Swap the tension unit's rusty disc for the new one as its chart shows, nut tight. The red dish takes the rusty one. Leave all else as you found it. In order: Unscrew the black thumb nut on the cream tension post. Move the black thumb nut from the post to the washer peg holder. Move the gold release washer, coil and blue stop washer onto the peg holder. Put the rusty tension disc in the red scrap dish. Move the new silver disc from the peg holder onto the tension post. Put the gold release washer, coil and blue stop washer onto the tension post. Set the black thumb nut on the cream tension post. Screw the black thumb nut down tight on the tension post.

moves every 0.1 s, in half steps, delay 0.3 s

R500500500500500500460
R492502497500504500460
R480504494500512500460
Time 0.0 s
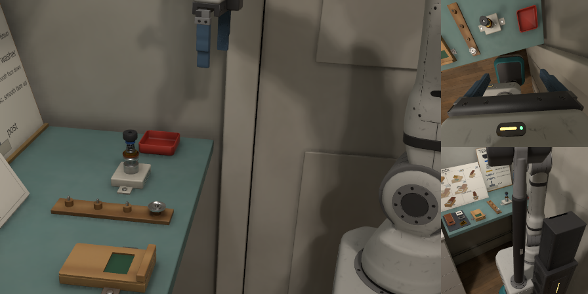C525 R504570480500600499527500596110e582503431

R458506487500524500460
R435510478502532501460
R418514472500536500460
R410516469500538500500
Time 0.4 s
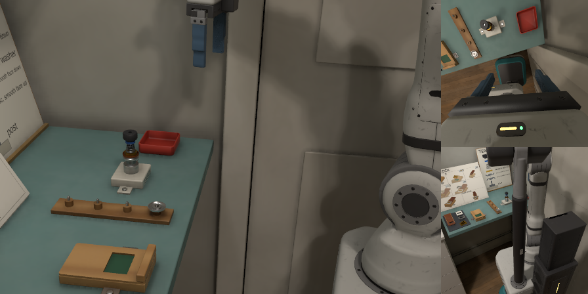C525 R501570479501600499533500594085e581503432

R408526468499538502500
R407540467501538503500
R420556473501538503500
R445570482499538502500
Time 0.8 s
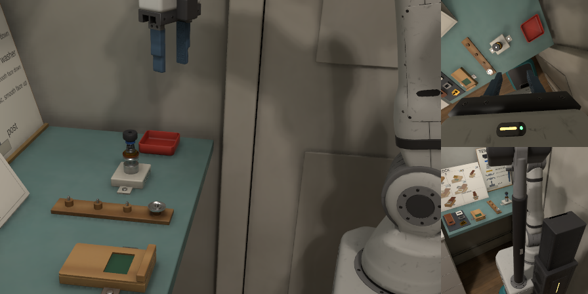C525 R483573473501600500558499582049e569504436

R474564492499532502500
R492546497499524502500
R498524499501514503500
hold
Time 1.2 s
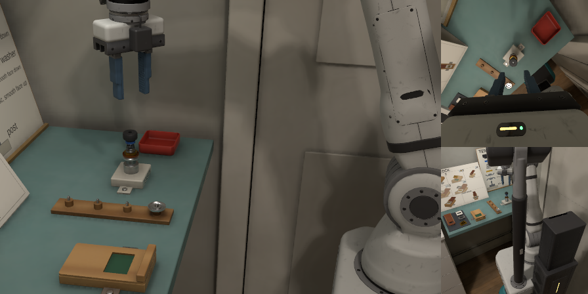C525 R468588468501600500580499560041e554509439

R500500500500502500500
hold
R500500500
hold
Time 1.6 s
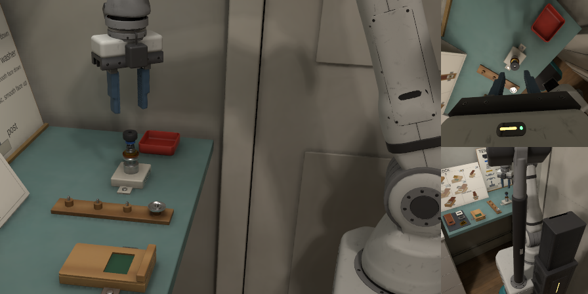C525 R467591468500600500584500555041e553509439

hold
R500500500500540500500
R500500500500580500500
R500500500499594502500
R500500500499594502500
R500498500500596500500
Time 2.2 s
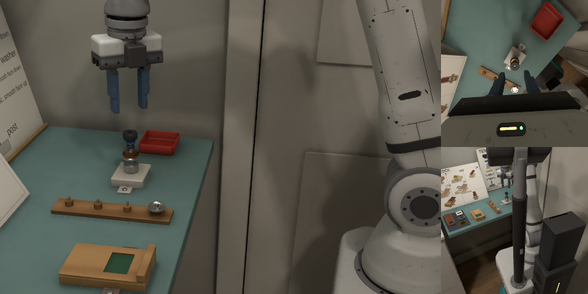C525 R467591468500600500590500545041e553509439

R500498500500596500500
R500500500499596502500
R502500501499596502500
R500500500500596500500
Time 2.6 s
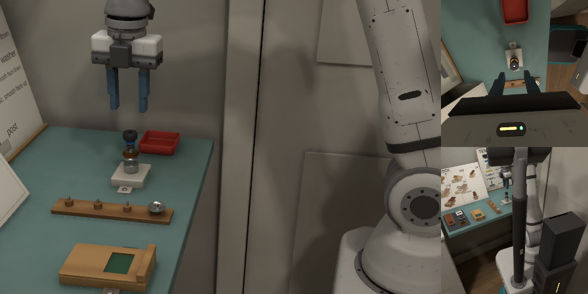C525 R467591468500600500597500475041e553509439

R500502500500590500500
R500518500500564500500
R501534503500538500500
R499542502500530500500
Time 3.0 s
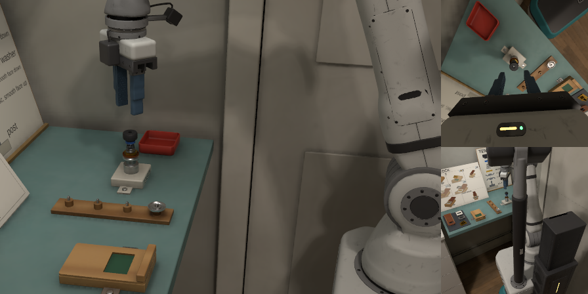C525 R467591468500600500556500417041e553509439

R501544503499532502500
R499538502499536502500
R500530500500536500500
R500522500500530500500
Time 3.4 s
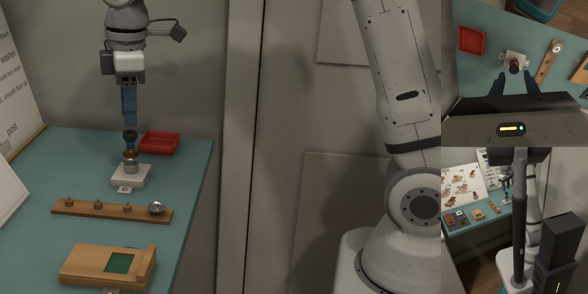C525 R467597468501600500522500402041e551510440

R500514500500522500500
hold
hold
hold
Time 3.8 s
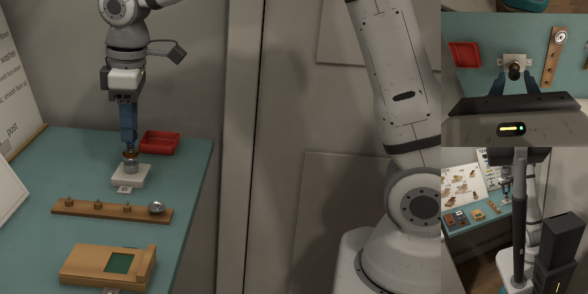C525 R467604468500600500497500400041e549511441

hold
hold
R502500501502496501474
R502500501502486501500
R500500500500450500500
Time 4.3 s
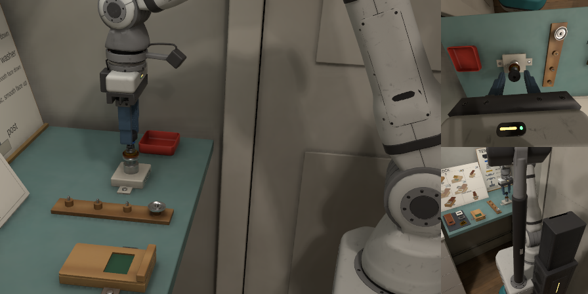C525 R467605468500600500492500400041e549511441

R500500500500412500500
R500500500500394500500
R502498501501390498500
R502498501501390498500
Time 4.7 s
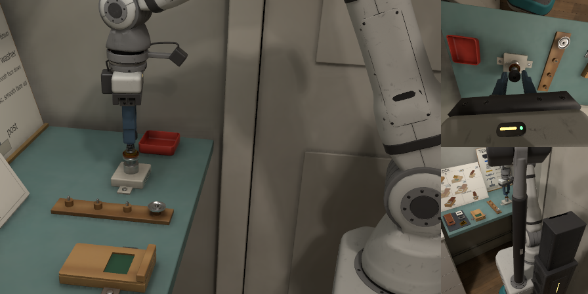C525 R467605469500600500518500402026e549511441

R502498501501390498500
R502498501501390498500
R502498501501390498500
R502498501501390498500
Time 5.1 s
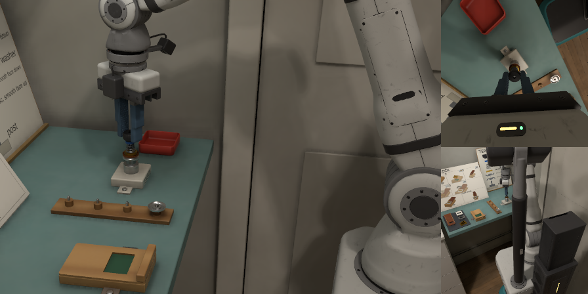C525 R467605468500600500584500446024e549511441

R502498501501390498500
R501498503503390499500
R499498502503392499500
R499498502503392499500
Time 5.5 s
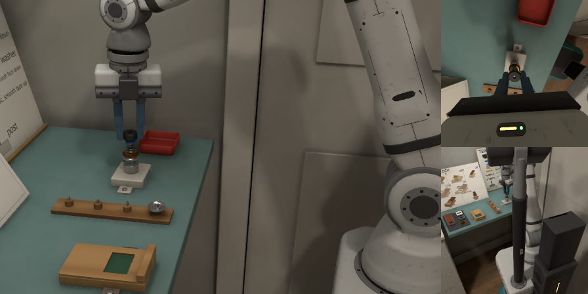C525 R467605468500600499597500525024e549511441

R499498502503390499500
R499498502503390499500
R500498500503390499500
R500498500503390499500
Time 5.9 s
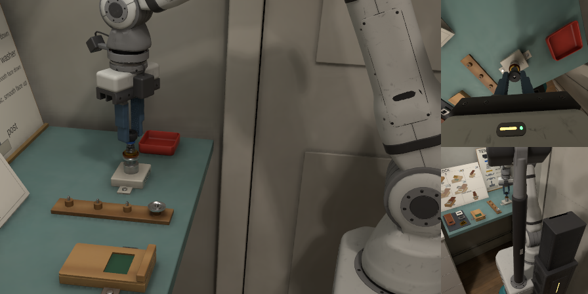C525 R467605468500600499548501588024e549511441

R500498500503390499500
R500498500503390499500
R500498500503390499500
R500498500502390501500
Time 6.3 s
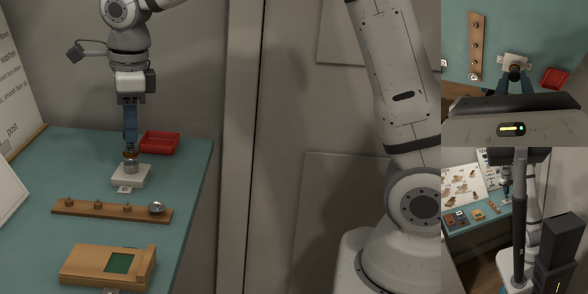C525 R467605469500600499468501595024e549511441

R500500500502390501500
R500500500502390501500
R500498500502390501500
R500500500500390500500
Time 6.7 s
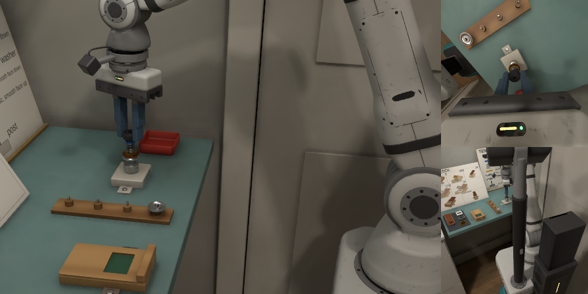C525 R467605469500600500409500541024e549511441

R500500500500390500500
R500500500502392501500
R500500500503398499500
R500500500501436498500
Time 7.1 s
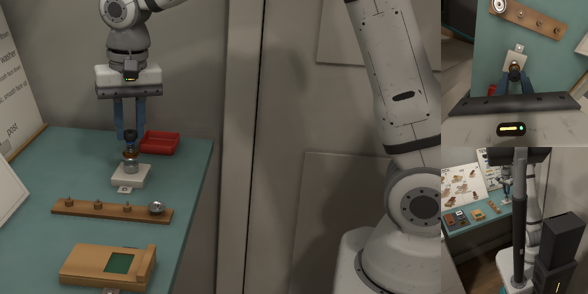C525 R467605469500600500413500451024e549511441

R500500500500476500500
hold
hold
R502500501500506500510
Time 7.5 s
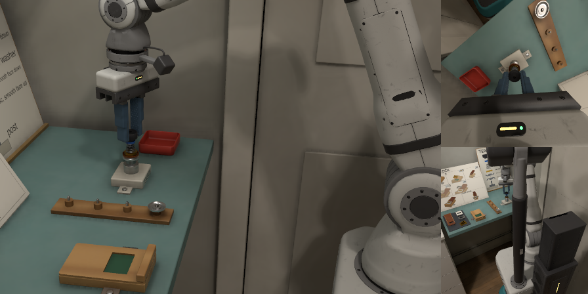C525 R467605469500600500446500416024e549511441

R502500501500516500508
R502500501500550500500
R502498501500588500500
R500498500500606500500
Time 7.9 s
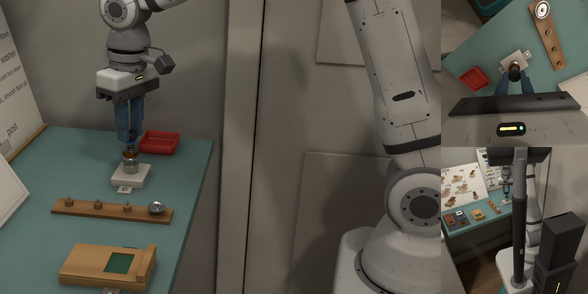C525 R467605469500600500442500419024e549511441

R499500497500610500500
R500500500500610500500
R500500500500610500500
R500498500499610502500
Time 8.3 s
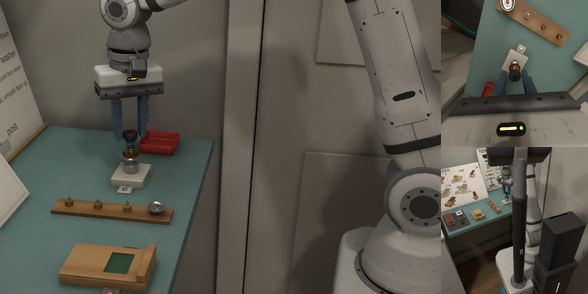C525 R467605469500600500402500478032e549511441

R500500500499610502500
R500500500500610500500
R500500500500610500500
R500498500499608502500
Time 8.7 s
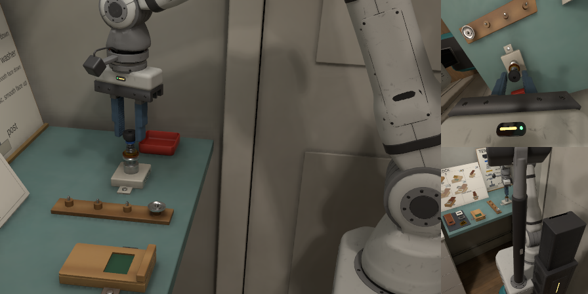C525 R467605469500600500418500557032e549511441

R501498498499608502500
R500500500498610499500
R500500500498610499500
R500500500499610502500
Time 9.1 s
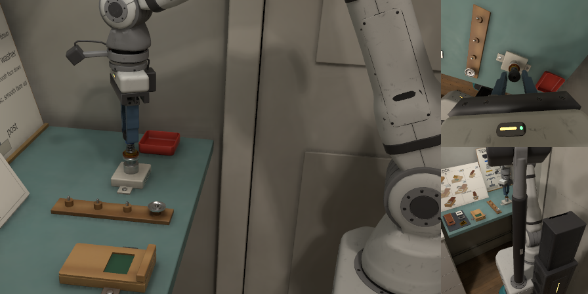C525 R467604469500600500485500599032e549511440

R503500499499610502500
R500500500500610500500
R499500502500610500500
R500498500499610502500
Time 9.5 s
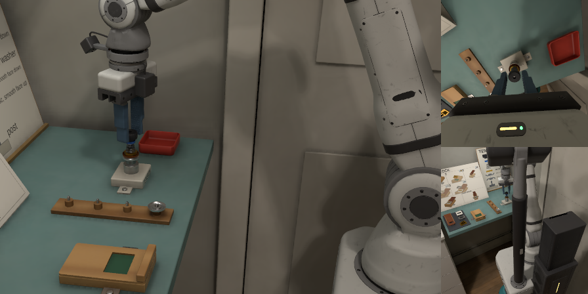C525 R467605468500600500563500578032e549511441

R501498498499608502500
R500500500500608500500
R500500500500610500500
R500500500499610502500
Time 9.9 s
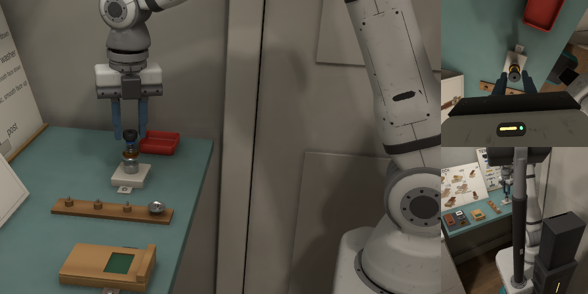C525 R467604469500600500600500507032e549511441

R500498500499610502500
R500500500500610500500
R500500500500610500500
R500500500499610502500
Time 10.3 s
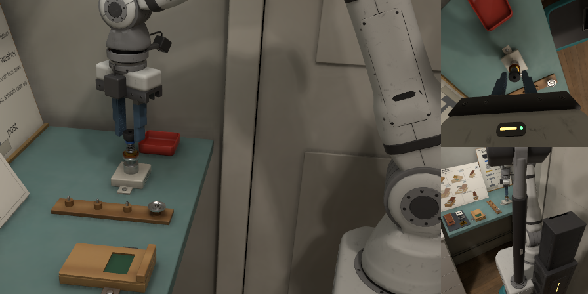C525 R467605469500600500580500440032e549511441

R500498500499602502500
R500498500500564500500
hold
hold
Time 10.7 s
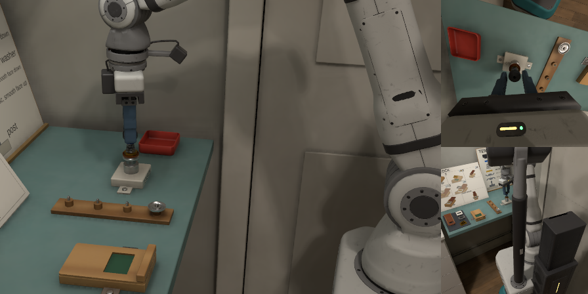C525 R467605469500600500502500400032e549511441

hold
R503500499500496500483
R503500499500486500500
R500500500500448500500
R500500500500412500500
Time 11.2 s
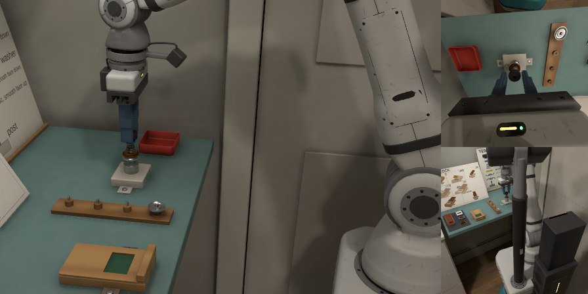C525 R467604469500600500492500400032e549511441

R500500500500394500500
R500500500501390498500
R500500500503390499500
R498500499500390500500
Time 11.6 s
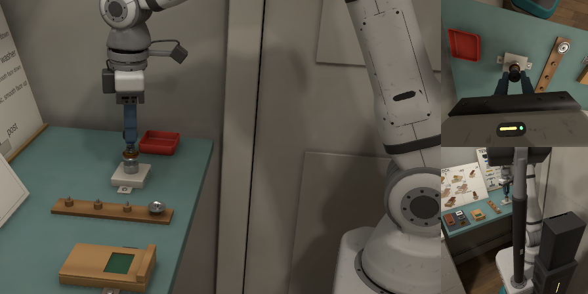C525 R468604469500600500528500404025e549511441

R500500500500390500500
R500500500500390500500
R501500498501390498500
R501500498501390498500
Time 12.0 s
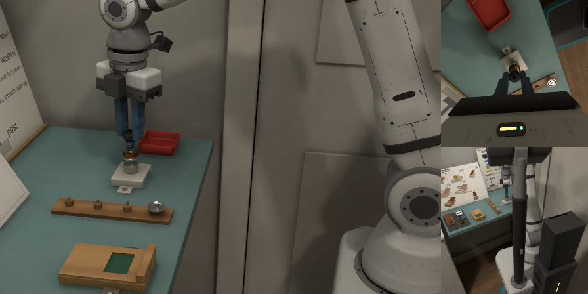C525 R467604469500600500589500455025e549511441

R501500498501390498500
R501500498501392498500
R501500498501392498500
R503500499501390498500
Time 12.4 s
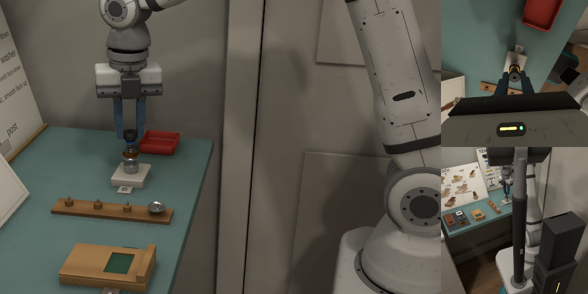C525 R467604469500600500594500535025e549511441

R503500499501390498500
R503500499501390498500
R503500499503390499500
R502500501503390499500
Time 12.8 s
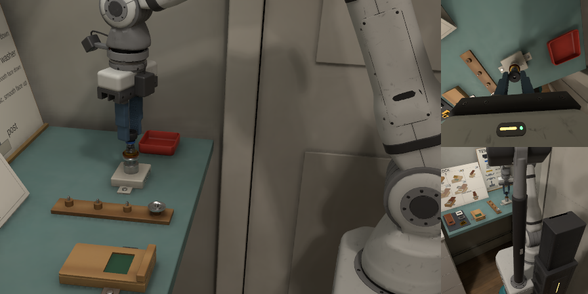C525 R467604469499600500538501592025e549511441

R502500501503390499500
R502500501503390499500
R502500501503390499500
R502500501503390499500
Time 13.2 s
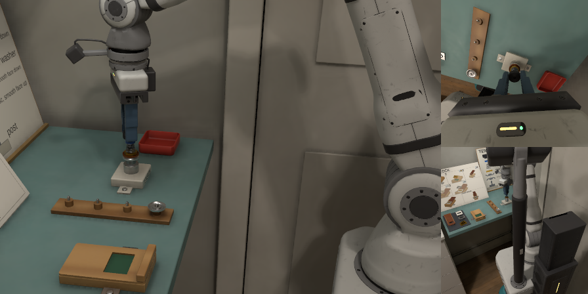C525 R467604468500600499449500586025e549511441

R502500501503390499500
R501500503503390499500
R501500503501390498500
R501500503501392498500
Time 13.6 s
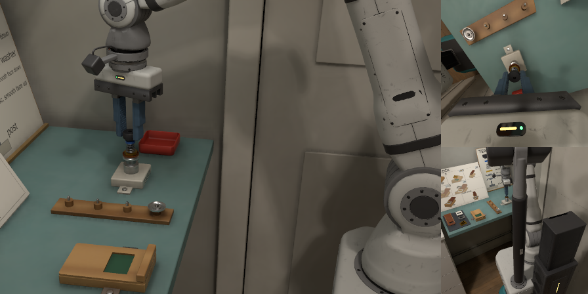C525 R467604468500600500405500531024e549511441

R501500503500392500500
R499500502502398501500
R499500502502436501500
R499500502500476500500
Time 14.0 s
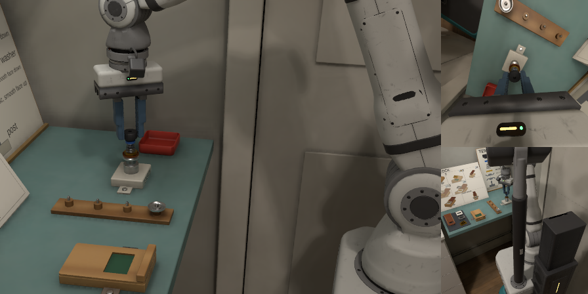C525 R467604468500600500413500452024e549511441

hold
hold
R499500502500504500510
R499500502500516500507
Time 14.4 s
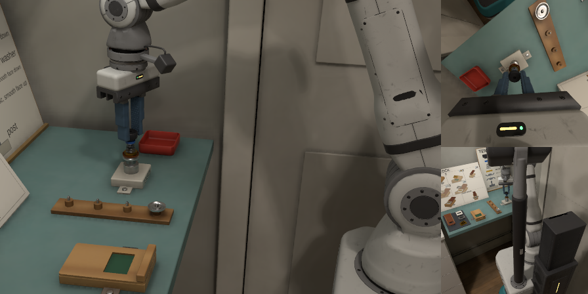C525 R467604468500600500446500416024e549511441

R499500502500552500500
R500500500500590500500
R501500498500608500500
R500500500500610500500
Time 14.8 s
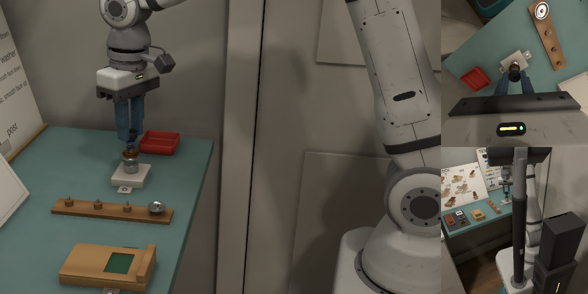C525 R467604469500600500439500421033e549511441

R500500500500610500500
R500498500500610500500
R500498500499608502500
R500500500499608502500
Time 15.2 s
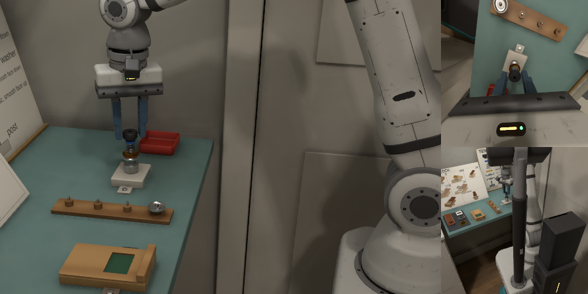C525 R467604469500600500401500488031e549511441

R500500500500610500500
R500500500500610500500
R500500500500610500500
R502500501499610502500
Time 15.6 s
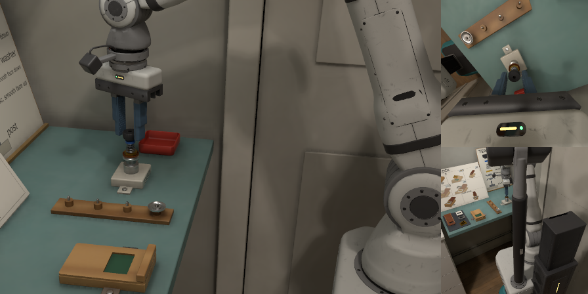C525 R467604469500600500424500565031e549511441

R500500500499610502500
R501500498499610502500
R500500500500608500500
R500498500500608500500
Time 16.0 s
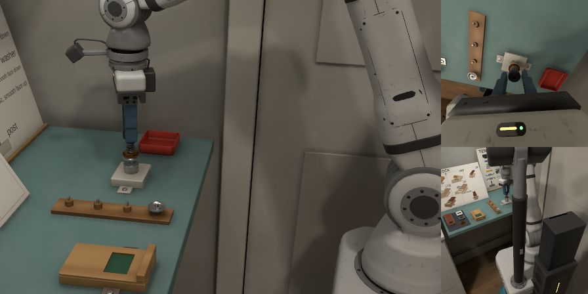C525 R467604469500600500485500599031e549511441

R500498500499610502500
R500500500499610502500
R500500500499610502500
R500500500499610502500
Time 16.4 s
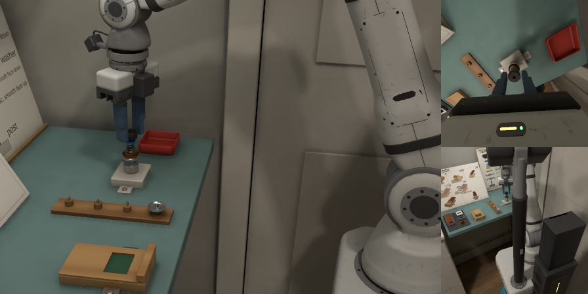C525 R467604469500600501570500571031e549511440

R501500498499610502500
R500500500497610501500
R500500500497610501500
R500498500500608500500
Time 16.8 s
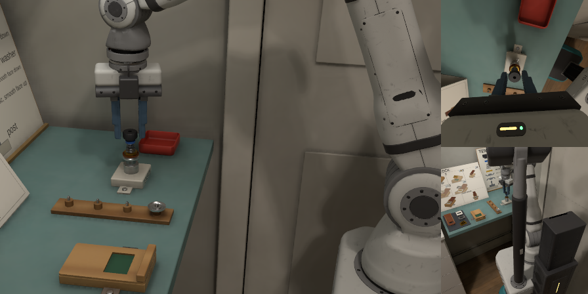C525 R467604469500600500600500507031e549511440

R500498500500608500500
R500500500500610500500
R502500501500610500500
R500500500499602502500
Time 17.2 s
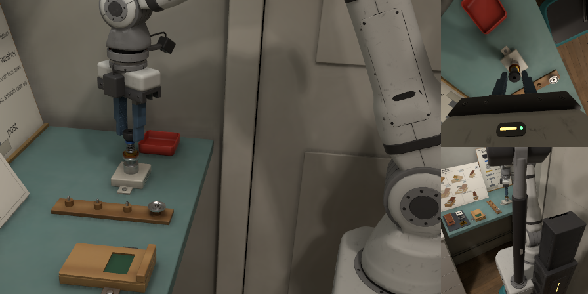C525 R467604469500600500573500432031e549511441

R500500500499564502500
R500500500500524500500
hold
hold
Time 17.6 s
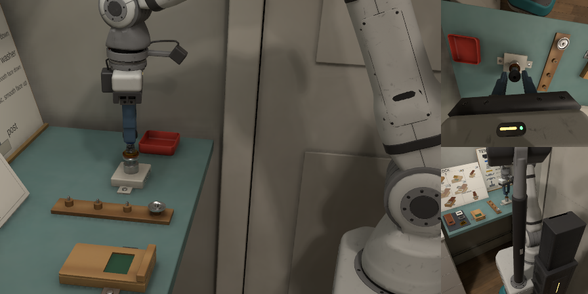C525 R467604469500600500502500400031e549511441

R500500500500494500483
R500500500500484500500
R500500500500448500500
R500498500500412500500
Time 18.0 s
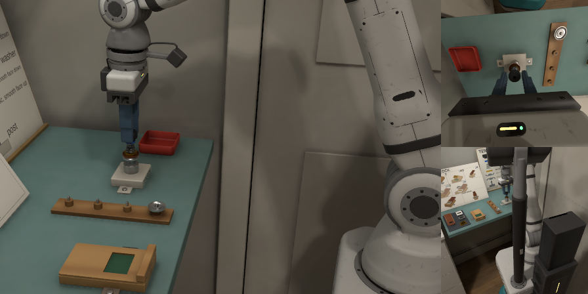C525 R467604469500600500491500400031e549511441

R502498501501394498500
R502498501503390499500
R502498501502390501500
R502498501500390500500
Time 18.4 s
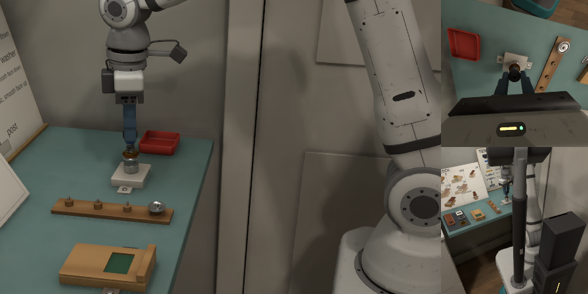C525 R467604468500600500538500407025e549511441

R502498501501390498500
R502498501501390498500
R502498501501390498500
R500498500501390498500
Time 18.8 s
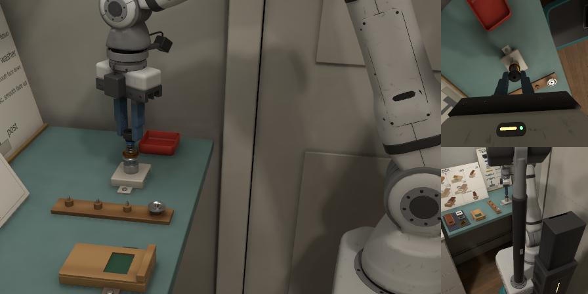C525 R467604468500600500589500455025e549511441

R500498500501392498500
R500498500503392499500
R500498500503390499500
R500498500501390498500
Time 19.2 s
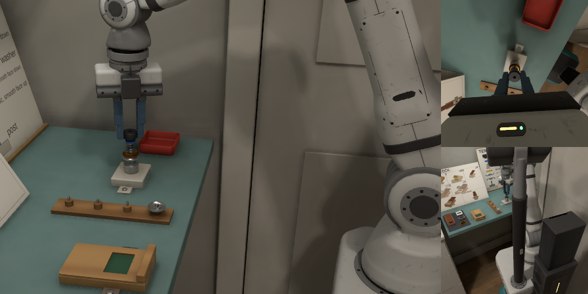C525 R467604468500600500594500535025e549511441

R500498500501390498500
R500498500503390499500
R500498500503390499500
R500498500503390499500
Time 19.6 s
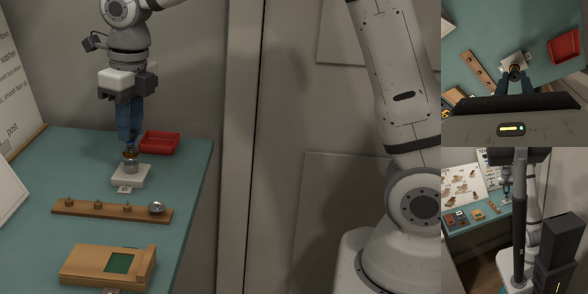C525 R467604468500600500538500592025e549511441

R500498500503390499500
R500498500500390500500
R500500500500390500500
R500500500500390500500
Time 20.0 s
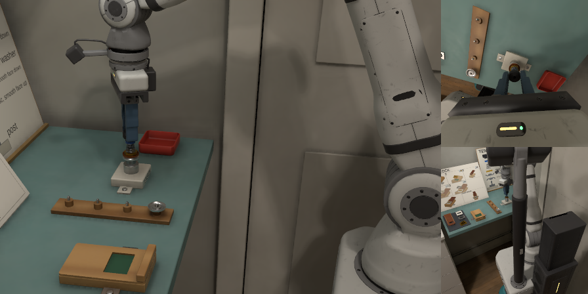C525 R467604469500600500458500591025e549511441

R500500500503390499500
R500500500503390499500
R500500500500392500500
R500500500500392500500
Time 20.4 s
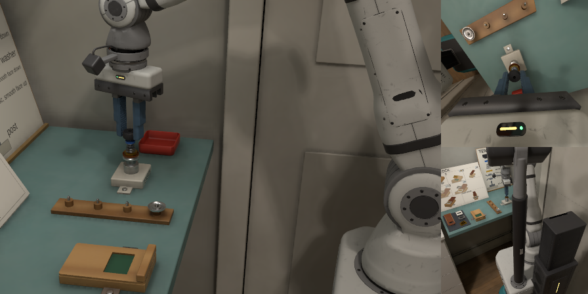C525 R467604469500600500402500521025e549511441

R500500500501390498500
R500500500501398498500
R500500500501436498500
R500500500500476500500
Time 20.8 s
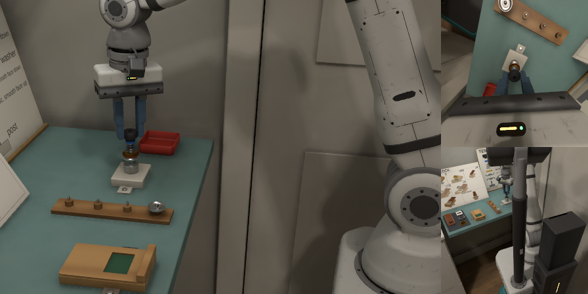C525 R467604469500600500412500452025e549511441

hold
hold
R500500500500504500510
R500500500500516500507
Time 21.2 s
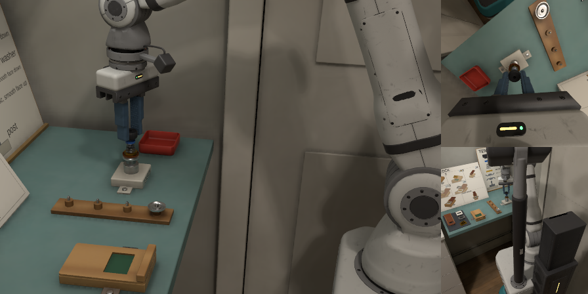C525 R467604469500600500446500416025e549511441

R500500500500552500500
R502498501500588500500
R503498499500606500500
R501500498500610500500
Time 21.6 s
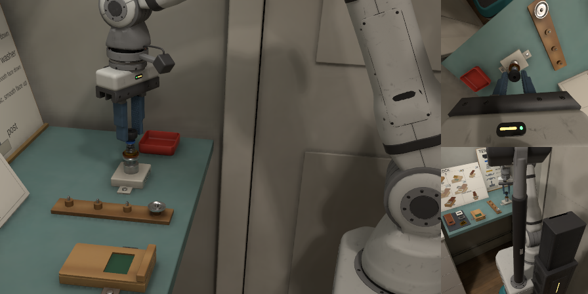C525 R467604469500600500442500419032e549511441

R500500500500610500500
R499500502499608502500
R500500500499608502500
R501500498500610500500
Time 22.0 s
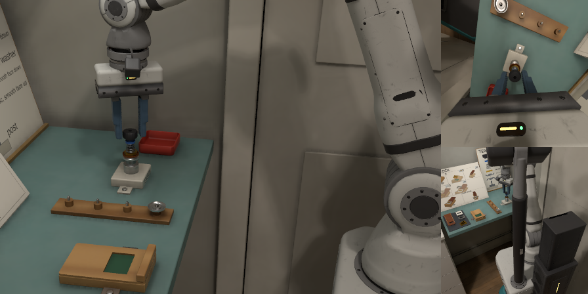C525 R468604468500600500402500478032e549511440

R500498500500610500500
R500498500500610500500
R500500500499610502500
R500500500499610502500
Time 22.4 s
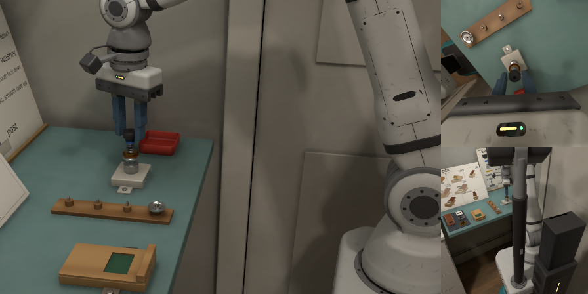C525 R467604468500600500424500565032e549511440

R500500500499610502500
R500500500500610500500
R500500500498608499500
R500500500499608502500
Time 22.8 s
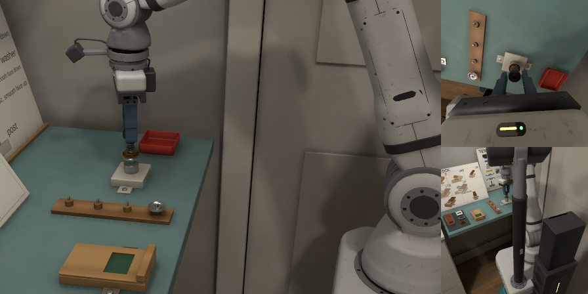C525 R467604469500600500485500599032e549511440

R500500500499610502500
R501498498499610502500
R500500500500610500500
R500500500500610500500
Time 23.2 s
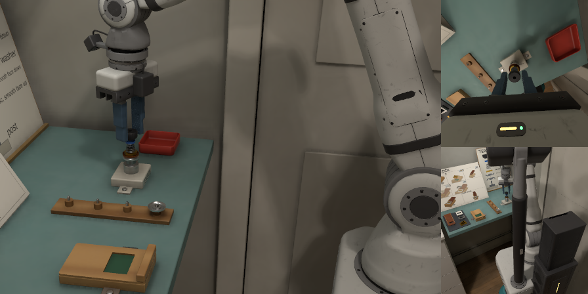C525 R467604469500600500562500578032e549511440

R500500500499610502500
R500498500499610502500
R502498501499610502500
R500500500499608502500
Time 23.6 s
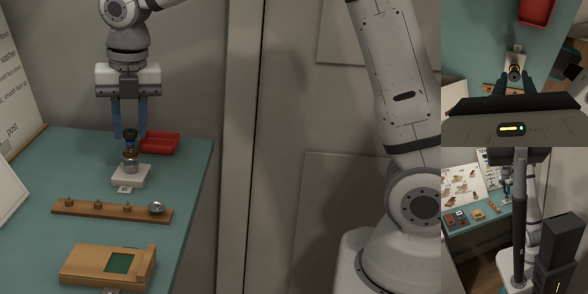C525 R467604468500600500600500497032e549511440

R500500500500608500500
R500500500500610500500
R500500500499610502500
R500500500499602502500
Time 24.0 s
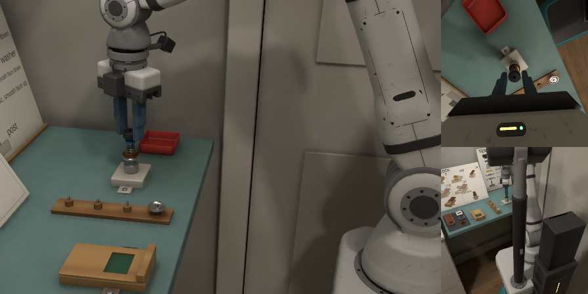C525 R467604469500600500573500432032e549511440

R500498500500564500500
R500500500500524500500
hold
hold
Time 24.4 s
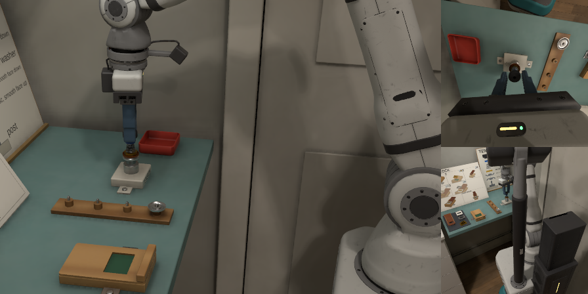C525 R467604469500600500496500400032e549511441

R500500500500494500483
R500498500500484500500
R500498500500448500500
R500500500500412500500
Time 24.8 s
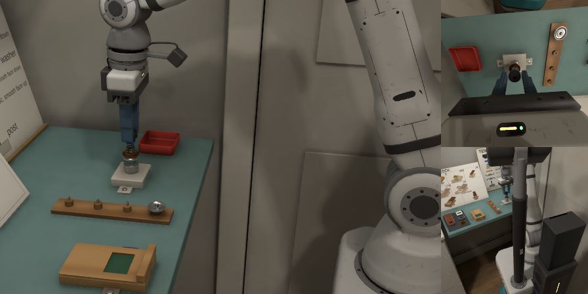C525 R467604469500600500491500400032e549511441

R500500500501394498500
R500500500501390498500
R500500500500390500500
R500500500500390500500
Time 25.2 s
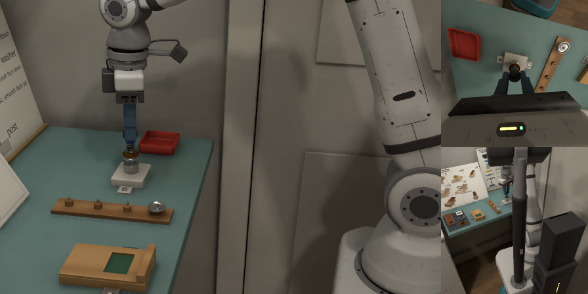C525 R467604469500600500528500404025e549511441

R500500500501390498500
R500500500500390500500
R500500500500390500500
R500500500503390499500
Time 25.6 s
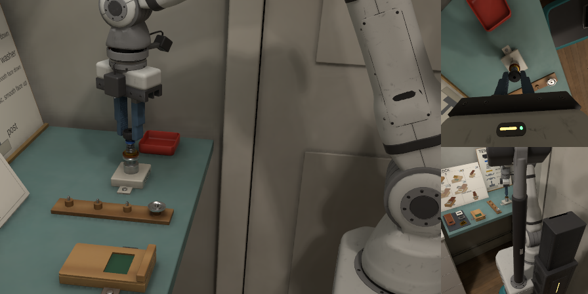C525 R467604469500600500594500465025e549511441

R500500500503392499500
R500500500501392498500
R500500500501390498500
R500500500501390498500
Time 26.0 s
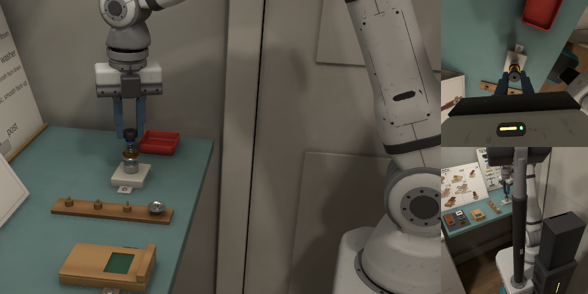C525 R467604469500600500593500535025e549511441

R500500500501390498500
R500500500503390499500
R500500500503390499500
R500500500503390499500
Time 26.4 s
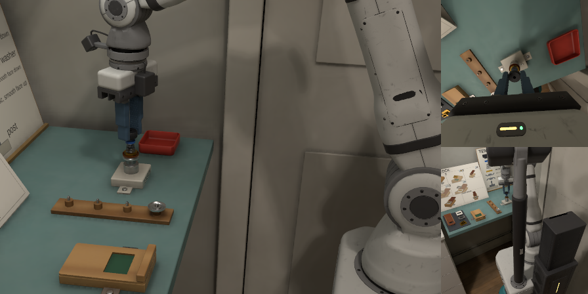C525 R467604469500600500538500592025e549511441

R500500500503390499500
R500500500503390499500
R500500500503390499500
R500500500500390500500
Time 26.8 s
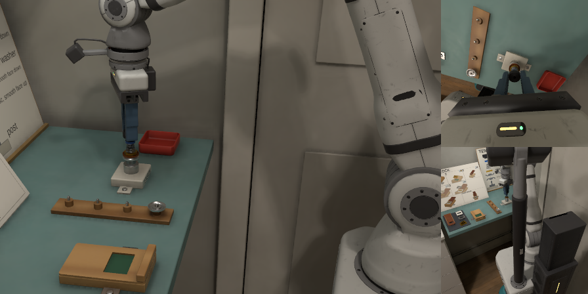C525 R467604469500600500449500586025e549511441

R500500500500390500500
R500500500502390501500
R500500500500390500500
R500500500501392498500
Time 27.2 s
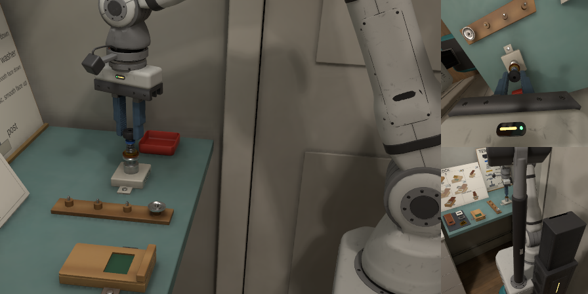C525 R467604468500600500405500531025e549511441

R500500500503392499500
R500500500502398501500
R500500500500434500500
hold
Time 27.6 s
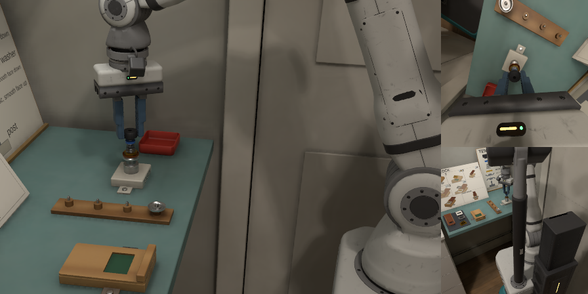C525 R467604468500600500413500451025e549511441

hold
hold
R500500500500504500510
R500500500500514500507
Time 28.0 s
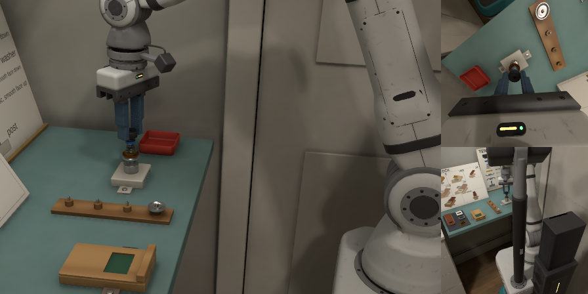C525 R467604469500600500446500416025e549511441

R500500500500552500500
R500500500500590500500
R500498500500606500500
R500498500500608500500
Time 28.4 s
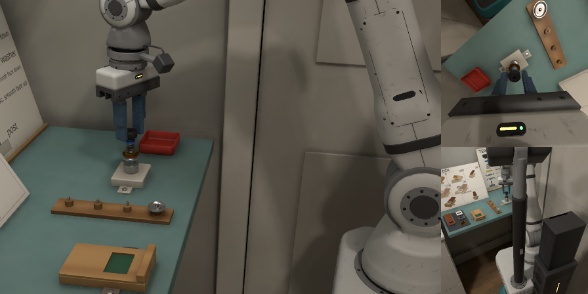C525 R467604469500600500432500427032e549511441

R500500500500610500500
R502500501499610502500
R500500500499610502500
R500498500500610500500
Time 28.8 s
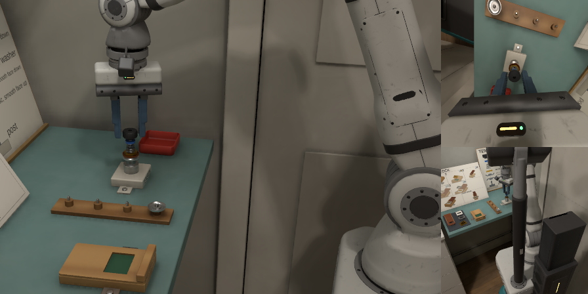C525 R467604469500600500400500498032e549511440

R500500500500608500500
R500500500499608502500
R503500499499610502500
R500500500497610501500
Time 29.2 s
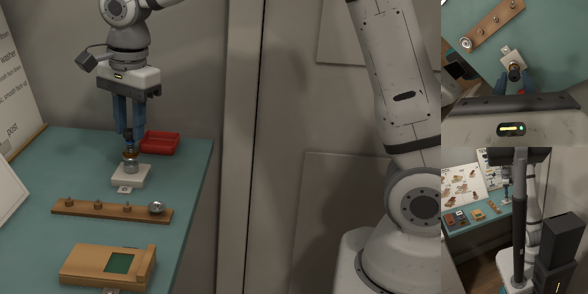C525 R467604469500600500424500565032e549511440

R500500500498610499500
R500500500500610500500
R500500500500610500500
R500498500499610502500
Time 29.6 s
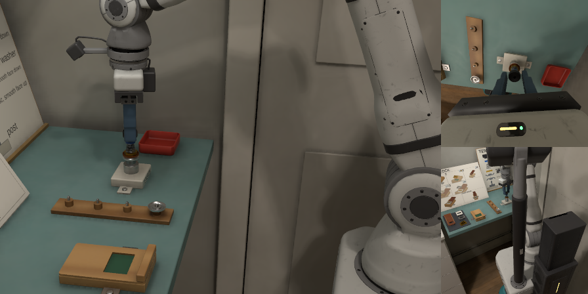C525 R467604469500600500495500600032e549510440

R500498500499610502500
R501500498499608502500
R500500500500608500500
R500500500500610500500
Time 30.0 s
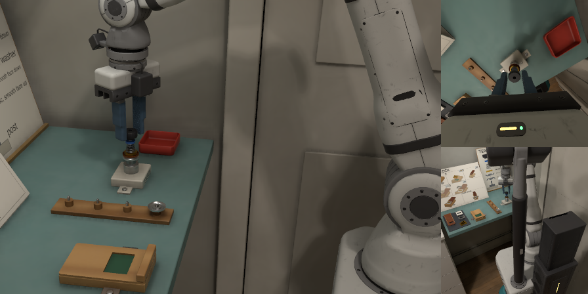C525 R467604469500600500570500571032e549511440

R500500500499610502500
R500500500499610502500
R500498500499610502500
R500500500499610502500
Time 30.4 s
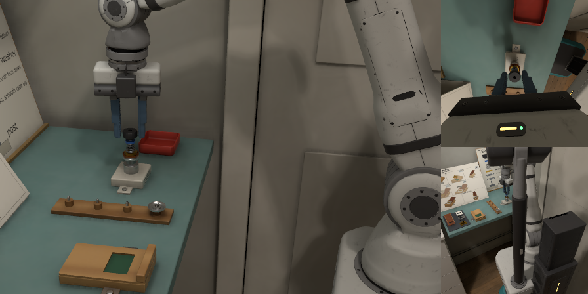C525 R467604468500600500599500487032e549511440

R502500501500610500500
R500500500500610500500
R500500500499608502500
R501498498499602502500
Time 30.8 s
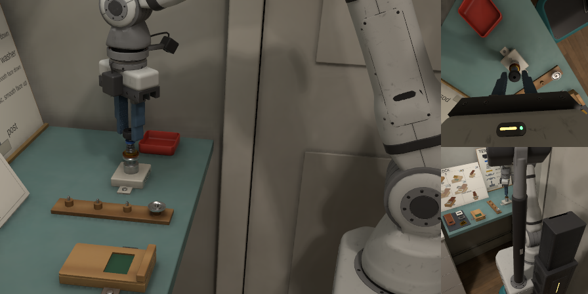C525 R467604469500600500566500425032e549510440

R500498500500564500500
R500500500500522500500
hold
R500498500500500500500
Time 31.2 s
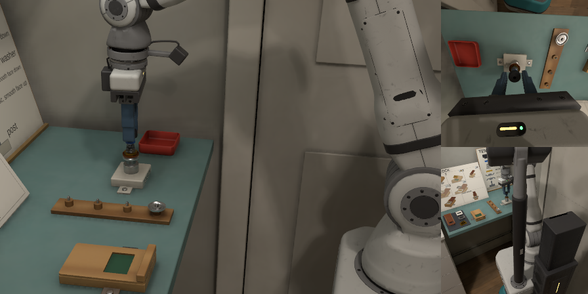C525 R467604469500600500496500400032e549510440

hold
R500500500500500500483
R502500501500496500500
R500500500500486500500
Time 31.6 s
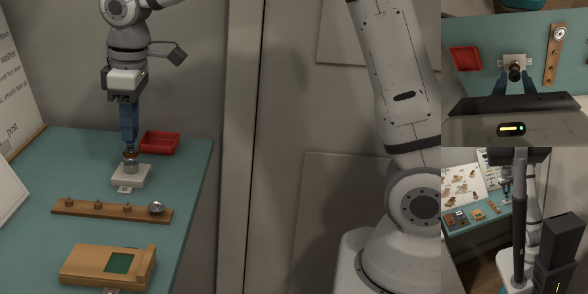C525 R467604469500600500492500400032e549511440

R500500500500448500500
R500498500500412500500
R500498500501396498500
R500498500501392498500
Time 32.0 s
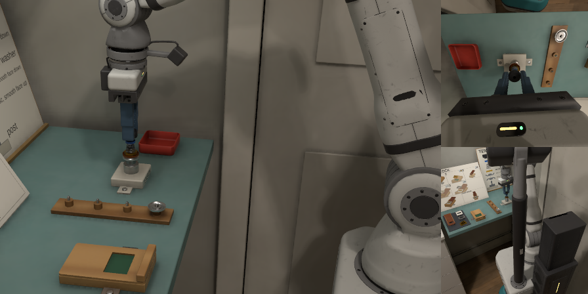C525 R467604469500600500509500400025e549511440

R500498500500390500500
R500498500500390500500
R500498500501392498500
R500498500501392498500
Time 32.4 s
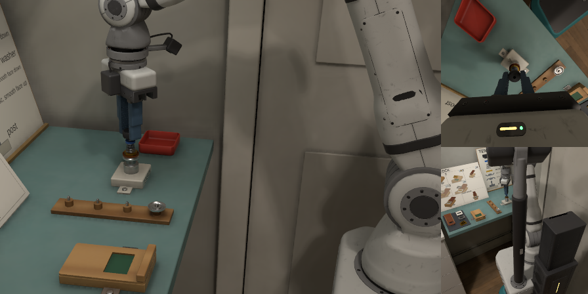C525 R467604469500600500571500430025e549511440

R500496500500392500500
R500496500500392500500
R500496500501392498500
R500496500501390498500
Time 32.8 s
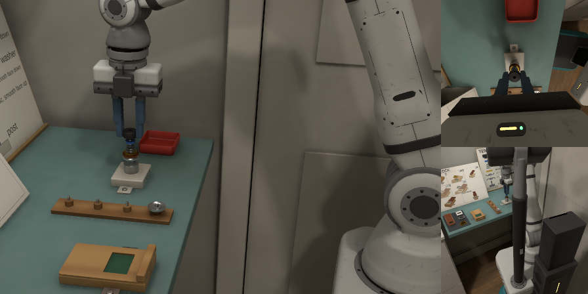C525 R467604469500600500600500503025e549511440

R500496500502390501500
R500496500502392501500
R502496501501392498500
R500500500501392498500
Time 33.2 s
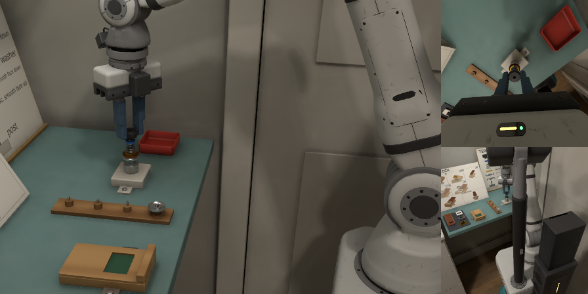C525 R467604469500600500566500575025e549511441

R500500500501392498500
R501498498501398498500
R501500498500436500500
R500500500
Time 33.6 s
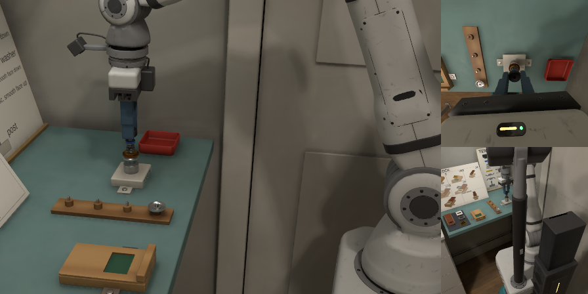C525 R467603469500600500491500600025e549510440

hold
R500500500500500500500
R500500500
R502498501
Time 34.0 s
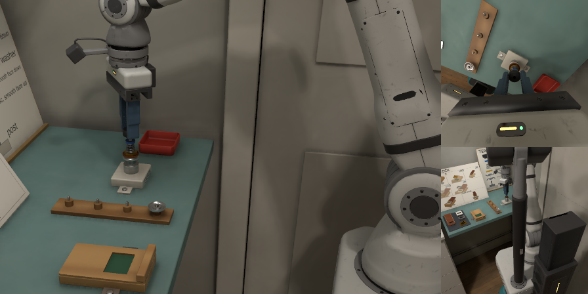C525 R467603469500600500454500589025e549510440

R502490501
R501480498
R503474485500508500500
R502474468500516500500
R503484452500526500500
R505494441500534500500
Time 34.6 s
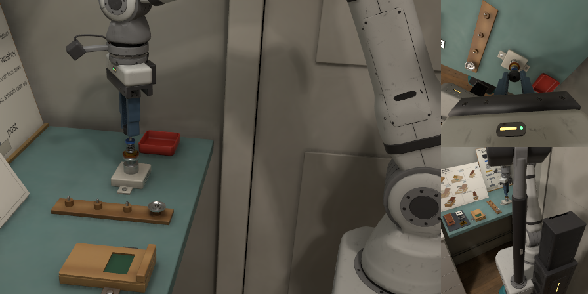C525 R467601468500600500454500589025e550510440

R507500435500536500500
R505500434500536500500
R506506437497538501500
R507514440497538501500
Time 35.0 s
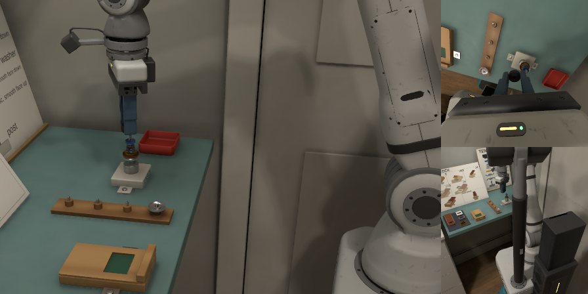C525 R468598459500600500471500596025e553509436

R505524448500536500500
R504534457500536500500
R503540471497538501500
R502538482499538502500
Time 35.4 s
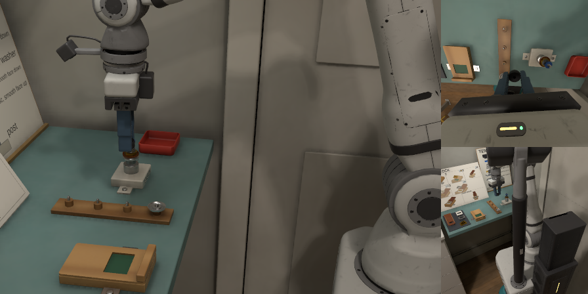C525 R469599445500600500499500600025e556508432

R501532491500536500500
R501526496500536500500
R500518500500530500500
R500510500500520500500
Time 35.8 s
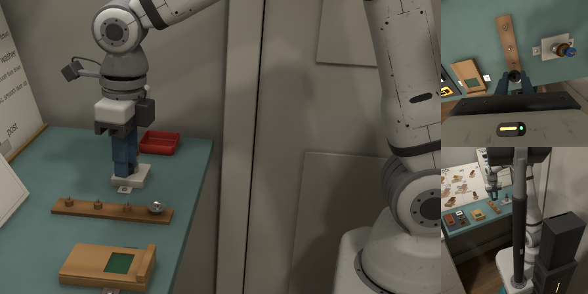C525 R470607438500600500527500596025e554508431

R500504500499510502500
R500502500
hold
hold
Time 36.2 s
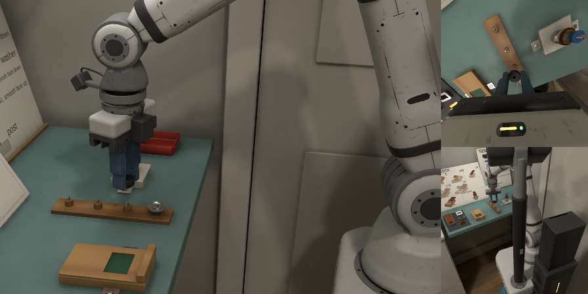C525 R470611438500600500548500588025e552509431

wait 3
R500514500
R501530503
R501536503
R500530500
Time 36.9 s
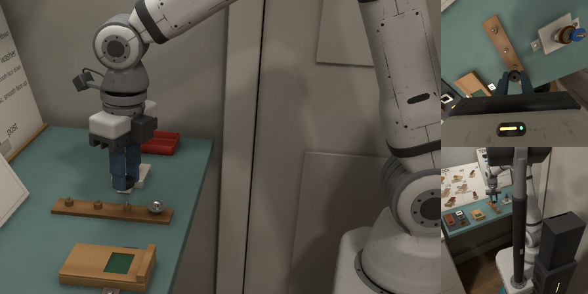C525 R470612438500600500548500587025e552509431

R500522500
R500516500
R500510500
hold
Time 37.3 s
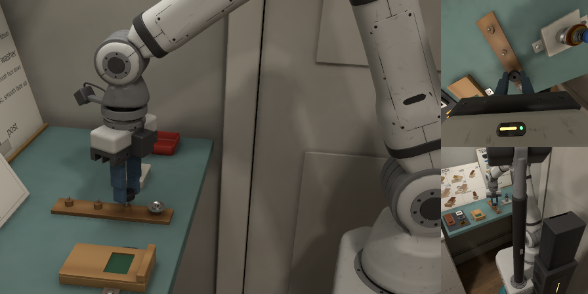C525 R470618438500600500548500587025e549510431

hold
R500500500501500498510
hold
R500502500500500500500
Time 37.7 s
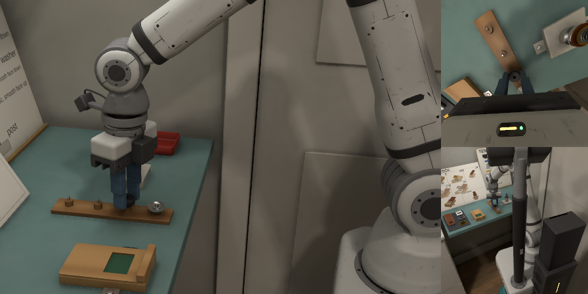C525 R470620438500600500548500587025e548510431

hold
R500490500
R500474500
R501448506
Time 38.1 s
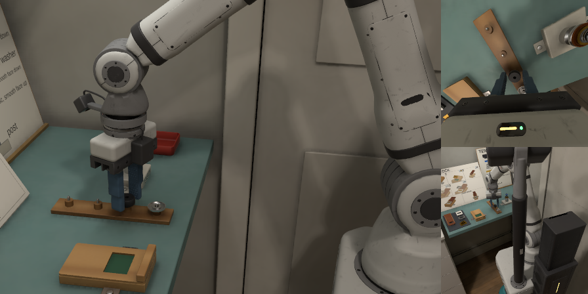C525 R470621438500600500549500587035e547511431

R500422514
R498414539
R493428568
R491454593
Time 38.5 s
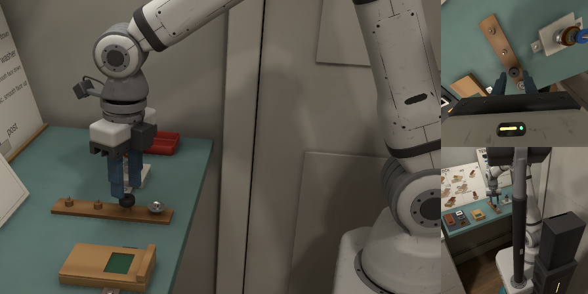C525 R470613439500600500548500587035e550509431

R491478604
R491502597
R492520574
R495528544
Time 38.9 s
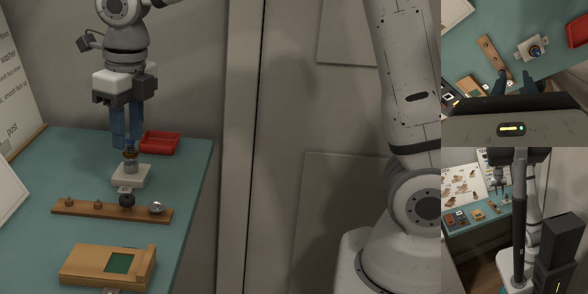C525 R469599455500600500548500587035e554508434

R499526519
R501518503
R501508498
R500502500
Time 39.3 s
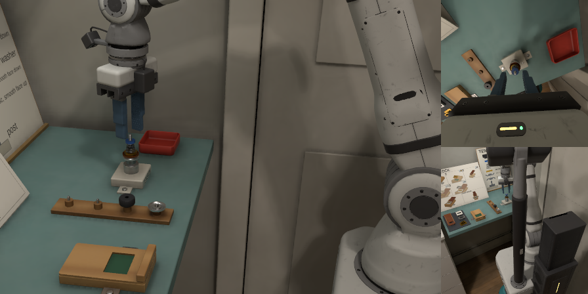C525 R467603469500600500548500587035e550510440

hold
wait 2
R500510500500500500493
R500522500
R500530500
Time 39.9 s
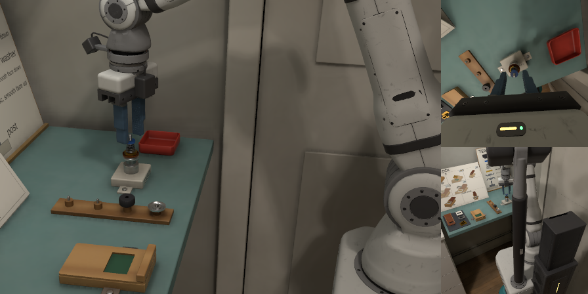C525 R467605469500600500548500587035e549511441

R500528500
R500522500
R500514500
R500506500
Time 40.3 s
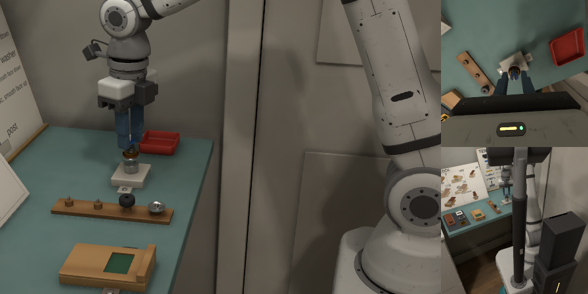C525 R467609469500600500548500587028e547511441

hold
hold
R500500500500500500483
hold
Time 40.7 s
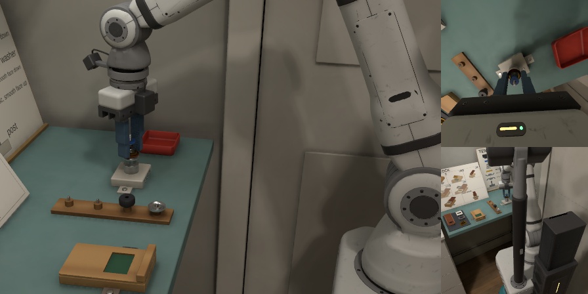C525 R467612469500600500548500587028e546512442

hold
hold
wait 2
R500492500
R500478500
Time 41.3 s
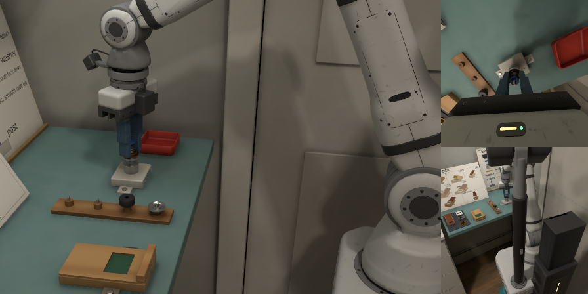C525 R467612469500600500548500587021e546512442

R501460498
R501446498
R497446486
R488458463
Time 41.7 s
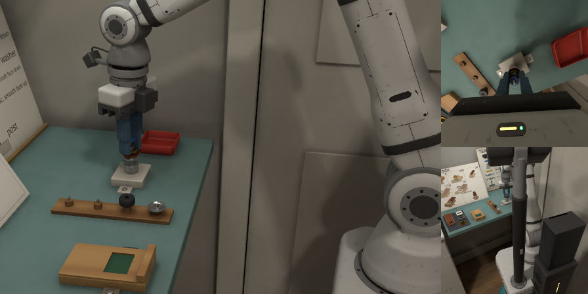C525 R467610469500600500548500587020e547512441

R480478436
R473494417
R472512412
R473532417
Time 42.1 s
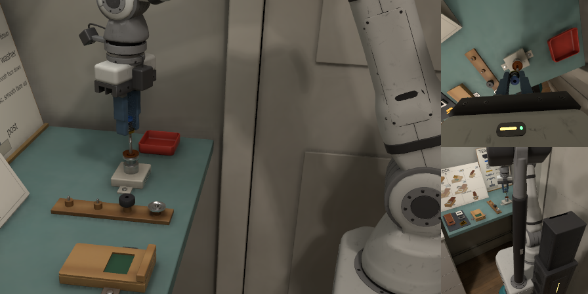C525 R466599463500600500549500587020e550510438

R478548432
R484560451
R491562470
R496554485
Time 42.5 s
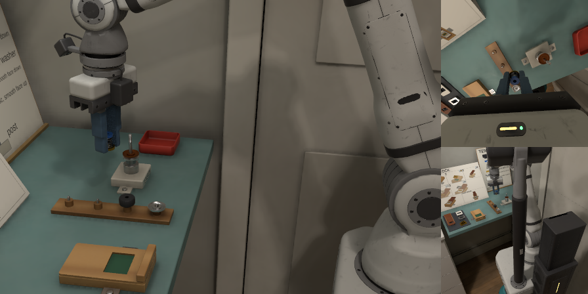C525 R460602447500600501548499587020e546511434

R499540494
R498524499
R500514500
hold
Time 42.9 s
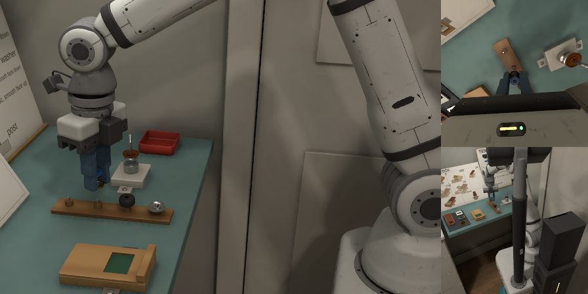C525 R458616439500600500548500587020e540514432

hold
hold
hold
R500506500
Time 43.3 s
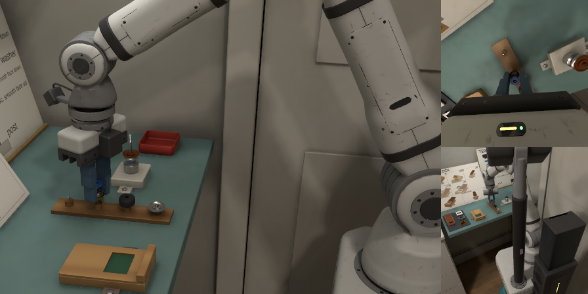C525 R458619439500600500548500587020e539515432

R500512500
R500514500
R500512500
R500508500
hold
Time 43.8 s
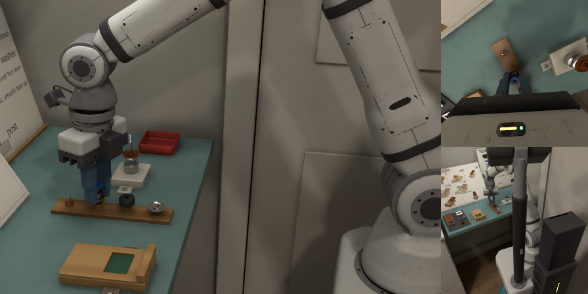C525 R458620439500600500548500587020e538515432

hold
R500500500500500500517
hold
hold
hold
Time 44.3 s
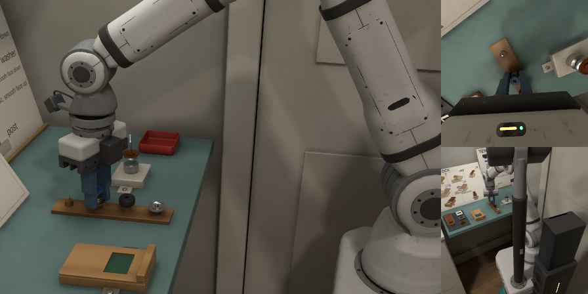C525 R458622439500600500548500587020e537515432

hold
hold
R500494500
R500472500
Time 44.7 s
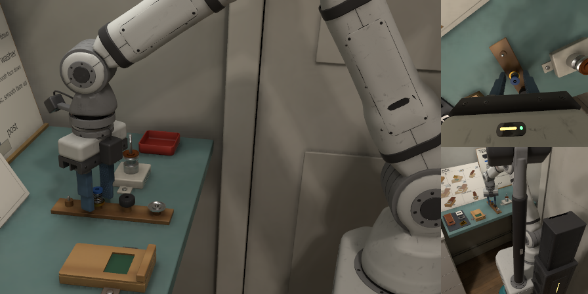C525 R458622439500600500548500587037e537515432

R502446501
R504426508
R507420519
R513428542
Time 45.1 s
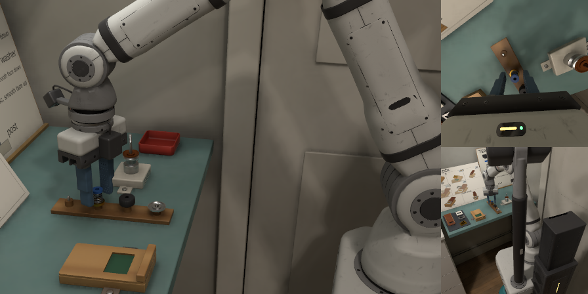C525 R458618439500600500548500587037e538515432

R522444565
R527466583
R528488588
R527508583
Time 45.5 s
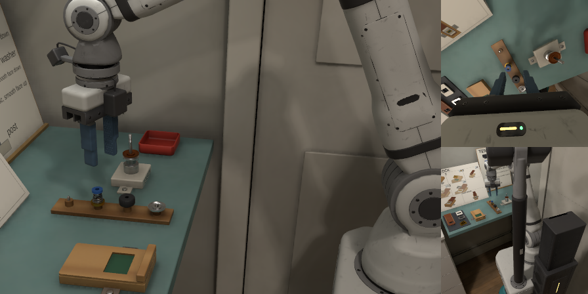C525 R460602446500600500548500587037e546511433

R523522570
R515536546
R508544524
R503546507
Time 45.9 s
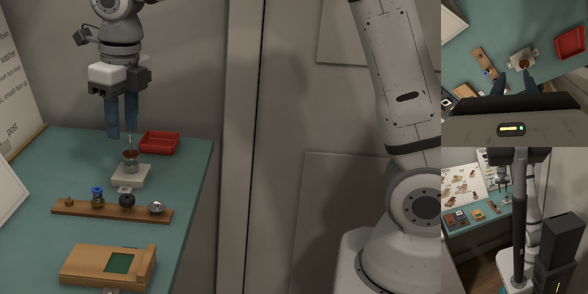C525 R466601464500600500548500587037e550510438

R501540503
R500530500
R500520500
hold
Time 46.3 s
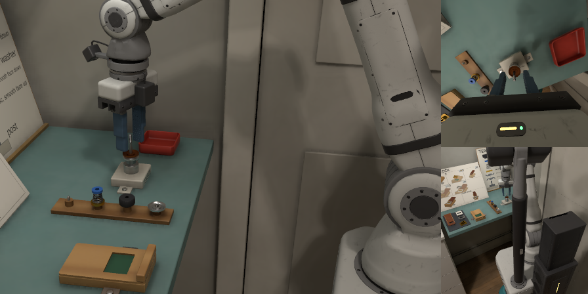C525 R467610469500600500548500587037e548511441

R500502500
hold
hold
R501500498500500500480
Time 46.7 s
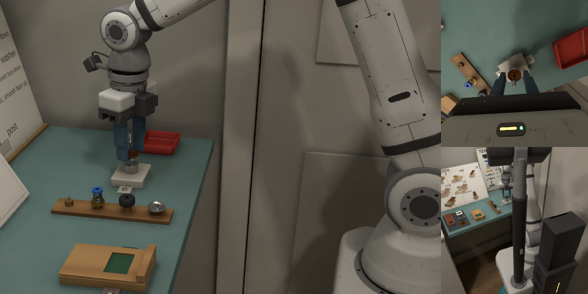C525 R467614469500600500548500587037e546512442

hold
hold
hold
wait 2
R500490500
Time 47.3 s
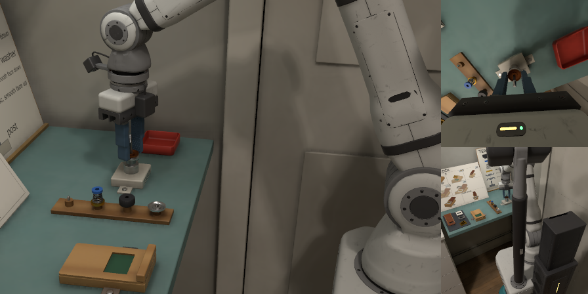C525 R467614468500600500548500587029e546512442

R500472500
R500454500
R500442500
R504446512500504500500
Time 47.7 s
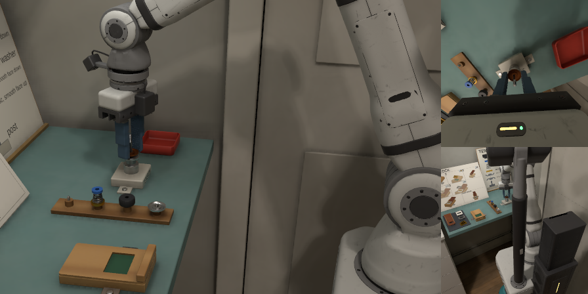C525 R467611468500600500548500587028e547512441

R509458533500512500500
R516474556500522500500
R519490573500530500500
R521500581500534500500
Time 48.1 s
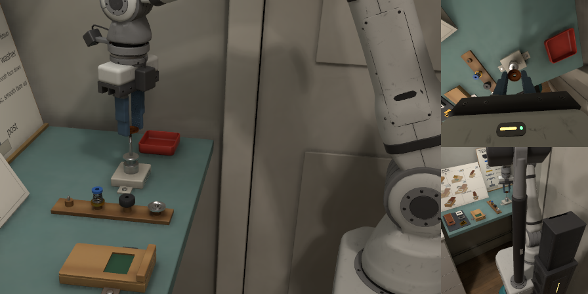C525 R468600472500600500552500585028e551510441

R521502584500536500500
R522508579500538500500
R521520574501538498500
R517536562501536498500
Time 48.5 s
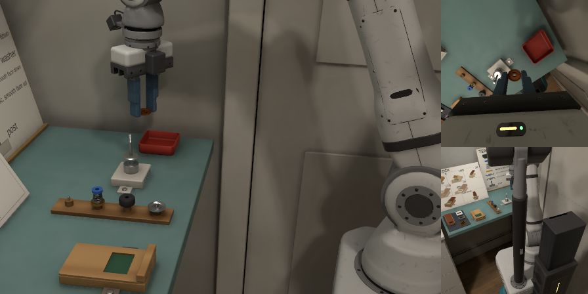C525 R472599486500600500569501573028e551511445

R512550547502536501500
R509554530502536501500
R504548515500536500500
R501536506500532500500
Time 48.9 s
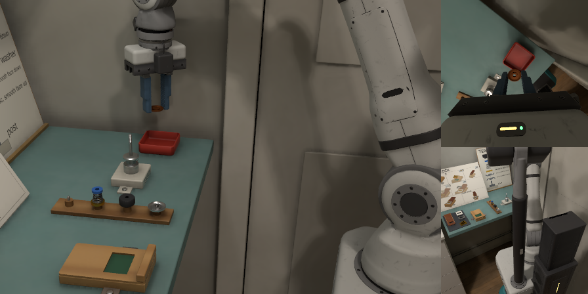C525 R476605501500600499586500551028e549513452

R501522503502524501500
R500512500502516501500
hold
hold
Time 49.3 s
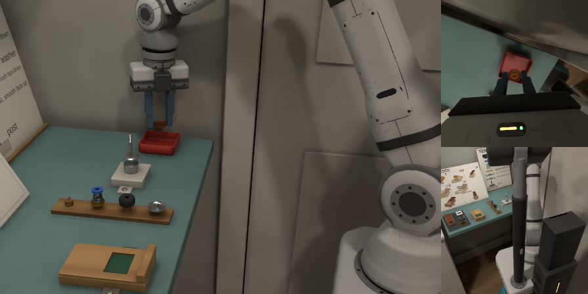C525 R477614504500600500596500528028e546515456

hold
R501516498
R499534497
R499540497
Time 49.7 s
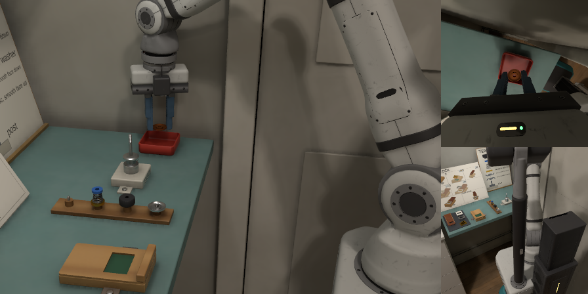C525 R477615504500600500597500523028e546515456

R498536499
R500526500
R500516500
R500508500
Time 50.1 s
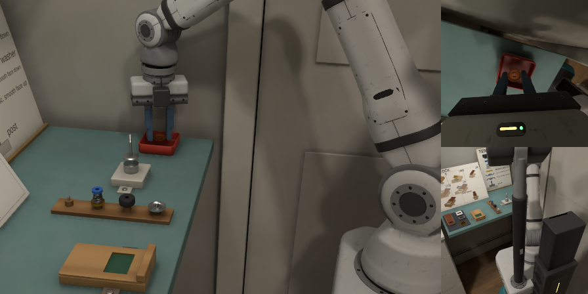C525 R477623503500600500597500523028e543517457

hold
hold
R500498500500500500510
R500498500500500500507
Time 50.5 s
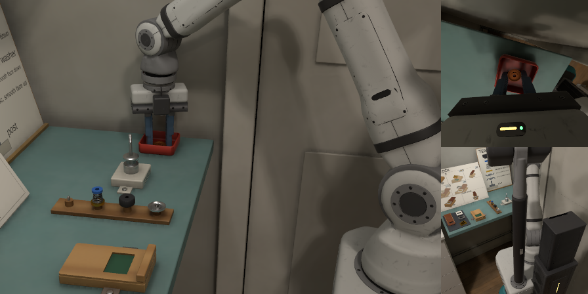C525 R477625503500600500597500523028e542518458

hold
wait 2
R500490500
R501480498
R501462498
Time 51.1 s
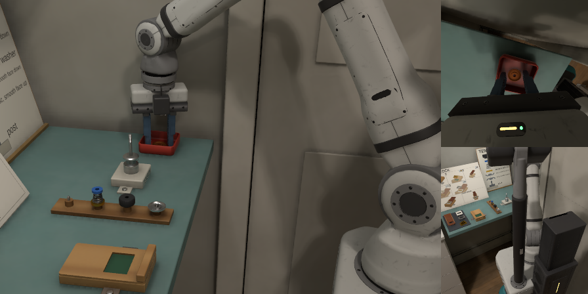C525 R477625503500600500597500523035e542518458

R501446498
R501426491500494500500
R503412478500488500500
R506418451498480499500
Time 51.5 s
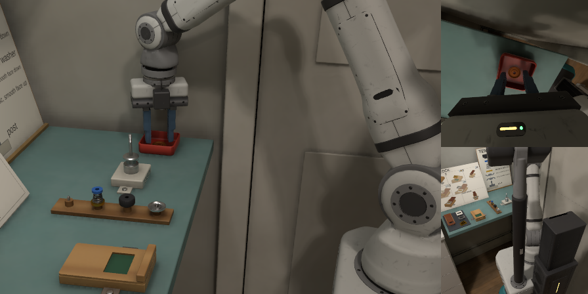C525 R477621503500600500597500523035e544517457

R508438426498474499500
R509466407500472500500
R510486398500474500500
R510496394498474499500
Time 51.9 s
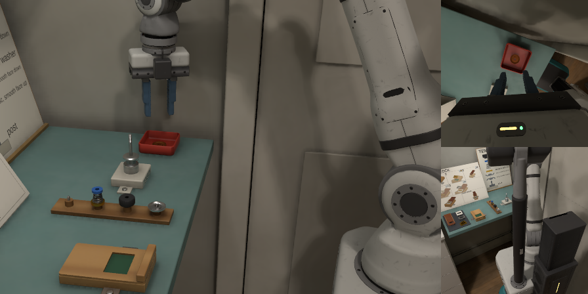C525 R477604498500600500595500531035e551512451

R509498393498472499500
R510500394500472500500
R510502394500472500500
R509504396498474499500
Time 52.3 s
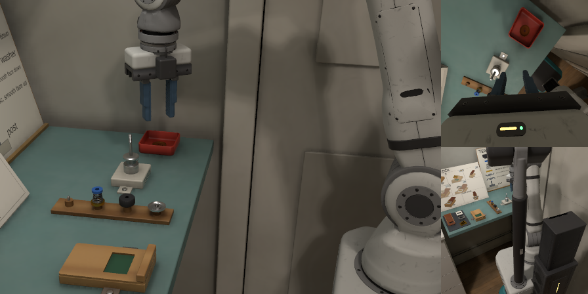C525 R480599474500600500585500552035e560507438

R509512400498474499500
R508534412497472501500
R505552427497472501500
R502562453500472500500
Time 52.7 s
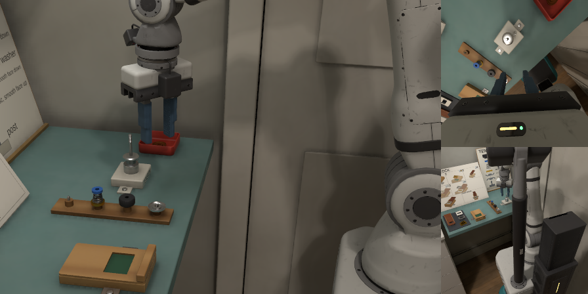C525 R481599454500600501574499567035e565505433

R502560475500474500500
R502546489498480499500
R499528497498486499500
R498512499499492502500
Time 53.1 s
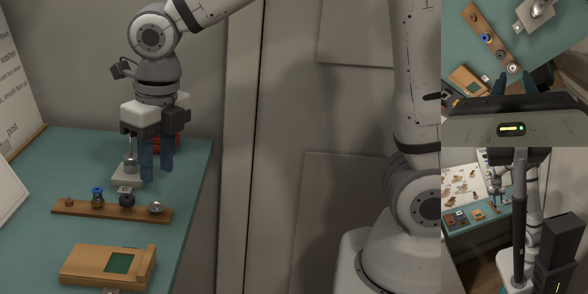C525 R483611437500600501557499582035e562506430

R500504500
hold
hold
hold
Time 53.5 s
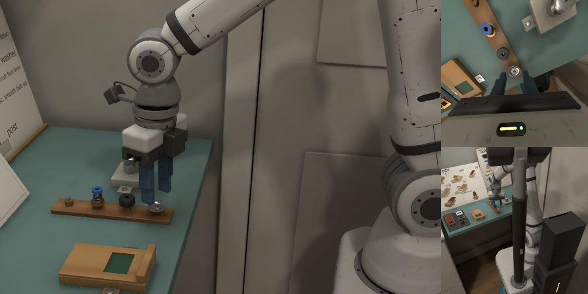C525 R483616437500600500549500587035e560506430

R502512501
R500524500
R500526500
R500520500
R500510500
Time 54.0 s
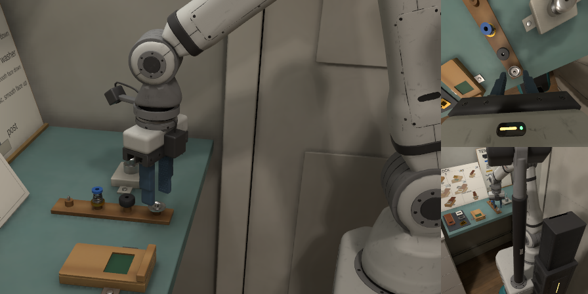C525 R483618437500600500549500587035e559507430

hold
R500500500
hold
R500500500500500500482
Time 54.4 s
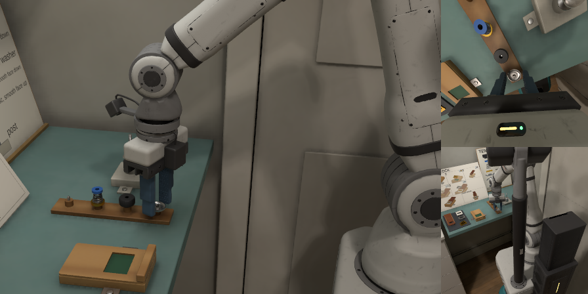C525 R483622437500600500549500587035e557507430

hold
hold
hold
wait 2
R500498500
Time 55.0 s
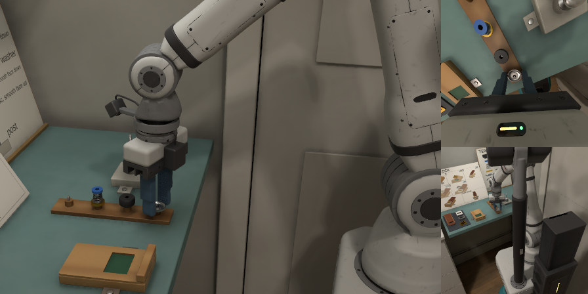C525 R483622437500600500549500587030e557507430

R500490500
R500476500
R499452504
R497428512
R487420530
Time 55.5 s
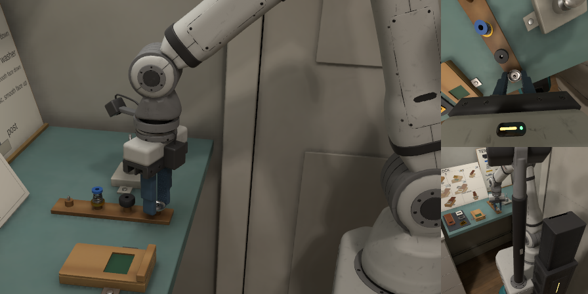C525 R483620437500600500549500587028e558507430

R476426547
R467446567
R461466580
R457484587
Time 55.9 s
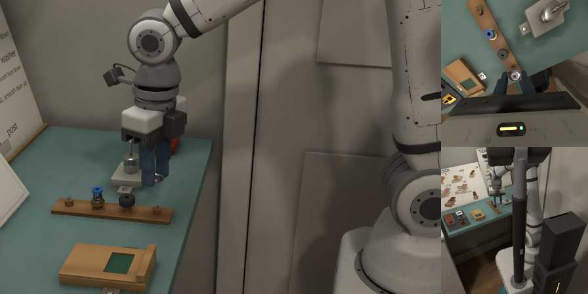C525 R481607440499600500549501587028e563505431

R459496583
R467504572503500499500
R475508556
R483512532
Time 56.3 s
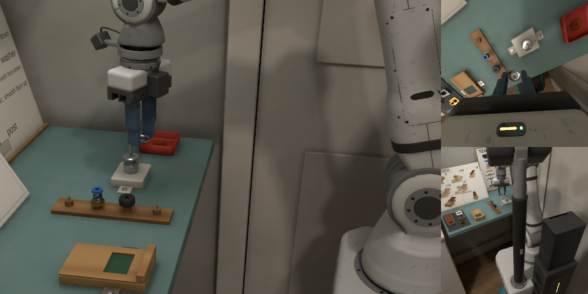C525 R473599456500600499549501587028e558507435

R494514513
R499510502
hold
hold
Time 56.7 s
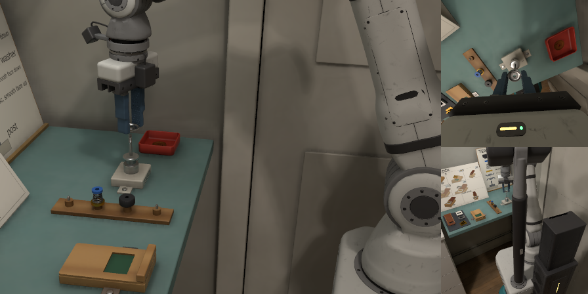C525 R468601468500600500549500587028e550510440

hold
R500500500
R500502500
R500504500
R500508500
R500510500
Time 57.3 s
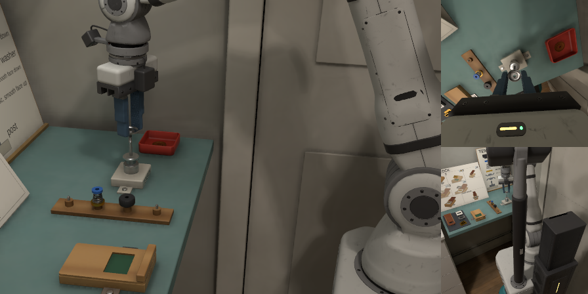C525 R467602469500600500549500587028e550510440

R500510500
R500510500
R500510500
R500510500
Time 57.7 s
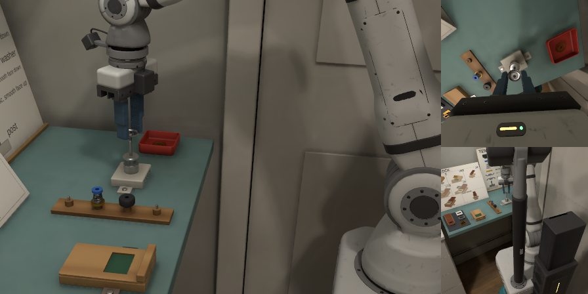C525 R467604469500600500549500587028e549511440

R500510500
R500510500
R500510500
R501510498
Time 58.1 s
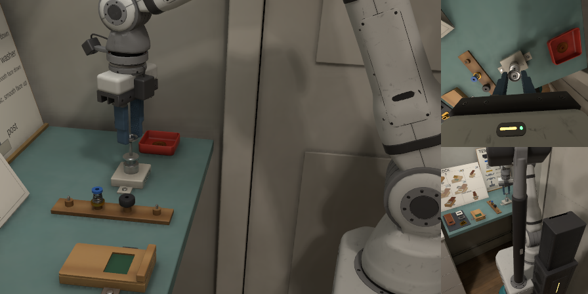C525 R467606469500600500549500587028e548511441

R501510498
R500510500
R500510500
R500510500
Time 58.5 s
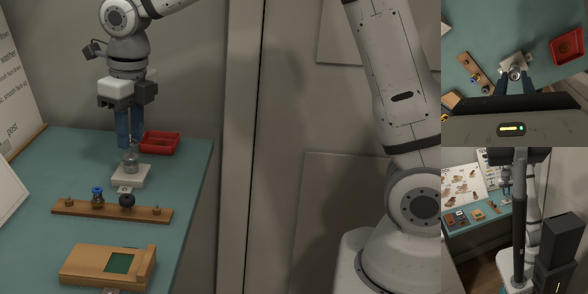C525 R467608468500600500549500587028e548511441

R502510501
R500510500
R500510500
R500510500
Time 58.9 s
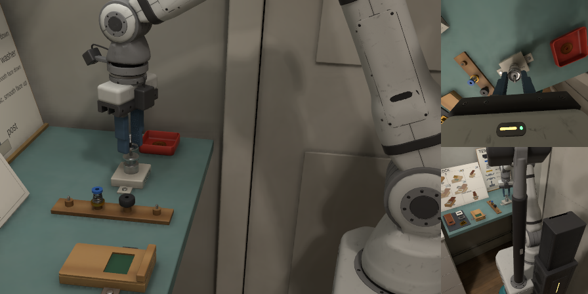C525 R467611468500600500549500587028e547512441

R500510500
R500506500
hold
hold
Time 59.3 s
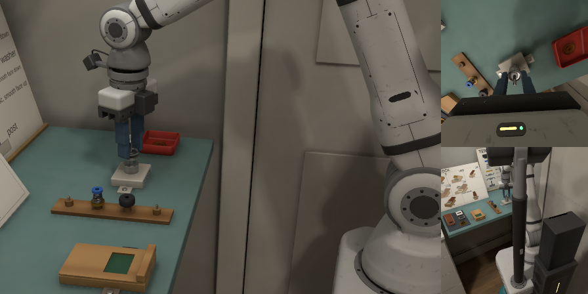C525 R467613468500600500549500587028e546512441

R500502500500500500510
R500502500500500500506
hold
hold
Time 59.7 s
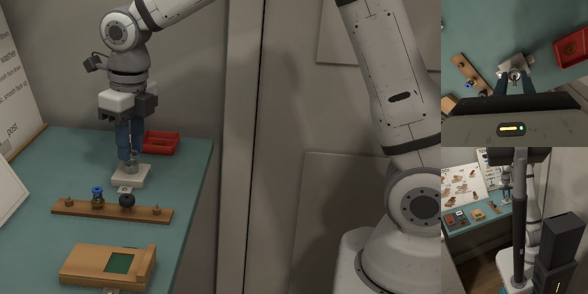C525 R467614468500600500549500587028e546512442

hold
hold
R500492500
R502480501
R503464499
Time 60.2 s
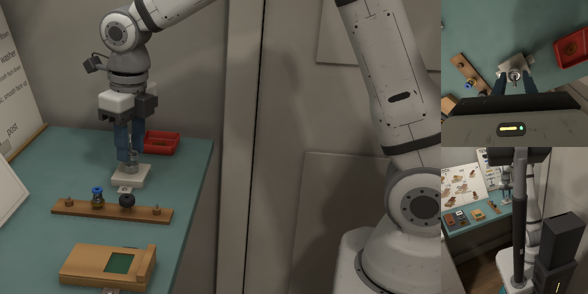C525 R467614468500600500549500587034e546512442

R500448500
R496444485
R489450462
R478464435
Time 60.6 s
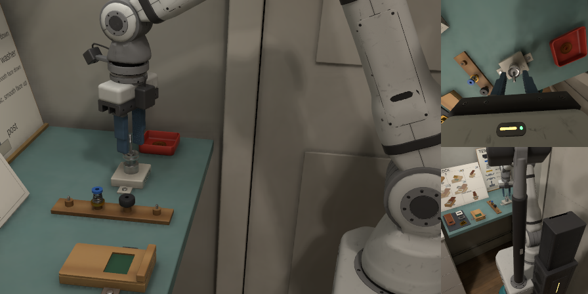C525 R467607469500600500549500587034e548511441

R471484414
R469508405
R470528408
R475544428
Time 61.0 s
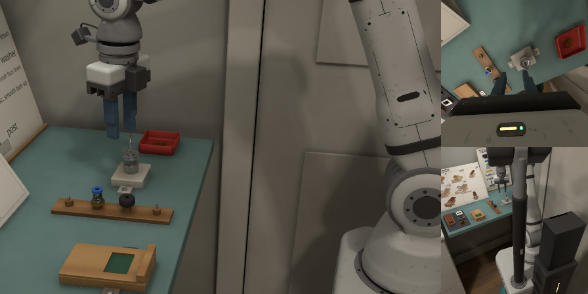C525 R463599456500600501549499587034e549510436

R487556455
R494554479
R497538493
R498520499
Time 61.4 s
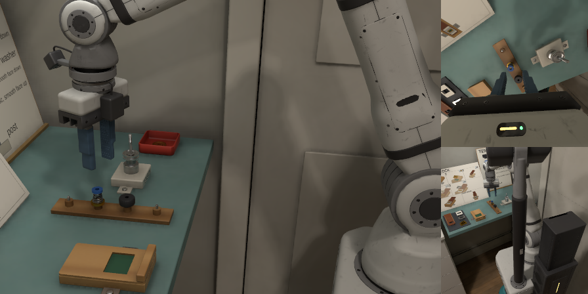C525 R458608440501600501549499587034e543512432

R502508501
hold
R500498500
hold
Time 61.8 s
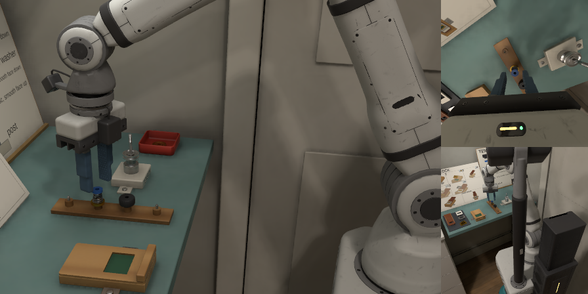C525 R458613439500600500549499587034e541514432

hold
hold
R500518500
R500536500
R500542500
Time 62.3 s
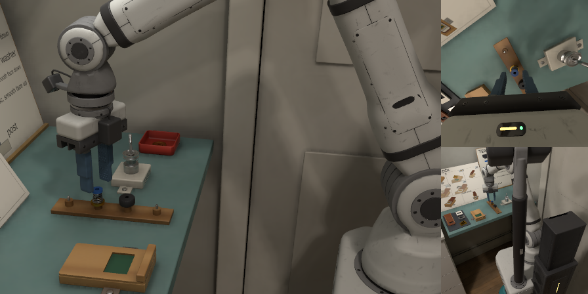C525 R458613439500600500549500587034e541514432

R500534500
R501518498
hold
hold
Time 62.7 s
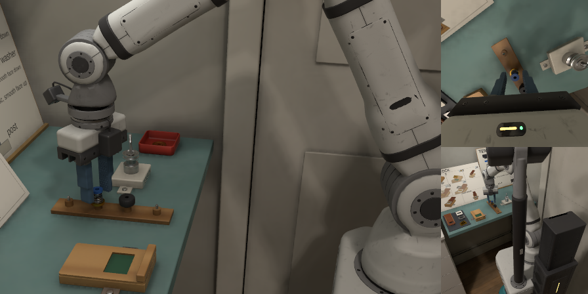C525 R458620439500600500549499587034e538515432

hold
R500500500500500500476
hold
hold
hold
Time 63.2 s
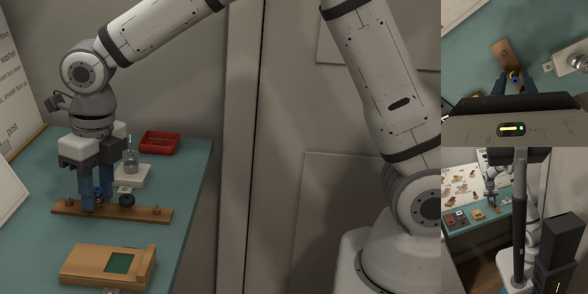C525 R458622439500600500549500587034e538515432

hold
R500500500
R500498500
R500488500
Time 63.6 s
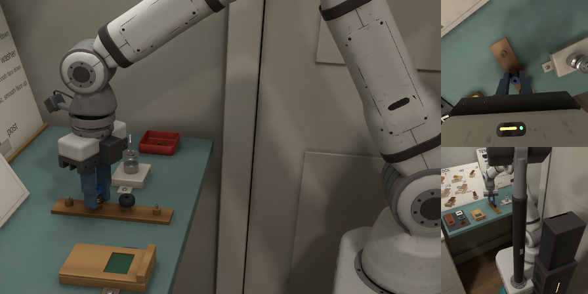C525 R458622439500600500549499587021e537515432

R500474500
R502452504
R504434512
R510424528
R516424549
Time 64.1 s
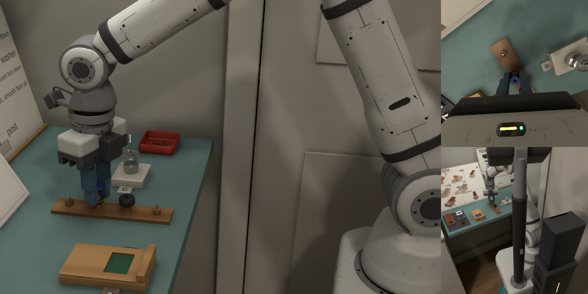C525 R458619439500600500549499587020e539515432

R524442569
R527464583
R527484583
R525494574
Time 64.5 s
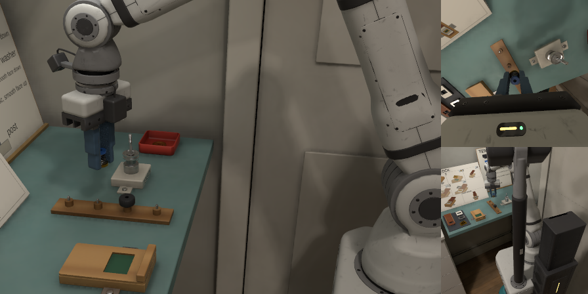C525 R460604445500600500549500587020e546511433

R519504558
R514510543
R508514524
R503514509
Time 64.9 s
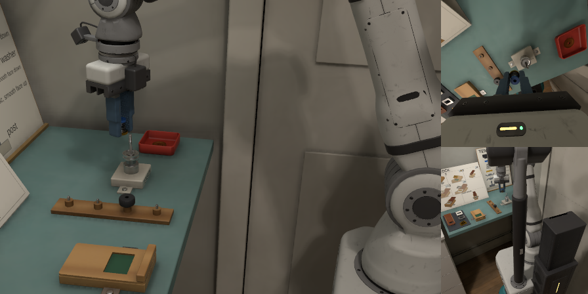C525 R465599462500600500549500587020e550510438

hold
hold
R500500500
hold
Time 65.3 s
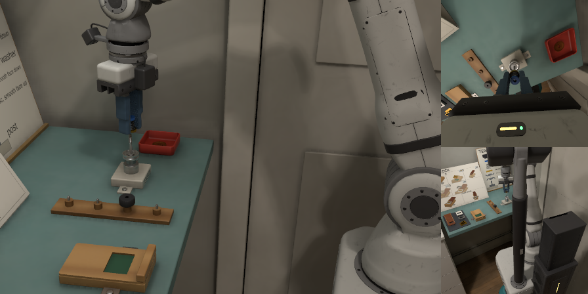C525 R467602468500600500549500587020e550510440

hold
R500500500
R500502500
R500506500
R500510500
R501510498
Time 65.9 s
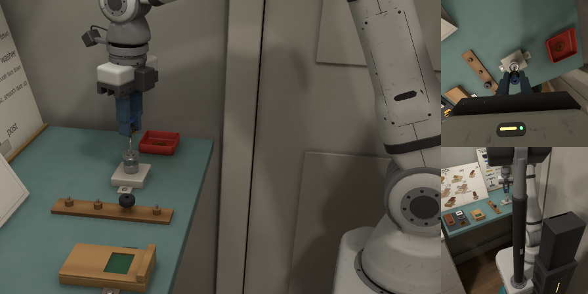C525 R467602468500600500549500587020e550510440

R501510498
R500510500
R500510500
R500510500
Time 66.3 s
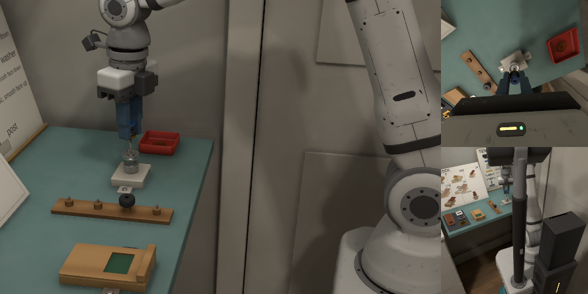C525 R467604468500600500549500587020e549511440

R500508500
R500510500
R500510500
R500510500
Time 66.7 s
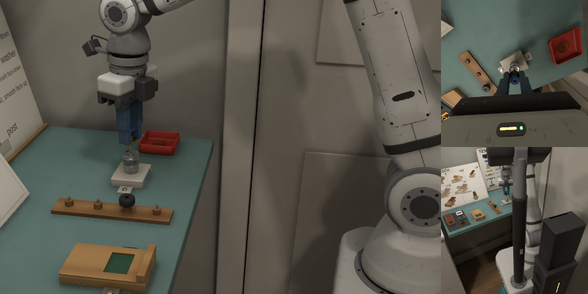C525 R467607468500600500549500587020e548511441

R502510501
R502510501
R500510500
R500510500
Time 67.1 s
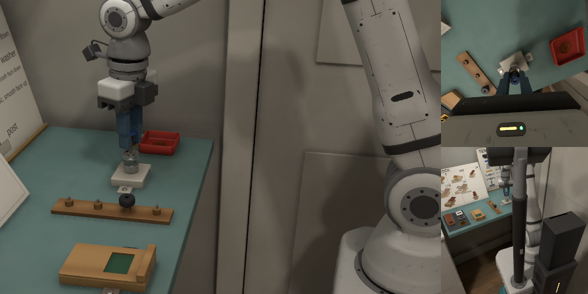C525 R467609468500600500549500587020e548511441

R500510500
R500510500
R500510500
hold
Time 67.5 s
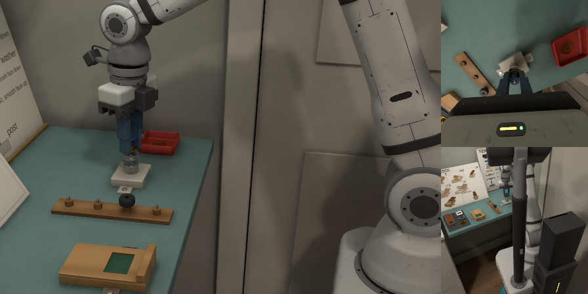C525 R467611468500600500549500587020e547512441

hold
R500502500500500500510
R500502500500500500507
hold
R500500500
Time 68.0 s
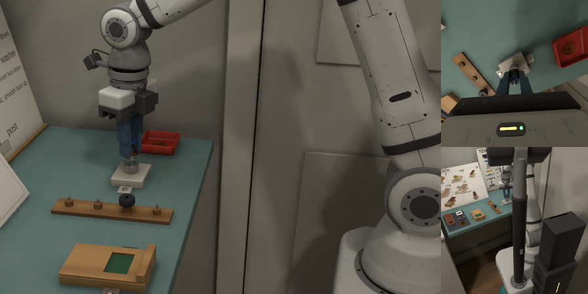C525 R467612469500600500549500587020e546512441

R500498500
R500486500
R500474500
R500472500
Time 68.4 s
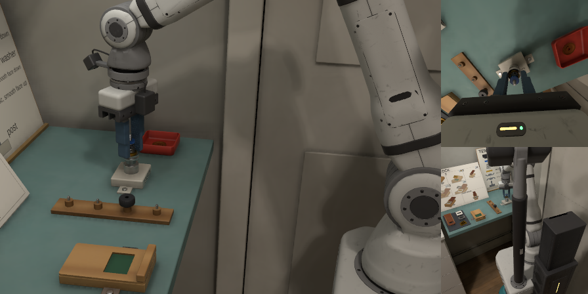C525 R467612468500600500549500587027e546512441

R500478500
R500488500
hold
hold
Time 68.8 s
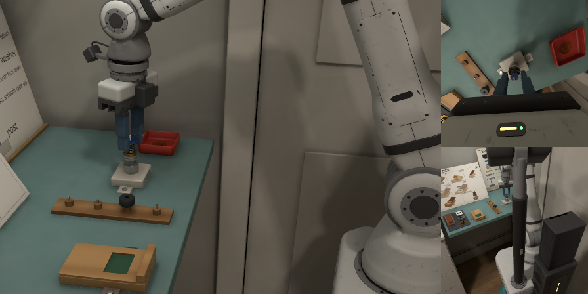C525 R467608468500600500549500587027e548511441

R500500500500456500500
R500500500500412500500
R500500500500396500500
R500500500500396500500
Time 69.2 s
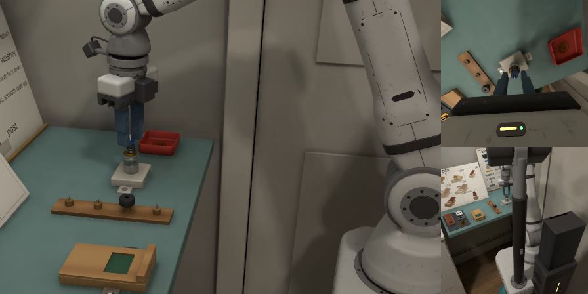C525 R467607468500600500546500589027e548511441

R500500500501396498500
R502500501501396498500
R500498500500394500500
R501498498500402500500
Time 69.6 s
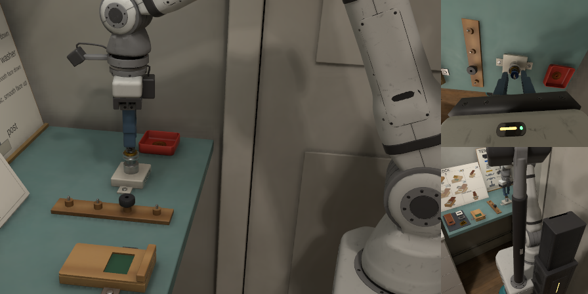C525 R467607468500600500480500598027e548511441

R504500498500440500500
R507500497500478500500
R507500497
hold
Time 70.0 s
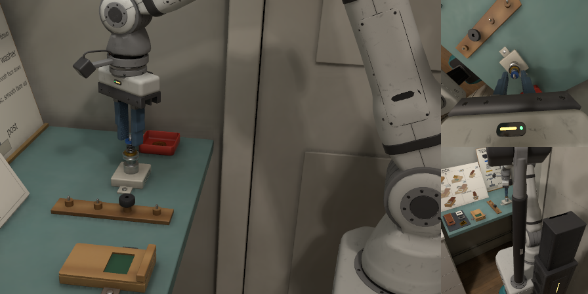C525 R467607468500600500418500557027e548511441

hold
hold
R499498502
R496498502
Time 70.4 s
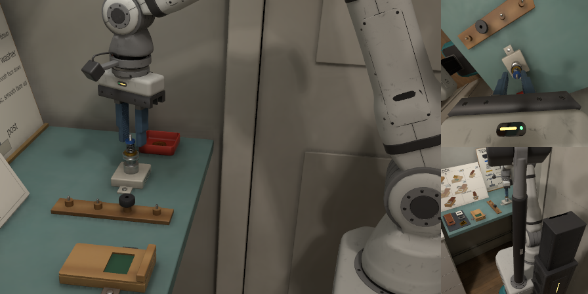C525 R468607468500600500412500548027e549511441

hold
hold
hold
R500484500500500500508
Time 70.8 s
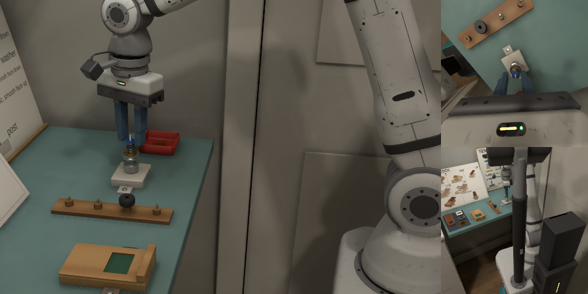C525 R468607468500600500413500548027e549511441

R502468494
R504462469502494501500
R507468440500488500500
R507482413500482500500
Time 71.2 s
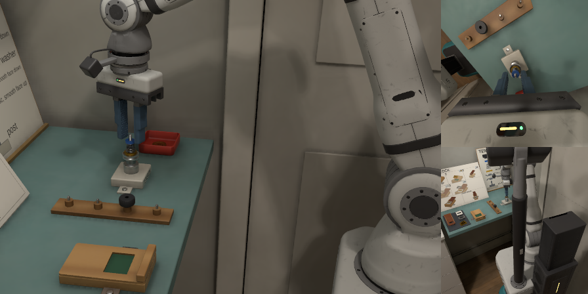C525 R468603468500600500413500549030e550510440

R508500402500476500500
R507526406500474500500
R505548420500474500500
R504560447498472499500
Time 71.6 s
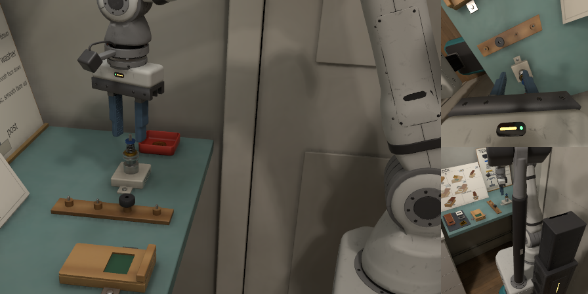C525 R469599454500600500408500539035e554508436

R503560471498474499500
R501546488500480500500
R501530496500484500500
hold
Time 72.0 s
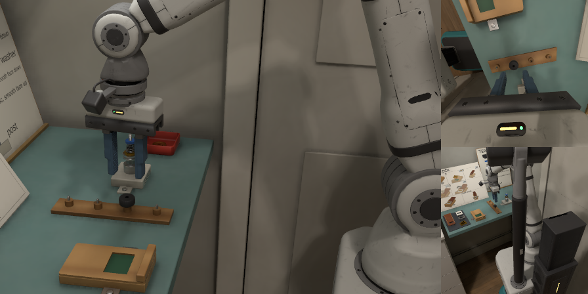C525 R470611439500600500402500518035e552509431

R500504500
hold
hold
hold
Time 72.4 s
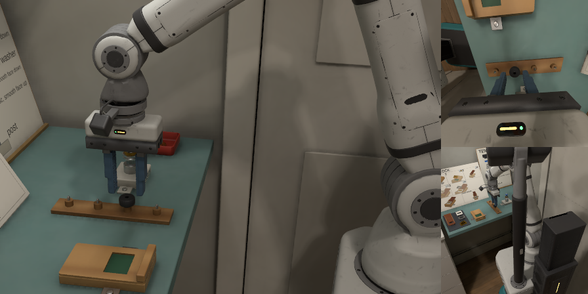C525 R470615438500600500401500510035e550509431

R500512500
R500524500
R500526500
R500518500
R500510500
hold
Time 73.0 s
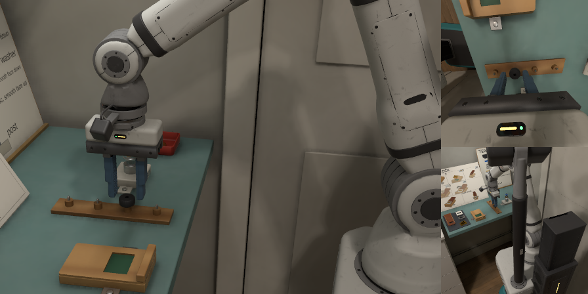C525 R470618438500600500401500511035e549510431

hold
hold
R500498500499500502478
hold
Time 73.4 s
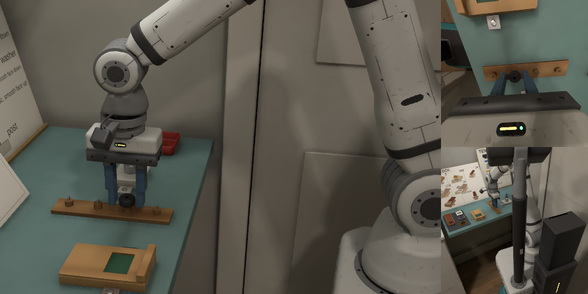C525 R470621438500600500401500511035e547511431

R502500501500500500500
hold
hold
hold
R500496500
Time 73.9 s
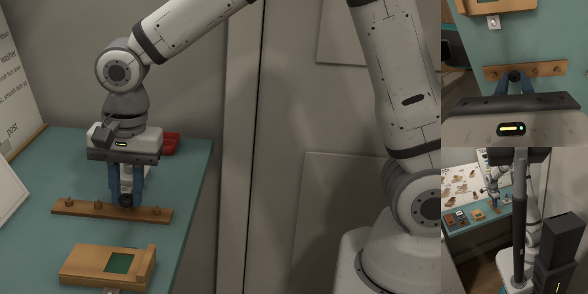C525 R470620438500600500401500511025e548510431

R500486500
R499462504500496500500
R501432510500490500500
R498416528500484500500
R495416554500478500500
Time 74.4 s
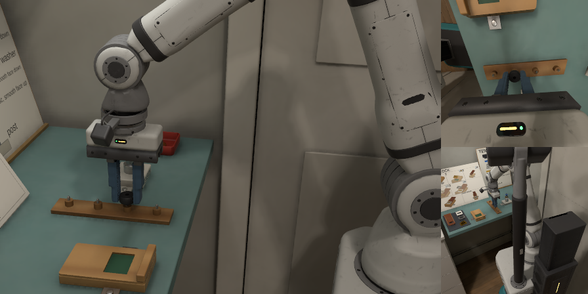C525 R470618438500600500401500510024e548510431

R491434578500474500500
R491462597501474498500
R491486597501472498500
R490500587503472499500
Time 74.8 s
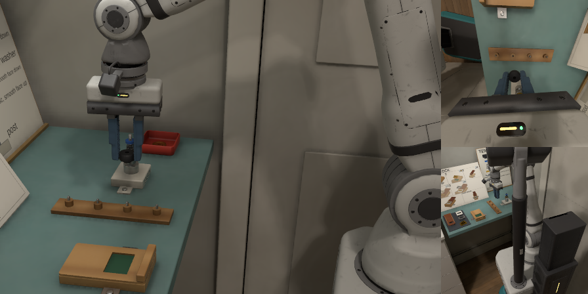C525 R469601447500600499400500496024e555508432

R493506560502476501500
R498516532502482501500
R499516512502488501500
hold
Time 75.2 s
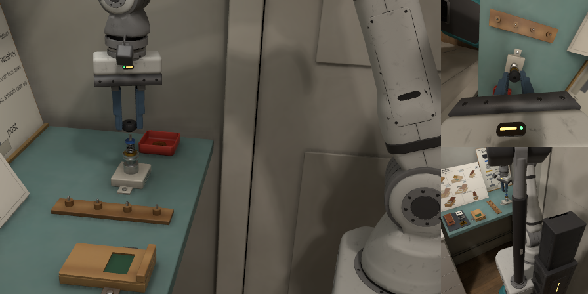C525 R468599467500600499403500474024e551510439

hold
hold
hold
R499502497
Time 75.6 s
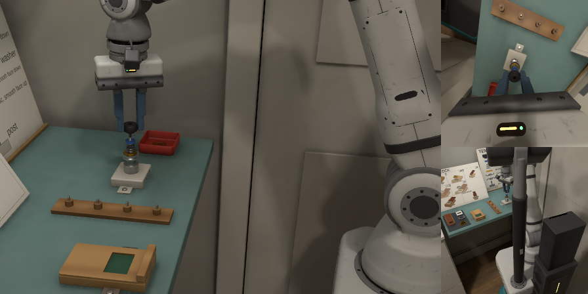C525 R468601469500600500405500469024e550510440

R499504497
R500508500
R500508500
R500508500
R501508498
R502508501
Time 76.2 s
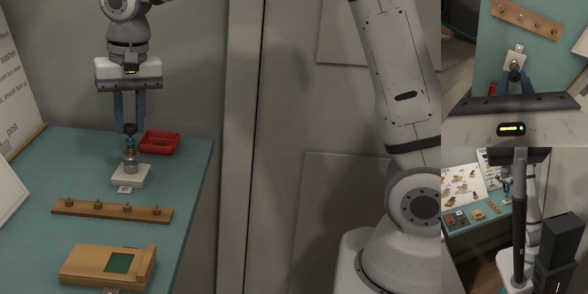C525 R467602468500600500405500469024e550510440

R500506500
hold
hold
R500502500500518500500
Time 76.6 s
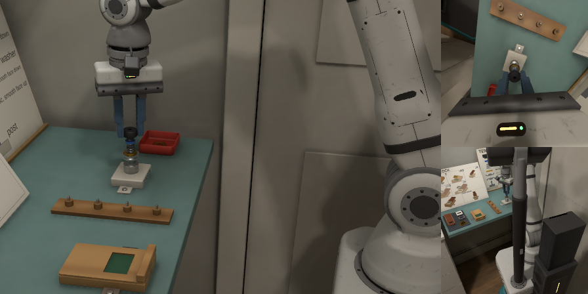C525 R467603468500600500405500469024e550510440

R500502500500542500500
R500502500498572499500
R500502500498598499500
R500502500500610500500
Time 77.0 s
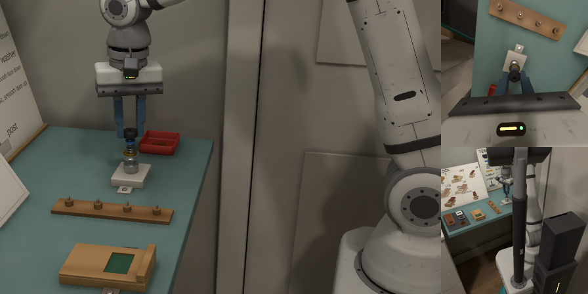C525 R467604468500600500403500474024e550510440

R500502500499610502500
R500502500499610502500
R500502500499612502500
R499502502499612502500
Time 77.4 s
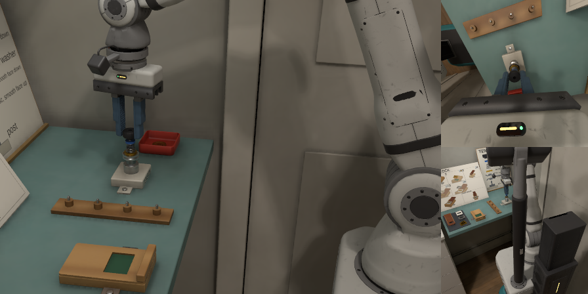C525 R467604468500600500412500547024e549511440

R499502502499610502500
R499502502499610502500
R501502503499612502500
R502502501499612502500
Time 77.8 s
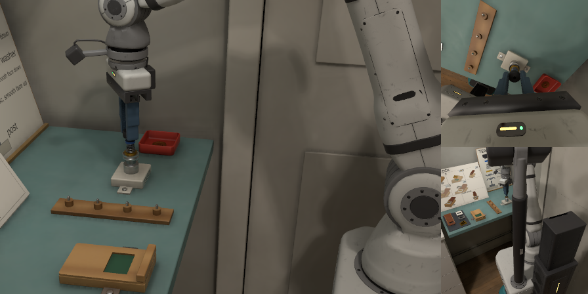C525 R467604468500600500465500594024e549511440

R502502501499610502500
R502502501499610502500
R502502501497612501500
R502502501497612501500
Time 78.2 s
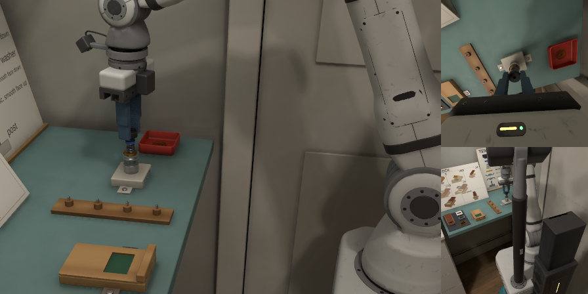C525 R467604469500600500545500589024e549511440

R502502501499612502500
R502502501499610502500
R502502501499610502500
R503502499499612502500
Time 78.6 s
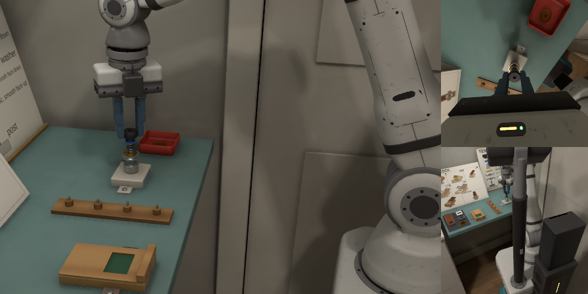C525 R467604469500600500598500518024e549511441

R503502499499612502500
R503502499499612502500
R503502499499612502500
R501502498500610500500
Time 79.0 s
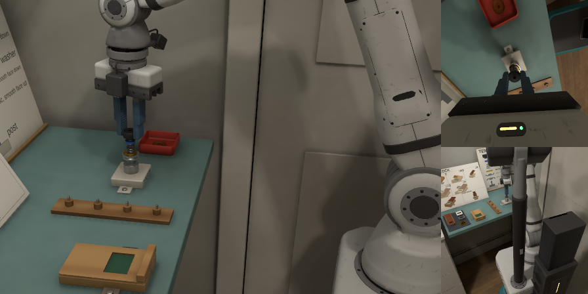C525 R467604469500600500580500440024e549511441

R501502498500602500500
R501502498500566500500
R501502498500526500500
hold
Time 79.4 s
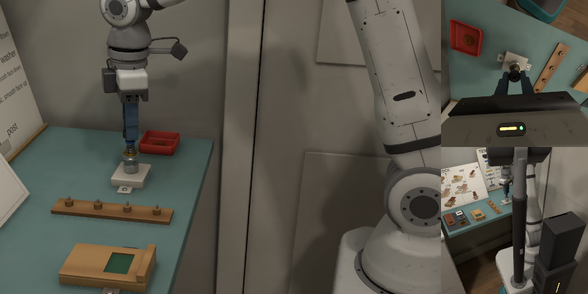C525 R468604469500600500512500401024e549510440

hold
R500500500
hold
hold
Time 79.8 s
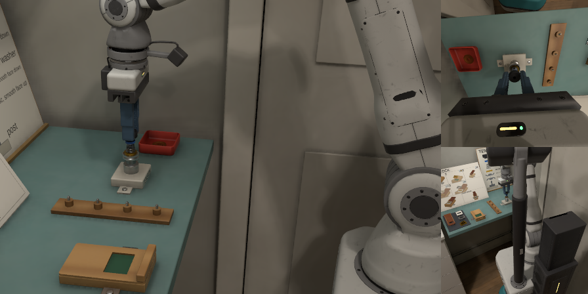C525 R468604469500600500492500400024e549510440

hold
R500500500500500500510
R500500500500500500508
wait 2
R500500500500498500500
R500500500500468500500
R500500500500432500500
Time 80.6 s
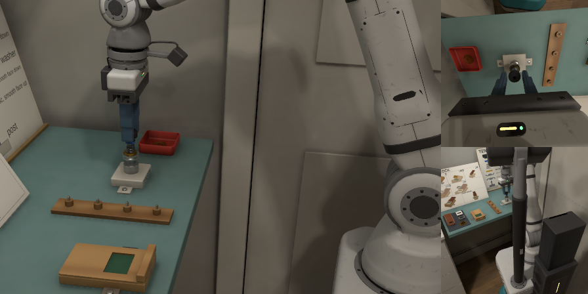C525 R468604468500600500492500400032e549511440

R500500500500406500500
R500500500500394500500
R500500500500390500500
R500500500500390500500
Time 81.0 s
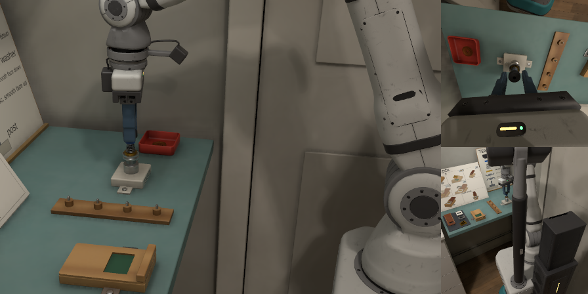C525 R467604468500600500517500401032e549511441

R500500500503390499500
R500500500503388499500
R500498500500388500500
R500498500500390500500
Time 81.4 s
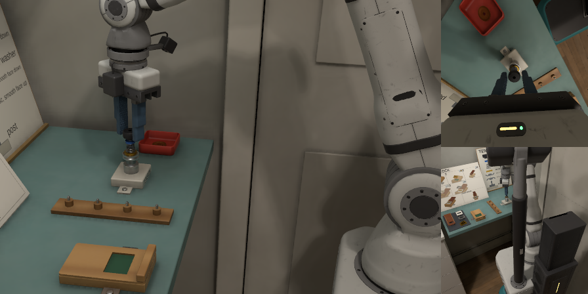C525 R467604469500600500588500453032e549511440

R500500500500390500500
R500500500501388498500
R499500502501388498500
R500500500501390498500
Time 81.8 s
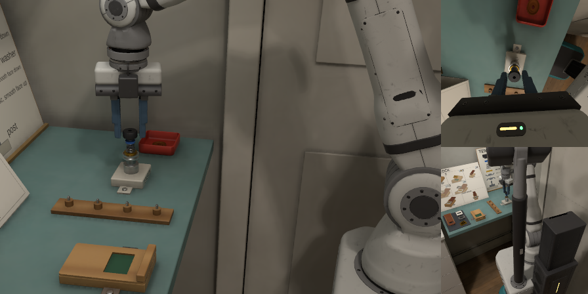C525 R467604469500600500597500523032e549510440

R501500498500390500500
R500500500500390500500
R502498501500390500500
R500500500501388498500
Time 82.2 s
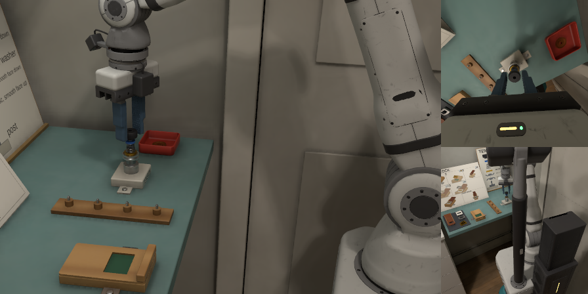C525 R467604469500600500539500592032e549511441

R500500500503388499500
R500500500502390501500
R502498501500390500500
R500498500501388498500
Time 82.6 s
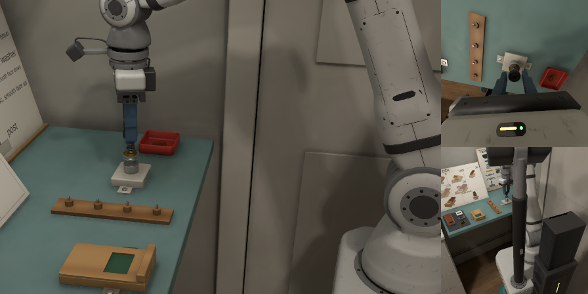C525 R467604469500600500467500595032e549511441

R500500500501388498500
R501500498500390500500
R500500500500390500500
R500500500500390500500
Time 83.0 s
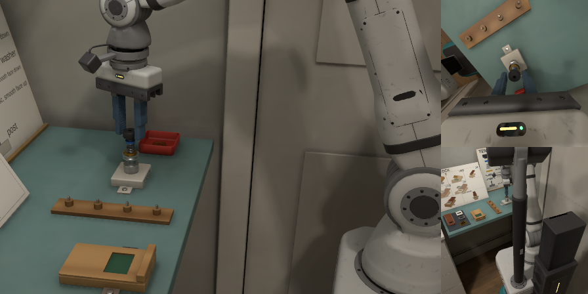C525 R467604469500600500408500539032e549511441

R500500500500388500500
R502498501502392501500
R500498500502426501500
R500500500500470500500
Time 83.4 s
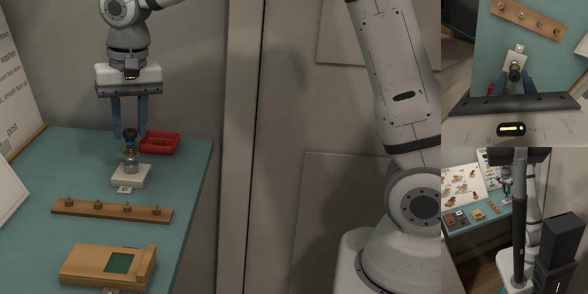C525 R467604469500600500414500450032e549511441

hold
R500500500
R501498498500502500481
hold
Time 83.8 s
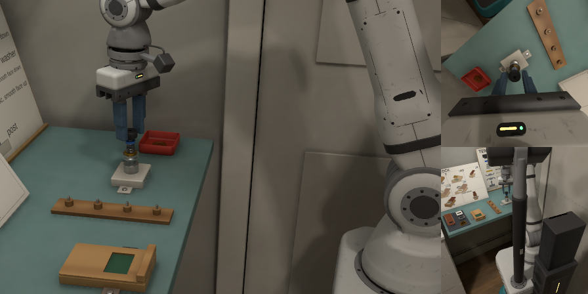C525 R467604469500600500443500418032e549511441

R500500500
hold
hold
hold
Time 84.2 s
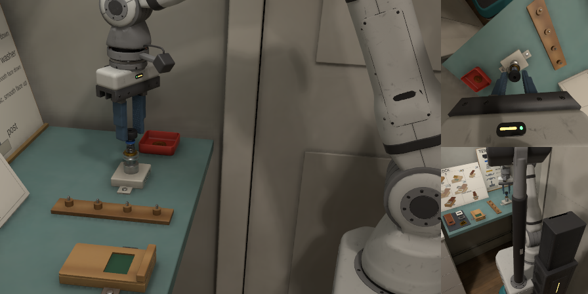C525 R467604468500600500443500418026e549511440

R500500500500502500500
R500500500500530500500
R500500500500568500500
R500500500500594500500
R500500500500606500500
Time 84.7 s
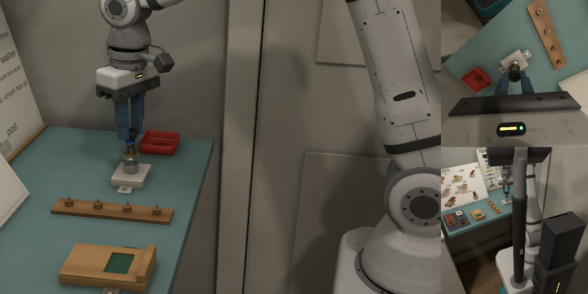C525 R467604468500600500440500420024e549511440

R500500500499610502500
R502500501499610502500
R502500501499610502500
R502500501499612502500
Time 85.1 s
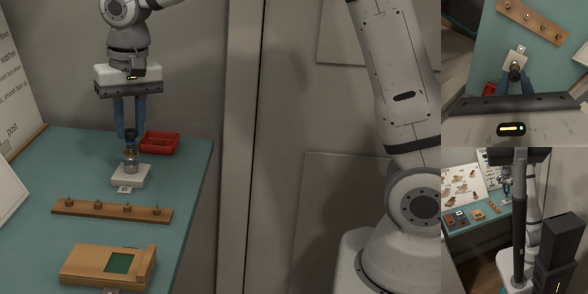C525 R467604468500600500402500478024e549511440

R502500501499612502500
R502500501499612502500
R502500501499612502500
R502500501500610500500
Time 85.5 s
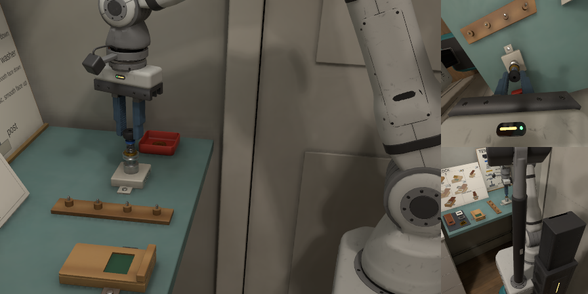C525 R467604468500600500413500549024e549511440

R502500501500610500500
R502500501499612502500
R502500501499612502500
R502500501499610502500
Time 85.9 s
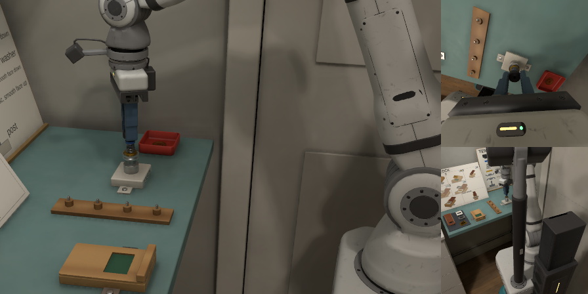C525 R467604468500600500477500597024e549511440

R503500499497610501500
R503500499499612502500
R501500498499612502500
R501500498499610502500
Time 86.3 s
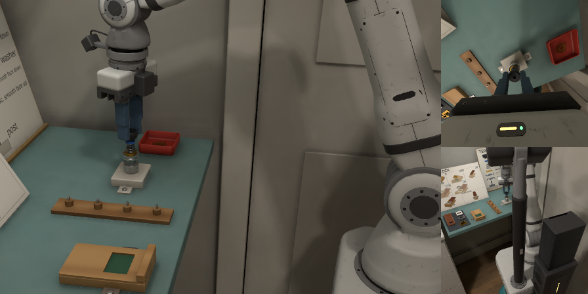C525 R467604469500600500557500582024e549511440

R501500498499610502500
R501500498499612502500
R501500498499612502500
R500500500498610503500
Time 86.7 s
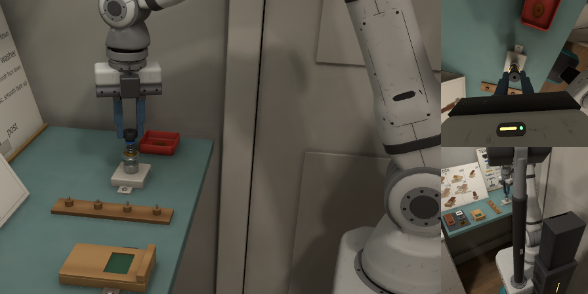C525 R467604469500600501599499514024e549511440

R500500500498610503500
R500500500499612502500
R500500500500612500500
R500500500499608502500
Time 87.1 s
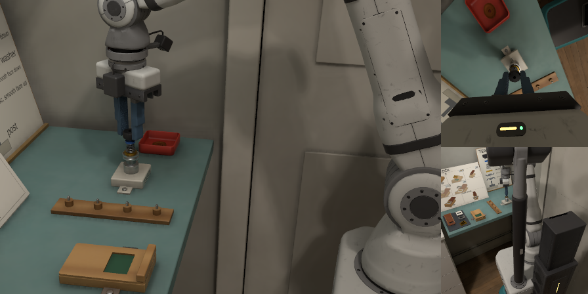C525 R467604469501600500577500436024e549511441

R500500500499574502500
R500500500500530500500
hold
hold
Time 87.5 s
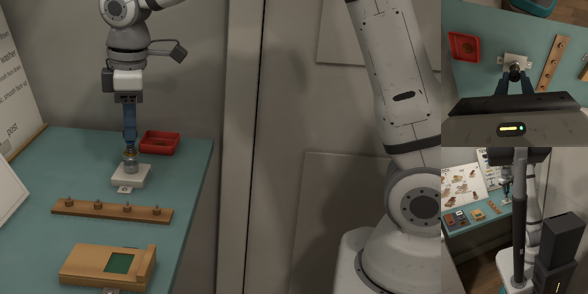C525 R467604469500600500505500400024e549511441

R500500500500500500510
R500500500500500500508
hold
hold
R500500500500496500500
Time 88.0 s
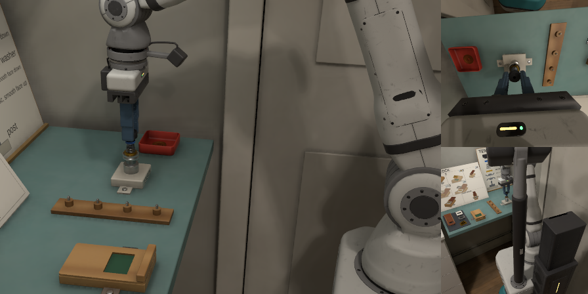C525 R467604469500600500491500400026e549511441

R500500500500468500500
R500500500500432500500
R500500500500406500500
R500500500500394500500
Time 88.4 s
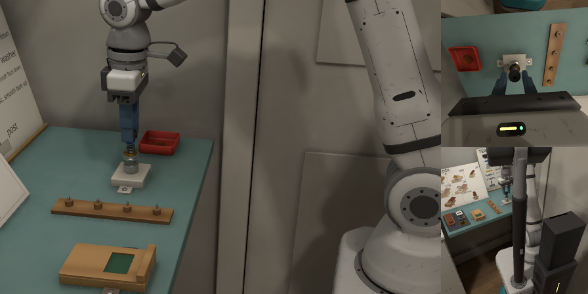C525 R467604469500600500496500400032e549511441

R500500500502390501500
R500498500502390501500
R500498500501390498500
R500500500501388498500
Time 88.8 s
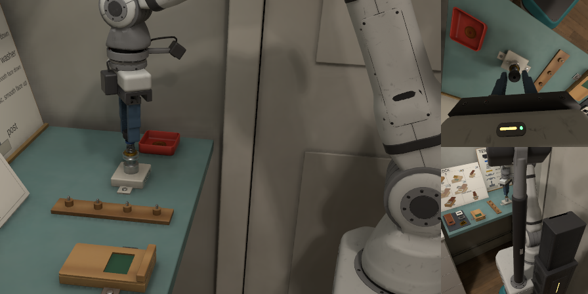C525 R467604469500600500562500421032e549511441

R500500500500388500500
R502498501500390500500
R500500500501390498500
R500500500501388498500
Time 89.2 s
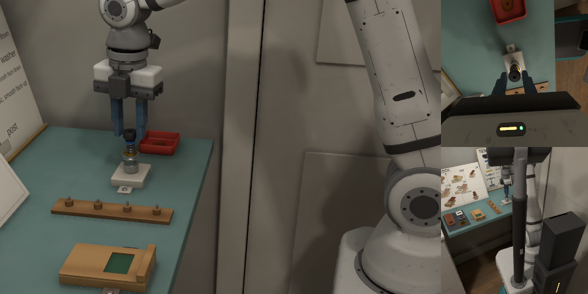C525 R467604469500600500598500482032e549511441

R500500500500388500500
R502500501500390500500
R500500500501390498500
R500500500501390498500
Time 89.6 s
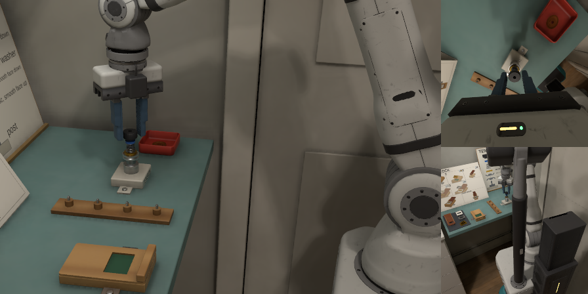C525 R467604469500600500579500561032e549511441

R500500500500390500500
R501500498500388500500
R501498498502388501500
R500498500502390501500
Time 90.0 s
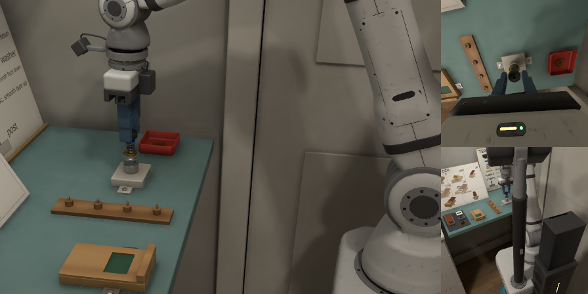C525 R467604469500600500509500600032e549511441

R500500500501390498500
R500500500501388498500
R500500500500388500500
R502498501500390500500
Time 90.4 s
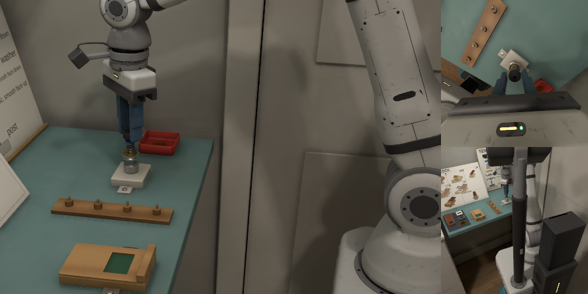C525 R467604468500600500432500573032e549510440

R500500500500390500500
R500500500500390500500
R500500500502390501500
R500500500502392501500
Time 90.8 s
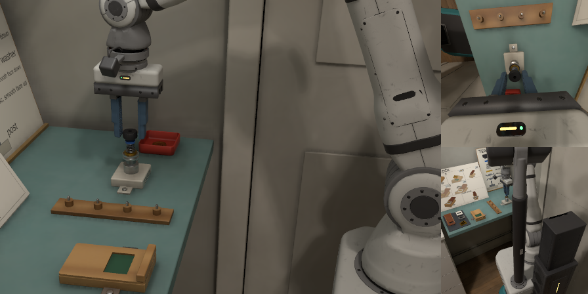C525 R467604469500600500400500499032e549511441

R500500500501426498500
R500500500500470500500
R500500500500494500500
hold
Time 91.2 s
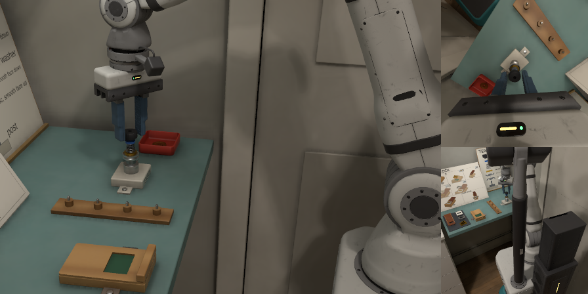C525 R467604468500600500433500426032e549511441

R500498500500500500481
hold
hold
hold
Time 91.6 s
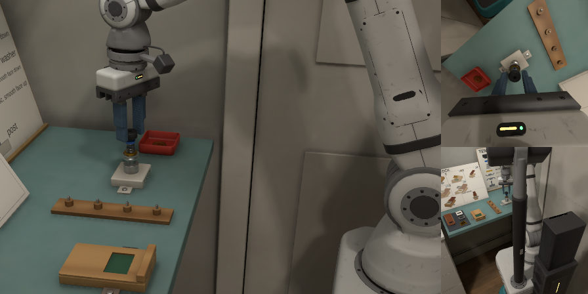C525 R467604469500600500443500418032e549511441

R500500500500504500500
R500500500500532500500
R500500500500568500500
R500500500500594500500
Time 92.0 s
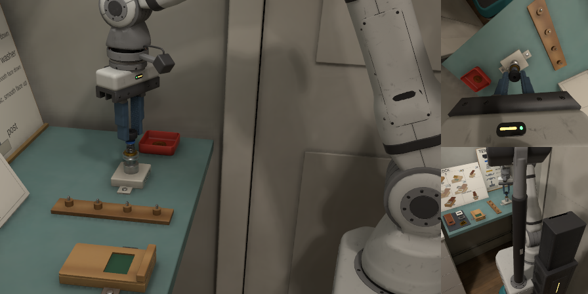C525 R467604468500600500443500418024e549511441

R500500500499606502500
R500500500499610502500
R500500500499610502500
R500500500499610502500
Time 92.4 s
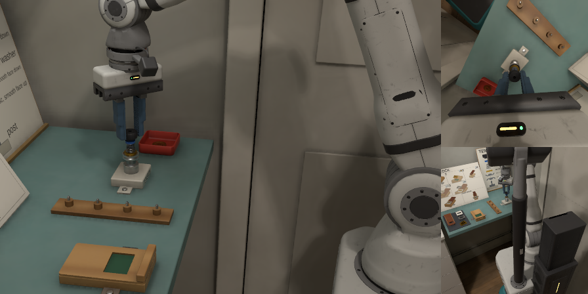C525 R467604468500600500409500459024e549511440

R500500500499612502500
R502500501499612502500
R502500501499612502500
R502500501499610502500
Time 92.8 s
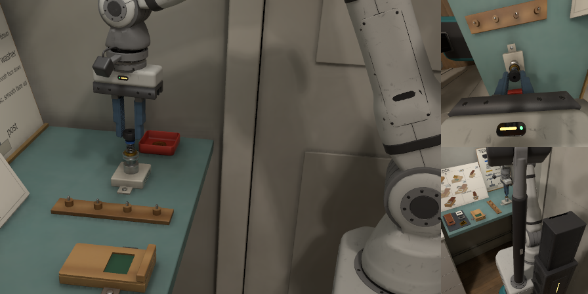C525 R467604468500600500404500529024e549511441

R502500501499610502500
R502500501500612500500
R502500501500612500500
R502500501500610500500
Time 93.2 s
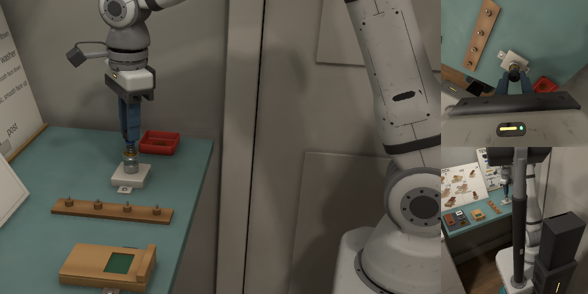C525 R467604469500600500458500591024e549511441

R502500501499610502500
R500500500499612502500
R500500500499612502500
R500500500499610502500
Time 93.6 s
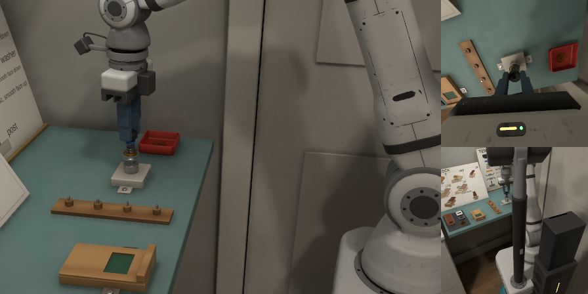C525 R467604469500600500538500592024e549511441

R500500500499610502500
R500500500499612502500
R500500500499612502500
R500500500499610502500
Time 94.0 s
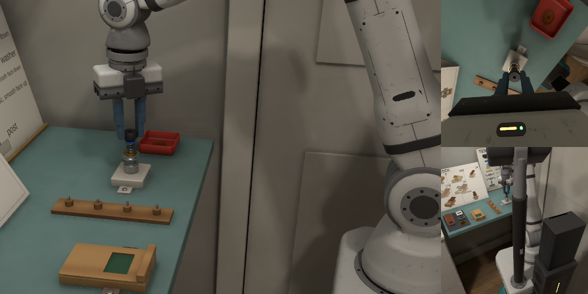C525 R467604469500600500594499534024e549511441

R500500500499610502500
R500500500501612503500
R500500500501612503500
R500500500501610503500
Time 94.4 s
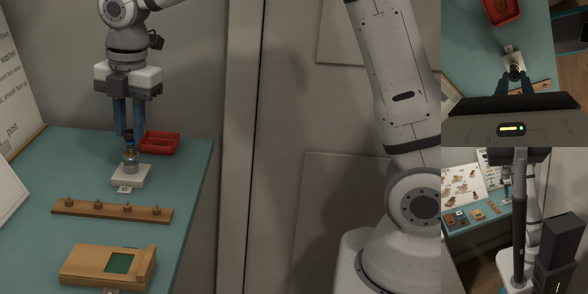C525 R467604469501600500588499453024e549511441

R500500500501608503500
R500500500501574503500
R500500500500530500500
R500500500500506500500
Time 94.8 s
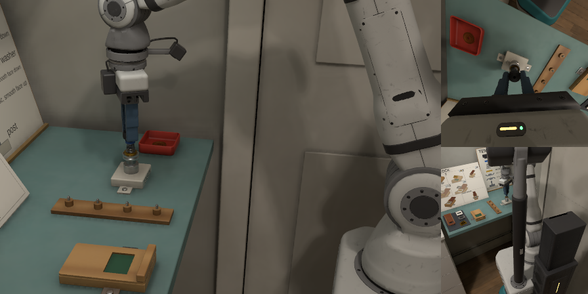C525 R467604469501600500525500403024e549511441

hold
R500500500500500500510
R500500500500500500508
hold
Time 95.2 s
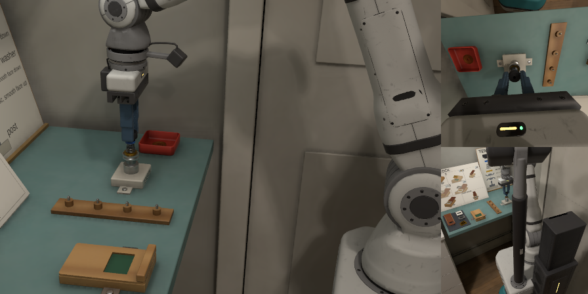C525 R467604469500600500491500400024e549511441

hold
R500500500500496500500
R500500500500468500500
R500500500500432500500
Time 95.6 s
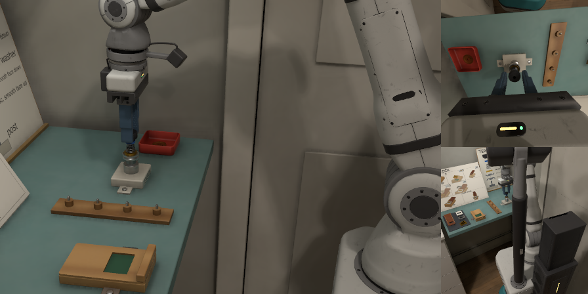C525 R467604469500600500491500400032e549511441

R500500500500406500500
R500498500500394500500
R500498500500390500500
R502500501502390501500
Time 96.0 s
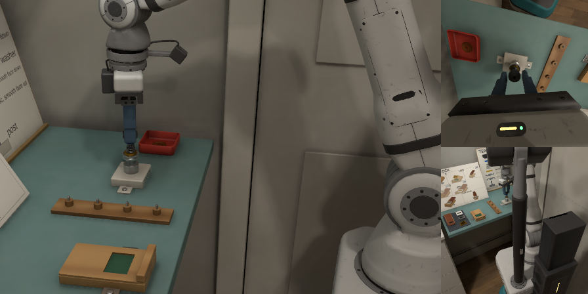C525 R467605469500600500525500403032e549511441

R502500501502390501500
R500500500501388498500
R500500500501388498500
R500500500501390498500
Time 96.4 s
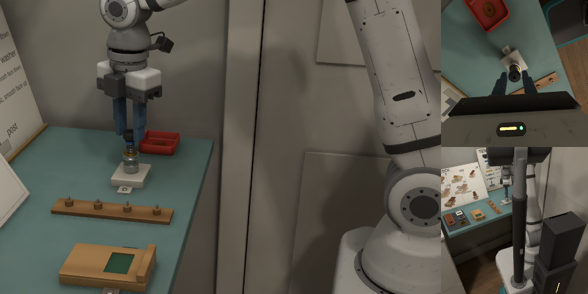C525 R467605469500600500588500453032e549511441

R500498500500390500500
R500500500500388500500
R500500500500388500500
R500498500501390498500
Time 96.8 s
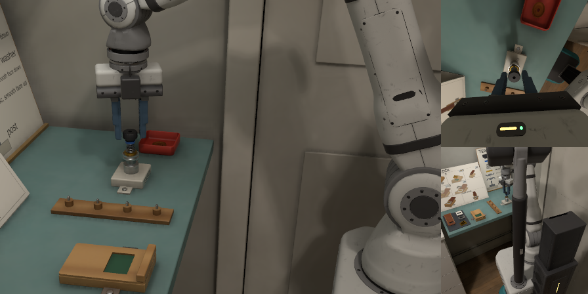C525 R467604469500600500594500533032e549511441

R500498500501390498500
R500500500500390500500
R501500498500390500500
R501500498502388501500
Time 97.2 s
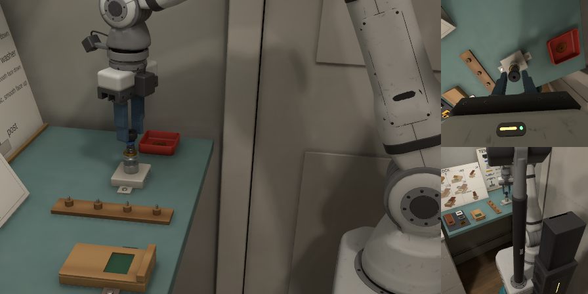C525 R467604469500600500539500592032e549511441

R500500500503388499500
R500500500501390498500
R500500500500390500500
R500500500500388500500
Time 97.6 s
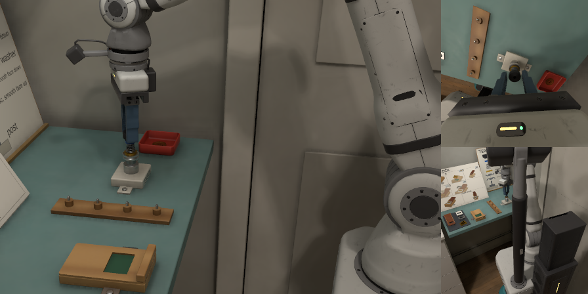C525 R467604468500600500458500591032e549511441

R502498501500388500500
R500500500501390498500
R500500500503390499500
R500500500502390501500
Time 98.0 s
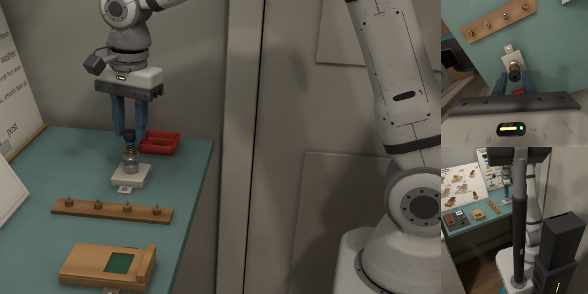C525 R467604468500600500404500529032e549511441

R500498500500390500500
R500498500500392500500
R500500500500426500500
R502500501500470500500
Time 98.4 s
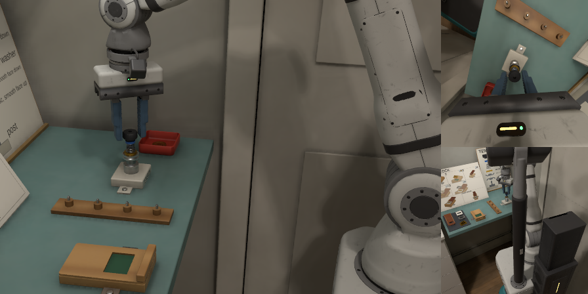C525 R467604469500600500414500450032e549511440

R500500500
hold
R500500500500500500481
hold
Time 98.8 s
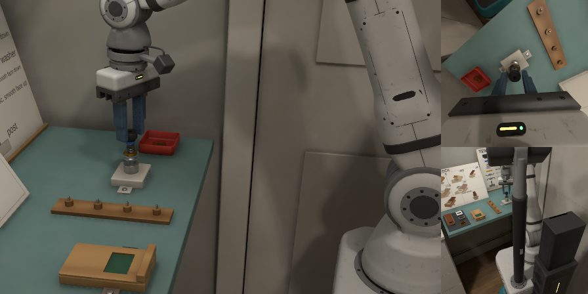C525 R467604469500600500443500418032e549511441

hold
hold
R500500500500504500500
R500500500500532500500
R500500500500568500500
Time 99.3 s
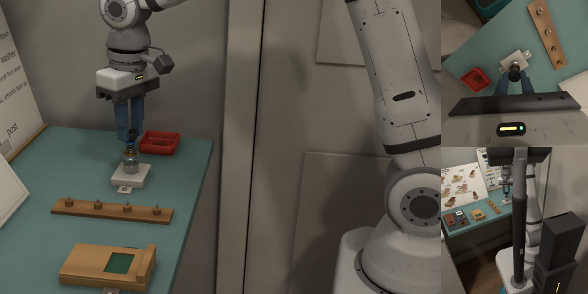C525 R467604469500600500443500418025e549511441

R500500500500594500500
R500500500500606500500
R500500500499610502500
R500500500499610502500
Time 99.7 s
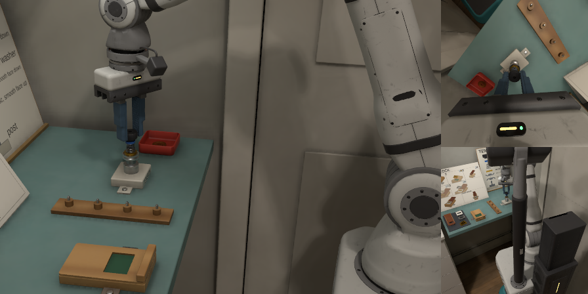C525 R467604469500600500425500434024e549511441

R500500500499610502500
R500500500499612502500
R500500500499612502500
R500500500499610502500
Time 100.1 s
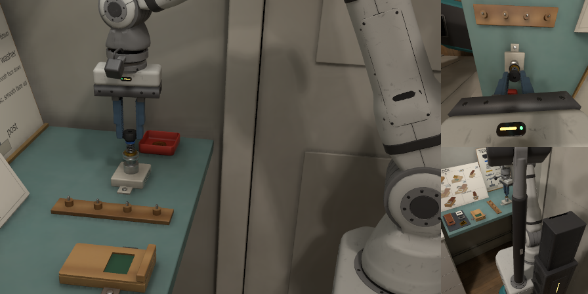C525 R467605469500600500400500509024e549511441

R500500500499610502500
R500500500499612502500
R500500500499612502500
R500500500499610502500
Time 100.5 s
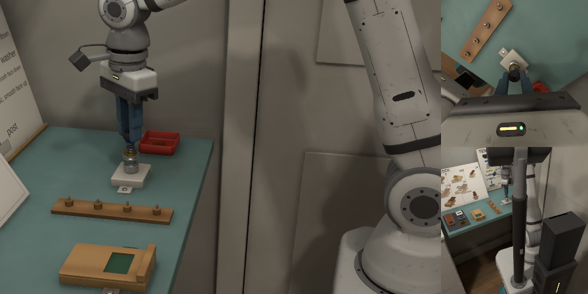C525 R467605469501600500448500586024e549511441

R500500500499610502500
R500500500499612502500
R500500500499612502500
R500500500499610502500
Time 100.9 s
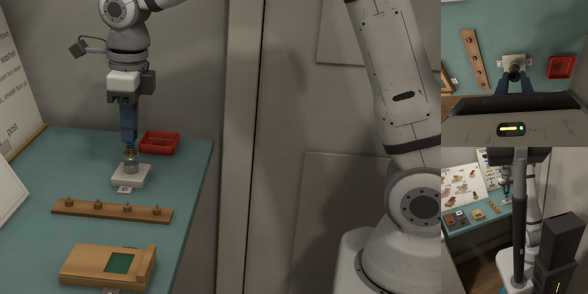C525 R467605469500600500518500598024e549511441

R500500500499610502500
R500500500499612502500
R500500500499612502500
R500500500499610502500
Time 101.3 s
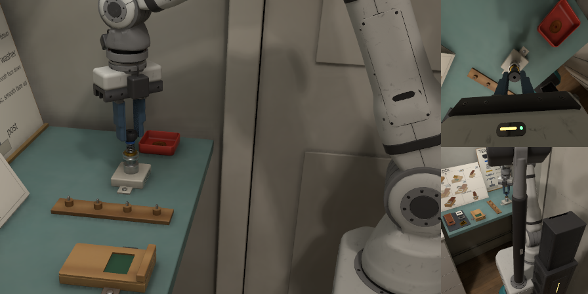C525 R467605469500600500590500544024e549511441

R500500500501610503500
R500500500501612503500
R500500500499612502500
R500500500499610502500
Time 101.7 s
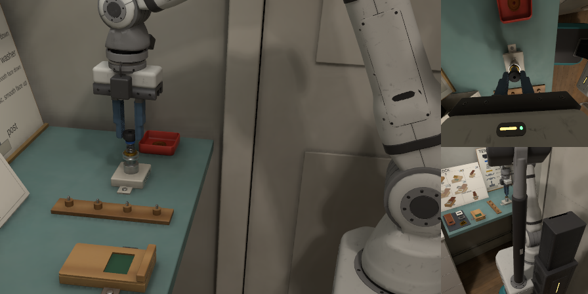C525 R467605469501600500593499463024e549511441

R500500500501610503500
R500500500501608503500
R500500500500574500500
R500500500500530500500
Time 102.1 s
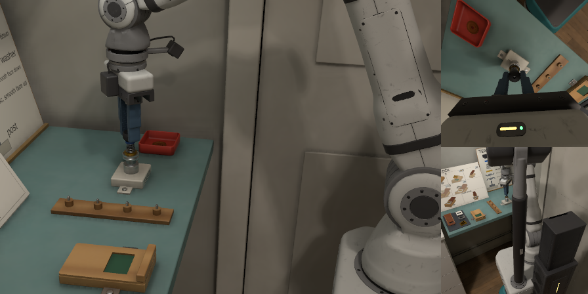C525 R467605469500600500544499410024e549511441

hold
hold
R500500500500500500510
R500500500500500500508
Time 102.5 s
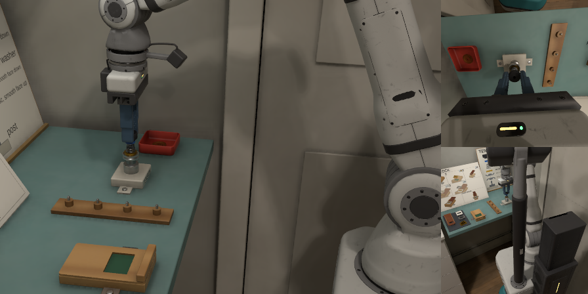C525 R467605469500600500492500400024e549511441

hold
hold
R500498500500486500500
R500498500500450500500
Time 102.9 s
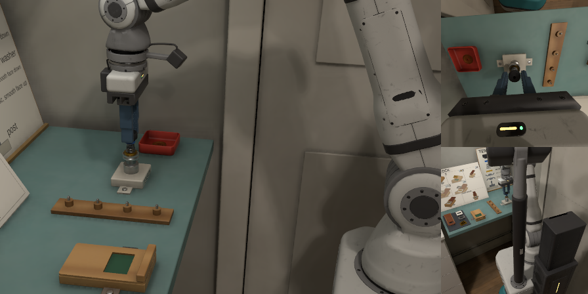C525 R467605469500600500492500400032e549511441

R500500500500418500500
R502500501500404500500
R502500501500400500500
R500498500500398500500
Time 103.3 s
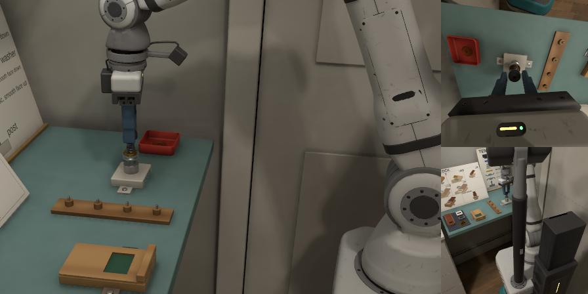C525 R467605469500600500517500401032e549511441

R500500500502398501500
R500500500502398501500
R501500498501398498500
R500500500501398498500
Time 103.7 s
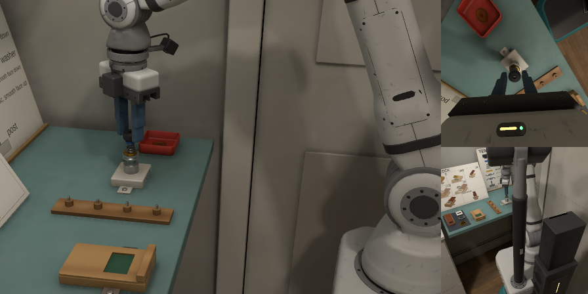C525 R467605469500600500580500439032e549511441

R500500500500398500500
R500498500500398500500
R500498500501398498500
R500500500501396498500
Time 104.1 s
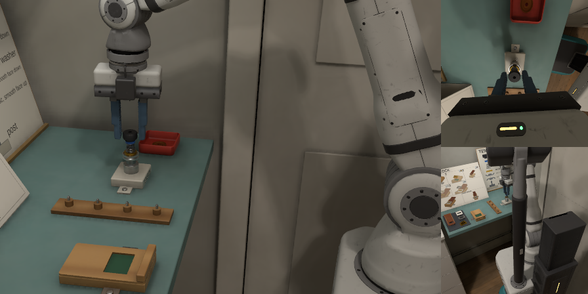C525 R467605469500600500598500521032e549511441

R500500500500396500500
R500500500500398500500
R500500500500398500500
R500500500501398498500
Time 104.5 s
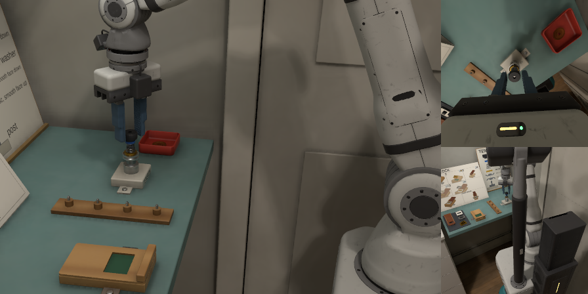C525 R467605469500600500563500578032e549511441

R502500501503398499500
R500500500502398501500
R501498498500398500500
R500498500501398498500
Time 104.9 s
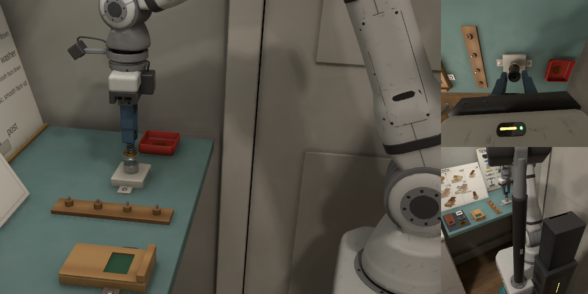C525 R467605469500600500482500598032e549511441

R500500500500414500500
R500500500500454500500
R500500500500486500500
hold
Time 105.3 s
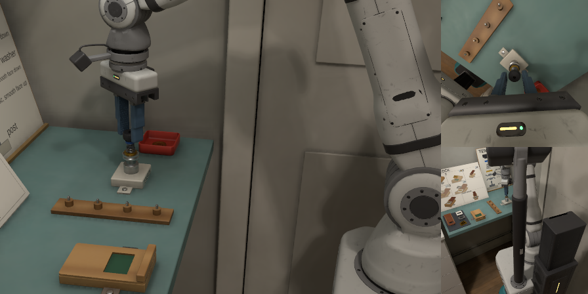C525 R467605469500600500426500567032e549511441

hold
R502500501500500500481
hold
R500498500
hold
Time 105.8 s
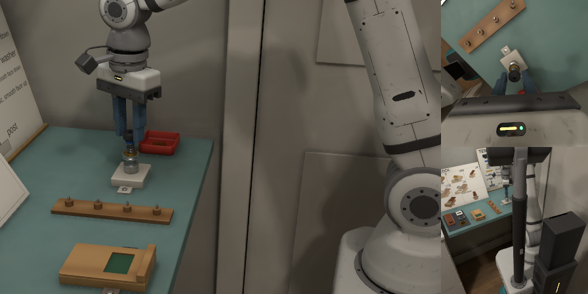C525 R467605469500600500418500557032e549511441

hold
hold
R500498500500516500500
R500498500500552500500
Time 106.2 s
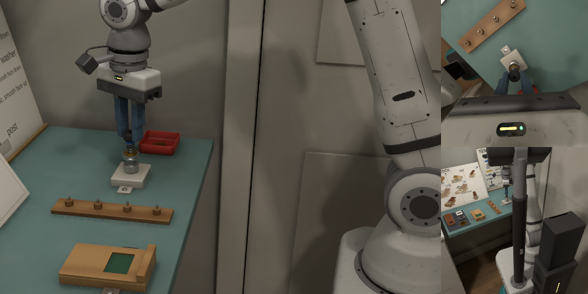C525 R467605469500600500418500557024e549511441

R500498500500582500500
R500498500500594500500
R500498500499598502500
R500498500499600502500
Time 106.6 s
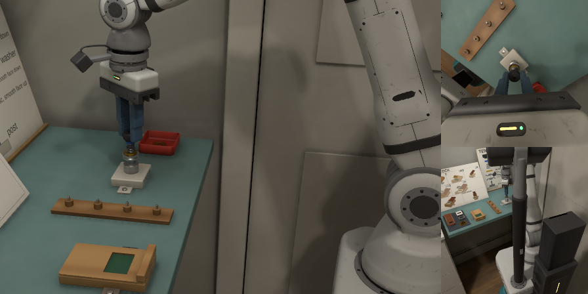C525 R467605469500600500435500576024e549511441

R500498500499600502500
R500498500499600502500
R500498500499600502500
R500498500499600502500
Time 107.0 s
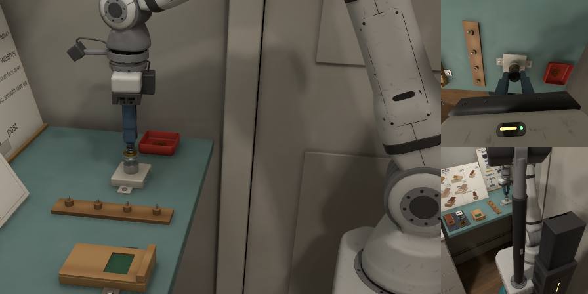C525 R467605469500600500503500600024e549511441

R500498500499600502500
R500498500499600502500
R499498502499600502500
R499498502499600502500
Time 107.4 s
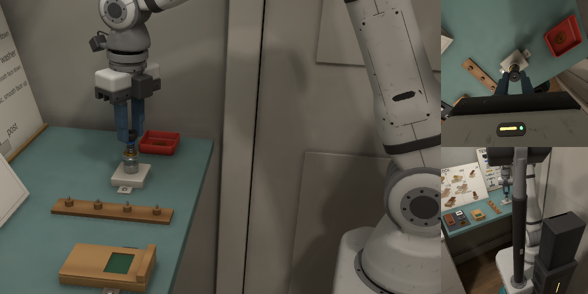C525 R467605468500600500570500571024e549511441

R499498502499592502500
R502498501501572503500
R502498501501556503500
R502498501499548502500
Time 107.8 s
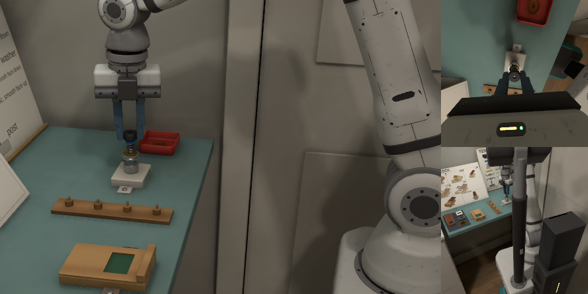C525 R467605468501600500600499505024e549511441

R502498501499546502500
R502498501499546502500
R502498501500542500500
R502498501502532501500
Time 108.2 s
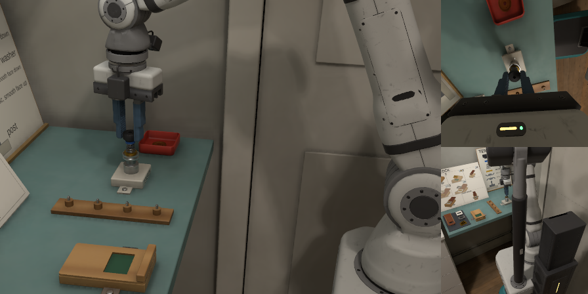C525 R467605468500600500593500464024e549511441

R502498501502522501500
R502498501500516500500
R502498501500516500500
R500500500500498500500
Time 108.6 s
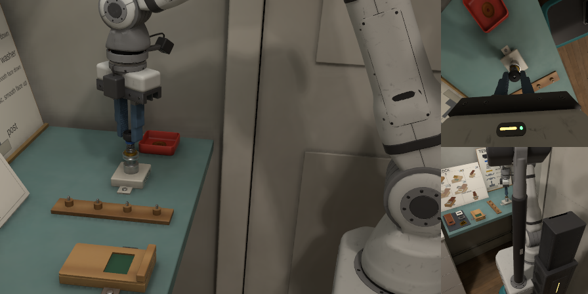C525 R467605468500600500580500440024e549511441

hold
hold
hold
hold
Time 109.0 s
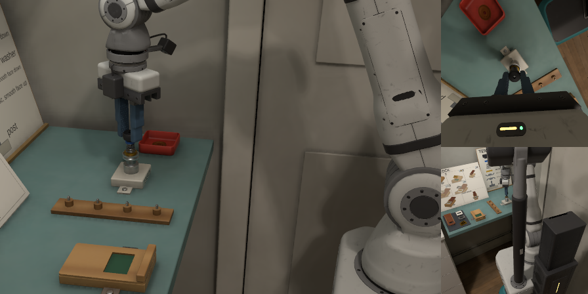C525 R467605468500600500578500438024e549511441

R500500500500498500526
hold
hold
hold
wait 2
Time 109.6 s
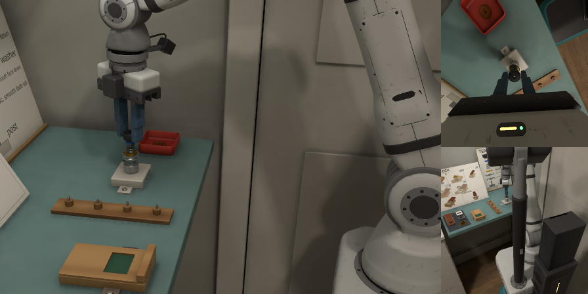C525 R467605468500600500579500438032e549511441

R500494500
R502472501
R503450499
R508434498
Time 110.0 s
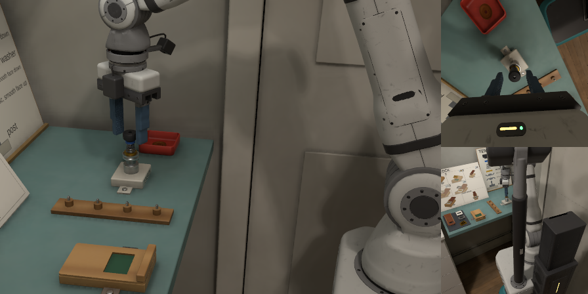C525 R467605468500600500579500439050e549511441

R515428496
R526430493
R534436492
R538446489
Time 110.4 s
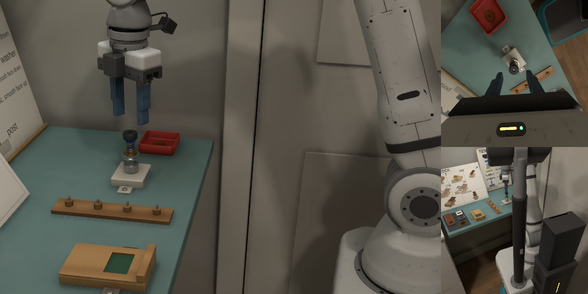C525 R468594468500600500579500439050e552509440

R535456490
R526470493
R516482498
hold
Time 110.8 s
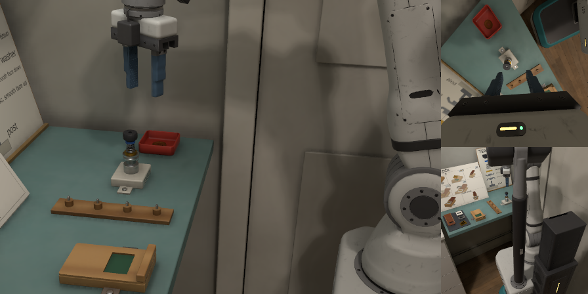C525 R475581466500600500579500439050e561506437

R503498499
hold
hold
hold
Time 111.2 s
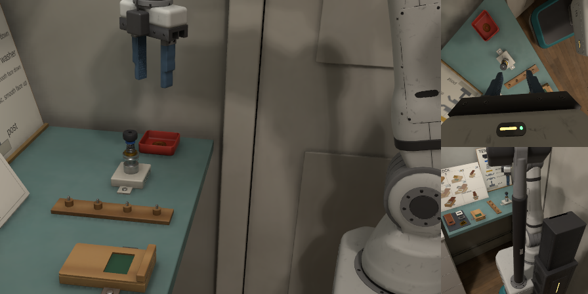C525 R478577466500600500579500439050e565505435

hold
hold
hold
hold
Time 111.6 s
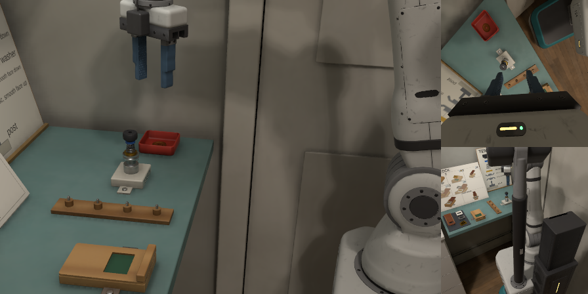C525 R478577466500600500579500439050e566505435

hold
hold
hold
hold
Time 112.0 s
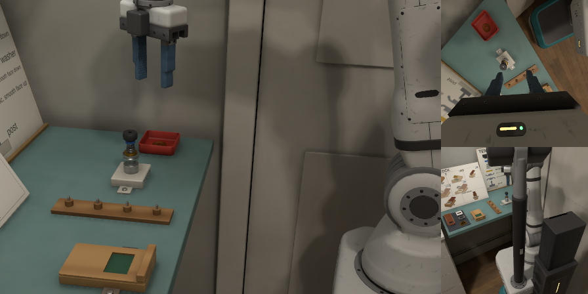C525 R478577466500600500579500439050e565505435

done
